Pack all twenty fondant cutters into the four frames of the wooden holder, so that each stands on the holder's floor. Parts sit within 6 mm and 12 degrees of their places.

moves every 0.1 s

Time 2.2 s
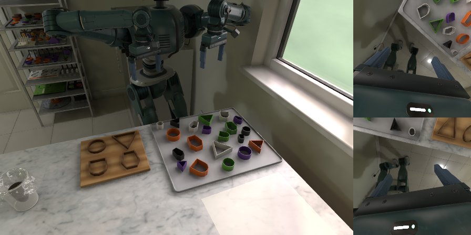C537 R474602452500600501428501431110e400553451 L544599473501600500428500431110e584563534

hold
B500499499
B501496497
B503492494
B504488490
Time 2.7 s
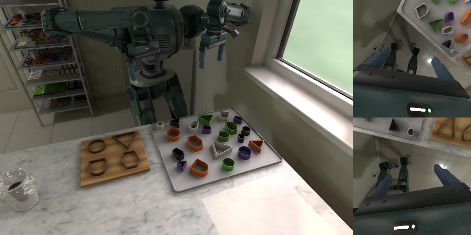C537 R473601451500600500427500431110e398553451 L543599472501600500427500431110e583563531

B505483487
B506479484
B508476482
B509473479
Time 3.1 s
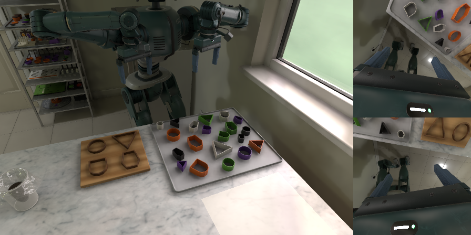C537 R464601444500600501424500434110e389553447 L535599461501600500424500435110e577563520

B510470477
B510467474
B510465472
B511463471
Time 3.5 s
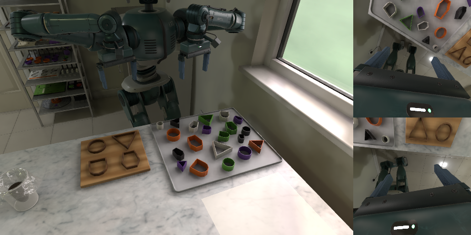C537 R449602433500600501420500440110e375553442 L521599445501600500420500440110e568563500

B512461470
B512460469
B512460469
B512460469
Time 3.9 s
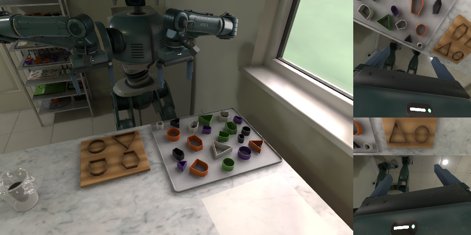C537 R429602421500600501415501447110e356553437 L502599427501600500415501448110e554563478

B512460469
B512460469
B511461470
B511463471
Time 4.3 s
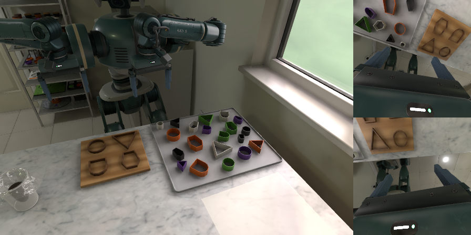C537 R409602411500600501411501455110e337553433 L482599411501600500411501455110e538563457

B510465473
B510468474
B509471477
B509474479
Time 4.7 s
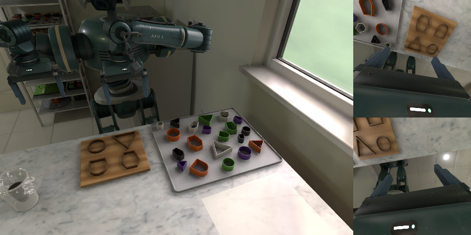C537 R391602405501600501407501462110e322553432 L464599399501600500407501462110e523563440

B507477482
B506480485
B505484488
B504488491
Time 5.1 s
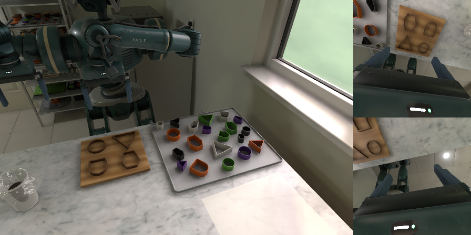C537 R380602401501600501406501466110e312553431 L452599392501600499406501466110e513563431

B502493494
hold
hold
hold
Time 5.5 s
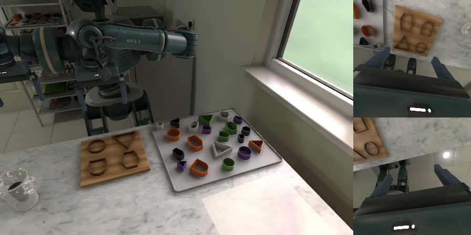C537 R377602401500600500405501467110e310553432 L450599391501600499405501467110e511563429

hold
hold
hold
hold
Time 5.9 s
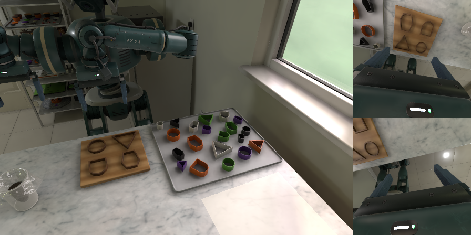C537 R377602401500600500405501467110e310553432 L450599391501600499405500467110e511563429

R498500499 L511500497500503500460e507496504
R496500498 L523500494501506501460e516493509
R494500498 L536500491501509501460e523496512
R493500498 L544500489500510501460
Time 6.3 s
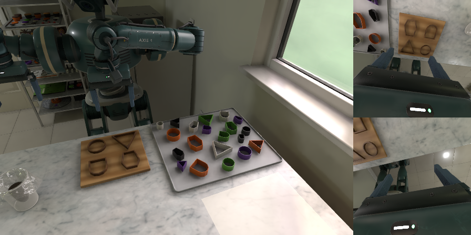C537 R375602400501600501406501467110e309555432 L461599388500600500403500477087e517561432

R493500497 L549500488500511500460
R493500497 L552500487500512500460
R494500498 L553500486500512500500e522499515
R494500498 L553501486499512499500e520493517
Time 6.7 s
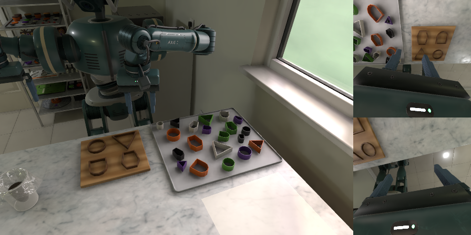C537 R373602399501600501406501467110e307559432 L482599382499600501400499493051e527563437

R495500498499500501500 L552501486499512499500e517496515
R496500498 L551505487500512500500
R497500499 L547518488500511500500
R497500499 L539532490500511500500
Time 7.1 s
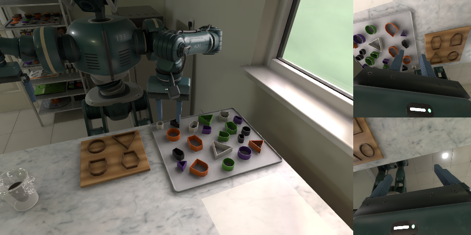C537 R371602399500600500406500467110e306561433 L502604377499600500400499510043e534564442

L528543493500512499500
L519549495499512499500
L512553497499512500500e508524503
L508552498500512500500e506523504
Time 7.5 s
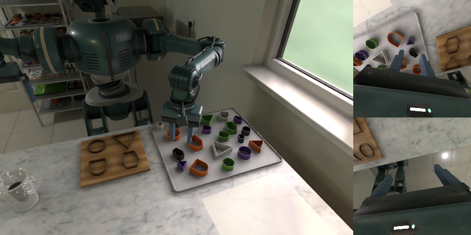C537 R371602398500600500406500467110e306561433 L510624375500600500404500527043e538574444

L505547499500512500500e503523501
L502540499500511500500
L501530500499509500500
L500521500499507500500
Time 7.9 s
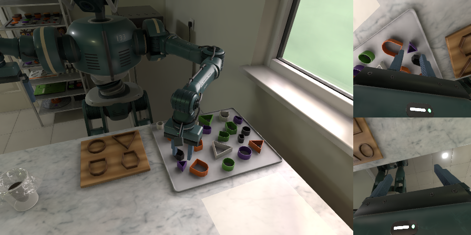C537 R371602398500600500406500467110e306561433 L511640375500600500409500541043e539583444

L500511500500504500500
L500504500
hold
hold
hold
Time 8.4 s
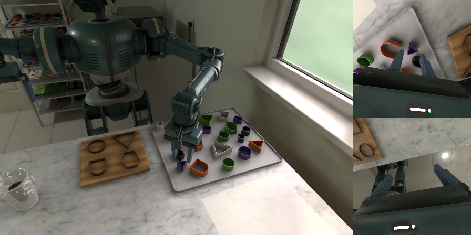C537 R371602398500600500406500467110e306561433 L511641375500600500410500543043e539584444

L499504500
L498509500
L498512500500499500500
L499512500
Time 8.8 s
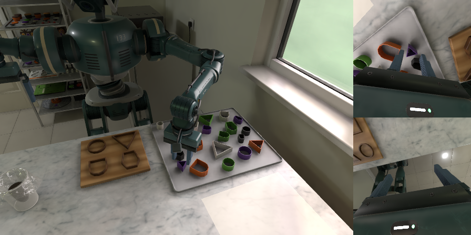C537 R371602398500600500406500467110e306561433 L510645375500600500409500543043e538586444

L499514500
L500514500
L500511500
L500507500
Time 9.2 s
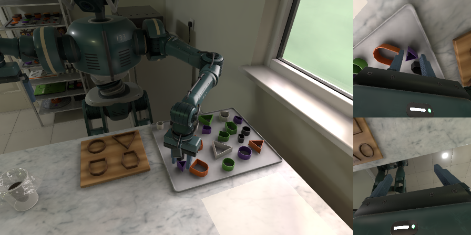C537 R371602398500600500406500467110e306561433 L510650375500600500409500542043e538588444

hold
hold
L500500500500500500484
hold
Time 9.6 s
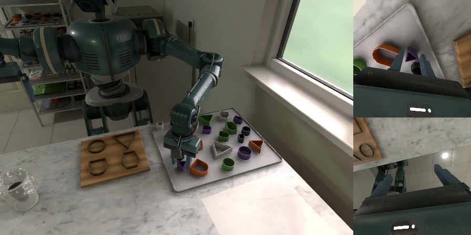C537 R371602398500600500406500467110e306561433 L510651375500600500409500542037e538589444

hold
hold
hold
hold
L500486500
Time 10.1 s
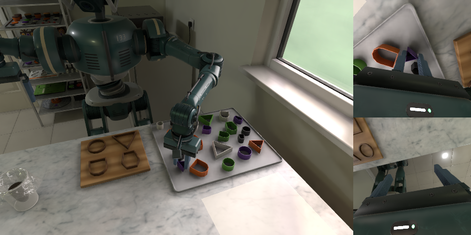C537 R371602398500600500406500467110e306561433 L510650375500600501409500542030e538589444

L499473501
L491468505500498500500
L481473511500497500500
L468481519500496500500e502488501
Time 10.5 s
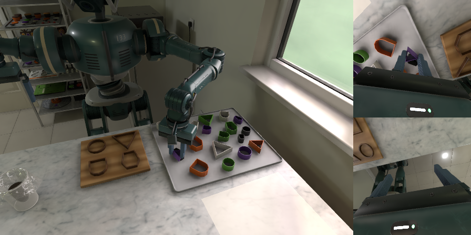C537 R371602398500600500406500467110e306561433 L505638378500600500408500540030e539584444

L458488525500495500500
L451495529501495500500
L450499530501495500500
L450501530501495501500
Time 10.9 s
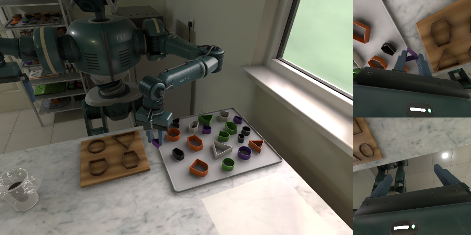C537 R371602398500600500406500467110e306561433 L485637390501600500406501533030e538582443

L450500529500495501500
L450499529500495500500e484498485
L451500529501495500500e482497484
L456502526501495501500
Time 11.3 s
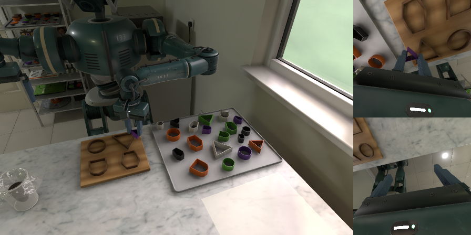C537 R371602398500600500406500467110e306561433 L465636402500600500403500526030e532582438

L462504523500495501500
L472507517500495500500
L482508511500496500500
L491506505
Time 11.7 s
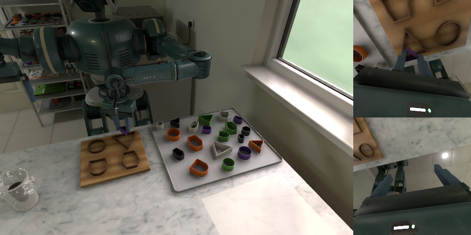C537 R371602398500600500406500467110e306561433 L454639408500600500402500520030e525583433

hold
hold
hold
L501506498
L501512497500499500500
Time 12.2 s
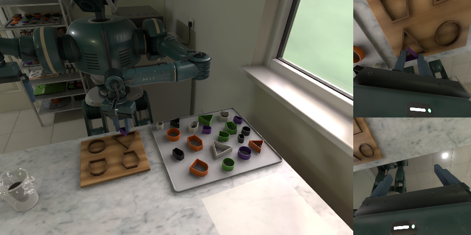C537 R371602398500600500406500467110e306561433 L454641408500600500402500520030e525584433

L500515497
L500514498500499500500
L500514500
L500512501
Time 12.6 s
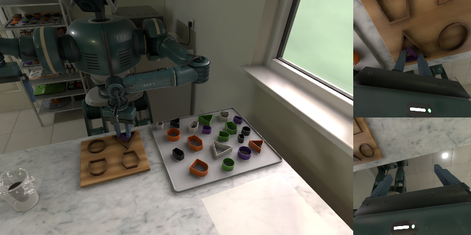C537 R371602398500600500406500467110e306561433 L454647408500600500402500518030e524587433

L500507500
hold
hold
L500501500500500500510
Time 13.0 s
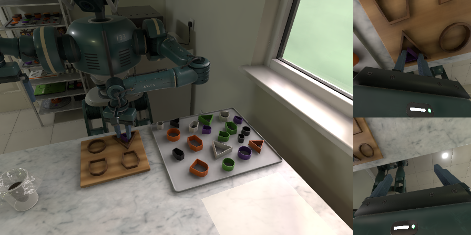C537 R371602398500600500406500467110e306561433 L454648408500600500402500518030e524588433

hold
hold
hold
L500495500
L500486500
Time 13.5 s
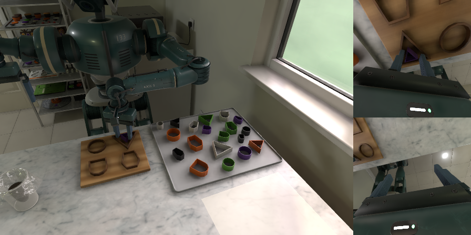C537 R371602398500600500406500467110e306561433 L454648408500600500402500518040e524588433

L506482503
L517485509500499500500
L529491515500498500512e526493519
L537496520500497500500e534493527
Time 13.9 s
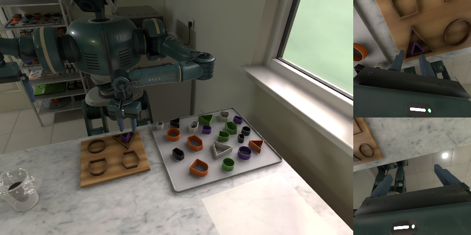C537 R371602398500600500406500467110e306561433 L461642411500600500401500517041e531585437

L542498523500497500500
L544500525501496500500
L545499525501496500500
L545501525500497499500
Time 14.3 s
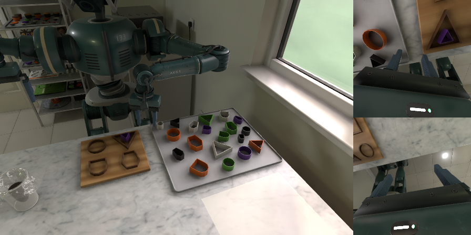C537 R371602398500600500406500467110e306561433 L478641421499600500401499512052e546584453

L544501524500497499500
L544501524501497499500
L541502522501496500500
L535503519500496500500
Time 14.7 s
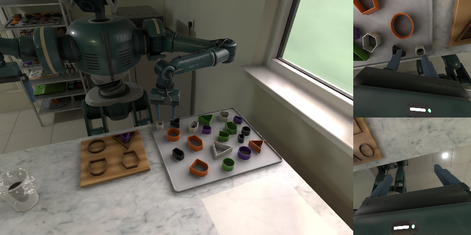C537 R371602398500600500406500467110e306561433 L496642431500600500400500507052e557584474

L526505515500497500500
L518507510500498499500e506498524
L510507505
L504504502500499500500
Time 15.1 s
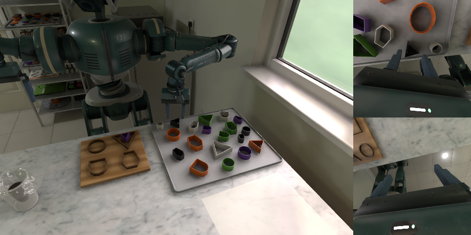C537 R371602398500600500406500467110e306561433 L505644435500600499400500504052e560584485

hold
L500500500
hold
L499503499
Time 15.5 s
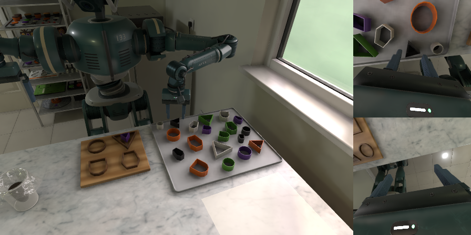C537 R371602398500600500406500467110e306561433 L505644435500600500400500503052e560584486

L497508498
L497512498500499500500
L498513499
L500511500
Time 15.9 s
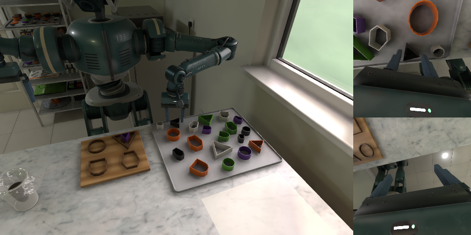C537 R371602398500600500406500467110e306561433 L504649435500600500400500503052e560586484

L500507500
L500503500
hold
hold
L500500500500500500484
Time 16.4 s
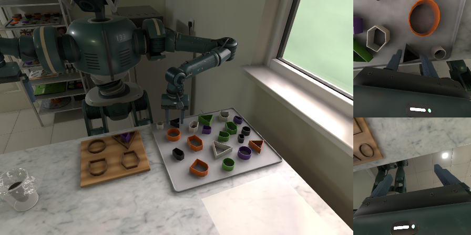C537 R371602398500600500406500467110e306561433 L504650435500600500400500503052e560587484

hold
hold
hold
hold
hold
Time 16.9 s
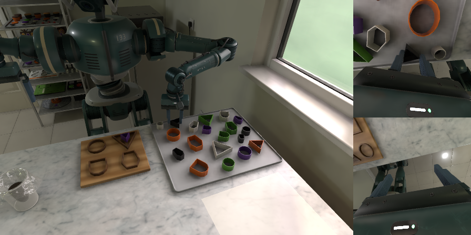C537 R371602398500600500406500467110e306561433 L504650435500600500400500502040e560587484

L500487500
L499474499
L493469496500501500500
L484474492501502500500
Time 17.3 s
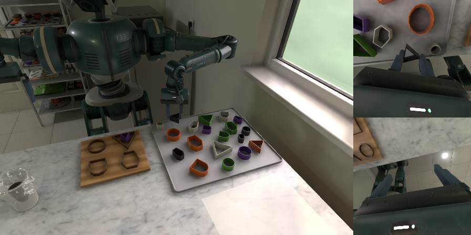C537 R371602398500600500406500467110e306561433 L503642434500600499400500503040e560584483

L472482484501503500500
L462489478500503500500e484493448
L456495476500503500500e477493445
L454498476500504500500
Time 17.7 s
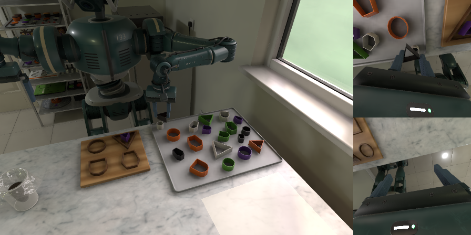C537 R371602398500600500406500467110e306561433 L489637426500600500400500507040e553581464

L454500476500504500500
L455500475499504500500
L455500475499503501500
L456501476500503501500
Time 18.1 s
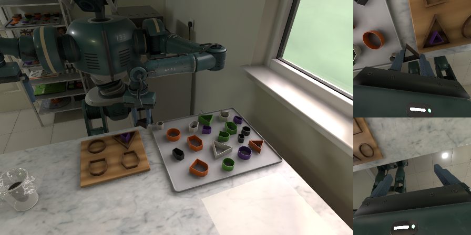C537 R371602398500600500406500467110e306561433 L470637416500600500401500513040e539581444

L461502479500504501500
L467504483499504500500
L477506488499503500500
L486508492500502500500
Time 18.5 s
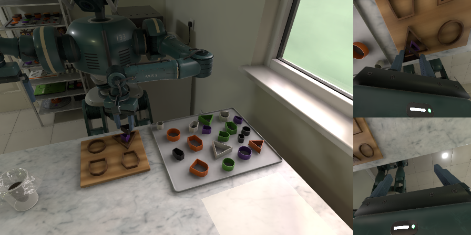C537 R371602398500600500406500467110e306561433 L456638409501600500402501518040e526583434

L493505496
L498502499
hold
hold
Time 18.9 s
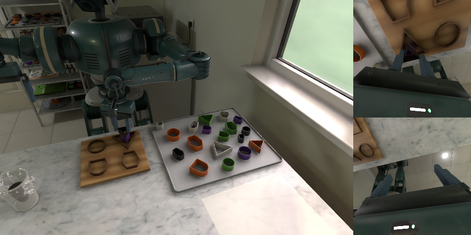C537 R371602398500600500406500467110e306561433 L454640408500600500402500518040e524583433

hold
L500502499
L500504499
L500506500
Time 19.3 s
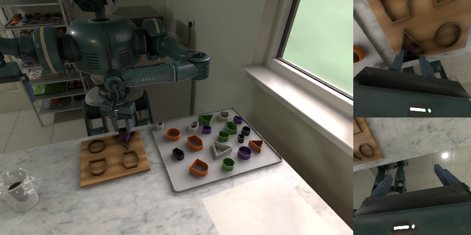C537 R371602398500600500406500467110e306561433 L454641407500600500402500518040e524584433

L500508500
L500510500e500502500
L499511499e500503500
L499510499e500504500
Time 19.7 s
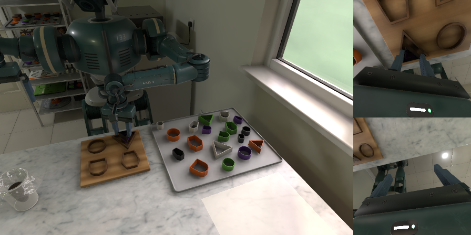C537 R371601398500600500406500467110e306561433 L454645407500600500402500518040e524585433

L500510500e500503500
L500510501e502505501
L500507500e502503501
Le500501500
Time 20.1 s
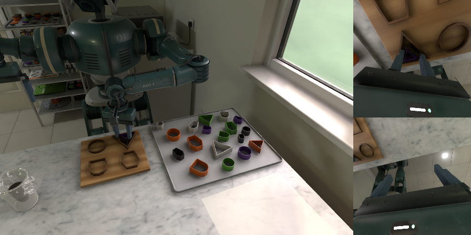C537 R371601398500600500406500467110e306561433 L454648407500600500402500518040e524587433

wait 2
L500503500
hold
L500502500
L500501500500500500510
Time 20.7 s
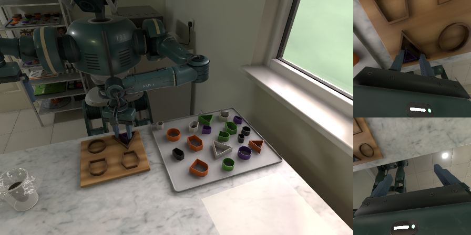C537 R371602398500600500406500467110e306561433 L454648407500600500402500518041e524587433

hold
hold
hold
L500498500
L500490500
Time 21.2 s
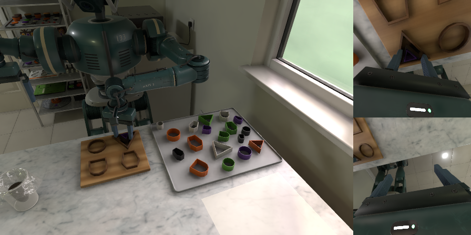C537 R371602398500600500406500467110e306561433 L454647407500600500402500518050e524587433

L503483500
L516483499500501500500
L531489498500502500512
L546494498500503500500
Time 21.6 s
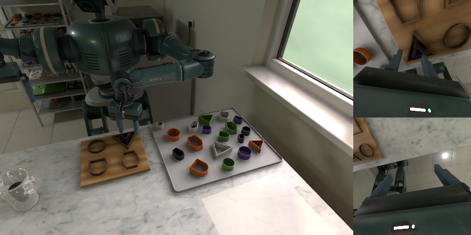C537 R371602398500600500406500467110e306561433 L463641407500600500402500520054e529584436

L554498498500504500500
L558500497500504500500
L558500498500504500500e531497535
L559500498500504500500e529496537
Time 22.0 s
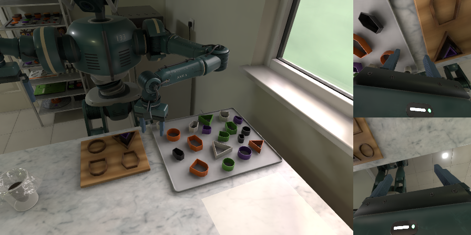C537 R371602398500600500406500467110e306561433 L486641406500600500403500526062e544583450

L559500497500504500500e525497536
L559501497500503499500
L559500497500503499500
L559500497500504499500
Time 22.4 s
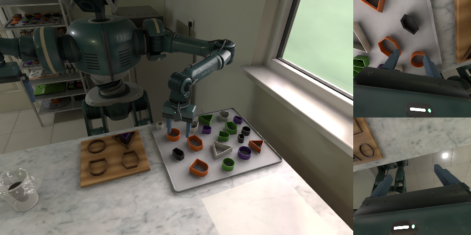C537 R371602398500600500406500467110e306561433 L511641405500600500405500531062e553583464

L559500497500504500500
L559500498500504500500
L559500498500504499500e507498519
L558500497500504499500e505497515
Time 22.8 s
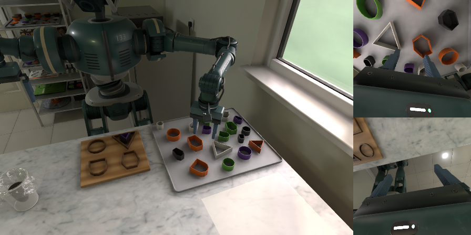C537 R371602398500600500406500467110e306561433 L535641404500600501407500536062e557583474

L558500497499503499500e504497511
L558500498499503500500
L558500497500504500500
L558501497500504499500
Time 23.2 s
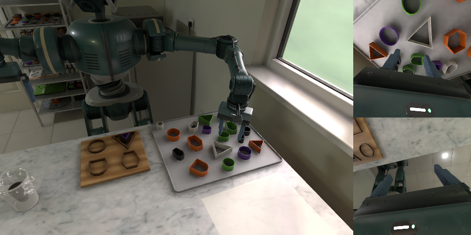C537 R371602398500600500406500467110e306561433 L559641403499600500409499541062e558583477

L557501497500504499500
L552503498500504499500
L545505498500504499500
L532508498499503499500
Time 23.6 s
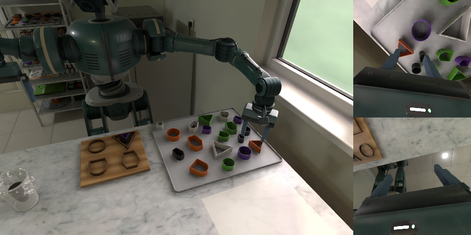C537 R371602398500600500406500467110e306561433 L580642402500600501411499546062e557584473

L520510498499503499500
L509507499
L503503499
hold
hold
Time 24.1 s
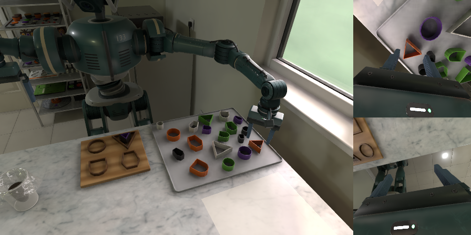C537 R371602398500600500406500467110e306561433 L584645402500600500412500548062e556585471

L498506499
L497511499
L497514499e500502496
L499513499
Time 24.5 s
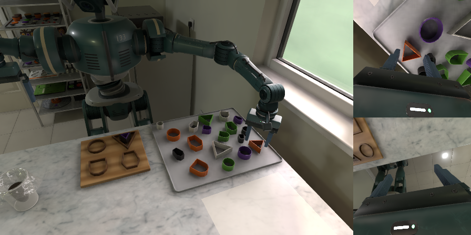C537 R371602398500600500406500467110e306561433 L583648402500600500412500548062e556586471

L500509499
L500505500
hold
hold
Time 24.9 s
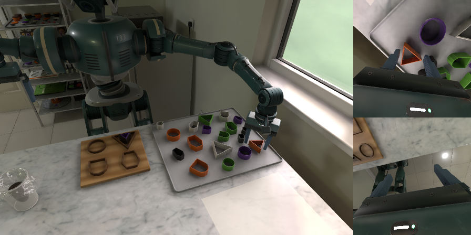C537 R371602398500600500406500467110e306561433 L583651401500600500412500548062e556587470

L500500500500500500486
hold
hold
hold
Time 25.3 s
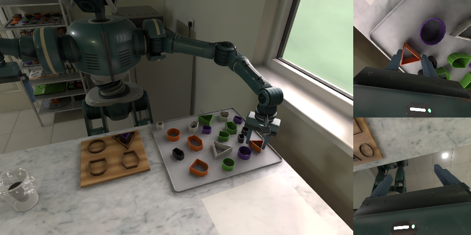C537 R371602398500600500406500467110e306561433 L583651401500600500412500548050e556587471

hold
hold
L500487500
L499474500
L491468501500499500500
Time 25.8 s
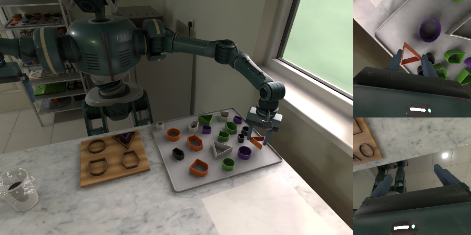C537 R371602398500600500406500467110e306561433 L582644401500600500412500548050e556585471

L480473501500498500500
L465481501500497500500
L454489502501497501500
L447495502501497501500e503496509
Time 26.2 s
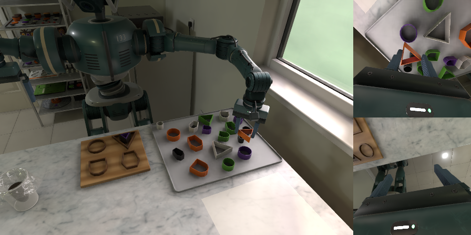C537 R371602398500600500406500467110e306561433 L567637402500600500410500544050e558582476

L445498503500497500500e501497506
L444500503500497500500e500496502
L445501503500496501500
L444500502500496501500
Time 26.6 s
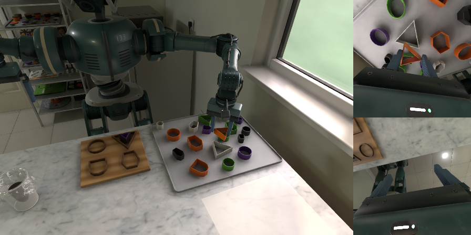C537 R371602398500600500406500467110e306561433 L544637403501600499408501539050e558581477

L445500502501497501500
L444500502501497501500
L445500502500497501500
L445500503500497501500
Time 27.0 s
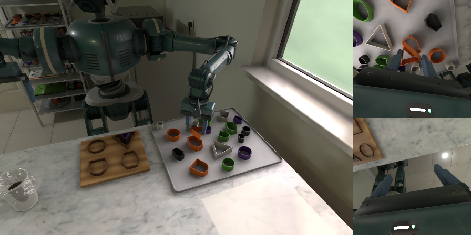C537 R371602398500600500406500467110e306561433 L521637404500600500406501535050e556581471

L445500503500497501500e490497477
L445500502501496500500
L445500502501496500500
L445500502500497501500
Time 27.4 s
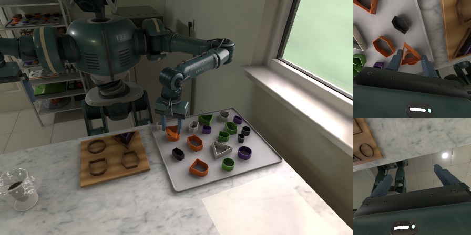C537 R371602398500600500406500467110e306561433 L498637405500600500405500530050e551581460

L445500503500497501500
L445500503500497500500
L444500502500497500500e473497466
L445500502500497501500
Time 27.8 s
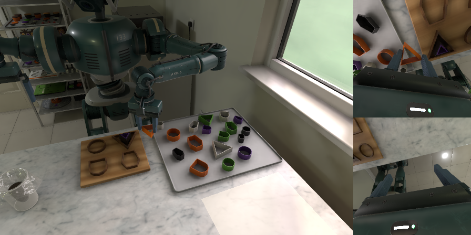C537 R371602398500600500406500467110e306561433 L476637406500600500403500526050e541581447

L447500502500496501500
L452503503500496500500
L459504502500497500500
L471506501500498501500
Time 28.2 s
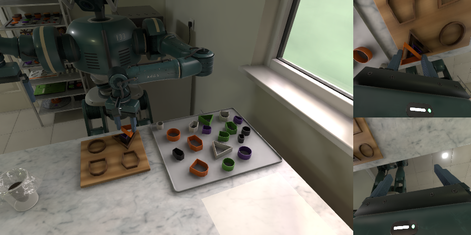C537 R371602398500600500406500467110e306561433 L457638407501600500402501521050e527581435

L482507501500498501500
L491506500
hold
hold
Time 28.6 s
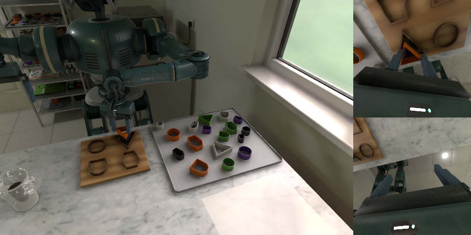C537 R371602398500600500406500467110e306561433 L453640407500600500402500520050e524583432

hold
L500501500
L500504500
L500506500
L500508501
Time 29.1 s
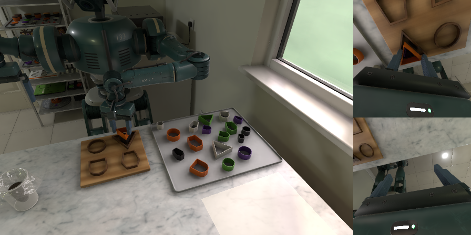C537 R371602398500600500406500467110e306561433 L453642407500600500402500520050e524584432

L500509501
L500510501
L500511500e500503500
L500511500e500503500
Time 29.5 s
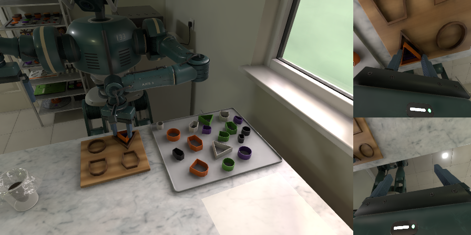C537 R371602398500600500406500467110e306561433 L454646407500600500402500520050e524586433

L500508500e500503500
L500505500e500501500
L500503500
hold
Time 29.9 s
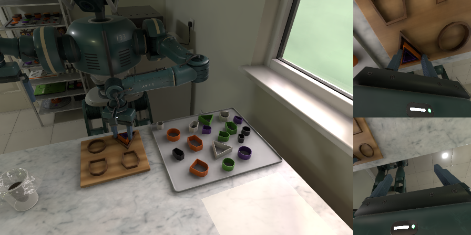C537 R371602398500600500406500467110e306561433 L454648407500600500402500520050e523586432

hold
L500501500500500500510
hold
hold
hold
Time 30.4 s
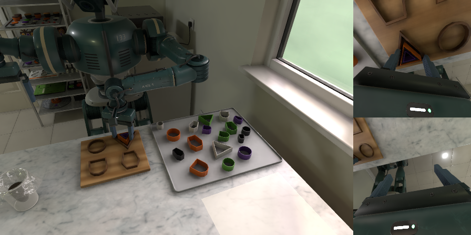C537 R371602398500600500406500467110e306561433 L453648407500600500402500520060e523586432

L500495500
L500486500
L508482502
L521484508500501500500
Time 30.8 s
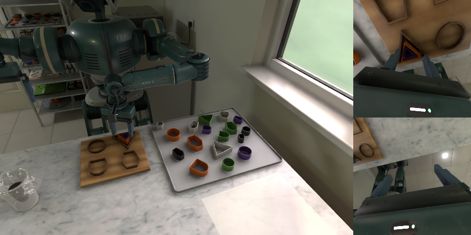C537 R371602398500600500406500467110e306561433 L454644408500600500402500520060e525584433

L535490514500502500512
L545495519500503500500
L551498521500503500500
L553500522500503500500
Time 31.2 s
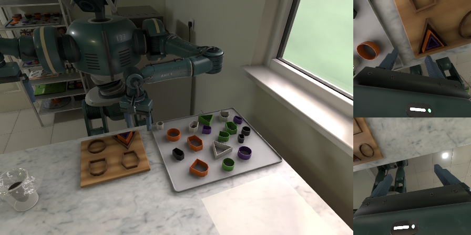C537 R371602398500600500406500467110e306561433 L472641415500600500403500523072e540583446

L553501522501503499500e538496548
L554500522501503499500
L554500521500503500500
L553500522500503500500
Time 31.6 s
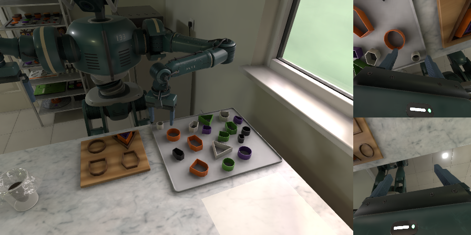C537 R371602398500600500406500467110e306561433 L494641424499600500404500528072e555582468

L553500522500503499500
L553500522500503499500
L554501521501503499500
L554501521501503500500
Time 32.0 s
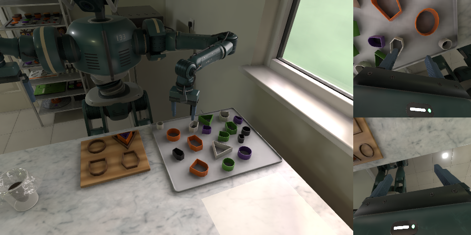C537 R371602398500600500406500467110e306561433 L516641433500600500405500532072e561582493

L550501520500503500500
L545503519500503499500
L535506515500503499500
L524509509500502499500
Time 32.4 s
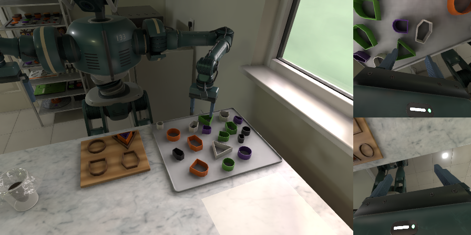C537 R371602398500600500406500467110e306561433 L534643441500600500407500536072e560583510

L513509505
L505505502
L501501500500500500500
hold
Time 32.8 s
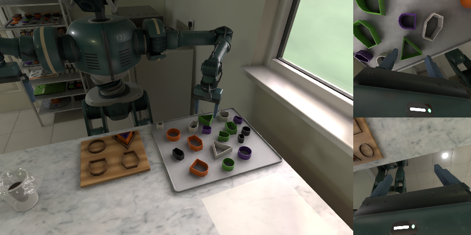C537 R371602398500600500406500467110e306561433 L538645442500600500407500537072e560583513

hold
L499505499
L498511499
L499514499
L500513500
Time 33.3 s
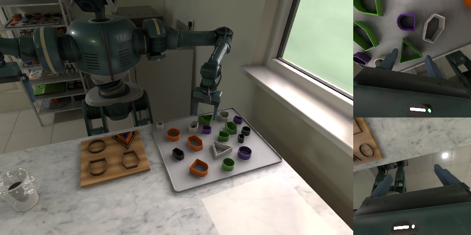C537 R371602398500600500406500467110e306561433 L537648441500600500407500537072e560583512

L500509500
L500505500
hold
hold
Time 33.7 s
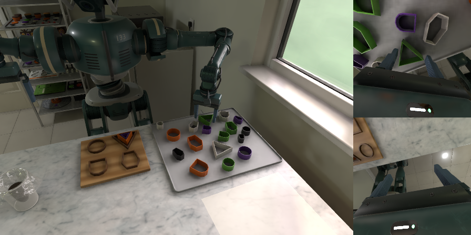C537 R371602398500600500406500467110e306561433 L537651441500600500407500537072e560584511

L500500500500500500486
hold
hold
hold
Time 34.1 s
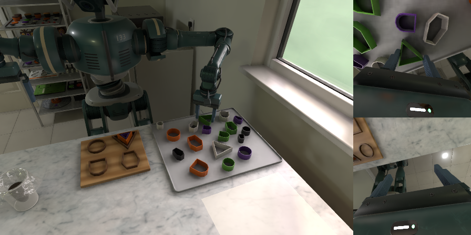C537 R371602398500600500406500467110e306561433 L537651441500600500407500537060e560584511

hold
hold
L500487500
L498473499
L490468496500499500500
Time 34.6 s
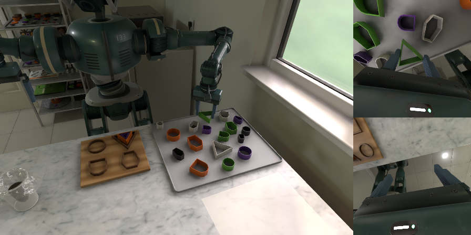C537 R371602398500600500406500467110e306561433 L537644441500600500407500537059e560583512

L479473492500498500500
Re500500500 L465481485500498500500e504494469
L453490481501498500500e503493455
L447496478501497500500
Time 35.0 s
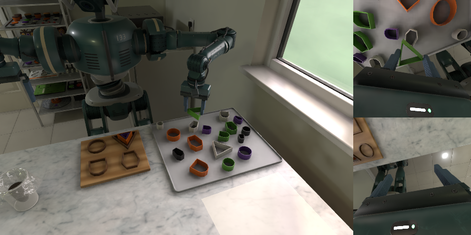C537 R371602398500600500406500467110e306561433 L521637435500600500406500534059e561581501

L445499479500497500500
L445500478500497501500
L445500478500497501500
L445500478500497501500e480497439
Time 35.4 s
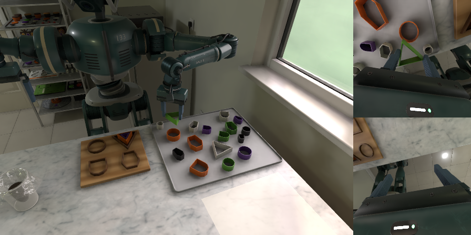C537 R371602398500600500406500467110e306561433 L499637426500600500404500530059e558581476

L445500478500497500500e476496441
L445500478500497500500e471498443
L445500478500497501500e466501447
L446500478499497501500e461501451
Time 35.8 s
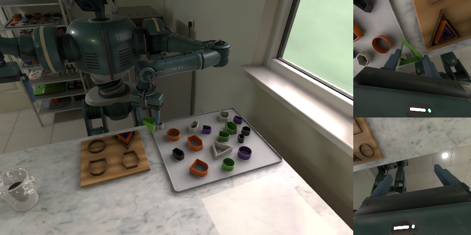C537 R371602398500600500406500467110e306561433 L476637417500600501403500525059e545579451

L447501479499497500500e459499456
L451501480499497500500
L458503483500497501500
L470505488500498501500
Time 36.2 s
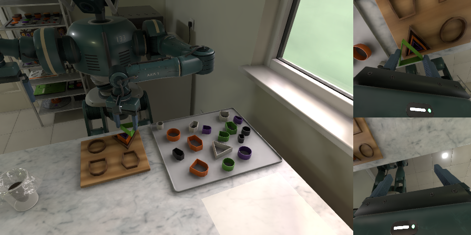C537 R371602398500600500406500467110e306562433 L457638409500600500402500521059e528580435

L481508492
L491506496
hold
hold
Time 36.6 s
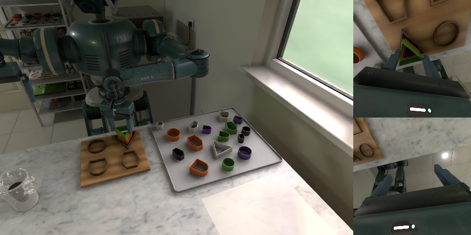C537 R371602398500600500406500467110e306562433 L453640408500600500402500521059e523581432

L500500500
L500501500500499500500
L500502500
L500504500
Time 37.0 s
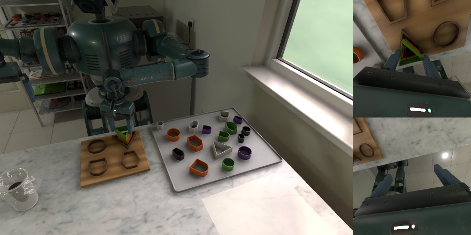C537 R371602398500600500406500467110e306562433 L453641408500600500402500520059e523582432

L500506500
L500508500
L500509500
L500510500
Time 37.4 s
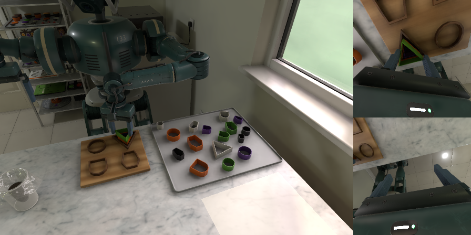C537 R371602398500600500406500467110e306562433 L453644408500600500402500520059e523583432

L500511500
L500511500
L500509500
L500506500
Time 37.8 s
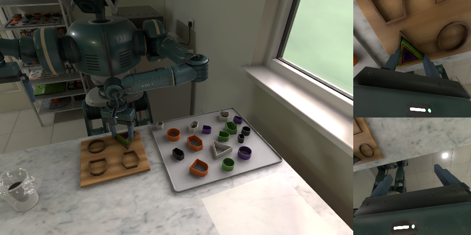C537 R371602398500600500406500467110e306562433 L453648408500600500402500520059e523586432

hold
hold
L500502500500500500510
hold
hold
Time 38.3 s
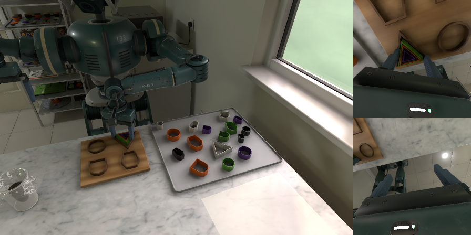C537 R371602398500600500406500467110e306562433 L453648408500600500402500520069e523586432

hold
L501495500
L501487500
L507482499500502501500
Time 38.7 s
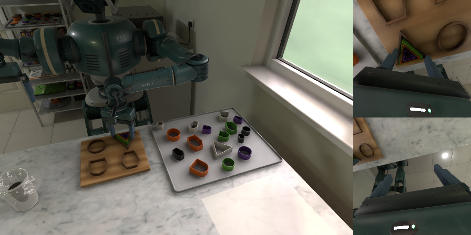C537 R371602398500600500406500467110e306562433 L453646408500600500402500520069e523585432

L519484498500505500500
L533489496500507500513
L544495494500510500500
L550499494500511500500e533496528
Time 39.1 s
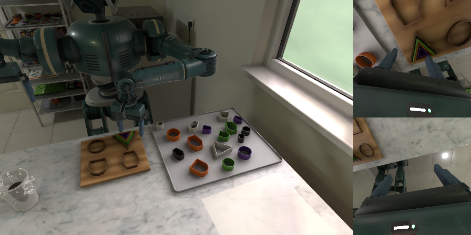C537 R371602398500600500406500467110e306562433 L465641406500600500404500529079e532583439

L553500494500512500500
L553500494500512500500
L553500494500512500500
L553500494500512499500
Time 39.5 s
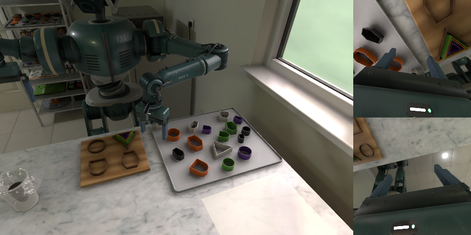C537 R371602398500600500406500467110e306562433 L487641404499600500411499545082e545582451

L553500494500512499500
L553500494500512500500e516498526
L553500494500512500500e513497523
L552500494499512500500e511498521
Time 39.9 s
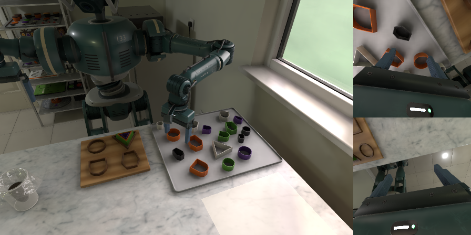C537 R371602398500600500406500467110e306562433 L509641401499600501420499560082e552582462

L552500493499512499500
L553500493499512499500
L552501494500512499500
L548502495500512500500
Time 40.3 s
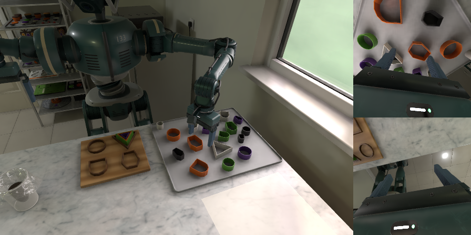C537 R371602398500600500406500467110e306562433 L531641398500600500431500573082e555582469

L542504495500512500500
L533506496500511499500
L522509497499510499500
L512508499499507500500
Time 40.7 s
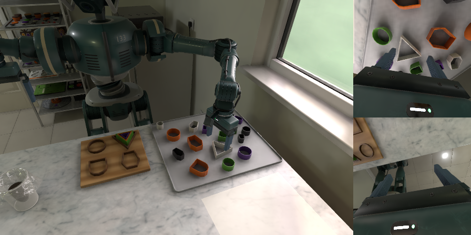C537 R371602398500600500406500467110e306562433 L545644397500600500444500583082e556584470

hold
hold
hold
hold
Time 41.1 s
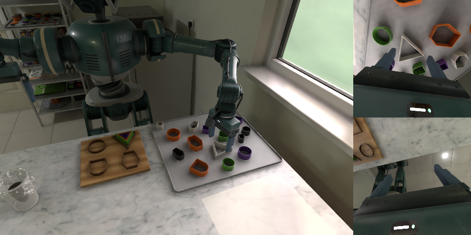C537 R371602398500600500406500467110e306562433 L546645397500600500446500584082e556584471

L500505500
L499511500
L499514500
L500513500e500501499
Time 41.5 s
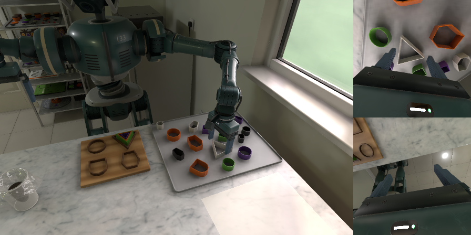C537 R371602398500600500406500467110e306562433 L546648397500600500446500584082e556586470

L500509500
L500505499
hold
hold
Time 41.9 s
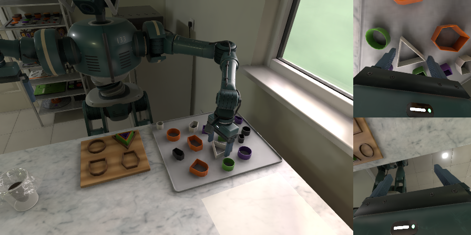C537 R371602398500600500406500467110e306562433 L546651397500600500446500584082e556586470

hold
L500500501500500500485
hold
L500500500
hold
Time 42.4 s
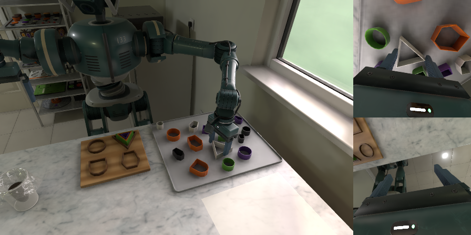C537 R371602398500600500406500467110e306562433 L546651397500600500446500584070e556586470

hold
hold
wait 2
L500487500e500490500
L499474500
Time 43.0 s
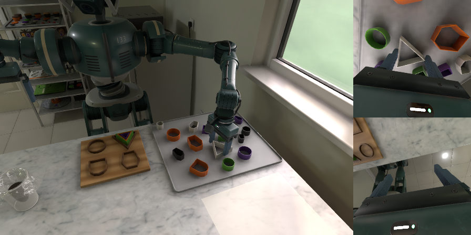C537 R371602398500600500406500467110e306562433 L546649397500600500446500584069e556585470

L491468501500497499500
L481474503501494500500
L466481503500491500500
L455489505500489500500
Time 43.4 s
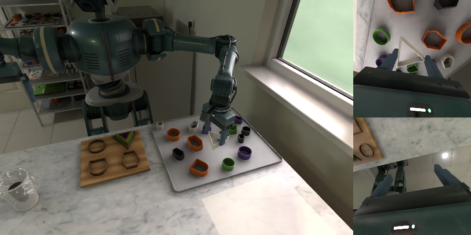C537 R371602398500600500406500467110e306561433 L538638398500600500440500580069e556580470

L447495506500488500500
L446498506501488500500e494496486
L446500506501488500500e492494483
L446500506500488501500
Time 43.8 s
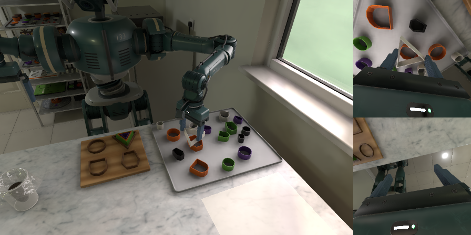C537 R371602398500600500406500467110e306561433 L516637400501600500427500568069e553578465

L446500507500488501500
L446499506500488501500
L446500506501488500500
L446500506501487500500
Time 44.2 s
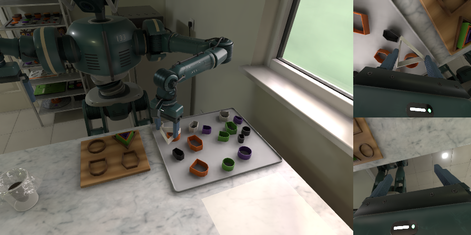C537 R371602398500600500406500467110e306561433 L494637403500600500416500555069e547578455

L446500507500487501500e476497470
L446500507500488501500
L447500506500488500500
L448501505500488500500
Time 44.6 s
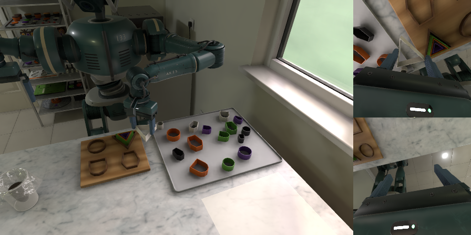C537 R371602398500600500406500467110e306561433 L472637406501600500408500539069e536578442

L453502505500488501500
L460504505500488501500
L472506504500489500500
L482508502500492500500
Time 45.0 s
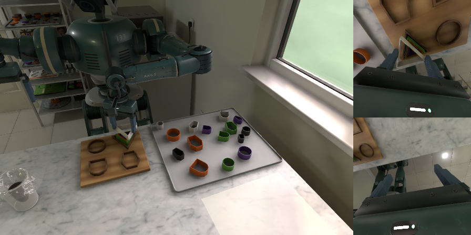C537 R371602398500600500406500467110e306561433 L455639407500600500403500523069e525579433

L492506501
L497502500500499501500
hold
hold
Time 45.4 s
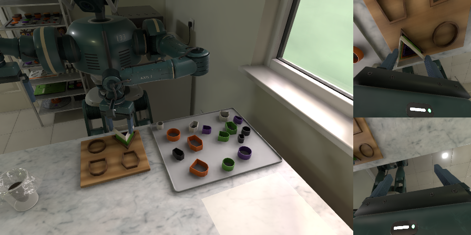C537 R371602398500600500406500467110e306561433 L453640408500600500402500519069e523580432

L501502500
L501504500
L500506500e500498500
L500507500e498501499
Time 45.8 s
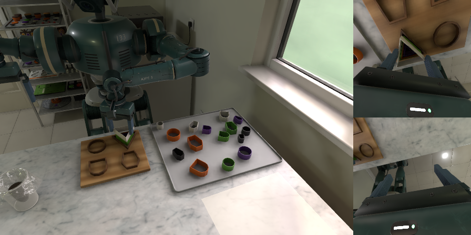C537 R371602398500600500406500467110e306561433 L453642408500600500402500520069e523580432

L499508500e498502499
L500509501e498504499
L500508501
L500508500
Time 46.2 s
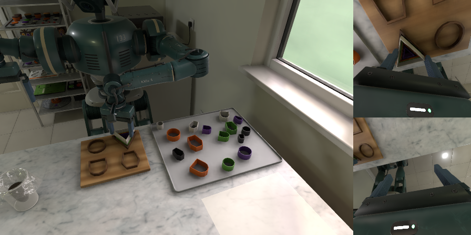C537 R371601398500600500406500467110e306561433 L453645408500600500402500520069e523581432

L500508500
L500507500
L500505500
L500504500
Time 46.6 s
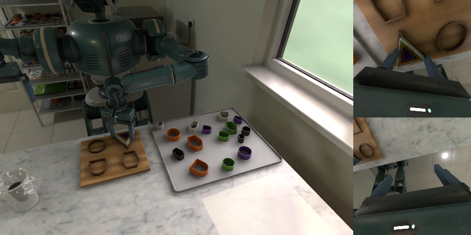C537 R371602398500600500406500467110e306561433 L453648408500600500402500520069e523583432

hold
hold
L500501500500500500510
hold
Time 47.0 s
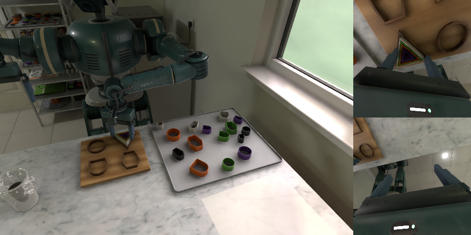C537 R371602398500600500406500467110e306561433 L453648408500600500402500520069e523583432

hold
hold
L500499500
L500491500
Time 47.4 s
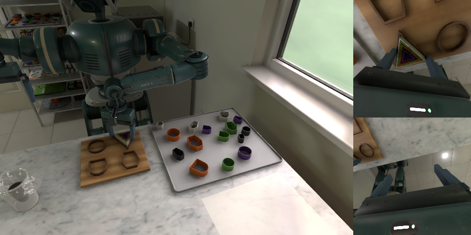C537 R371602398500600500406500467110e306561433 L453648408500600500402500520079e523583432

L502483501
L512482508
L524488515500501500500
L536493522500503500500
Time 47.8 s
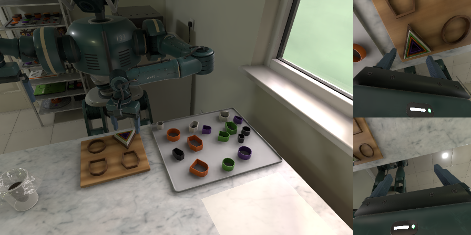C537 R371602398500600500406500467110e306561433 L459642412500600500402500521079e528580435

L544497527500503500462
L547499530500503500500e540496540
L546501530501503499500
L541503526501504499500
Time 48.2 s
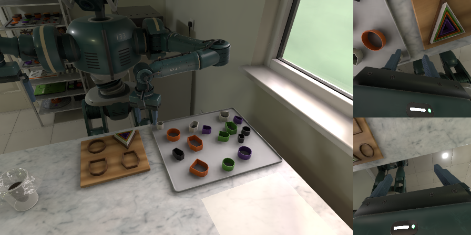C537 R371602398500600500406500467110e306561433 L478641424500600500403500525052e545579451

L536505523501503500500
L526507516500503500500
L517508510
L507506505
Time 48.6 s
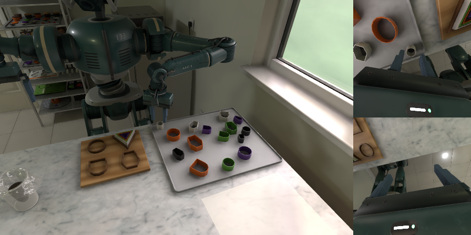C537 R371602398500600500406500467110e306561433 L488644430500600500404500529041e553580464

hold
hold
L500500500
L500501500
L501505499500495500500
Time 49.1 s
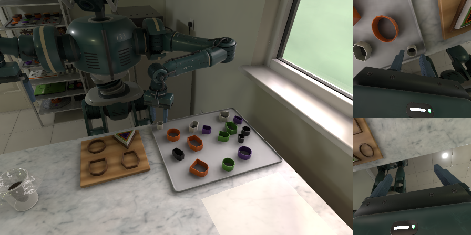C537 R371602398500600500406500467110e306561433 L488645430500600500404500528041e553581465

L500510498500491500500
L500513498500492500500
L500513499
L500509500
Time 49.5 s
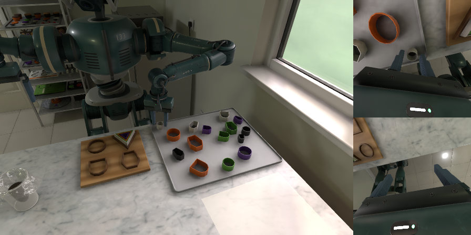C537 R371602398500600500406500467110e306561433 L488650429500600500402500519041e553583465

L500506500
hold
hold
hold
L500500500500500500484
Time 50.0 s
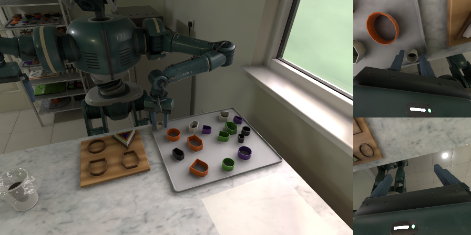C537 R371602398500600500406500467110e306561433 L488651429500600500402500520041e553584465

hold
hold
hold
hold
hold
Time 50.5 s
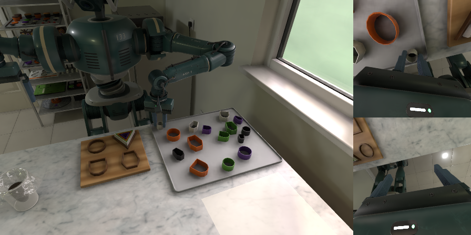C537 R371602398500600500406500467110e306561433 L488651429500600500402500520029e553584465

L500486500
L498473499
L491468495500502500500e494481490
L480473489501504500500
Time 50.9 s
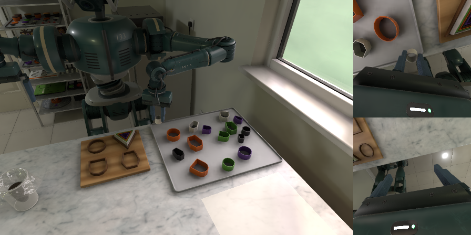C537 R371602399500600500406500467110e306561433 L486641428500600500402500521029e553580463

L466482481501506500500
L455490475500508500500
L450496471500509500500
L449499471500508500500
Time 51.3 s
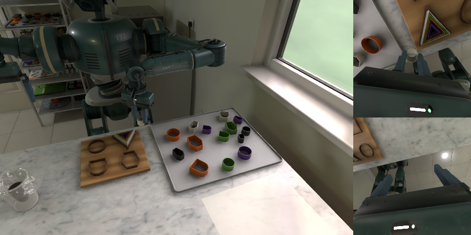C537 R371602398500600500406500467110e306561433 L468637418501600501405500532029e540577445

L448500471499508501500e453498460
L448500471499508501500
L449500471499509501500
L449500471499509501500
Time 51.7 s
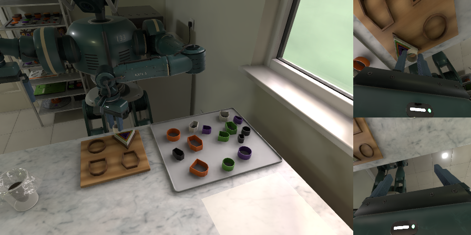C537 R371602398500600500406500467110e306561433 L446637406500600501410500543029e519577430

L454503473499508501500
L460505477500508500500
L471507483500507500500
L482508489499505501500
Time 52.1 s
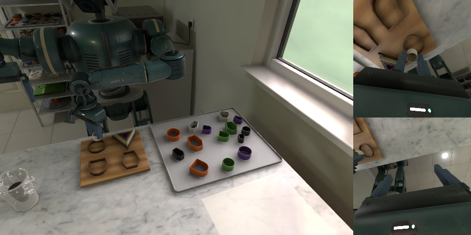C537 R371602398500600500406500467110e306561433 L431639397501600501415500552029e501579423

L492506494499503501500
hold
hold
hold
L501506499e500499500
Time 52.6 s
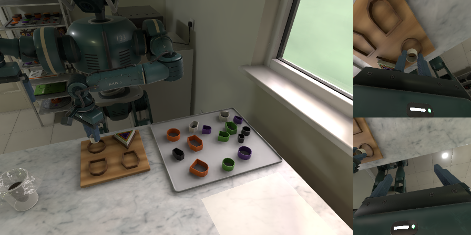C537 R371602398500600500406500467110e306561433 L430640397500600500416500554029e499580423

L501512499
L501515499
L500516500
L500513500
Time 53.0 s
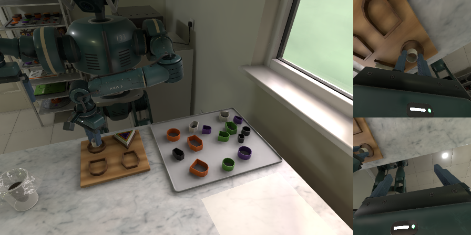C537 R371602398500600500406500467110e306561433 L430645396500600500416500554029e499582423

L500511500
L500506500
hold
hold
L500502500500500500510
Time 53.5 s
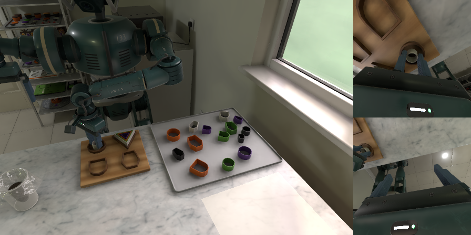C537 R371602398500600500406500467110e306561433 L430648396500600500416500554029e499584423

L500502500500500500509
hold
L500500500
L500495500
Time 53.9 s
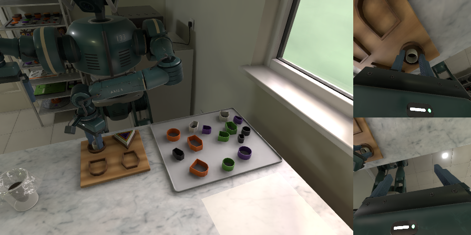C537 R371602398500600500406500467110e306561433 L430648396500600500416500554038e499584423

L500486500
L508482501
L522484504
L538491506500501500510
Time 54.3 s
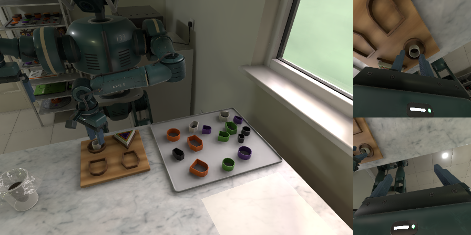C537 R371602398500600500406500467110e306561433 L434643397500600500416500554038e503581424

L549495508e544492516
L554498509
L556499510
L557500510
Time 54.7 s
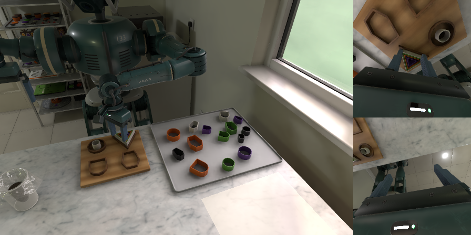C537 R371602398500600500406500467110e306562433 L455641401499600500416500555048e523579432

L557501510500501499500
L557501510
L557500510e539497538
L557500510501501500500e534495539
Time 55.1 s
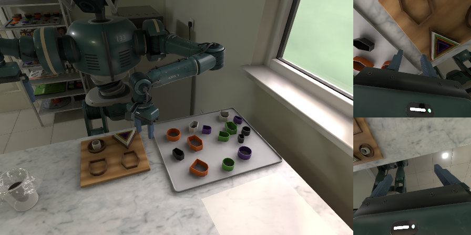C537 R371602398500600500406500467110e306561433 L479641405500600500417500556048e541579446

L557500509
L557501510500501500500
L556499509
L557500510500501499500
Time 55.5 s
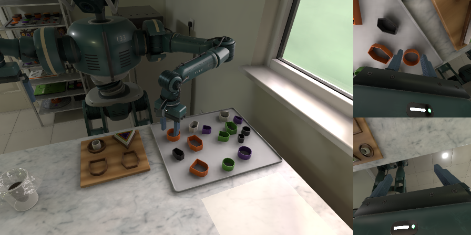C537 R371602398500600500406500467110e306562433 L502641409499600500418499557048e553579464

L557500510
L557500510e513500537
L556500510e510499534
L557500510500501500500e507499531
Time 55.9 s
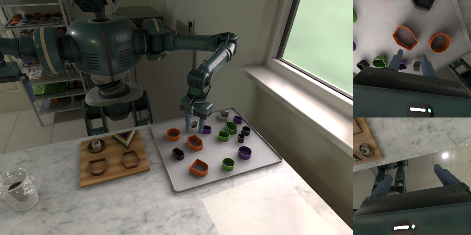C537 R371601398500600500406500467110e306561433 L526641413500600500418500557048e559580480

L557501509e506502529
L557500509500501499500e504501526
L557500510
L556500510500501499500
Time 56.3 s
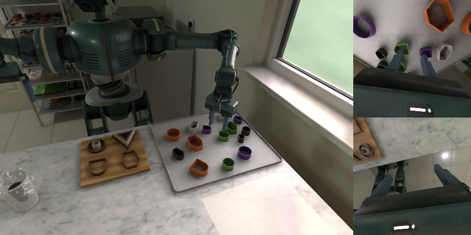C537 R371602398500600500406500467110e306561433 L550641417500600500419500559048e561580490

L556500510
L553501509
L547503508500501500500
L537505506
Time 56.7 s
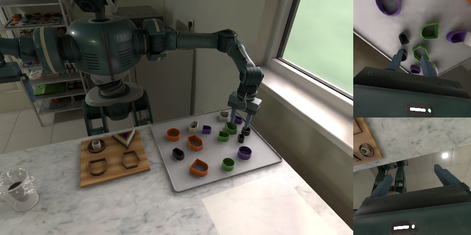C537 R371602398500600500406500467110e306561433 L571642421499600500420499560048e561581494

L526508504
L514508502
L506504501
hold
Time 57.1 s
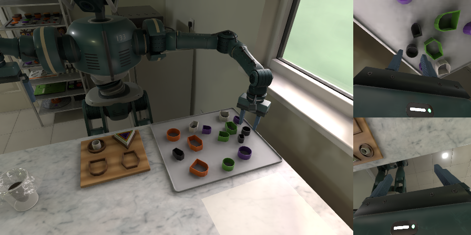C537 R371602398500600500406500467110e306561433 L579644422499600500420499560048e561582494

hold
hold
L499505499500501499500
L499511499500502500500
L499514500
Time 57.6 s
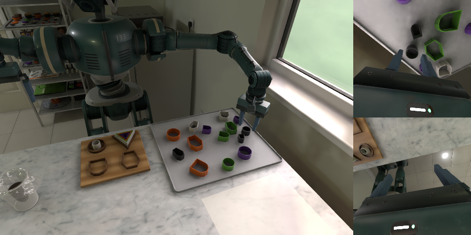C537 R371602398500600500406500467110e306561433 L579646422500600500421500561048e561583494

L500513500e500500499
L500509500e501497499
L500505500e500498498
Le500500500
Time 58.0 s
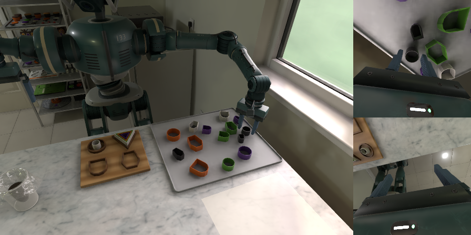C537 R371602398500600500406500467110e306561433 L579650422500600500421499561048e561582493

L500501499
L500500499500500500484
hold
hold
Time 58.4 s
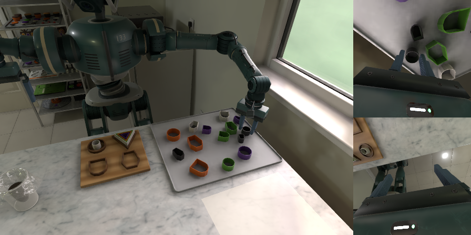C537 R371602398500600500406500467110e306561433 L579651422500600500421499561035e561582493

hold
hold
hold
L500487501
L498474500
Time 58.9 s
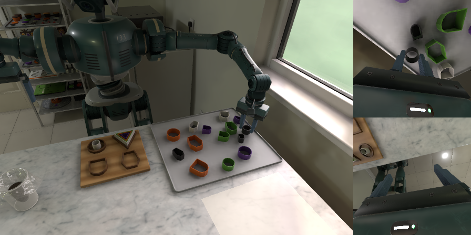C537 R371602398500600500406500467110e306561433 L579647422500600500421500561035e561582493

L489468498
L478473496
L463481494
L451490492
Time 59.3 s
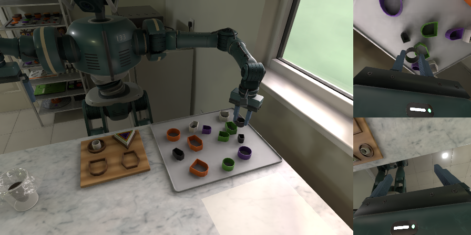C537 R371602398500600500406500467110e306561433 L567637420500600500421500561035e561580494

L444496491500501500500
L442499490
L442500490e498496483
L443500490
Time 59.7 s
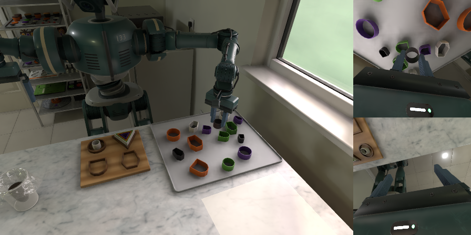C537 R371602398500600500406500467110e306561433 L544637416501600500421501562035e561579490

L443500490
L442501490
L442501490
L442500490e490495465
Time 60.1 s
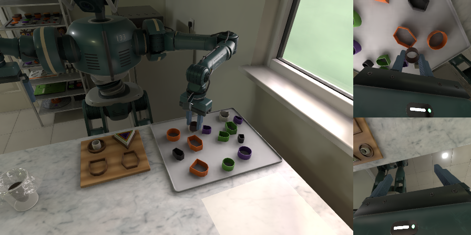C537 R371602398500600500406500467110e306561433 L520637412501600500421500562035e558579478

L443499490e485494460
L443499490e483495460
L442501490
L443500490
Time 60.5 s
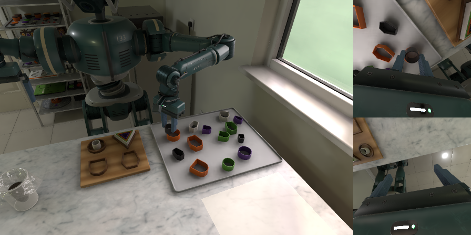C537 R371602398500600500406500467110e306561433 L496637408501600500421501562035e551577461

L443500490
L443500490
L443500490500501501500e464497460
L443500490
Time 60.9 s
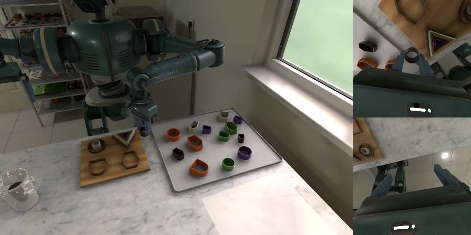C537 R371601398500600500406500467110e306561433 L472637403500600500422500562035e538576444

L443500490
L442500490
L443500490
L444500491e451499475
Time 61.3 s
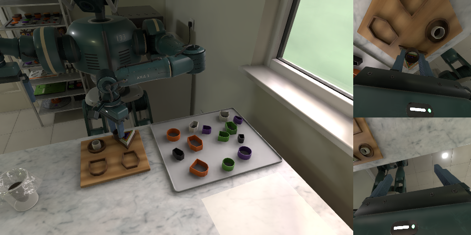C537 R371602398500600500406500467110e306561433 L448637399500600500422500562035e519577430

L449502492e453498480
L456503492
L468506494
L480508496
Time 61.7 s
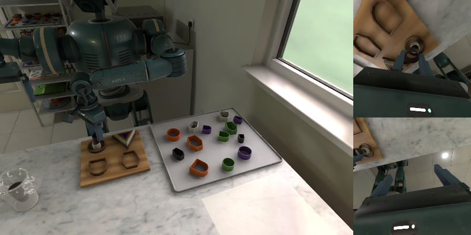C537 R371602398500600500406500467110e306561433 L432639397500600500422500562035e502577424

L491506498
hold
L500500500
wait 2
L500502500
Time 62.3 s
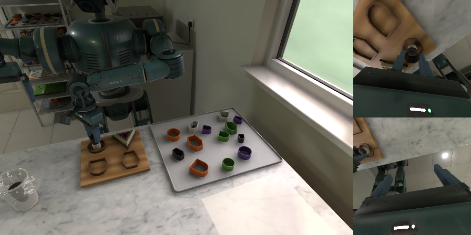C537 R371602398500600500406500467110e306561433 L430640396500600500422500562035e500578423

L500504500
L500506500
L500507500
L500509500
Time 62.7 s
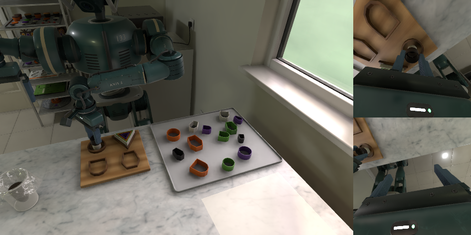C537 R371602398500600500406500467110e306561433 L431642396500600500422500562035e500579423

L499511501
L499511501
L499510500
L500509500
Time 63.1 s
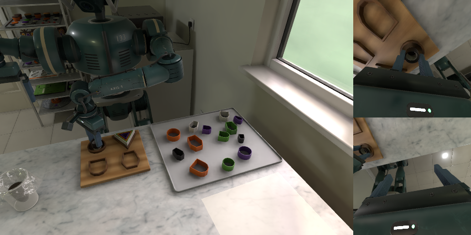C537 R371602398500600500406500467110e306561433 L430646396500600500422500562035e499582423

L500507500
hold
hold
L500502500501500500510
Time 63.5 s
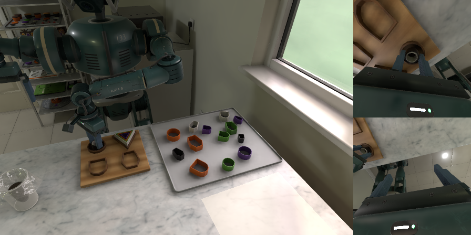C537 R371602398500600500406500467110e306561433 L430648396500600500422500562035e499583423

L500502500501500500509
hold
hold
L500494500
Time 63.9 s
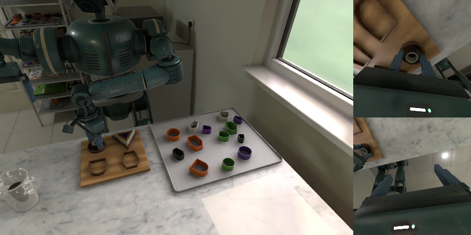C537 R371602398500600500406500467110e306561433 L430648396500600500422500562044e499583423

L500486500
L508482499
L521485497
L536491494500500500510
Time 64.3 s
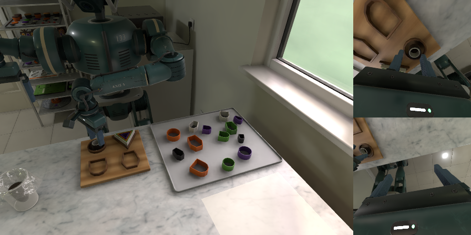C537 R371602398500600500406500467110e306561433 L434642396500600500422500562044e503580424

L547496492500499500500e538495513
L553499491e540495516
L556500491e539498518
L556500491500499500500e537498520
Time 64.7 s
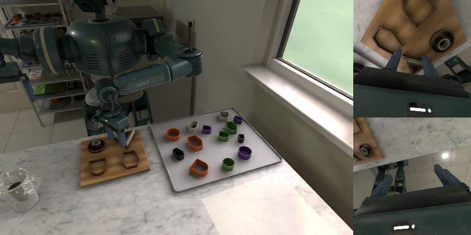C537 R371602398500600500406500467110e306561433 L455641393500600500421500562054e519579430

L556500490
L555500490
L555500491500499499500
L555500491
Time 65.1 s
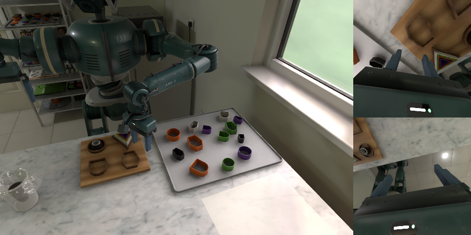C537 R371602398500600500406500467110e306562433 L478641389500600500421500561054e533579439

L555500491
L556501491500499500500e521499521
L556500491e517497518
L555500490
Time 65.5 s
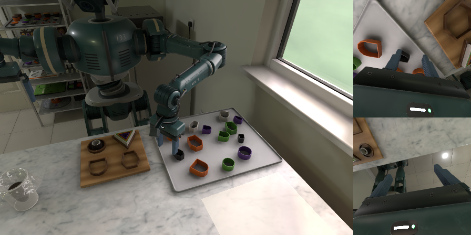C537 R371601398500600500406500467110e306561433 L501641385499600500420499560054e541579447

L555500491500499499500
L555500491
L555500491
L555501491499499500500
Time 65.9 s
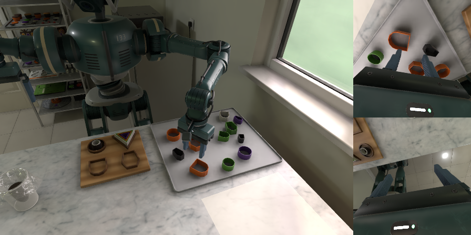C537 R371602398500600500406500467110e306561433 L524641381500600501419500559054e545580452

L555501491e502499502
L552502491500499500500
L546503492500499499500
L534506494
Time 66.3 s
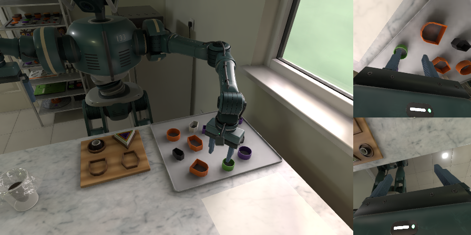C537 R371602398500600500406500467110e306561433 L545642378499600501419499558054e545581452

L523509496499499499500
L513508497
hold
L501501499500500500500
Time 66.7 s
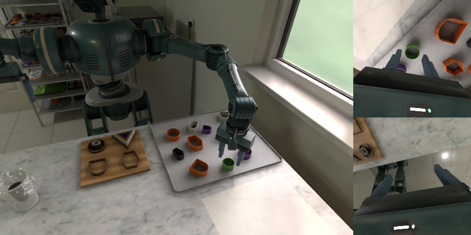C537 R371602398500600500406500467110e306561433 L552645376500600500418500557054e544583451

hold
hold
L499505501500499500500
L499510501500498500500
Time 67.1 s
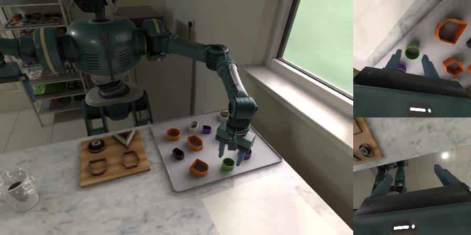C537 R371602398500600500406500467110e306561433 L552645376500600500418500557054e544583451

L500514500
L500513499
L500510500
L500505500
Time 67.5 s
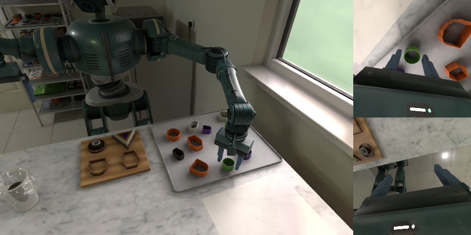C537 R371602398500600500406500467110e306561433 L552650376500600500417500556054e544586450

L500502500
hold
L500500500500500500484
hold
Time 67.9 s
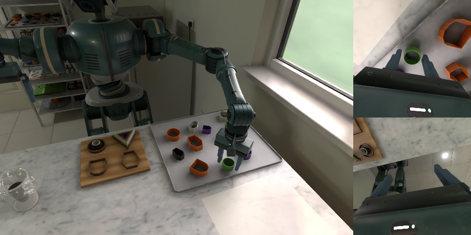C537 R371602398500600500406500467110e306561433 L552651376500600500417500556050e544586450

hold
hold
hold
hold
L500487500
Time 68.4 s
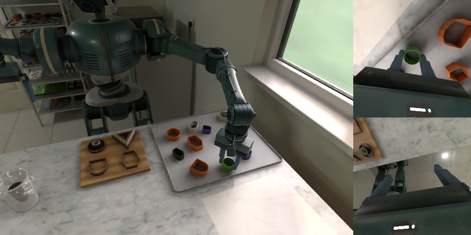C537 R371602398500600500406500467110e306561433 L552651377500600500417500556042e544586450

L498473500
L490468502
L478474504e504484506
L464482506
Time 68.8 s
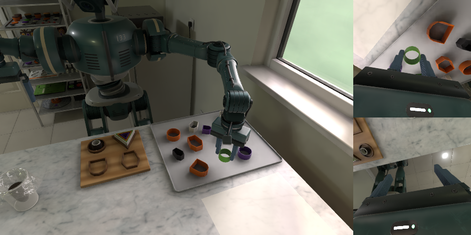C537 R371602398500600500406500467110e306561433 L546639377500600499417500556042e545581452

L452489508501501500500
L445496509
L444498509
L443500509e495495494
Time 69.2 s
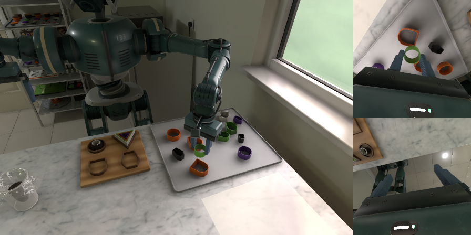C537 R371602398500600500406500467110e306561433 L523637381501600500417501556042e546578453

L443500509500501501500
L444500509
L444500509
L444500510
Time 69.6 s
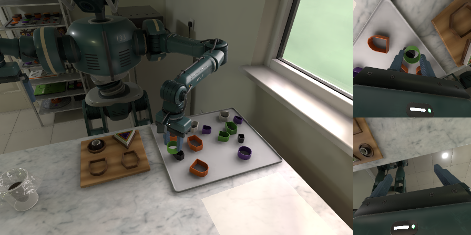C537 R371602398500600500406500467110e306561433 L500637385500600500418500557042e542577448

L444500510501501500500
L444500509e479498479
L444500509e477497479
L444500509500501501500e473497478
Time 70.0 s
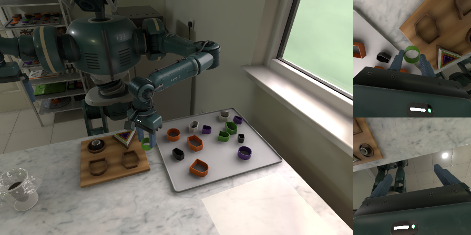C537 R371602398500600500406500467110e306561433 L477637389501600500418500558042e533576440

L443500510e472498479
L444499509
L444499509500501500500
L444501509
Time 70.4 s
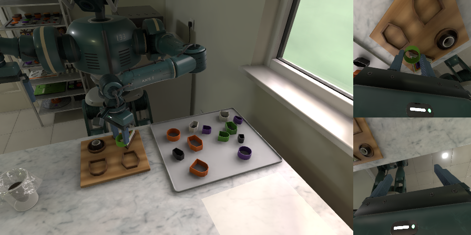C537 R371602398500600500406500467110e306561433 L454637393500600500419500559042e520576431

L445501509
L450502509500501501500
L458504507e467500489
L469506505
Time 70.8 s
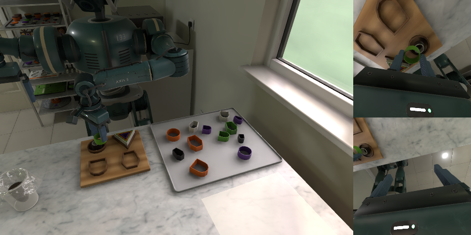C537 R371602398500600500406500467110e306561433 L434639396500600500420500560042e504577424

L480507503
L491506502
hold
hold
hold
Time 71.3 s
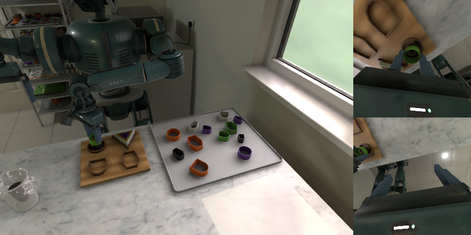C537 R371602398500600500406500467110e306561433 L431640397500600500420500560042e500578423

L500499500
L499499500
L499501500
L500504500
L500505500
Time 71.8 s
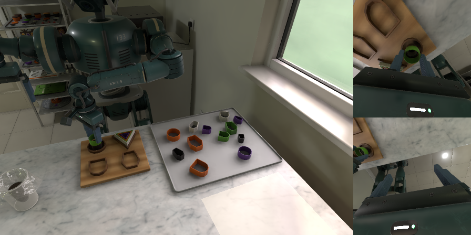C537 R371602398500600500406500467110e306561433 L430641397500600500420500560042e500578423

hold
hold
hold
L500504500
L500509500
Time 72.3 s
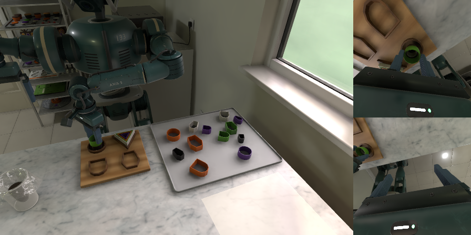C537 R371602398500600500406500467110e306561433 L430642397500600500420500560042e500579423

L500512500
L500511500
L500509500
L500507500
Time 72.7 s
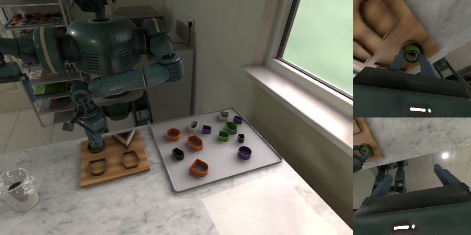C537 R371602398500600500406500467110e306561433 L430647397500600500420500560042e499581423

hold
hold
hold
L500502500500501500510
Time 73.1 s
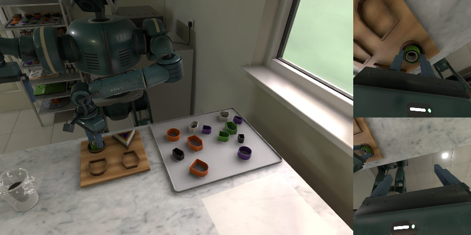C537 R371602398500600500406500467110e306561433 L430647397500600500420500560042e499582423

L500502500500501500509
L499501500500500500500
hold
L500495500
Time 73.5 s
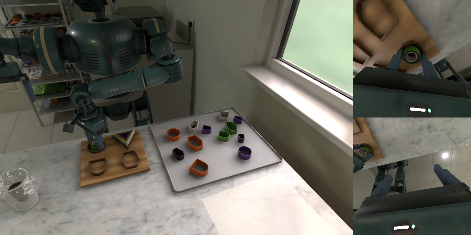C537 R371602398500600500406500467110e306561433 L430648397500600500420500560051e499582423

L500486500
L509482499
L523486499
L539491498500501500510e533491510
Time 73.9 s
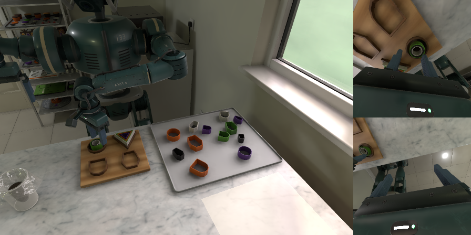C537 R371602398500600500406500467110e306561433 L436642396500600500420500560051e503579424

L550496498
L556498497500502500500
L558500498
L558501498
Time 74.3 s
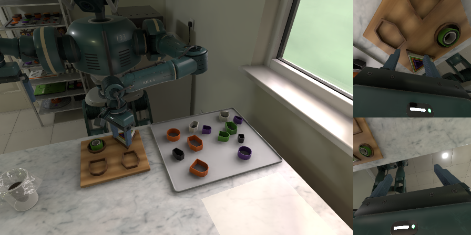C537 R371602398500600500406500467110e306561433 L459641395499600500421500562061e521578431

L558501498500501499500e537498525
L558500497500502499500e535498527
L558499497e532498528
L558500498500501500500e530501529
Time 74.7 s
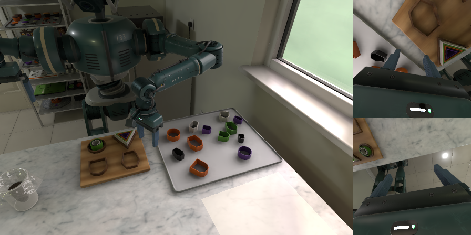C537 R371602398500600500406500467110e306561433 L483641394500600500423500563061e537577443

L558500498500501500500e526501528
L558500497500502500500e523500528
L558501497e520500527
L558500497500501499500
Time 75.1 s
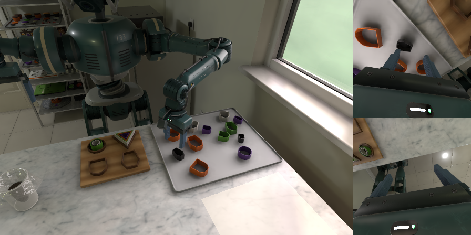C537 R371602398500600500406500467110e306561433 L507641393499600500424500565061e547578454

L558500498500501499500
L558500498
L558500498500501500500
L558500497500502500500
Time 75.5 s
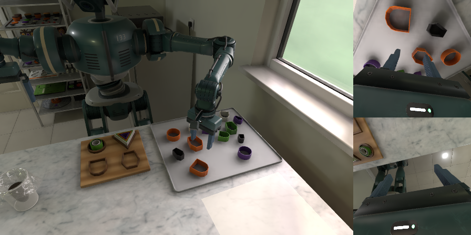C537 R371602398500600500406500467110e306561433 L531641393499600500425499566061e552579463

L557500497e505500511
L558500498500501499500e503498507
L557501498500501499500e501499503
L554502497499502499500
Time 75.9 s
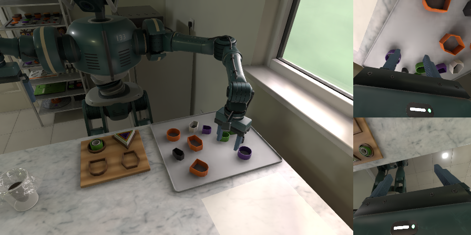C537 R371602398500600500406500467110e306561433 L555641392499600501427499568061e554579466

L549504497
L538507498
L525510499500501500500
L513509499
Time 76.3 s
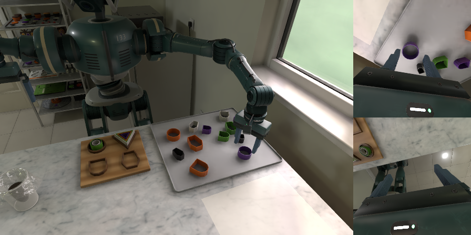C537 R371602398500600500406500467110e306561433 L569644391499600500428499569061e553582464

L505505499
L501502499500500499500
hold
L499500500
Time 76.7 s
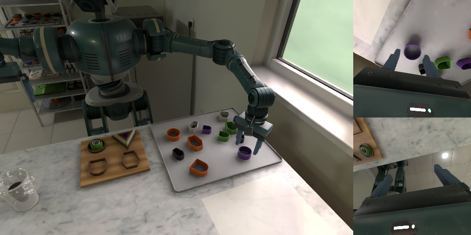C537 R371602398500600500406500467110e306561433 L570645391500600500428500569061e552582463

hold
hold
L500505500
L499510500
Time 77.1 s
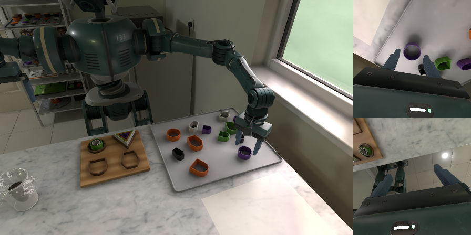C537 R371602398500600500406500467110e306561433 L570646391500600500428500569061e552582463

L499514500
L499512499
L500509500
L500506500
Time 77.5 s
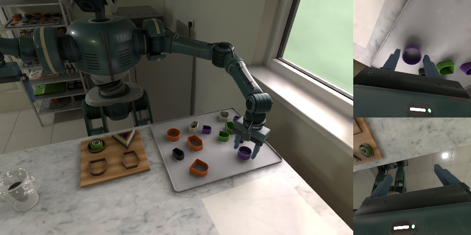C537 R371602398500600500406500467110e306561433 L570650391500600500428500569061e552585462

hold
hold
hold
L500500500500500500485
hold
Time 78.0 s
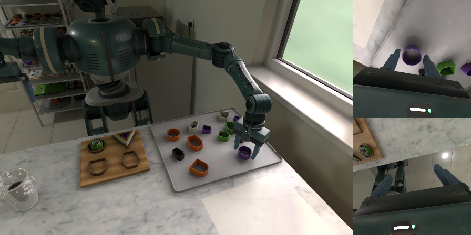C537 R371602398500600500406500467110e306561433 L570651391500600500428500569057e552585462

hold
hold
hold
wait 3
L500486500
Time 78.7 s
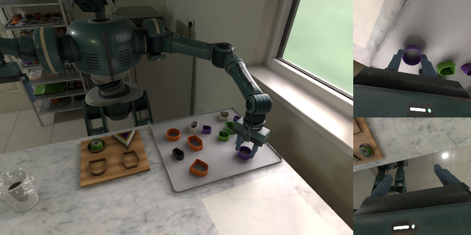C537 R371602398500600500406500467110e306561433 L570651391500600500428500569049e552585462

L498473500
Re500500500 L489468500e503483505
L477473501
L462482502500499500500
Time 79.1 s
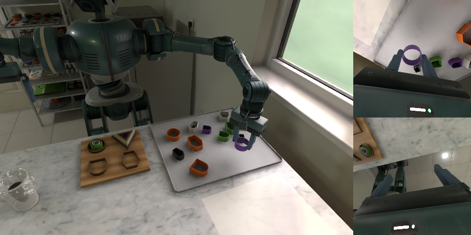C537 R371602398500600500406500467110e306561433 L563639391500600500428500569049e553580464

L450490502
L443496503
L441498503501499501500e498496496
L441500503501498501500e496495492
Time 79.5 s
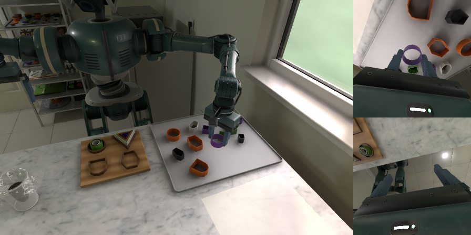C537 R371602398500600500406500467110e306561433 L540637392500600500427500568049e554578466

L441500502e494497488
L441501502500499500500e493497487
L441501503500498500500
L441500503
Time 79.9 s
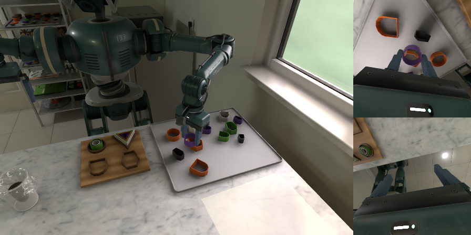C537 R371602398500600500406500467110e306561433 L516637393501600500425501566049e551576460

L441500502500499501500
L441500502500499501500
L441500503e479496473
L442500503501499501500
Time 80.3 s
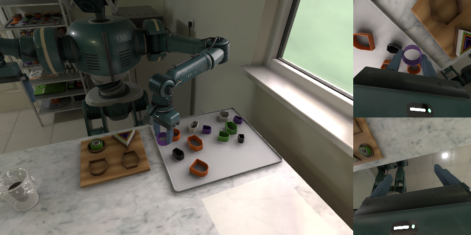C537 R371602398500600500406500467110e306561433 L491637394500600500424500565049e543576450

L442500503501498501500
L442499502
L442500503500499500500
L441500503500499500500e462497471
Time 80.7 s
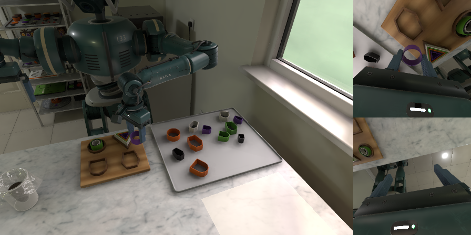C537 R371602398500600500406500467110e306561433 L467637395500600501423500563049e531576438

L441500503
L442500502500499501500
L443501503500498501500
L448501502
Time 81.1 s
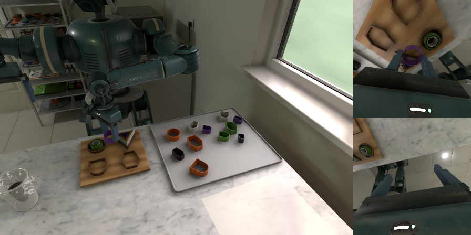C537 R371602398500600500406500467110e306561433 L443637397500600501421500562049e513576427

L455503502499499500500
L467506501499499500500e470500491
L479508501
L491506500
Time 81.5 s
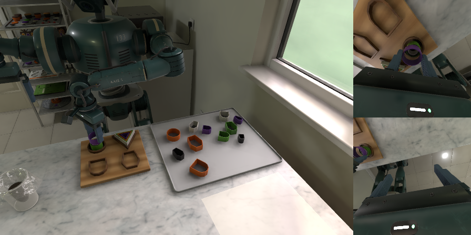C537 R371602398500600500406500467110e306561433 L431640397500600500421500561049e501576423

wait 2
L500500500
hold
L499502500
L499504500500499500500
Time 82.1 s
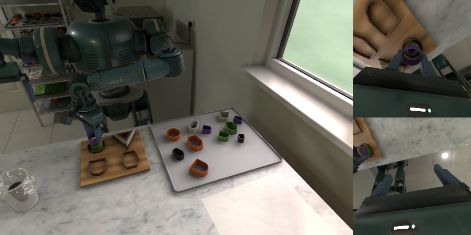C537 R371602398500600500406500467110e306561433 L431640397500600500421500561049e500577423

L500506500
L500507500
L500509500
L500511500
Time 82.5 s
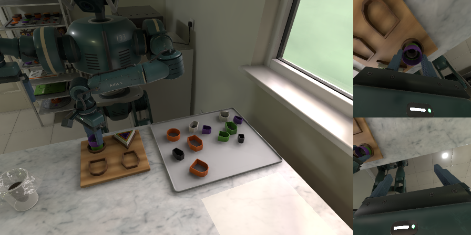C537 R371602398500600500406500467110e306561433 L430643397500600500420500560049e500579423

L500511500
L499510500
L499508500
L499507500
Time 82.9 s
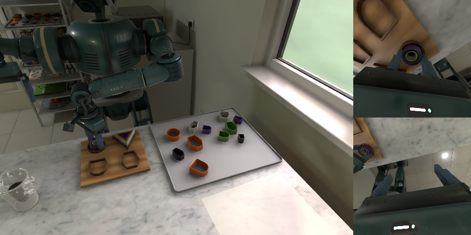C537 R371602398500600500406500467110e306561433 L430648397500600500420500560049e499581423

hold
hold
L500501500501500500509
hold
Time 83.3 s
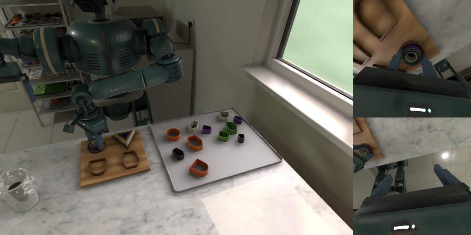C537 R371602398500600500406500467110e306561433 L430648397500600500420500560054e499581423

L501501499500500500500
hold
L501500499
L501492499
L503483500
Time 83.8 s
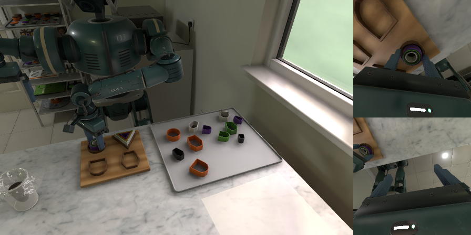C537 R371602398500600500406500467110e306561433 L430647397500600500420500560058e499581423

L513482504
L527486507500500500510
L541493510e539490513
L549496512500501500500
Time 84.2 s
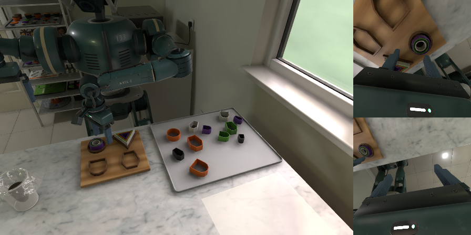C537 R371602398500600500406500467110e306561433 L440641399500600500420500560068e509577426

L552499514
L553500514
L554500513
L554500513
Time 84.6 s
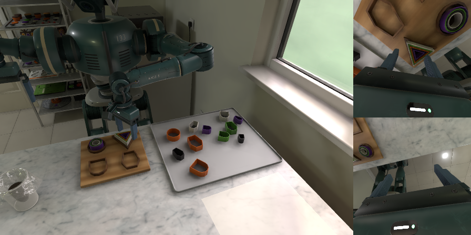C537 R371602398500600500406500467110e306561433 L462641405499600500421500561068e529577436

L553500514e539498535
L553500514e538496539
L553500514
L552502513
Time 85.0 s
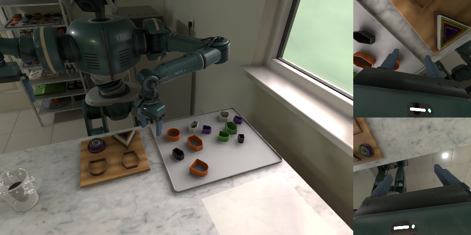C537 R371602398500600500406500467110e306561433 L484641411499600500421500561068e545576452

L547504512
L539505510500501499500
L527507507
L517509505
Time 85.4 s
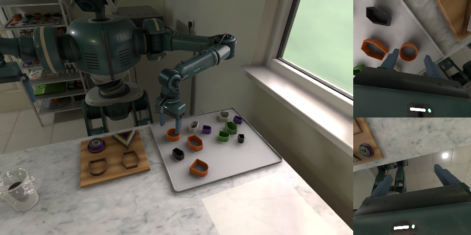C537 R371602398500600500406500467110e306561433 L500643415500600500421500562068e554578466

L508507502
hold
hold
L500500500
hold
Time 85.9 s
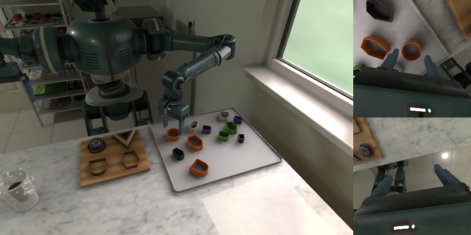C537 R371602398500600500406500467110e306561433 L502645416500600500421500562068e555579468

L501505499500503500500
L501510499500505500500
L500513499500504500500
L500512499
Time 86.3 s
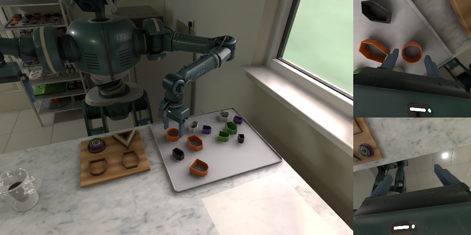C537 R371602398500600500406500467110e306561433 L503648415500600500424500565068e554580467

L500509500e498500497
L500506500
hold
hold
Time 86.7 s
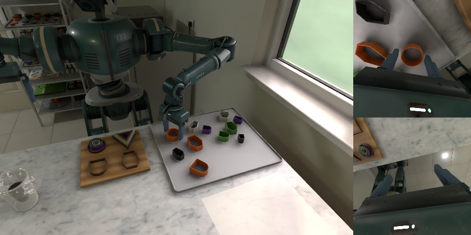C537 R371602398500600500406500467110e306561433 L503651415500600500424500565068e554580467

L500500500500500500485
hold
hold
hold
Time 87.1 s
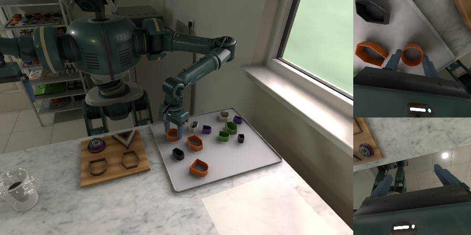C537 R371602398500600500406500467110e306561433 L503651415500600500424500565055e554580467

hold
hold
L500487500
L499473500
L490468498
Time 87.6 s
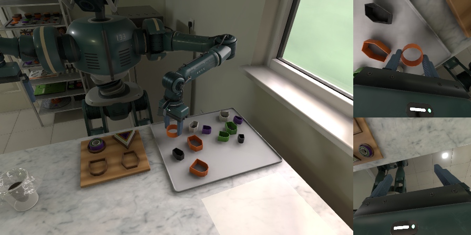C537 R371602398500600500406500467110e306561433 L502644415500600500424500565055e554578467

L479474495
L465482490500499500500
L453489488e475491460
L447495487500498500500e471493457
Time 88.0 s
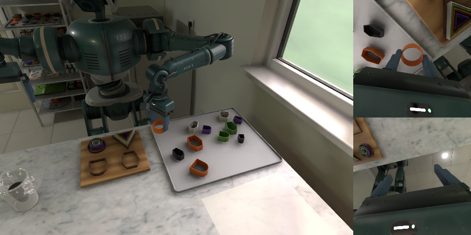C537 R371602398500600500406500467110e306561433 L487637411500600500424501565055e548574457

L445499486e465496456
L445500486500499501500e463499459
L445501487500499501500e460500462
L445500487e457501465
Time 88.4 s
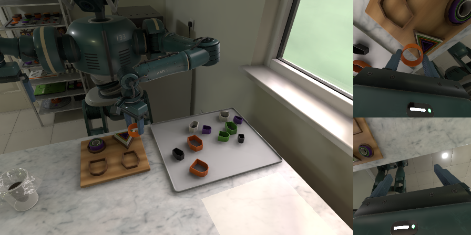C537 R371602398500600500406500467110e306561433 L464637405500600500422500563055e533573439

L445500487500499500500e454500468
L446500486500498500500
L447500486
L452502488500499501500
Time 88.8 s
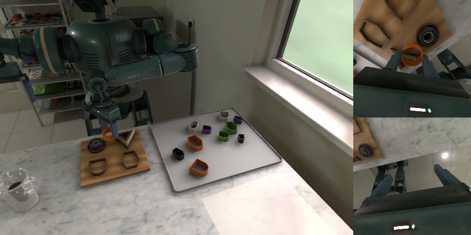C537 R371602398500600500406500467110e306561433 L441637400501600500421500561055e513574427

L459504490500499501500
L471506493
L481507495499499500500
L491505497
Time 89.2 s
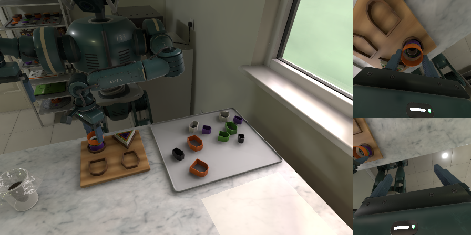C537 R371602398500600500406500467110e306561433 L430640397501600500420500560055e500576423

hold
L500501500500500501500
hold
hold
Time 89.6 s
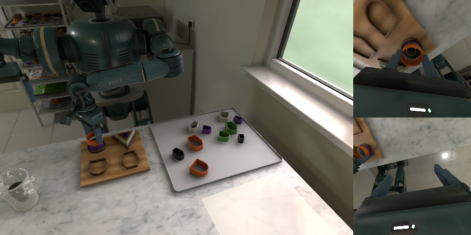C537 R371602398500600500406500467110e306561433 L430640397500600500420500560055e499577423

L500501500
L500504500
L500506500
L500507499e499499500
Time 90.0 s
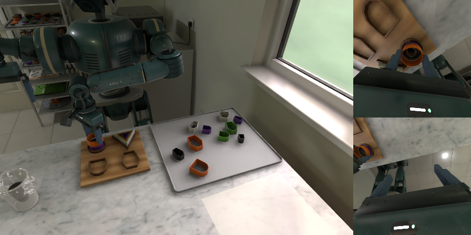C537 R371602398500600500406500467110e306561433 L430642397500600500420500560055e499578423

L500508500e499499500
L500507500e500501500
L500505500e498504499
L500503499
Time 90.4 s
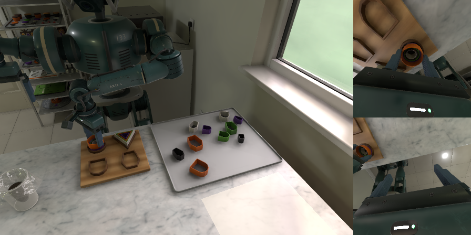C537 R371602398500600500406500467110e306561433 L430645397500600500420500560055e499578423

L500505499
L500506499
L500507500
L500507500
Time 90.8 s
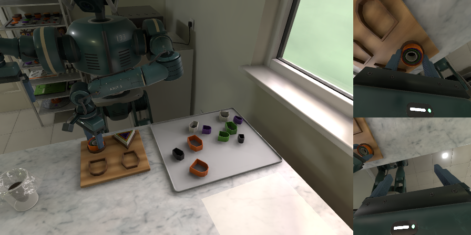C537 R371602398500600500406500467110e306561433 L430647397500600500420500560055e499579423

L500506500
L500504500
L500502500
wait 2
L500502500500500500509
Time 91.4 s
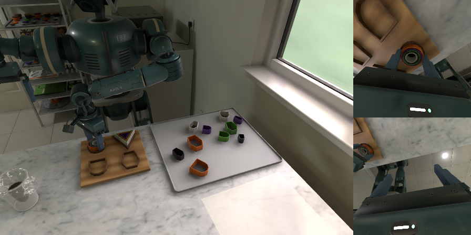C537 R371602398500600500406500467110e306561433 L430648397500600500420500560055e499580423

hold
hold
hold
L501496500
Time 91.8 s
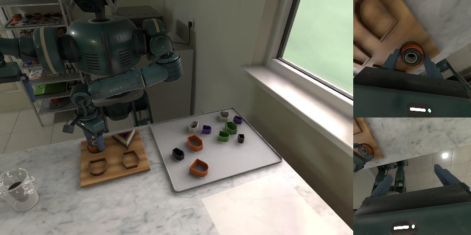C537 R371602398500600500406500467110e306561433 L430648397500600500420500560064e498580423

L501487500
L508482502
L521484507500501500500
L536490511
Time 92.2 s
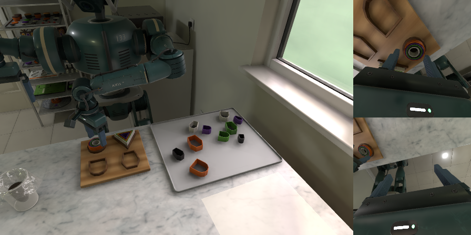C537 R371602398500600500406500467110e306561433 L434643398500600500420500560064e503577424

L547494514500501500500e544493516
L553498516500502500486e549492522
L554500517
L555500517501501500500
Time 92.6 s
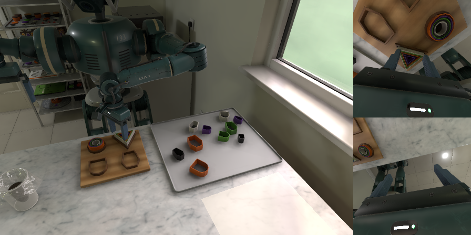C537 R371602398500600500406500467110e306562433 L454641404499600499422500562055e523575432

L556500517501501499500
L556500517500502499500
L555501517e540498541
L555500517501502500500e538498545
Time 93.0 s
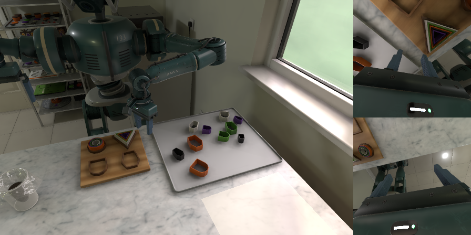C537 R371602398500600500406500467110e306561433 L477641411500600499423500564050e542575448

L555500517e533499547
L555500517500501499500
L555500517500501499500
L555500517500502499500
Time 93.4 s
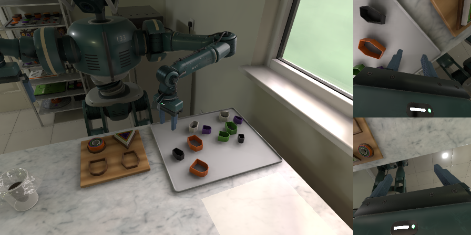C537 R371602398500600500406500467110e306562433 L500641418500600500424500565050e555576469

L556500517
L555500517500501500500e512502550
L555500516500501500500
L555500516500502499500
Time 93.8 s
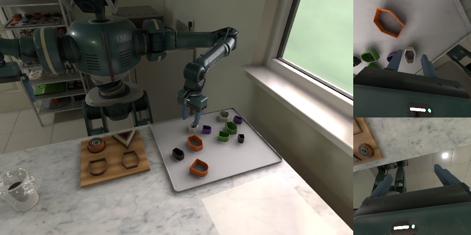C537 R371602398500600500406500467110e306562433 L523641425499600500426500567050e560577490

L556500517
L555500517500502499500
L555500517
L554500517500501500500
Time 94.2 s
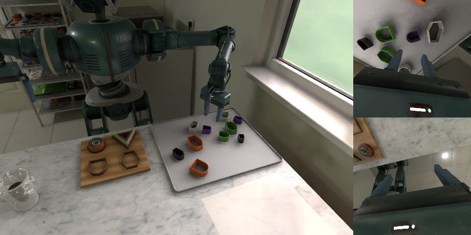C537 R371602398500600500406500467110e306562433 L546641432500600500427500569050e561580505

L555500517501501500500
L552501516501502499500
L546503515500502499500
L536506511
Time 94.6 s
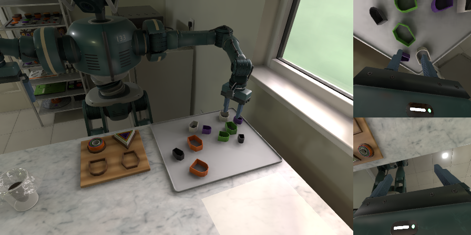C537 R371602398500600500406500467110e306562433 L567642439500600500429499570050e560582513

L525508507
L514507504500501499500
L506504502
hold
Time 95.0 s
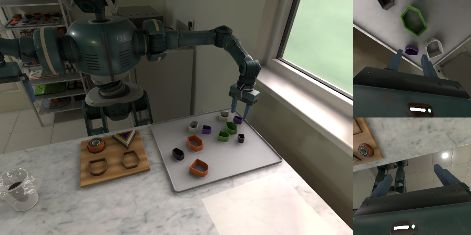C537 R371602398500600500406500467110e306561433 L574644441500600500430500571050e560582514

L500500500500500500500
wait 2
L499505499
L499510498
L499514498
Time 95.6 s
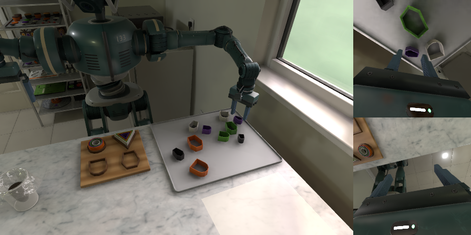C537 R371602398500600500406500467110e306561433 L574647441500600500430500571050e560582514

L500513500
L500510500
L500505500
L500502500
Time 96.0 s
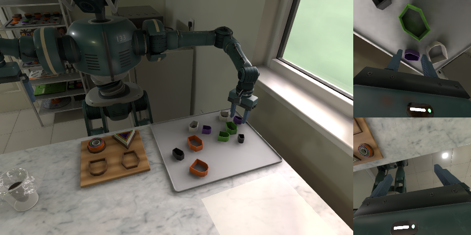C537 R371602398500600500406500467110e306561433 L574650441500600500430500571050e560583513

hold
L500500500500499500485
L500500500
L500500500500500500500
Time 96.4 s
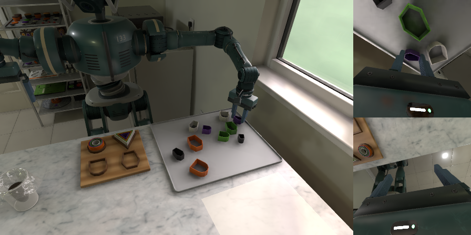C537 R371602398500600500406500467110e306561433 L574651441500600500429500571038e560583513

hold
hold
hold
L500487500
L499473499
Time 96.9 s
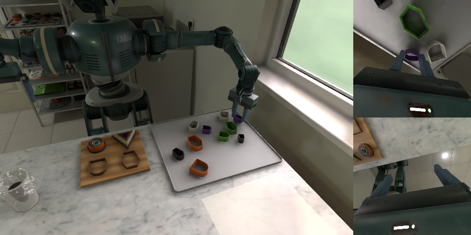C537 R371602398500600500406500467110e306561433 L574647441500600500429500571038e560583513

L491468495500501500500e500494499
L481473489500503500500e500493494
L467481481500505500500e501493486
L456489475500505500500e502494478
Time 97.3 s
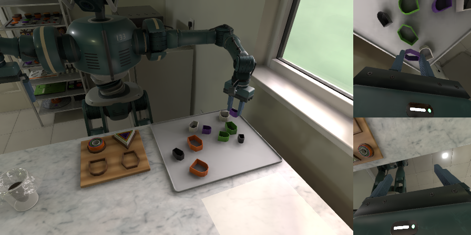C537 R371602398500600500406500467110e306561433 L564637435500600500433501574038e560580511

L450496473501505500500e503493471
L450499472500505501500
L449500472500506501500
L449500472500506501500
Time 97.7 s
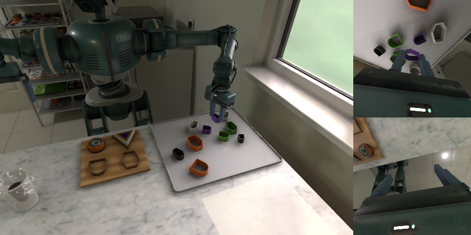C537 R371602398500600500406500467110e306561433 L543637424500600500439500579038e561578498

L449501472500506500500
L449500471500505501500
L449500472500505501500e491493455
L449500472499506501500e487491454
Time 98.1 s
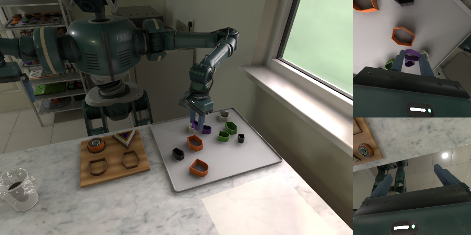C537 R371602398500600500406500467110e306561433 L522637412500600501445499583038e558576480

L449500472499506500500
L449500472500505500500
L450500472500505500500
L450500472500506501500
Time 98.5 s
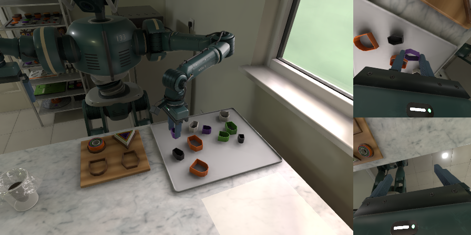C537 R371602398500600500406500467110e306561433 L501637400500600501452500588038e550574460

L450500472499506501500e469499456
L449500472499505500500e466496459
L449500472499505500500
L450501472500506500500
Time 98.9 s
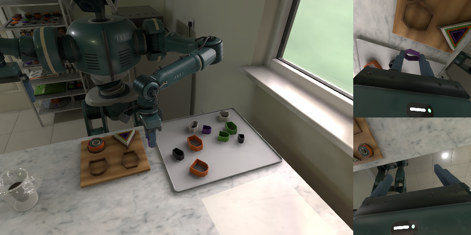C537 R371602398500600500406500467110e306561433 L480637389500600500459500591038e536573442

L455502475500506501500
L461504479500505501500
L473506484499504500500
L482508490499504500500
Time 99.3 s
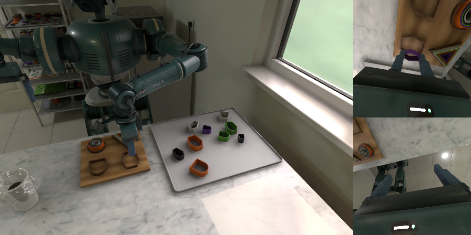C537 R371602398500600500406500467110e306561433 L466639381500600500466500594038e521576431

L492506495
hold
L500500500
hold
L500501500e499495500
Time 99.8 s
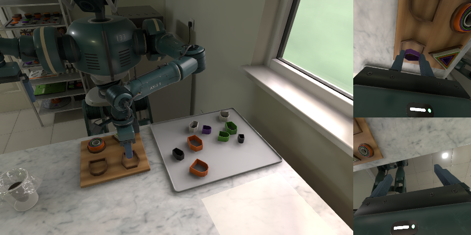C537 R371602398500600500406500467110e306561433 L465640380500600500467500594038e519577430

L500505501e500499500
L500510501500501500500e499504499
L501515501
L501516500
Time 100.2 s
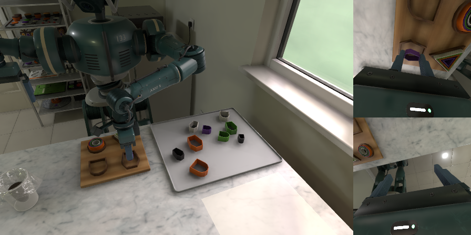C537 R371602398500600500406500467110e306562433 L465644380500600500468500595038e519578430

L500513500
L500511500
L500506500
hold
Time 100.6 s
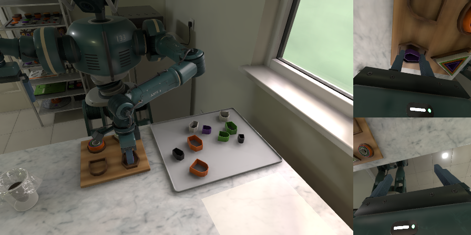C537 R371602398500600500406500467110e306561433 L465647380500600500468500595038e519580430

hold
L500502500500500500510
hold
hold
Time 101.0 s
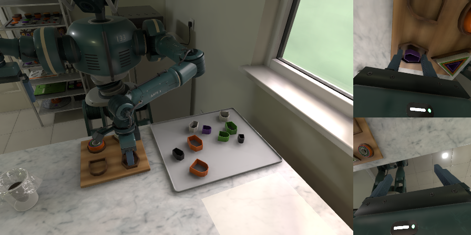C537 R371602398500600500406500467110e306561433 L465648380500600500468500595048e519580430

hold
L500498500
L500490500
L503483500
L515483503500497500500
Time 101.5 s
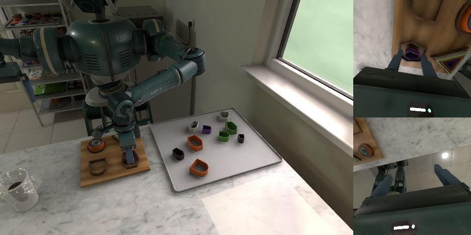C537 R371602398500600500406500467110e306561433 L465644380500600500468500595048e519578430

L530489506500493500509
L544494509500489500500e532494521
L553497510500488500500e535493526
L557499511500487500500
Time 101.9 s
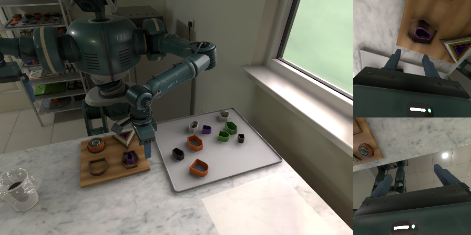C537 R371602398500600500406500467110e306561433 L481641383500600500455500590057e531576438

L556501511501486500500
L551502510501486500500
L544504509500487499500
L531507506500489499500
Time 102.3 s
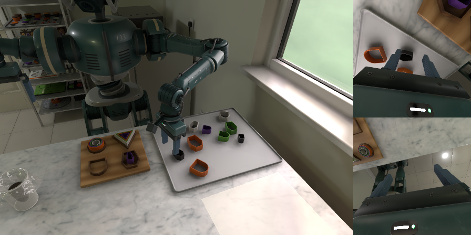C537 R371602398500600500406500467110e306561433 L503642388500600500439500579057e543577450

L520509504500491500500
L510506502500495500500
hold
L499500500
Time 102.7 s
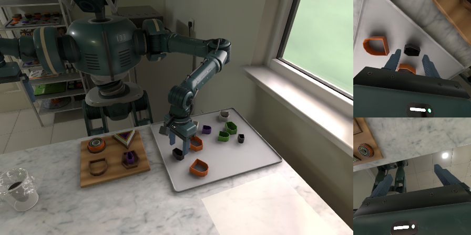C537 R371602398500600500406500467110e306561433 L508644389500600500432500574057e546578453

hold
hold
hold
L500505499500499500500e498500497
L499510498500498500500e497500496
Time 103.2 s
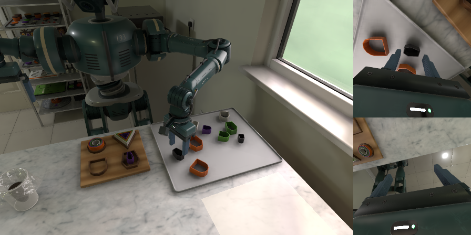C537 R371602398500600500406500467110e306561433 L508645389500600500432500573057e545578452

L499514498
L500513499
L501509500
L501506500
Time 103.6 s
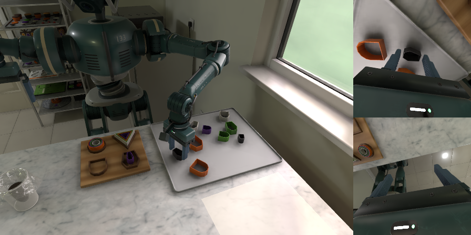C537 R371602398500600500406500467110e306561433 L508650388500600500431500573057e545579451

hold
hold
hold
L500500500500500500484
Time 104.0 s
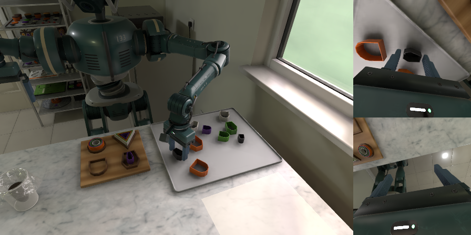C537 R371602398500600500406500467110e306561433 L508651388500600500431500573057e545580451

hold
hold
hold
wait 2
L500486500
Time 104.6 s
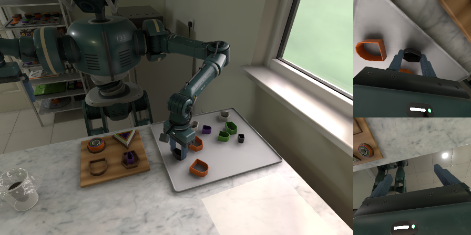C537 R371602398500600500406500467110e306561433 L508651388500600500431500573045e545580451

L498473500
L492469499500503500500
L483475497501506500500
L470482494501509500500
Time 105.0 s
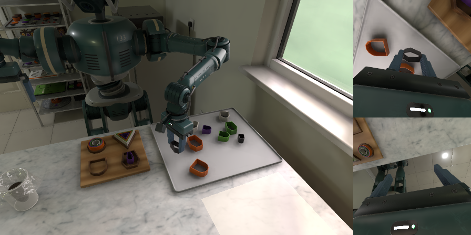C537 R371602398500600500406500467110e306561433 L505640388500600500434500575045e544576450

L459488492500510500500e480492478
L452495492500511500500e476495475
L451498491500511500500e473499474
L451501491500512500500e471501475
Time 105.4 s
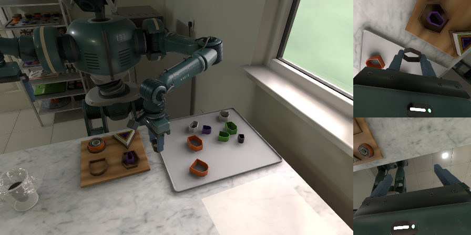C537 R371602398500600500406500467110e306561433 L486637384500600501446500584045e534574440

L453501491500512501500e470500477
L458502493500511501500
L466504494499511500500
L476507496499510500500
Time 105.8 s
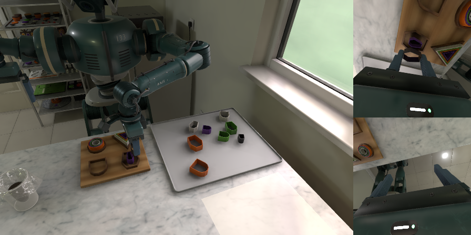C537 R371602398500600500406500467110e306561433 L469638381500600500461500592045e522574432

L485507497500507500500
L493505499500504501500
hold
L500500500
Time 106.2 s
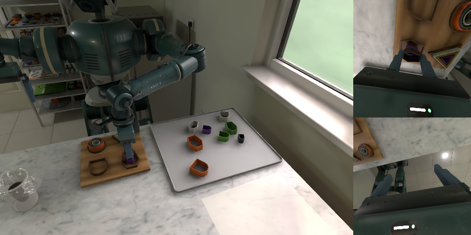C537 R371602398500600500406500467110e306561433 L465640381500600500468500595045e520576430

hold
hold
L500502500
L500504499500499499500
L500507499
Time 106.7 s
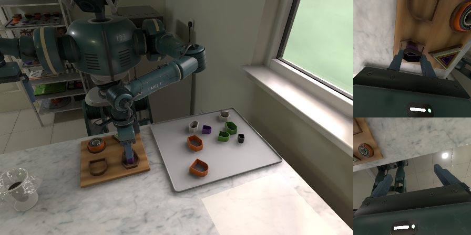C537 R371602398500600500406500467110e306561433 L465640380500600500467500595045e519576430

L500508500
L500509501
L501510501
L501511500
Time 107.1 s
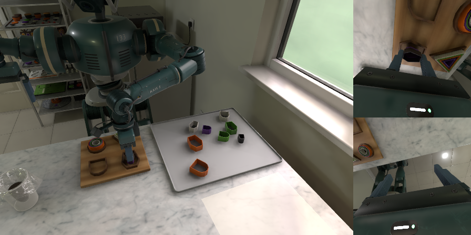C537 R371602398500600500406500467110e306561433 L465644380501600500467500594045e519578430

L500511499
L500509499
L500506500
L500503501
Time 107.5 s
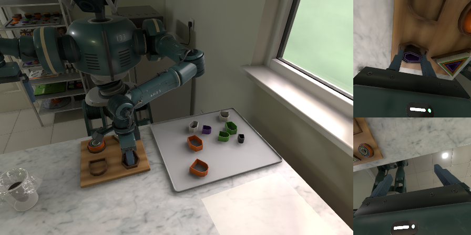C537 R371602398500600500406500467110e306561433 L465648380500600500467500594045e519580430

hold
hold
L500502500500500500510
hold
hold
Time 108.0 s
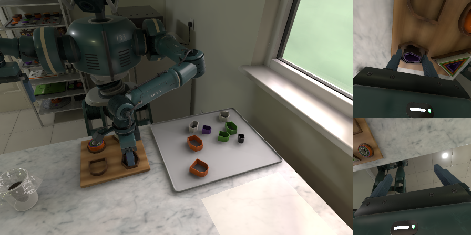C537 R371602398500600500406500467110e306561433 L465648380500600500467500594055e519581430

hold
L500498500
L500490500
L502483502
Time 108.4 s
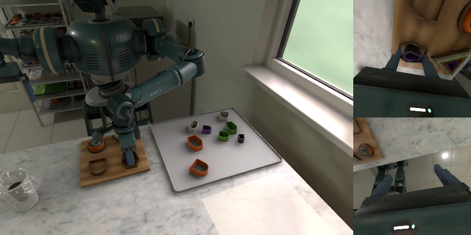C537 R371602398500600500406500467110e306561433 L465646380500600500467500594055e519580430

L511483509500503500500e513487508
L523488518500507500509e524489515
L534494527500512500500e536494524
L540497533500514500500e541497531
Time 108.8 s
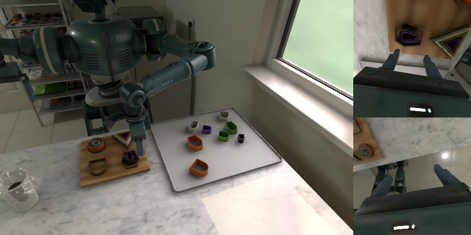C537 R371601398500600500406500467110e306561433 L475641389500600500479500598064e528576436

L543499535500515500500e540497535
L543500535501515500500e539499539
L543500535501515500500e536499542
L544500536500515500500e533499546
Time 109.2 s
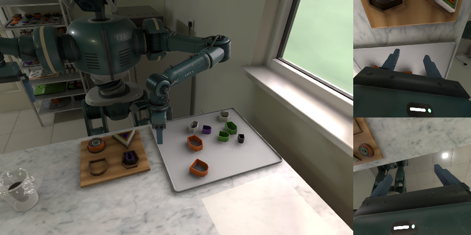C537 R371602398500600500406500467110e306561433 L493641403500600500500500600064e545575452

L544501536500515500500
L544500535501515500500
L544500535501515499500
L543501534500515499500
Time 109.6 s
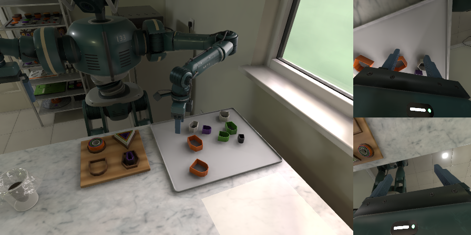C537 R371602398500600500406500467110e306562433 L511641418500600500522500598064e556576473

L539503532500515500500
L533505527501515500500e508504541
L523507519501513500500e504501528
L514509511500510499500
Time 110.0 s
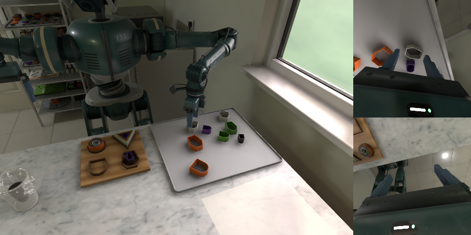C537 R371602398500600500406500467110e306561433 L523644428500600500540500591064e561578491

L507507505
L502503502500502500500
L500500500
hold
L500501500
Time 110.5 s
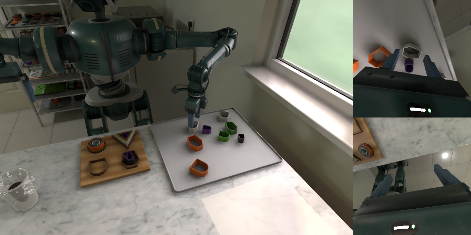C537 R371602398500600500406500467110e306561433 L524645429500600500543500590064e561579493

L500505499500499500500
L499510500
L499513500
L499513500
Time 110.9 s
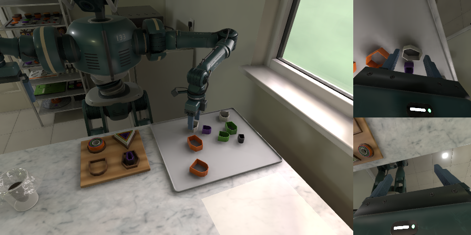C537 R371602398500600500406500467110e306561433 L524648429500600500543500590064e561580492

L500509500
L500505500
hold
L500501500
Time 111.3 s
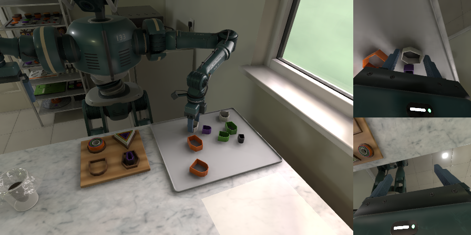C537 R371602398500600500406500467110e306561433 L524651429500600500543500590064e561581492

L500500500500500500486
hold
hold
hold
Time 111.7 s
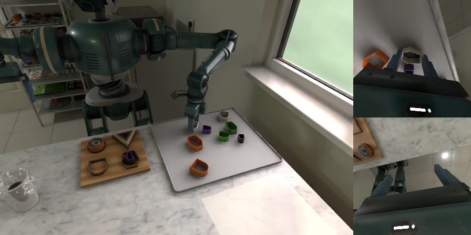C537 R371602398500600500406500467110e306561433 L524651429500600500543500590052e561581492

hold
hold
L500487500
L499473499500499500500
L493468493500496500500
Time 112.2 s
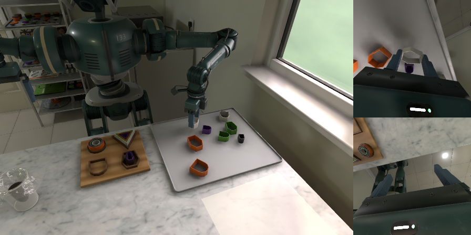C537 R371602398500600500406500467110e306561433 L524644428500600500542500591051e561579492

L483473486500493500500
L471481476501490500500
L461489468501487500500e489489449
L456496464500486500500e483490443
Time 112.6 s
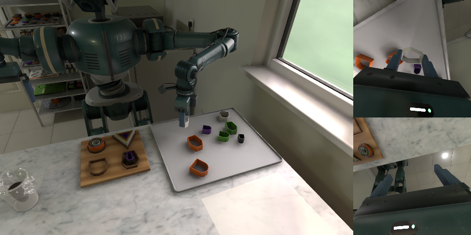C537 R371602398500600500406500467110e306561433 L511637418500600500527500596051e558575479

L455499464500485500500e479492445
L455500464500485500500e475495447
L455500463500486500500e471497449
L455500463500486500500e467497452
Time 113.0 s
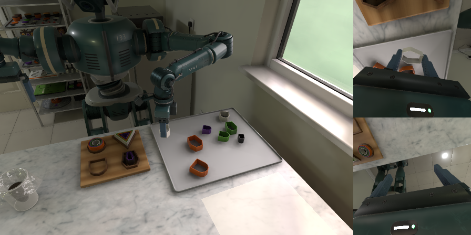C537 R371601398500600500406500467110e306561433 L492637403501600501506499600051e547573456

L455500464500486501500e464498456
L455500464499485500500
L457501464499485500500
L461502468499486500500
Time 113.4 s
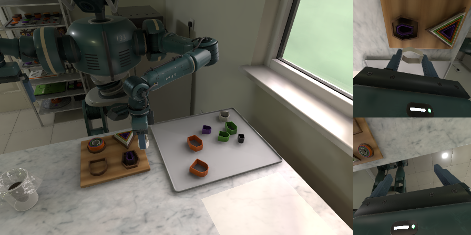C537 R371602398500600500406500467110e306561433 L474637388501600501485499599051e531573438

L466504472500486501500
L475506480500488501500
L485508487499491500500
L493506493499495500500
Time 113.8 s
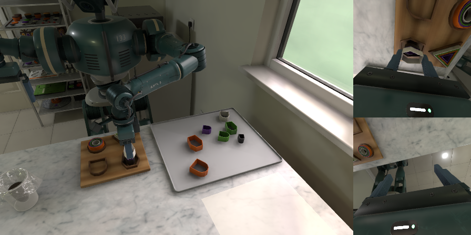C537 R371602398500600500406500467110e306561433 L465640380500600500470500595051e519575430

hold
hold
hold
hold
L501502500
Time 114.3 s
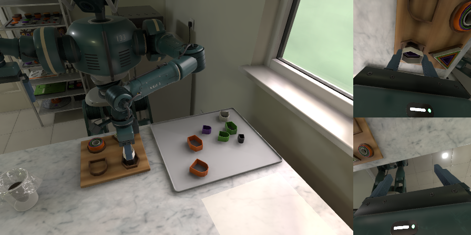C537 R371602398500600500406500467110e306561433 L464640380500600500469500595051e519576430

L501504501500499500500
L501506501
L500507500e500500500
L500509500
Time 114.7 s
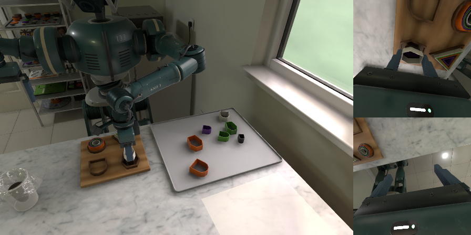C537 R371602398500600500406500467110e306561433 L465642380500600500468500595051e519577430

L500511500
L500512501
L500511500
L500508500
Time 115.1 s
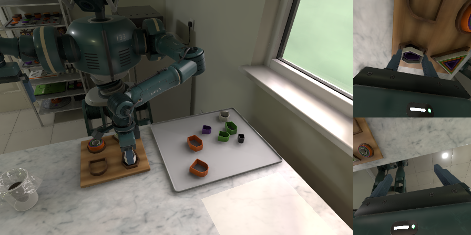C537 R371602398500600500406500467110e306561433 L465647380500600500468500595051e519579430

L500506500
hold
hold
L500501500
hold
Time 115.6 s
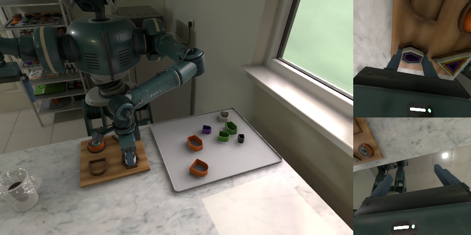C537 R371602398500600500406500467110e306561433 L465648380500600500468500595051e519579430

L500501500500500500509
hold
hold
hold
L500499500
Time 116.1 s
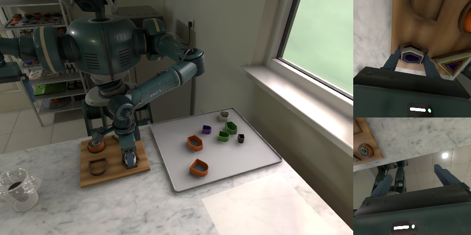C537 R371602398500600500406500467110e306561433 L465648380500600500468500595060e519579430

L500491500
L502483501
L513482505
L526488512500501500510
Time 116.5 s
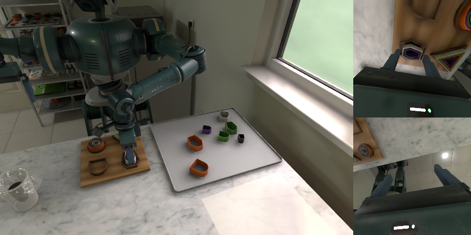C537 R371602398500600500406500467110e306561433 L466643381500600500468500595061e521577431

L538493518e533493522
L545497521500501500500e537493528
L549499523500501500500e538494533
L551500524
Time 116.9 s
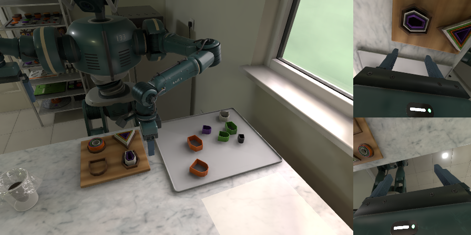C537 R371602398500600500406500467110e306561433 L484641389500600500470500595071e536574442

L551499524501501500500
L550500524501502499500
L550501524
L550500524500501499500e525499542
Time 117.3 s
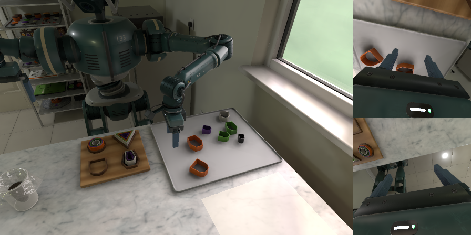C537 R371602398500600500406500467110e306562433 L505641399500600500472500596071e549575458

L551500524500501500500e522499543
L550500523500501500500e518502541
L550501523500501500500e515505541
L550500524500502500500e512503541
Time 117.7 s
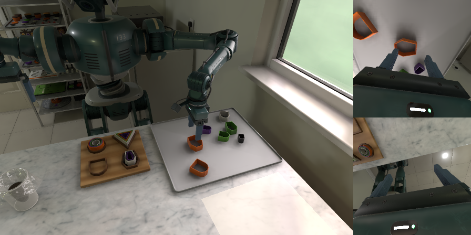C537 R371602398500600500406500467110e306561433 L526641409500600500473500596071e557576476

L550500524
L550499524
L550500523500501499500
L549501523
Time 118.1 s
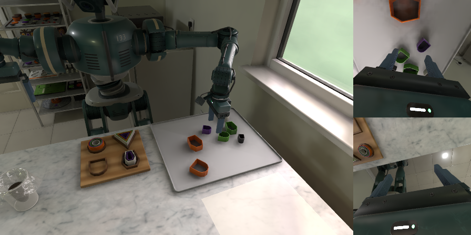C537 R371602398500600500406500467110e306561433 L547641419500600500475500597071e561578492

L544503521501501499500
L537505518501501500500
L526508512500501500500
L516509508
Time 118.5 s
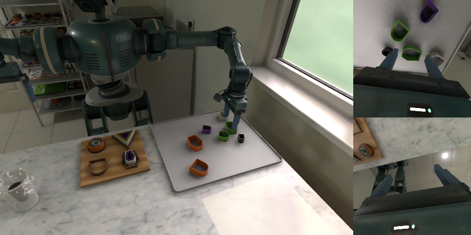C537 R371602398500600500406500467110e306561433 L562643426499600500477500597071e561580500

L508506504
hold
hold
hold
L499505498500501500500
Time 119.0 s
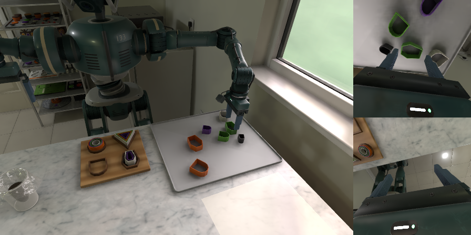C537 R371602398500600500406500467110e306561433 L564645427500600500477500597071e561580501

L499510497
L499514498
L500513499
L500510500
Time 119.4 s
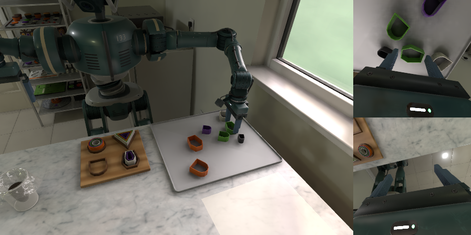C537 R371602398500600500406500467110e306561433 L564650427500600500478500597071e561581500

L500505500
Le499497499
hold
hold
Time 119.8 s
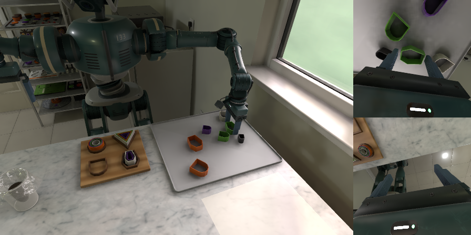C537 R371601398500600500406500467110e306561433 L564651427500600500478500597071e561581500

L500501500500500500486
hold
L500500500
hold
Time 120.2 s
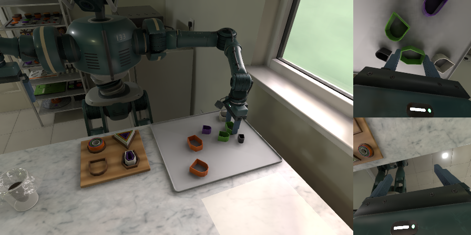C537 R371602398500600500406500467110e306561433 L564651427500600500478500597058e561581500

hold
hold
L500486500
L499473499
L491468496
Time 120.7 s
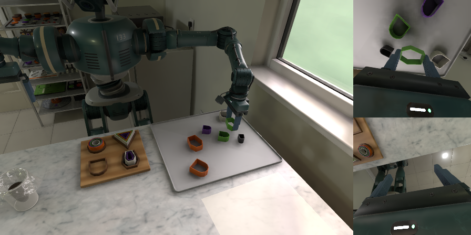C537 R371602398500600500406500467110e306561433 L563644426500600500477500597058e561580500

L481473491
L467482485501499500500
L457489479e499493476
L451496477500499500500e497491468
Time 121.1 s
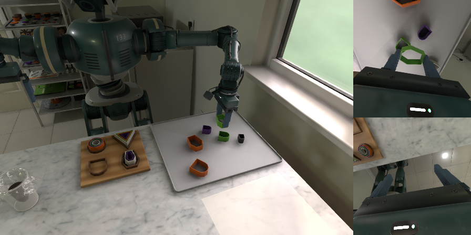C537 R371602398500600500406500467110e306561433 L549637420500600500477500597058e561578495

L449499476500499500500
L449500476500498500500
L449500476
L449500476500499501500
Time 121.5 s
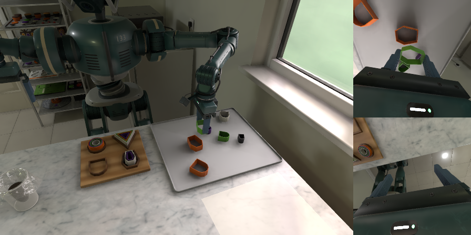C537 R371602398500600500406500467110e306561433 L528637410501600500475500597058e558575480

L449500476500499501500
L449500476e483494458
L449500476500498500500e479492457
L449500476
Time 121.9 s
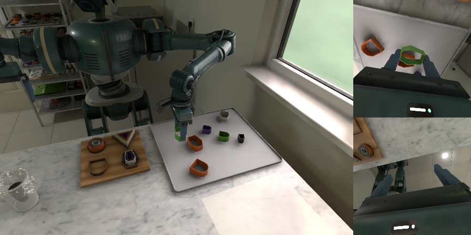C537 R371602398500600500406500467110e306561433 L507637400500600501472500596058e551573462

L449500476
L450500476500499501500
L450501477
L449500476499498500500e464498464
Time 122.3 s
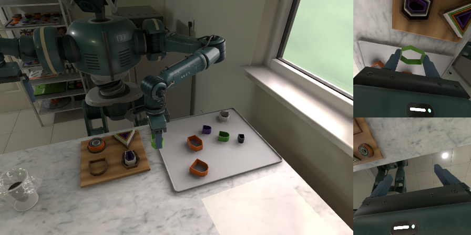C537 R371602398500600500406500467110e306561433 L486637390500600501471499596058e539573445

L450500477e462498467
L455502479e464501472
L462504483500499501500e469505478
L473506487e477505485
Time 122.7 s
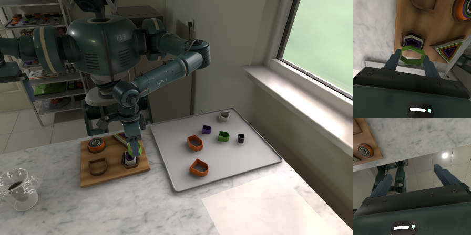C537 R371602398500600500406500467110e306561433 L468638382500600501469499595058e523573433

L483508492500499500500e483503490
L492506496e491502495
hold
hold
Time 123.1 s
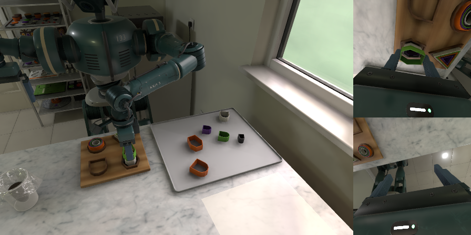C537 R371602398500600500406500467110e306561433 L465640380500600501468500595058e519574430

hold
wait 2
L500502500
L500504500
L500506500
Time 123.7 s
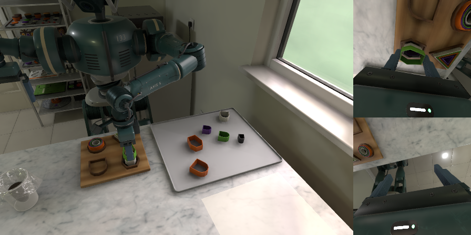C537 R371602398500600500406500467110e306561433 L465641380500600500468500595058e519575430

L500508500
L499510500
L499511500
L499510500
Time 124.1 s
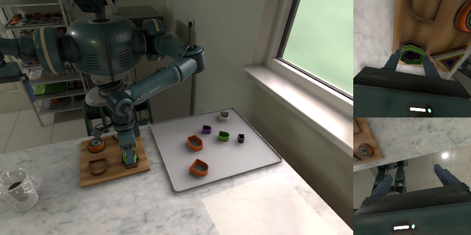C537 R371602398500600500406500467110e306561433 L465645380500600501468500595058e518577430

L500510500
L500509500
L500507500
hold
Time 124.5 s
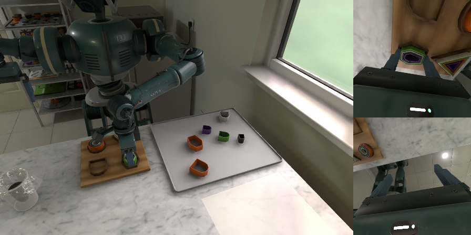C537 R371602398500600500406500467110e306561433 L465648380500600500468500595058e518579430

hold
hold
L500501500500500500509
hold
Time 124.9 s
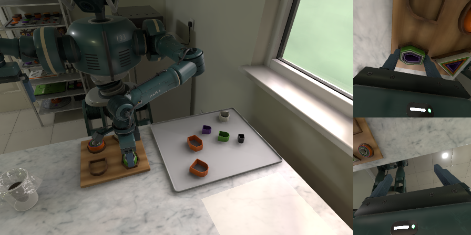C537 R371602398500600500406500467110e306561433 L465648380500600500468500595067e518579430

hold
hold
L501496500
L501487500
L507482503
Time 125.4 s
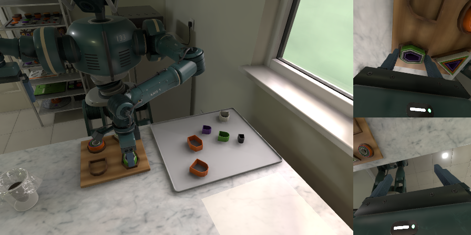C537 R371602398500600500406500467110e306561433 L465646380500600500468500595067e519578430

L519484508500499500500
L533490513500498500510e528490518
L543495516500497500500e535491525
L549498519500497500500
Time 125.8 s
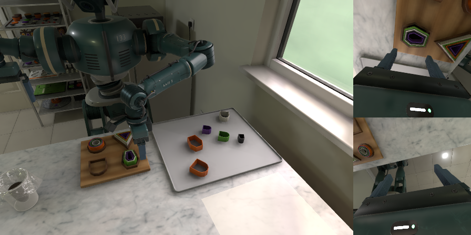C537 R371602398500600500406500467110e306561433 L477641385500600500466500594077e529574437

L551500520500497500500
L551500521500497500500
L551500521501497500500
L551500520501497500500e528498537
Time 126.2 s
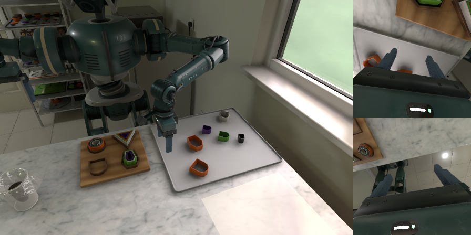C537 R371602398500600500406500467110e306561433 L498641393500600500462500592077e544575451

L551501520500497500500
L547502519500497499500
L542504517501497499500
L533506513501497500500
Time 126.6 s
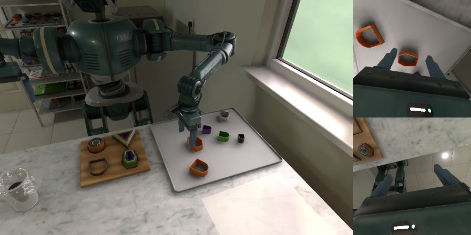C537 R371602398500600500406500467110e306561433 L517642401500600500458500591077e553575465

L523509508500498500500
L512508504
L504504502500499499500
hold
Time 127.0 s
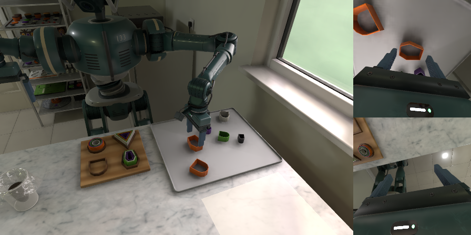C537 R371602398500600500406500467110e306561433 L524645404500600500456500590077e555577470

L500500500
hold
L501503499
L501508498
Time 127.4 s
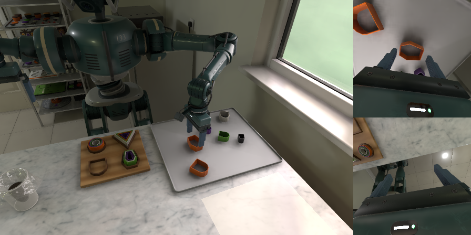C537 R371602398500600500406500467110e306561433 L524646404501600500456500590077e555577470

L501512497
L500513498e499502497
L500511500e499500498
L500507500
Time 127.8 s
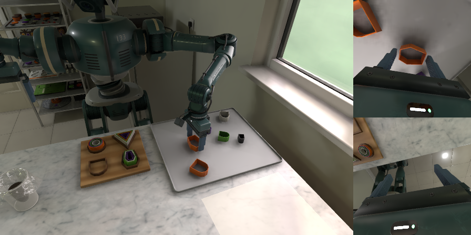C537 R371602398500600500406500467110e306561433 L524651403500600500456500590077e555578469

L500504500
hold
hold
L500500500500500500486
hold
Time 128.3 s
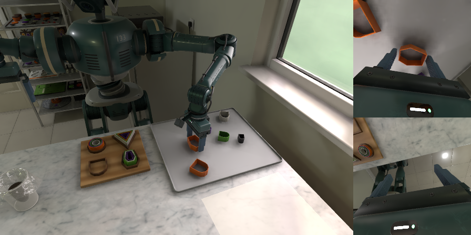C537 R371602398500600500406500467110e306561433 L524651403500600500456500590076e555578468

hold
hold
hold
hold
L500486500
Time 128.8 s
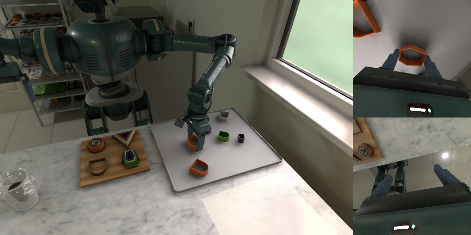C537 R371602398500600500406500467110e306561433 L524651403500600500456500590064e555579468

L499473499
L491468496
L480473493500502500500
L465481487
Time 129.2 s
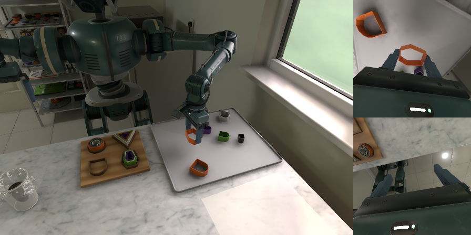C537 R371602398500600500406500467110e306561433 L520640401500600500457500590064e554575467

L454489482501503500500e483492468
L448496480501503501500e477492462
L447499479500503501500
L447500480500503500500
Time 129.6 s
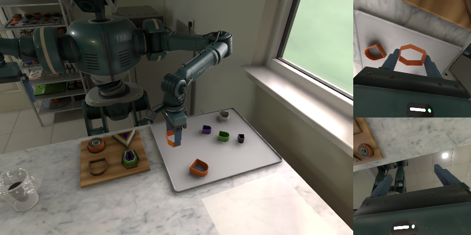C537 R371602398500600500406500467110e306561433 L500637394500600500460500592064e545572452

L446500480500503500500
L446500480500503500500
L448501480499503500500e463500468
L453502482499504501500e465500473
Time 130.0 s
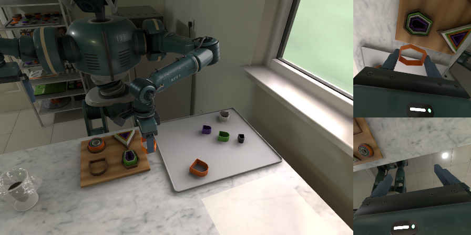C537 R371602398500600500406500467110e306561433 L478637385501600500464500593064e530573438

L460504485500503501500
L471506489500503500500
L482508493
L492506496
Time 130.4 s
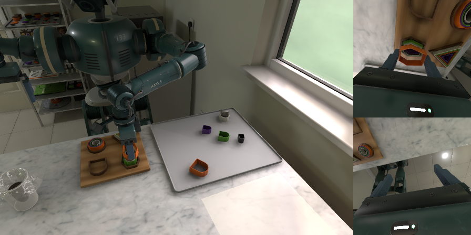C537 R371602398500600500406500467110e306561433 L465639380501600501468500595064e519574430

hold
L500500500
hold
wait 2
L500502500
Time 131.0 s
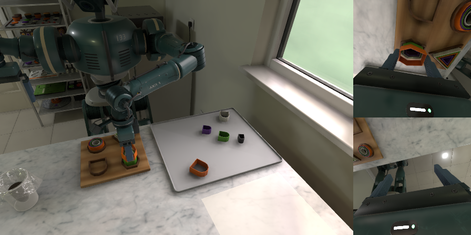C537 R371602398500600500406500467110e306561433 L465640380500600500468500595064e519575430

L500504500500501500500
L500507500
L499508500
L499508500
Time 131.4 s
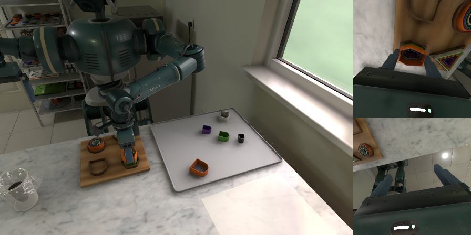C537 R371602398500600500406500467110e306561433 L464643380500600500469500595064e518576430

L500508500
L501508501
L500508501
L500507500
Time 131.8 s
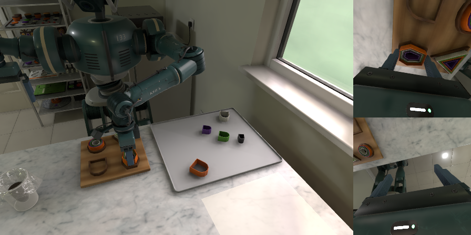C537 R371602398500600500406500467110e306561433 L465646380501600500469500595064e518578430

L500507500
L500506500
L500504500
hold
hold
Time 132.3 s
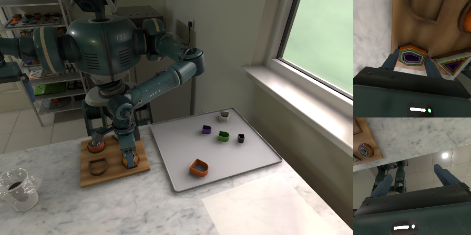C537 R371602398500600500406500467110e306561433 L465648380500600500469500595065e518579430

L500501500500500500509
hold
hold
hold
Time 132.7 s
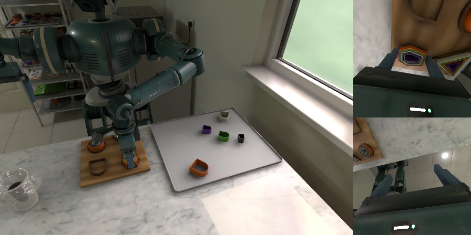C537 R371602398500600500406500467110e306561433 L465648380501600500469500595074e518579430

L500496500
L500487500
L507482501500498501500e506487504
L520484505500495501500
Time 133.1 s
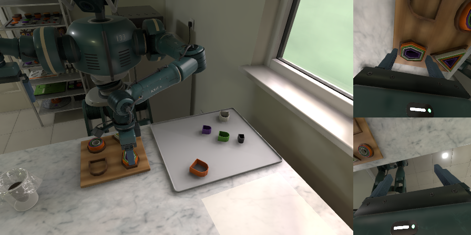C537 R371602398500600500406500467110e306561433 L466643381500600500467500594074e519576430

L535490510500490500500
L545495514500487500500
L551498515500485500461
L553500515501485500500e535498530
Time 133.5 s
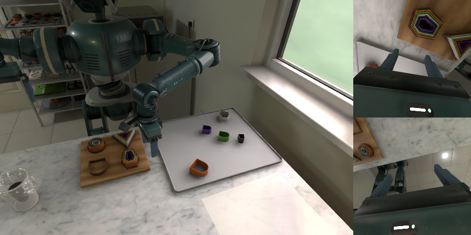C537 R371602398500600500406500467110e306561433 L485641386500600500450500587063e533575440

L553500515501485499500e532495532
L554500516500484499500
L553500516500484500500
L554500516501485500500
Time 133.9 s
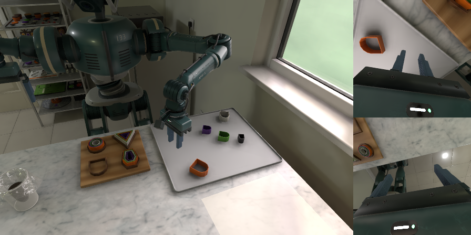C537 R371602398500600500406500467110e306561433 L507641393500600500432500573035e546574453

L554500516501485500500
L553501515500485499500e518498533
L553500515500484499500
L553499515500484500500
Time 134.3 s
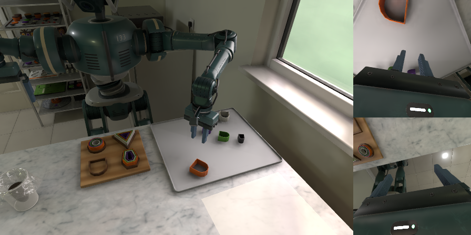C537 R371602398500600500406500467110e306561433 L530641399500600500417500556035e554574467

L554500516500485500500
L554501516500485500500
L553500516501485500500
L553500516501485499500e505499519
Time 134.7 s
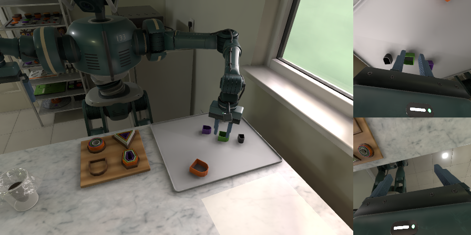C537 R371602398500600500406500467110e306561433 L552641406499600500407499537035e558576478

L550501515500485499500
L544503512500484499500
L534506510500486500500
L523508507500488500500
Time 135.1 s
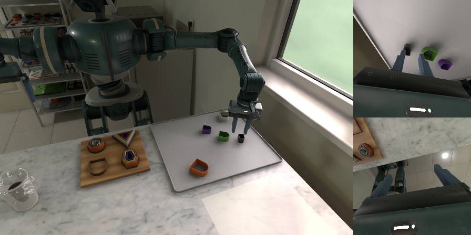C537 R371602398500600500406500467110e306561433 L568643411499600500401499517035e559577484

L513507504500492500500
hold
hold
L500500499500500499500
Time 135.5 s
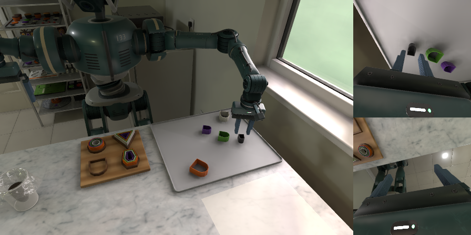C537 R371602398500600500406500467110e306561433 L571644411500600500401500512035e560578484

hold
L500500500
L500503500
L501508499500501500500
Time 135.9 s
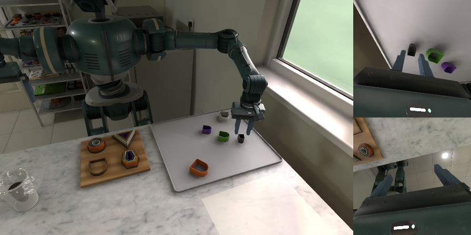C537 R371602398500600500406500467110e306561433 L571645411500600500401500512035e560578484

L501512498
L500514498
L500511499
L500507500
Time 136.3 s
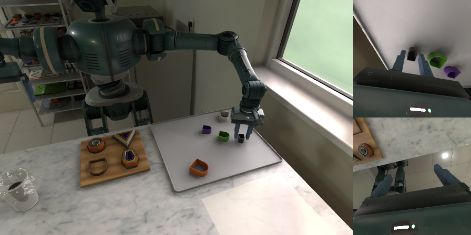C537 R371602398500600500406500467110e306561433 L571650411500600500401500513035e559580483

L500504500
L500502500
hold
L500500500500500500484
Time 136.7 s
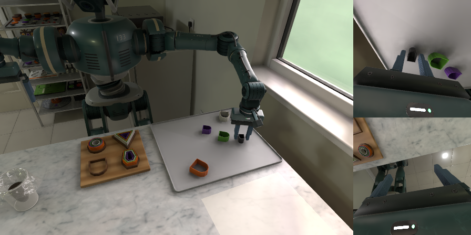C537 R371602398500600500406500467110e306561433 L571651411500600500401500513035e559580482

hold
hold
hold
hold
hold
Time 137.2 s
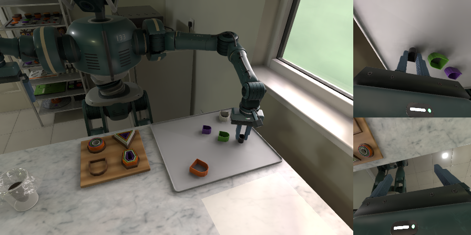C537 R371602398500600500406500467110e306561433 L571651411500600500401500513022e559580482

L500486500
L499473500
L490468497500499500500e499486502
L478473494500498500500e499489498
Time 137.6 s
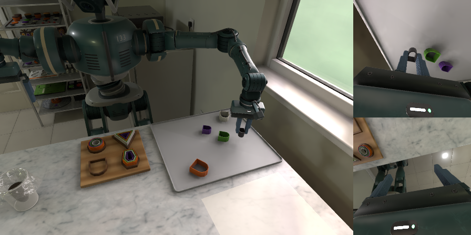C537 R371602398500600500406500467110e306561433 L568641410500600500401500512022e559577483

L463481489500496500500e498491493
L452490486500495501500
L446497484501495501500
L444499483500495500500
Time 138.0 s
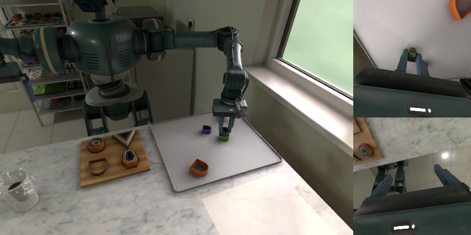C537 R371602398500600500406500467110e306561433 L548637404500600500400500505022e558574479

L444500484500495500500
L444500485500495501500e490495473
L444500484500495501500e487494469
L444500483500495500500e485495468
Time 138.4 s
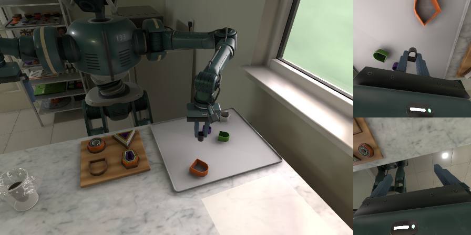C537 R371602398500600500406500467110e306561433 L525637397500600500400500498022e554572467

L444501484500495500500e482496466
L444500484500495501500e479497465
L444500484500494501500e476496465
L444500484500494501500
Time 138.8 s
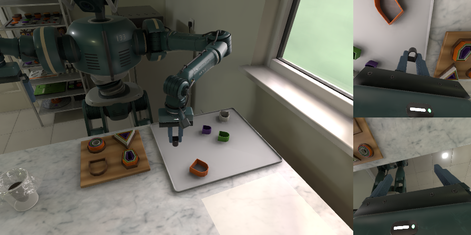C537 R371602398500600500406500467110e306561433 L502637391500600500401500490022e545571453

L445500484500495500500
L444500483500495500500
L444500483500495500500e464498468
L444500484499495501500e462499470
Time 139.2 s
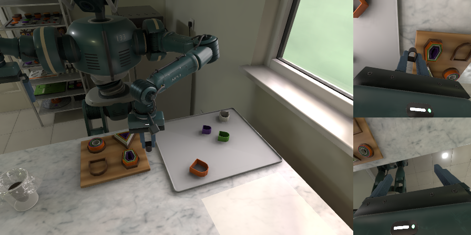C537 R371602398500600500406500467110e306561433 L479637384500600501402500482022e531571439

L445500484499495500500e459500472
L444500484500495500500e456503474
L444500484500495500500e452502476
L445501484500495501500e451502480
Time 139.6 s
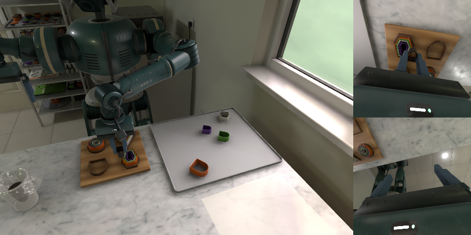C537 R371602398500600500406500467110e306561433 L456637377500600501403501475022e512571428

L450502485499495501500e454505484
L458504488499495500500
L469506491499496500500
L480507494500497500500
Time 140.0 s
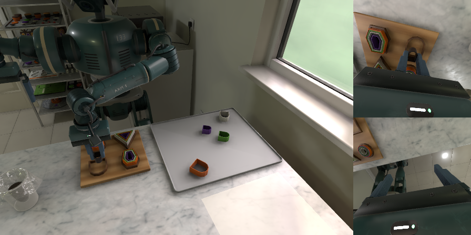C537 R371602398500600500406500467110e306561433 L440639373500600500405500469022e495574423

L491505497
L497503499
hold
hold
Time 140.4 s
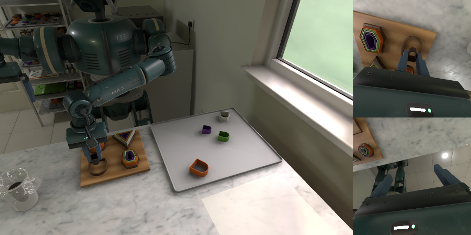C537 R371602398500600500406500467110e306561433 L438640372500600500405500468022e492575422

L502505500
L503511499
L502515499
L500515499
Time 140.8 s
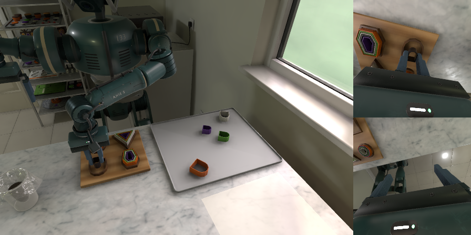C537 R371602398500600500406500467110e306561433 L439644372500600501405500468022e493577422

L500513500
L500510500
L500506500
hold
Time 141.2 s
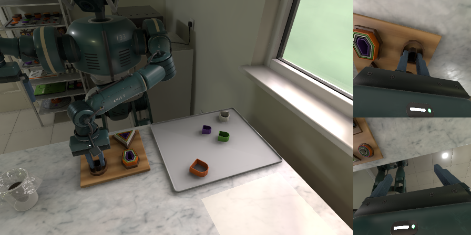C537 R371602398500600500406500467110e306561433 L439648372500600500405500468022e492580422

hold
hold
L500501500
L500501500500500501510
hold
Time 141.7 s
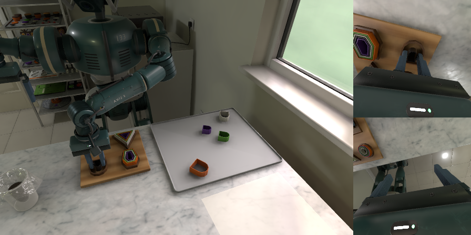C537 R371602398500600500406500467110e306561433 L439648372500600500405500468031e492580422

L500500500
hold
L500498501
L500491500
L502483501500499500500e503488501
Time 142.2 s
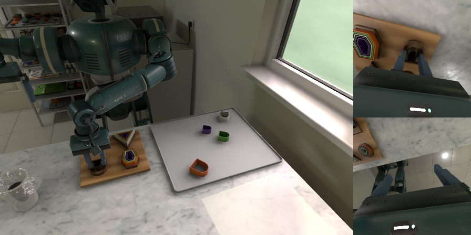C537 R371602398500600500406500467110e306561433 L439647372500600500405500468032e493579422

L513483507500496500500e517484504
L526488514500493499509
L539494520500490500500
L545497523500488500500
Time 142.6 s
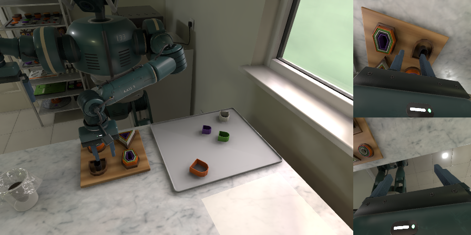C537 R371602398500600500406500467110e306561433 L448641377500600500408500460041e504574425

L549499525500486500500e549490520
L550500527501486499500e547489524
L550500527501486500500
L549500526501486500500
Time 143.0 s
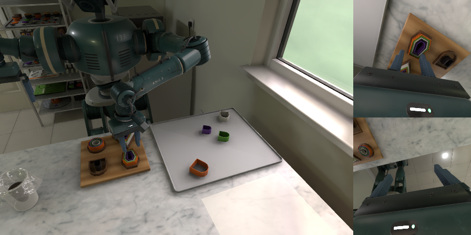C537 R371602398500600500406500467110e306561433 L468641388500600500418499442041e525570434

L550500526501486500500
L549500526501487499500
L550500526500487499500e535495538
L550500527500486500500
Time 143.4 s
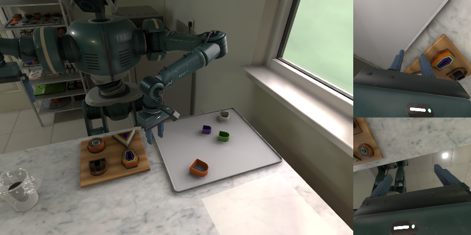C537 R371602398500600500406500467110e306561433 L489641398500600500431500428041e541569449

L550500527501486500500
L549501527501486500500
L549500526500486499500
L549500526500486499500e520504546
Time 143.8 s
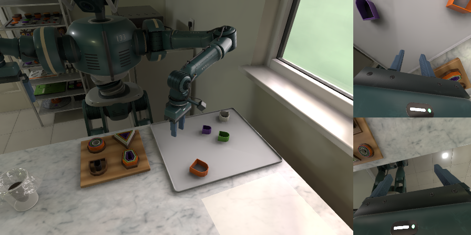C537 R371602398500600500406500467110e306561433 L509641410500600499447499415041e554570468

L549500526501487500500e516503546
L549501525501487500500
L544502523500486499500
L537504520500486499500
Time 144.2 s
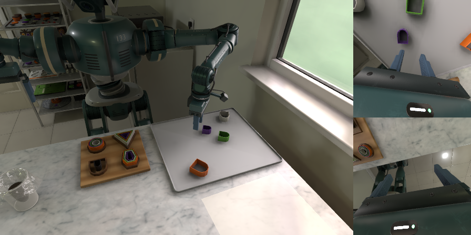C537 R371602398500600500406500467110e306561433 L529642420500600500465499406041e560573487

L526507514500489500500
L517509508501491500500
L508506504
hold
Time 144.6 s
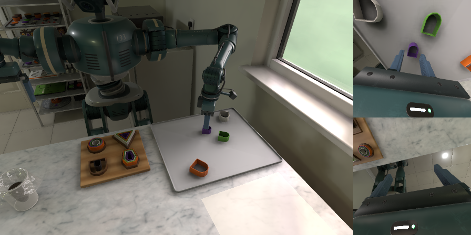C537 R371602398500600500406500467110e306561433 L537644424499600500477500403041e561575493

hold
hold
L500506498
L500511497500499500500
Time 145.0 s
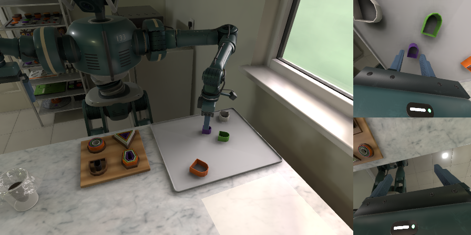C537 R371602398500600500406500467110e306561433 L537646424500600500477500403041e561575493

L500514498
L500513499
L500509500
L500505500
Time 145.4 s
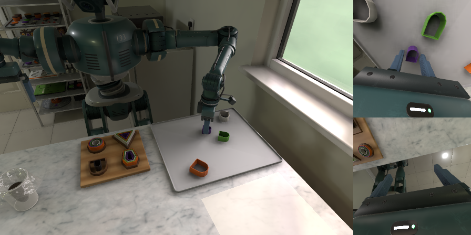C537 R371602398500600500406500467110e306561433 L537650423500600500478500402041e561577492

hold
hold
L500500500500500500484
hold
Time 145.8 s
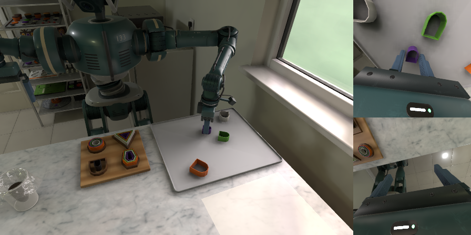C537 R371602398500600500406500467110e306561433 L537651423500600500478500402033e561577492

hold
hold
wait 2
L500487500
L498473499e500489505
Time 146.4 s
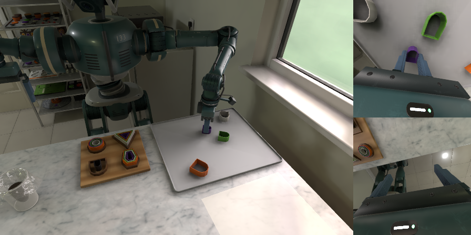C537 R371602398500600500406500467110e306561433 L537649423500600500478500402029e561577492

L491468496500503500500
L481472491500507500500
L468481483500511500500
L457489477500513500500
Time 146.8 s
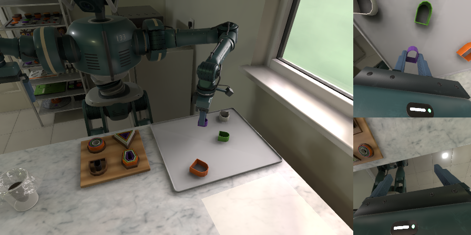C537 R371602398500600500406500467110e306561433 L530638420500600500470500405029e560572487

L451496474500514500500
L449499473500514500500e484490451
L449500473500514500500e480490451
L450500473500514501500e477493453
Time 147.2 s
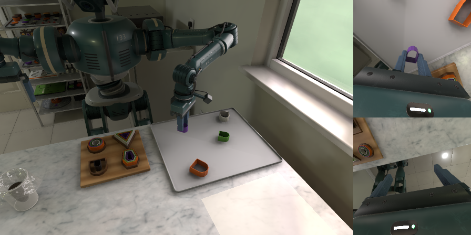C537 R371602398500600500406500467110e306561433 L509636409501600500451501413029e553567467

L450500474500514501500e474496455
L450500474499514501500e471497457
L449500474499514500500
L449500473499514500500
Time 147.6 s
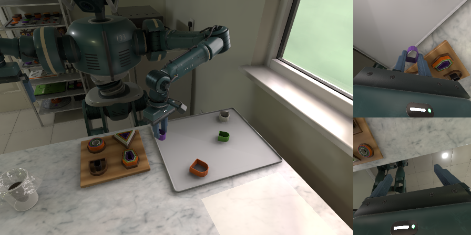C537 R371602398500600500406500467110e306561433 L488636398500600500435500424029e541566449

L449500473500514501500
L450500474500514501500
L450500474500514500500e457503469
L450500474499514500500e454501472
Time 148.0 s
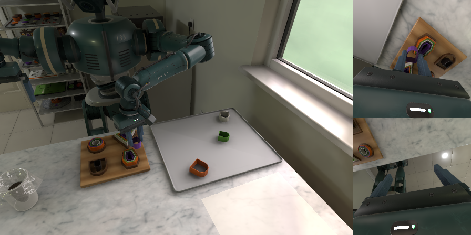C537 R371602398500600500406500467110e306561433 L467636387500600501421501439029e523568434

L450501473499514501500
L452501474499514501500
R500500500 L456502477499513500500
L462504480499513500500
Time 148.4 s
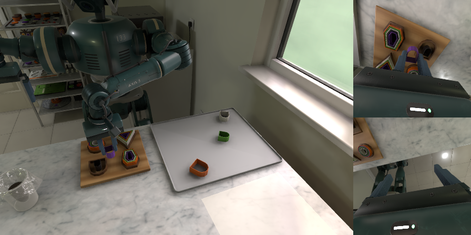C537 R371602398500600500406500467110e306561433 L447637376500600500410500456029e503571425

L473507485499512500500
L483508490500509500500
L493505495500505500500
L498502498
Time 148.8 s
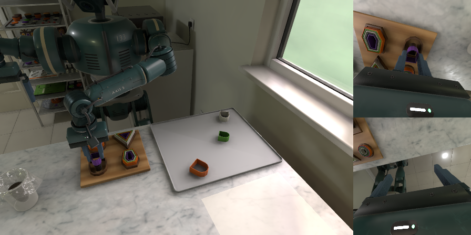C537 R371602398500600500406500467110e306561433 L439640372500600501405501468029e493575422

hold
hold
hold
L500502500
L500504500500501500500
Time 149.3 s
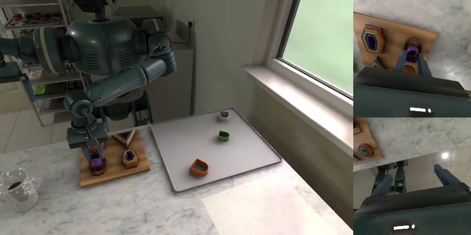C537 R371602398500600500406500467110e306561433 L439640372500600500405500468029e493575422

L500506500
L500507500
L500509500e499500500
L499511501e499502500
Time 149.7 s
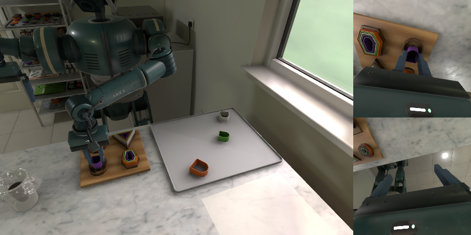C537 R371601398500600500406500467110e306561433 L439643372500600500405500469029e493576422

L499511501
L500511500
L500508499
L500506500
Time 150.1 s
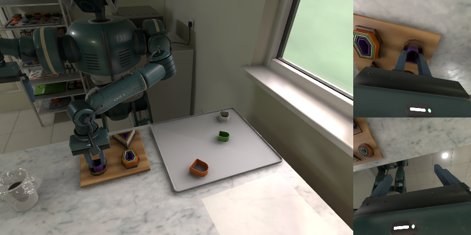C537 R371602398500600500406500467110e306561433 L439647372500600500405500469029e492579422

hold
hold
L500502500500500500510
hold
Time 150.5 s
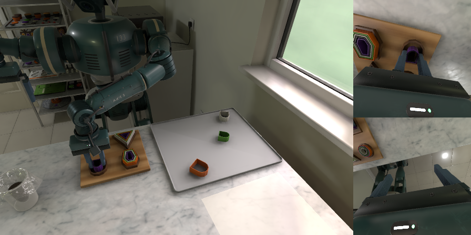C537 R371602398500600500406500467110e306561433 L439648372500600500405500469033e492579422

hold
hold
L500494500
L501486500
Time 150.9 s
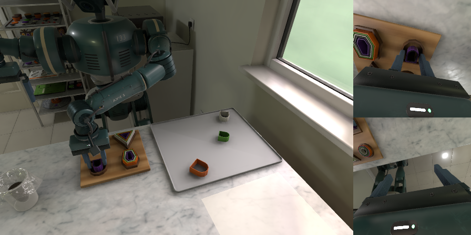C537 R371602398500600500406500467110e306561433 L439647372500600500405500469039e492579422

L508482503500498500500
L520486508500495500500
L534491512500492500509e537488509
L545496516500490500500e545489513
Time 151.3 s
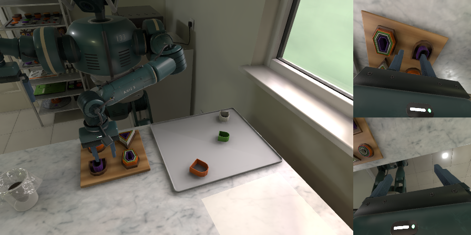C537 R371601398500600500406500467110e306561433 L449641376500600500408500462048e501574424

L550498518500488500500e548490517
L552500519501488500500e548493521
L552500519501488500500e546494524
L552500519501488500500e543496526
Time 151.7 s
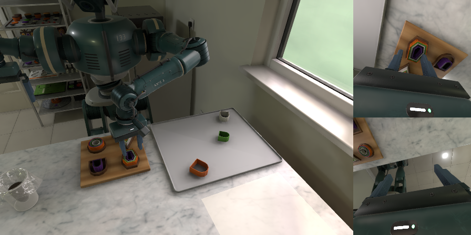C537 R371602398500600500406500467110e306561433 L470641383500600500416500446048e521571432

L552500519500488500500e541496529
L553500519500488500500
L553500519500488500500
L552500519501488499500
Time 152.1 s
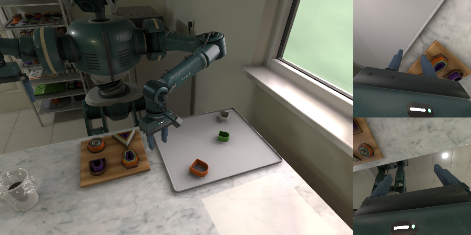C537 R371602398500600500406500467110e306561433 L492641391499600499426499433048e538570445

L552500519501488499500e528498534
L552500519501488500500e526498536
L552500519500488500500
L553500519500488499500
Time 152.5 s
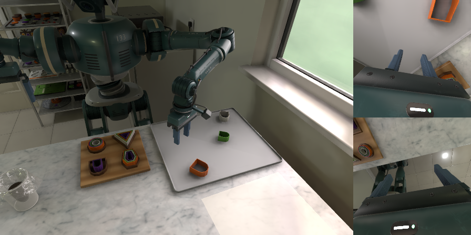C537 R371602398500600500406500467110e306561433 L513641399500600499439499421048e550570460

L552500519500488499500
L552500519501488500500
L552500519501488500500e513502535
L552500519500488500500e510501532
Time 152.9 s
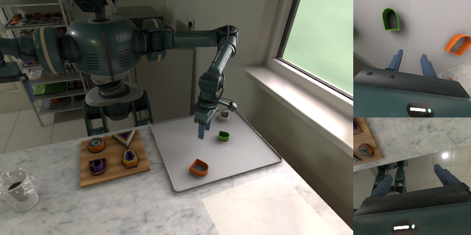C537 R371601398500600500406500467110e306561433 L535641407499600500453500411048e557572475

L549501517500487499500
L543504516500487499500
L533507512500489499500
L522509508500491500500
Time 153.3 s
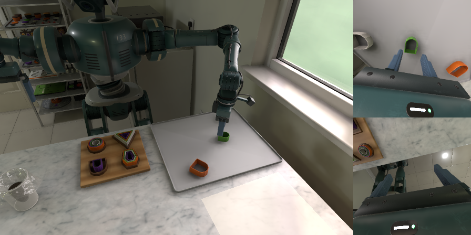C537 R371602398500600500406500467110e306561433 L551643413500600500469500405048e560574486

L512508504500494500500
L505504502
L501501500
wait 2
L500505499
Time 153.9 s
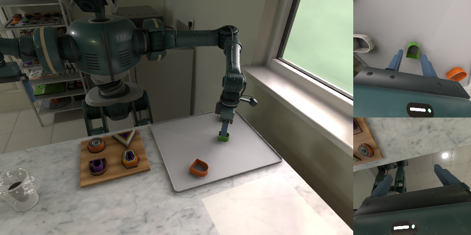C537 R371602398500600500406500467110e306561433 L553645414500600500473500404048e560575487

L500511498500499500500
L500514498
L500513499
L500509500
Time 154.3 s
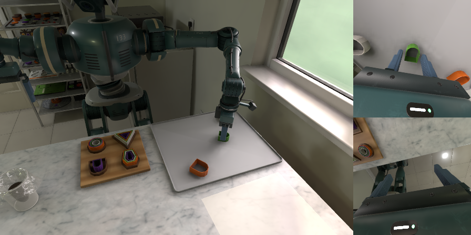C537 R371602398500600500406500467110e306561433 L553650413500600500473500404048e560576485

L500505500
L500502500
L500501500
L500500500500500500484
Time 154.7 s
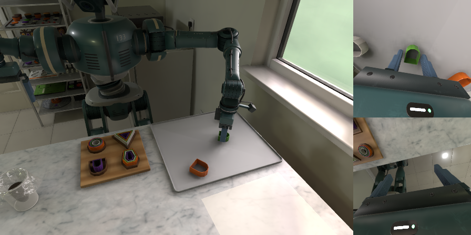C537 R371602398500600500406500467110e306561433 L553651413500600500473500404048e560577485

L500500500
hold
hold
hold
hold
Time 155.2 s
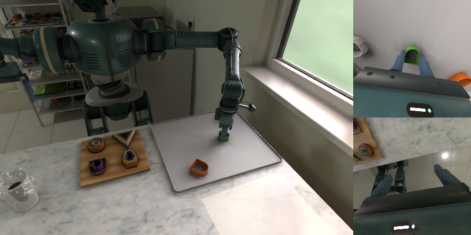C537 R371602398500600500406500467110e306561433 L553651413500600500473500404035e560577485

L500486500
L498473499
L491468496500503500500e499489500
L481473493501506500500e497487491
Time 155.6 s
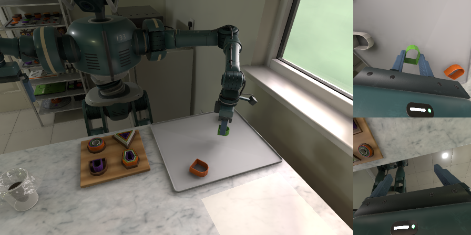C537 R371602398500600500406500467110e306561433 L551641412500600499471499404035e560574486

L466481488501509500500
L454489484500511500500
L448496482500512500500
L447499481500512500500e489493467
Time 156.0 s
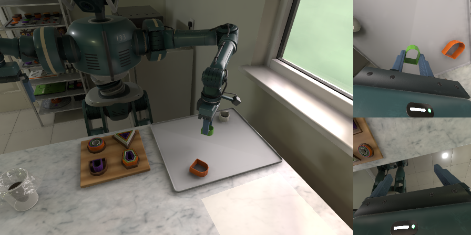C537 R371601398500600500406500467110e306561433 L532637406501600500456500410035e557571477

L447500481500512501500e486493464
L447500480500512501500e483495462
L446500481500512501500e481495463
L446500481500512500500
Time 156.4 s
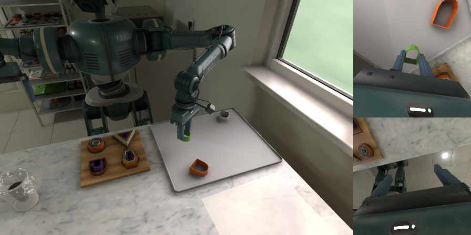C537 R371602398500600500406500467110e306561433 L510637398500600500442500419035e550568462

L446500481499512500500
L447501481500512501500
L448500481500512501500e469499464
L448500481500512500500e465497465
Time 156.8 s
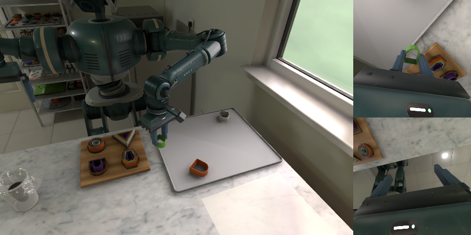C537 R371602398500600500406500467110e306561433 L488637390500600501428501430035e539568446

L446499481499512500500
L446500481499512501500
L447500481499512501500
L447500481500512500500
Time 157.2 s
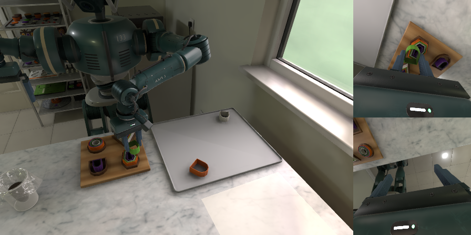C537 R371601398500600500406500467110e306561433 L466637382500600500417500444035e522569433

L448500481500512500500e452502476
L448501481499512500500
L453502483499512501500
L460504486499512501500
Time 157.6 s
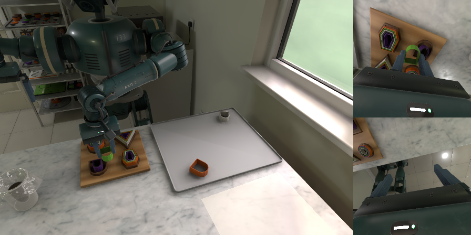C537 R371602398500600500406500467110e306561433 L445638375500600501409500459035e502571424

L472506490499510500500
L482508493500508500500
L491506497
hold
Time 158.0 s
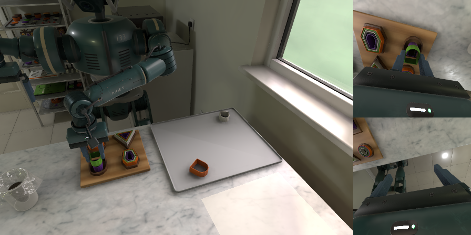C537 R371602398500600500406500467110e306561433 L439640372500600501405500468035e493575422

L500500500499500500500
hold
hold
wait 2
L500502499
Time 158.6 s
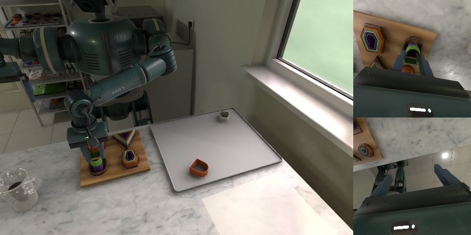C537 R371602398500600500406500467110e306561433 L439640372500600500405500468035e493575422

L500504499500501500500
L500506500
L500507500
L500509501
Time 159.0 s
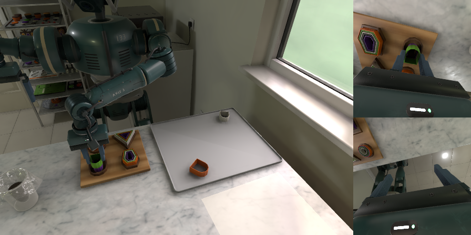C537 R371602398500600500406500467110e306561433 L439643372500600500405500468035e493576422

L500511501
L500512500
L500511500
L500508500
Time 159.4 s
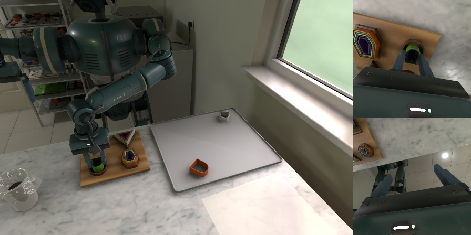C537 R371602398500600500406500467110e306561433 L439647372500600500405500468035e493579422

L500506500
hold
hold
hold
L500501500500500500510
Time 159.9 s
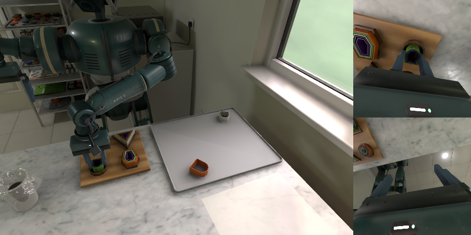C537 R371602398500600500406500467110e306561433 L439648372500600500405500468035e493579422

hold
hold
hold
L500495500
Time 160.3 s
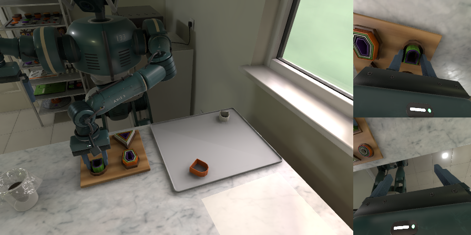C537 R371602398500600500406500467110e306561433 L439648372500600500405500468045e493579422

L500487500e501490501
L506482504e510485503
L518485511500501500500e523485505
L531490519500503500509
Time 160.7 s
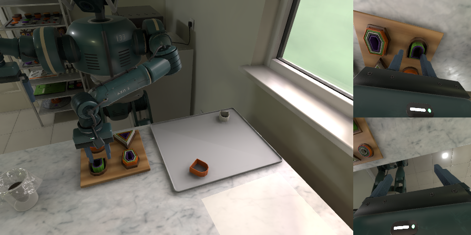C537 R371602398500600500406500467110e306561433 L443642375500600500405500469045e497575423

L540496524500504500500
L544498527500505500500
L546500529501505500500e549493522
L547500530501505500500e547494525
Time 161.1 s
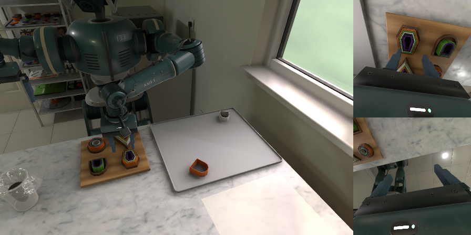C537 R371602398500600500406500467110e306561433 L462641386500600499403500476054e517571430

L547500530501505500500e544493528
L548500530501504500500e544497532
L547500529500504500500e540498534
L547500529500505499500
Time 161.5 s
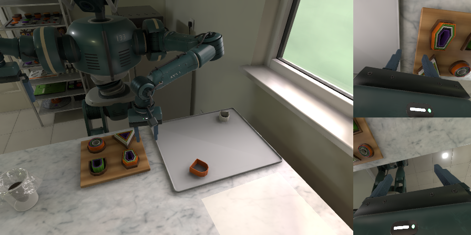C537 R371602398500600500406500467110e306561433 L481641399499600499402499482054e536570443

L547500530500505499500
L547500529501505500500
L547500529501505500500
L547500530501505499500e526502547
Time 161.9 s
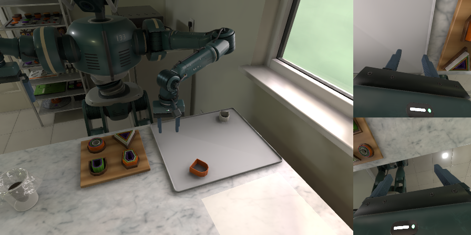C537 R371602398500600500406500467110e306561433 L501641411499600500401499490054e550571461

L546500530500504499500e522502549
L546500529500504500500e519504552
L547500529500504500500e515506553
L547500529501505499500
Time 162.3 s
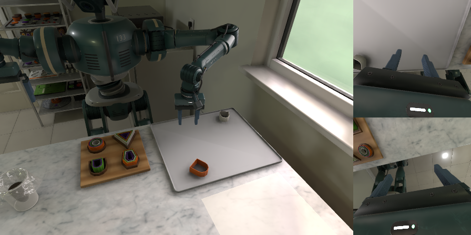C537 R371602398500600500406500467110e306562433 L520641423499600499400499496054e559572483

L547500529501505499500
L547500530500505500500
L547500530500504500500
L547500529500504499500
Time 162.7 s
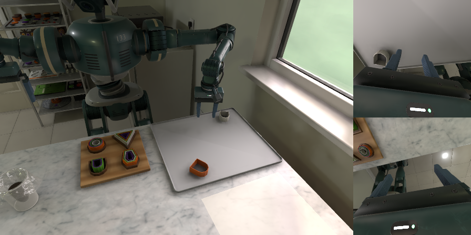C537 R371601398500600500406500467110e306561433 L539641436499600500400499503054e561578505

L546500528500505499500
L543502527501505499500
L538504525501505499500
L530506519500504500500
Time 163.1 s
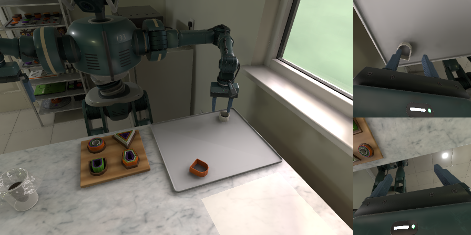C537 R371602398500600500406500467110e306561433 L556642446500600500400500510054e558583519

L520508512500503500500
L511508506500502499500
L504505503
hold
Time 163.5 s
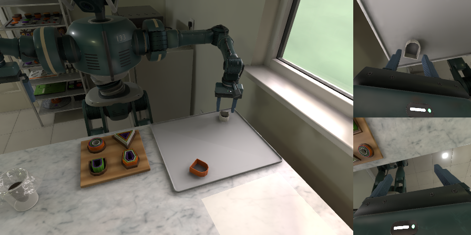C537 R371602398500600500406500467110e306561433 L560645449500600500401500512054e557584523

L500500500
hold
L500503498
L500508497
L500512497
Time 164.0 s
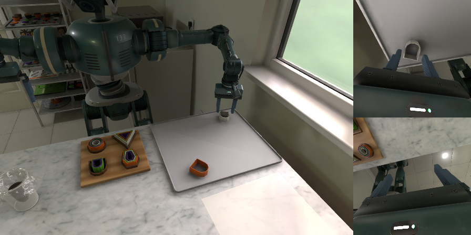C537 R371602398500600500406500467110e306561433 L560646448500600500401500512054e558584522

L500513498
L500511500
L500507500
L500504500
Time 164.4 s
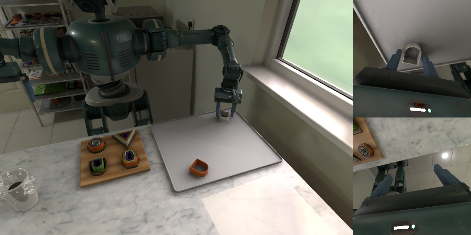C537 R371602398500600500406500467110e306561433 L560651448500600500401500512054e558583521

hold
hold
L500500500500501500484
hold
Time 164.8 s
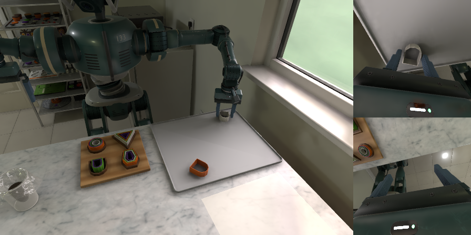C537 R371602398500600500406500467110e306561433 L560651448500600500401500513049e558583521

hold
hold
hold
hold
L500486500
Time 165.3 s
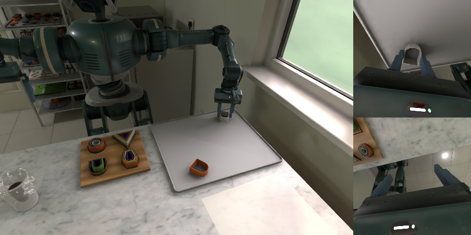C537 R371602398500600500406500467110e306561433 L560651448500600500401500513042e558583521

L498473499
L492468495500498500500
L483473489
L470481481501497501500
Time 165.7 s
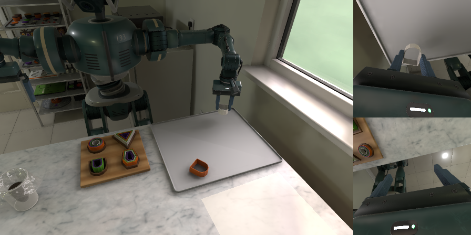C537 R371602398500600500406500467110e306561433 L555639445500600500401500511042e558583520

L459489475500496501500
L454495471500495500500e506485463
L453499470500495500500e505483456
L453500470500495500500e503483454
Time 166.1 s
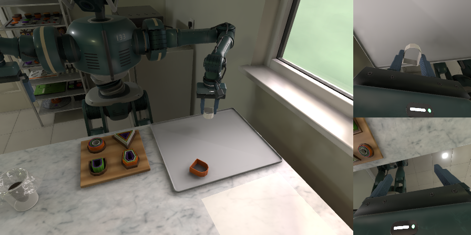C537 R371602398500600500406500467110e306561433 L537637433501600500400501504042e561577505

L452501471500495501500e499486451
L452500471500495501500e496486450
L453500470500496501500
L453500470499496501500
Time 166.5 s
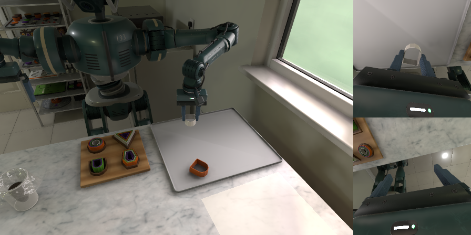C537 R371601398500600500406500467110e306561433 L517637421500600501400500497042e559571484

L453500470499495500500
L453500471499495500500e480491449
L452500471500495501500e475491449
L452500470500496501500
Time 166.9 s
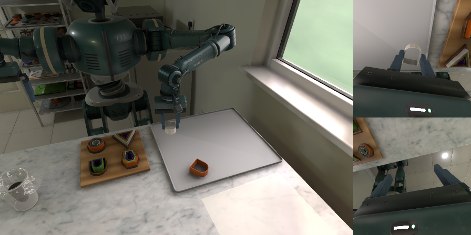C537 R371602398500600500406500467110e306561433 L497637409500600501401500490042e551568463

L453500470500496501500
L453500471499495500500
L453500471499495500500
L453500471500496500500e460498462
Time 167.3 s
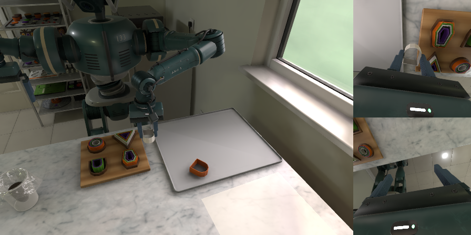C537 R371602398500600500406500467110e306561433 L478637396500600500401500483042e537568444

L453500471500496501500
L453500470499495500500
L453500471499495500500
L453500471500496500500
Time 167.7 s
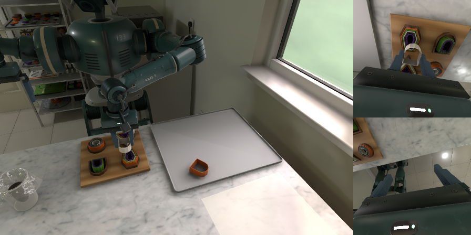C537 R371602398500600500406500467110e306561433 L458637384501600501403501477042e518569431

L454501471500496501500e451506479
L459502474499495501500e455505484
L466504478499495500500e459507488
L476506484499496500500e469507492
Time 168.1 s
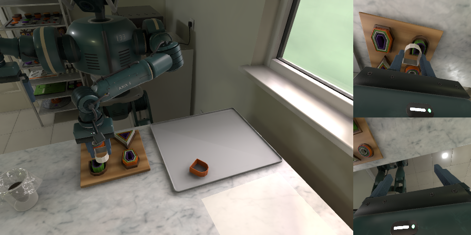C537 R371602398500600500406500467110e306561433 L442638374500600501405500470042e499571423

L485508489e481508496
L493506494499499500500e491506498
Le496502499
hold
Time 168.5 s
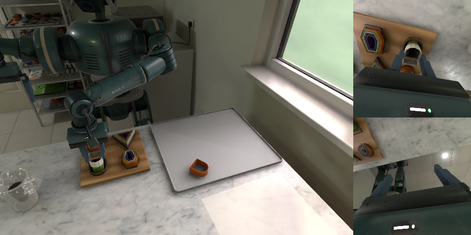C537 R371602398500600500406500467110e306561433 L439640372500600500405500469042e493574422

hold
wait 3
L501500500
hold
hold
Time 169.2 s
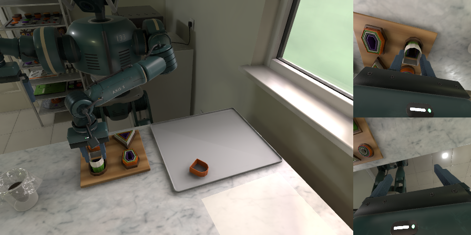C537 R371602398500600500406500467110e306561433 L439640372500600500405500469042e493573422

hold
L500502500
L500504500
L500506500
L500507500
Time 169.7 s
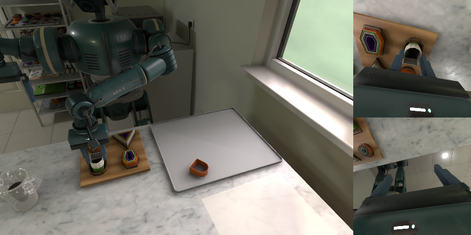C537 R371602398500600500406500467110e306561433 L439642372500600500405500469042e493574422

L500509500
L499511500
L499511500
L500511500
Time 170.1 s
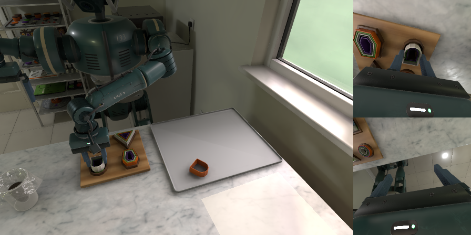C537 R371602398500600500406500467110e306561433 L439646372500600500405500469042e493577422

L500508500
L500506500
hold
hold
hold
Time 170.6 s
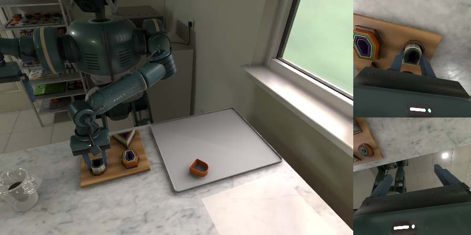C537 R371602398500600500406500467110e306561433 L439648372500600500405500469042e493578422

L500502500500500500510
hold
hold
hold
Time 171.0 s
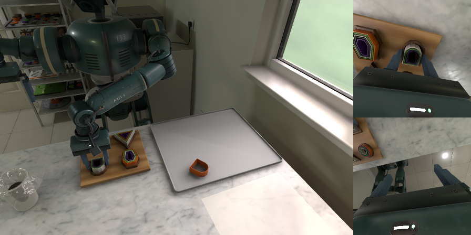C537 R371602398500600500406500467110e306561433 L439648372501600500405500469052e492578422

L500496500
L500487500
L507482500500499501500
L521484500500496500500
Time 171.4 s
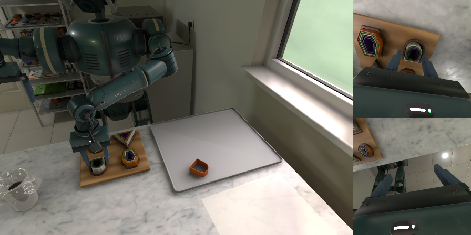C537 R371602398500600500406500467110e306561433 L441643372500600500405500468052e494576422

L537490500500493500509e529490506
L547495500501491500500e536491510
L553498500501490500500e538493512
L555500500500489500500
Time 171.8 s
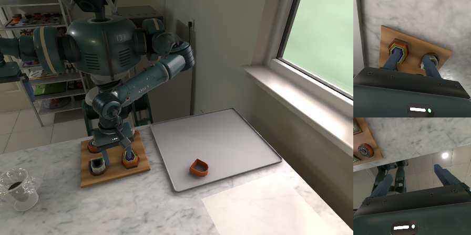C537 R371601398500600500406500467110e306561433 L461641372500600500410500456061e508573426

L555500500500489500500
L556500500500489500500
L555500501500489500500
L556501501500489500500e528499516
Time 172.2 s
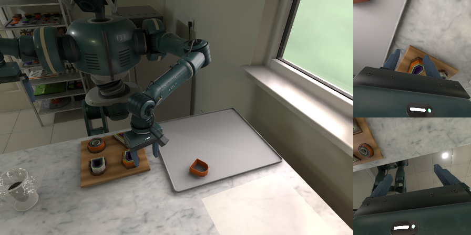C537 R371602398500600500406500467110e306561433 L484641372499600499419499442061e523573433

L556500500501489499500e524497517
L556500500500489499500e522498516
L555500500500489500500
L555501500500490500500
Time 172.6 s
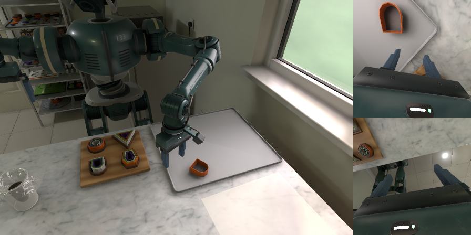C537 R371601398500600500406500467110e306561433 L507641372499600500429499430061e533572440

L551502500500490500500
L545503500500489500500
L535506500500490499500
L524509500500492499500
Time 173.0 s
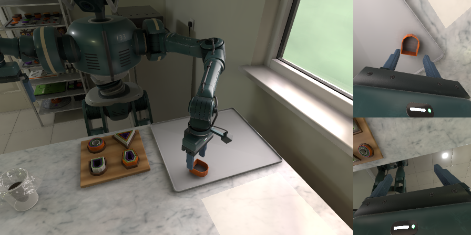C537 R371602398500600500406500467110e306561433 L524643372500600500439500420061e538575444

L513508500500494500500
L506504500500497500500
hold
hold
hold
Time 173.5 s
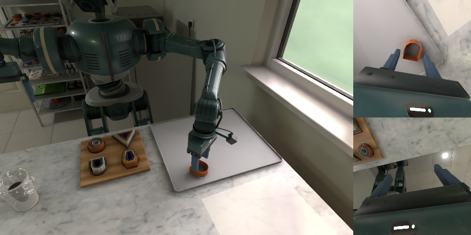C537 R371602398500600500406500467110e306561433 L526645372500600500443500418061e539576445

hold
hold
L499500500
hold
L499500500
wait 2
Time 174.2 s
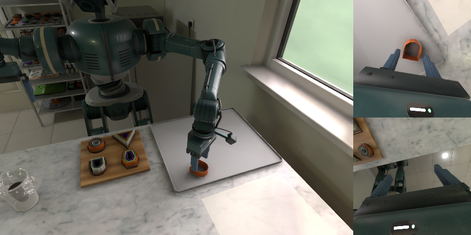C537 R371602398500600500406500467110e306561433 L526645372500600500442500418061e539576445

L501505500e498498497
L501510499e498503497
L501513499e499505499
L501513500
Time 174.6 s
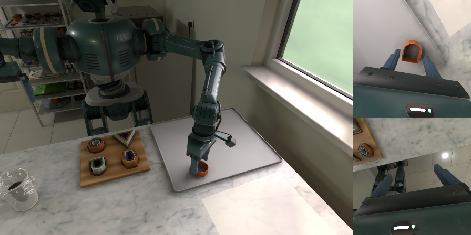C537 R371601398500600500406500467110e306561433 L526648372500600500442500418061e538577444

L501509500
L500505499
hold
L500501500
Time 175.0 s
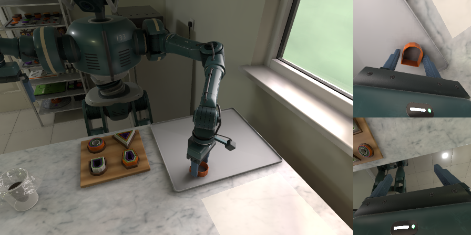C537 R371602398500600500406500467110e306561433 L526651372500600500442500418061e538578444

L500500500500500500486
hold
hold
hold
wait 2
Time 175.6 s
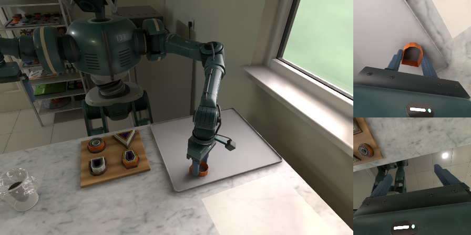C537 R371602398500600500406500467110e306561433 L526651372500600500442500418049e538578444

L500487500
L498474500500501500500
L490468500500503500500
L479472501500505500500
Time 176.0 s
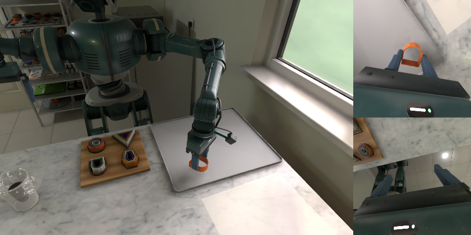C537 R371602398500600500406500467110e306561433 L525643372500600500441500419049e538575444

L464480500500508500500
L452489500500510500500e487489489
L444495500501511500500
L443498500501510500500
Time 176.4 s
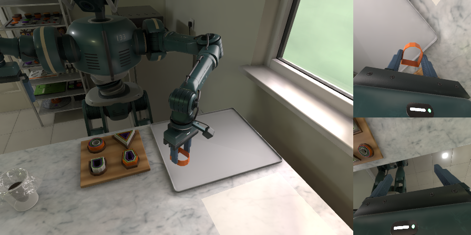C537 R371601398500600500406500467110e306561433 L507637372500600500431500428049e534570441

L443500500500510500500
L443500500500511500500e476499483
L443500500500511501500e472496482
L443500500500510501500
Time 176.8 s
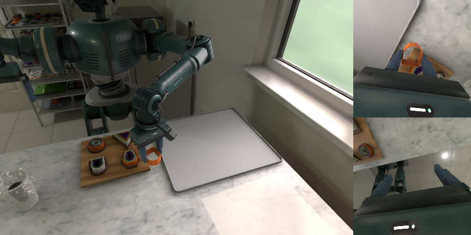C537 R371602398500600500406500467110e306561433 L483637372500600500421500439049e523570433

L444500499500510500500
L443500500500511500500
L444500500500511500500
L445501500500510501500e461501486
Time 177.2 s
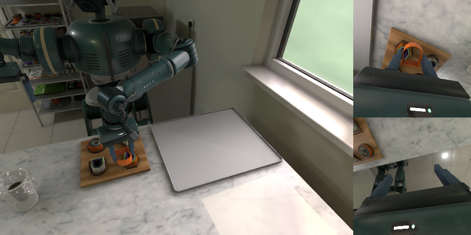C537 R371602398500600500406500467110e306561433 L460637372501600500412501452049e509571426

L449503500500510501500
L457504500499510500500
L469506500499509500500
L480507500500507501500
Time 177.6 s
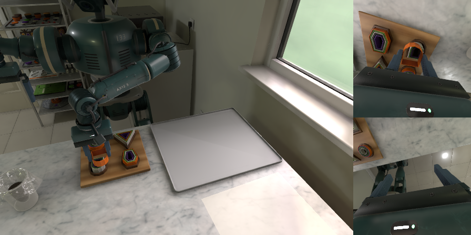C537 R371602398500600500406500467110e306561433 L441638372500600500407500464049e495572423

L491505500500504501500
hold
hold
hold
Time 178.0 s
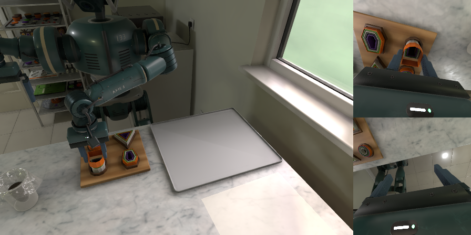C537 R371602398500600500406500467110e306561433 L439640372500600500405500468049e493573422

hold
L500502500
L500505500
L500507500
L500507500
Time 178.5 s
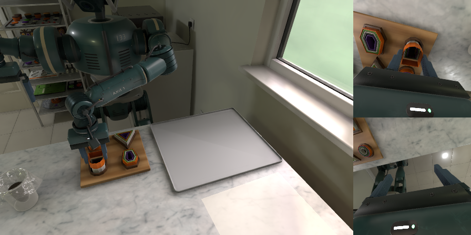C537 R371602398500600500406500467110e306561433 L439641372500600500405500468049e493574422

L500507500
L500508500
L499506500
L499503500
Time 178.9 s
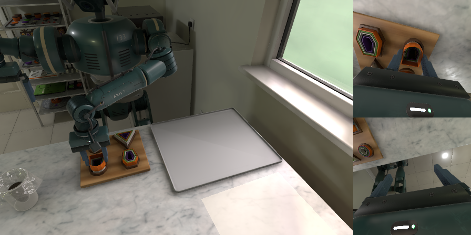C537 R371602398500600500406500467110e306561433 L439644372500600500405500468049e493576422

L499503500
L500506500
L500508500
L500507500
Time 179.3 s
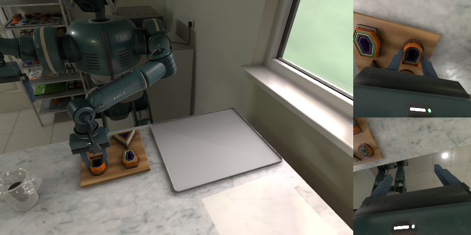C537 R371602398500600500406500467110e306561433 L439646372500600500405500468049e493577422

L500505500
L500504500
hold
hold
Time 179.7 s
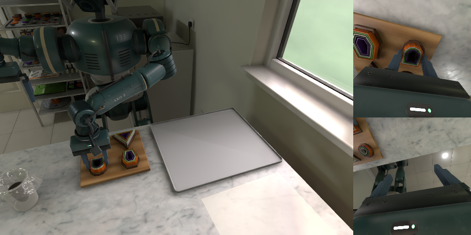C537 R371602398500600500406500467110e306561433 L439648372500600500405500468049e493578422

hold
L500501500500500500509
hold
hold
hold
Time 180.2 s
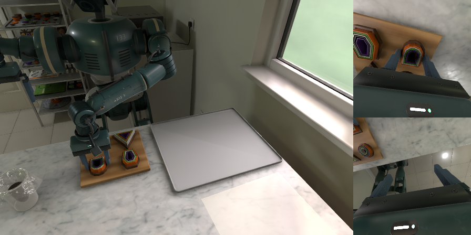C537 R371602398500600500406500467110e306561433 L439648372500600500405500468058e493578422

L499494500
L500484500
L500473500e502483502
L501466501e501478502
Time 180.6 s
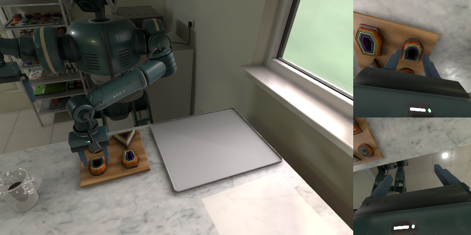C537 R371602398500600500406500467110e306561433 L439642372500600500405500468058e493575422

L501459502500501500540
L502451505500501500540
L505450512500500500540
L509453522500500500540
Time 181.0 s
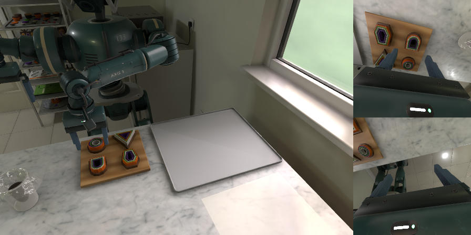C537 R371602398500600500406500467110e306561433 L440623374500600499405499468077e496565424

L513466531501500500533e526474513
L514482536
L513496534
L510501526
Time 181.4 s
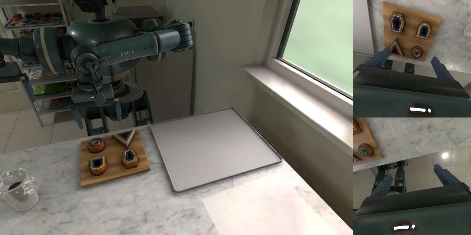C537 R371602398500600500406500467110e306561433 L445614388499600500405499468110e507557429

L506501516
L503500507
hold
L500500500500500499500
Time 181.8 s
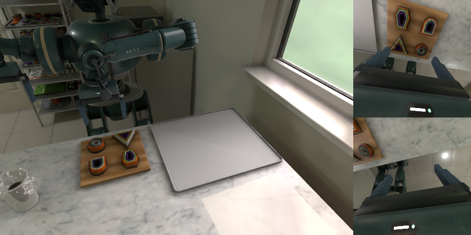C537 R371602398500600500406500467110e306561433 L447614392499600500405499468110e511556431

hold
hold
hold
hold
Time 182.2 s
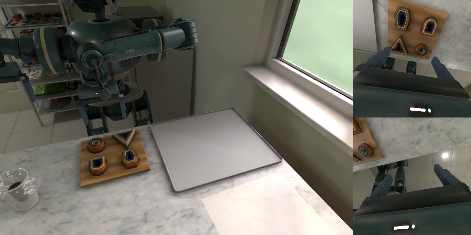C537 R371602398500600500406500467110e306561433 L447614392500600500405500468110e510556431

hold
hold
hold
hold
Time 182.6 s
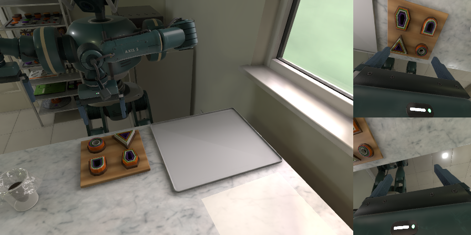C537 R371602398500600500406500467110e306561433 L447614392500600500405500468110e510556431

hold
hold
hold
hold
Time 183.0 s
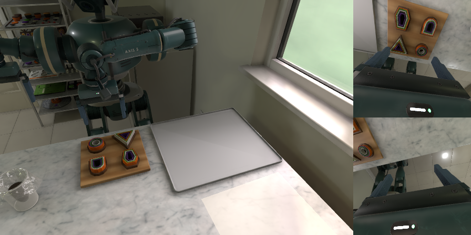C537 R371602398500600500406500467110e306561433 L447614392500600500405500468110e510556431

done
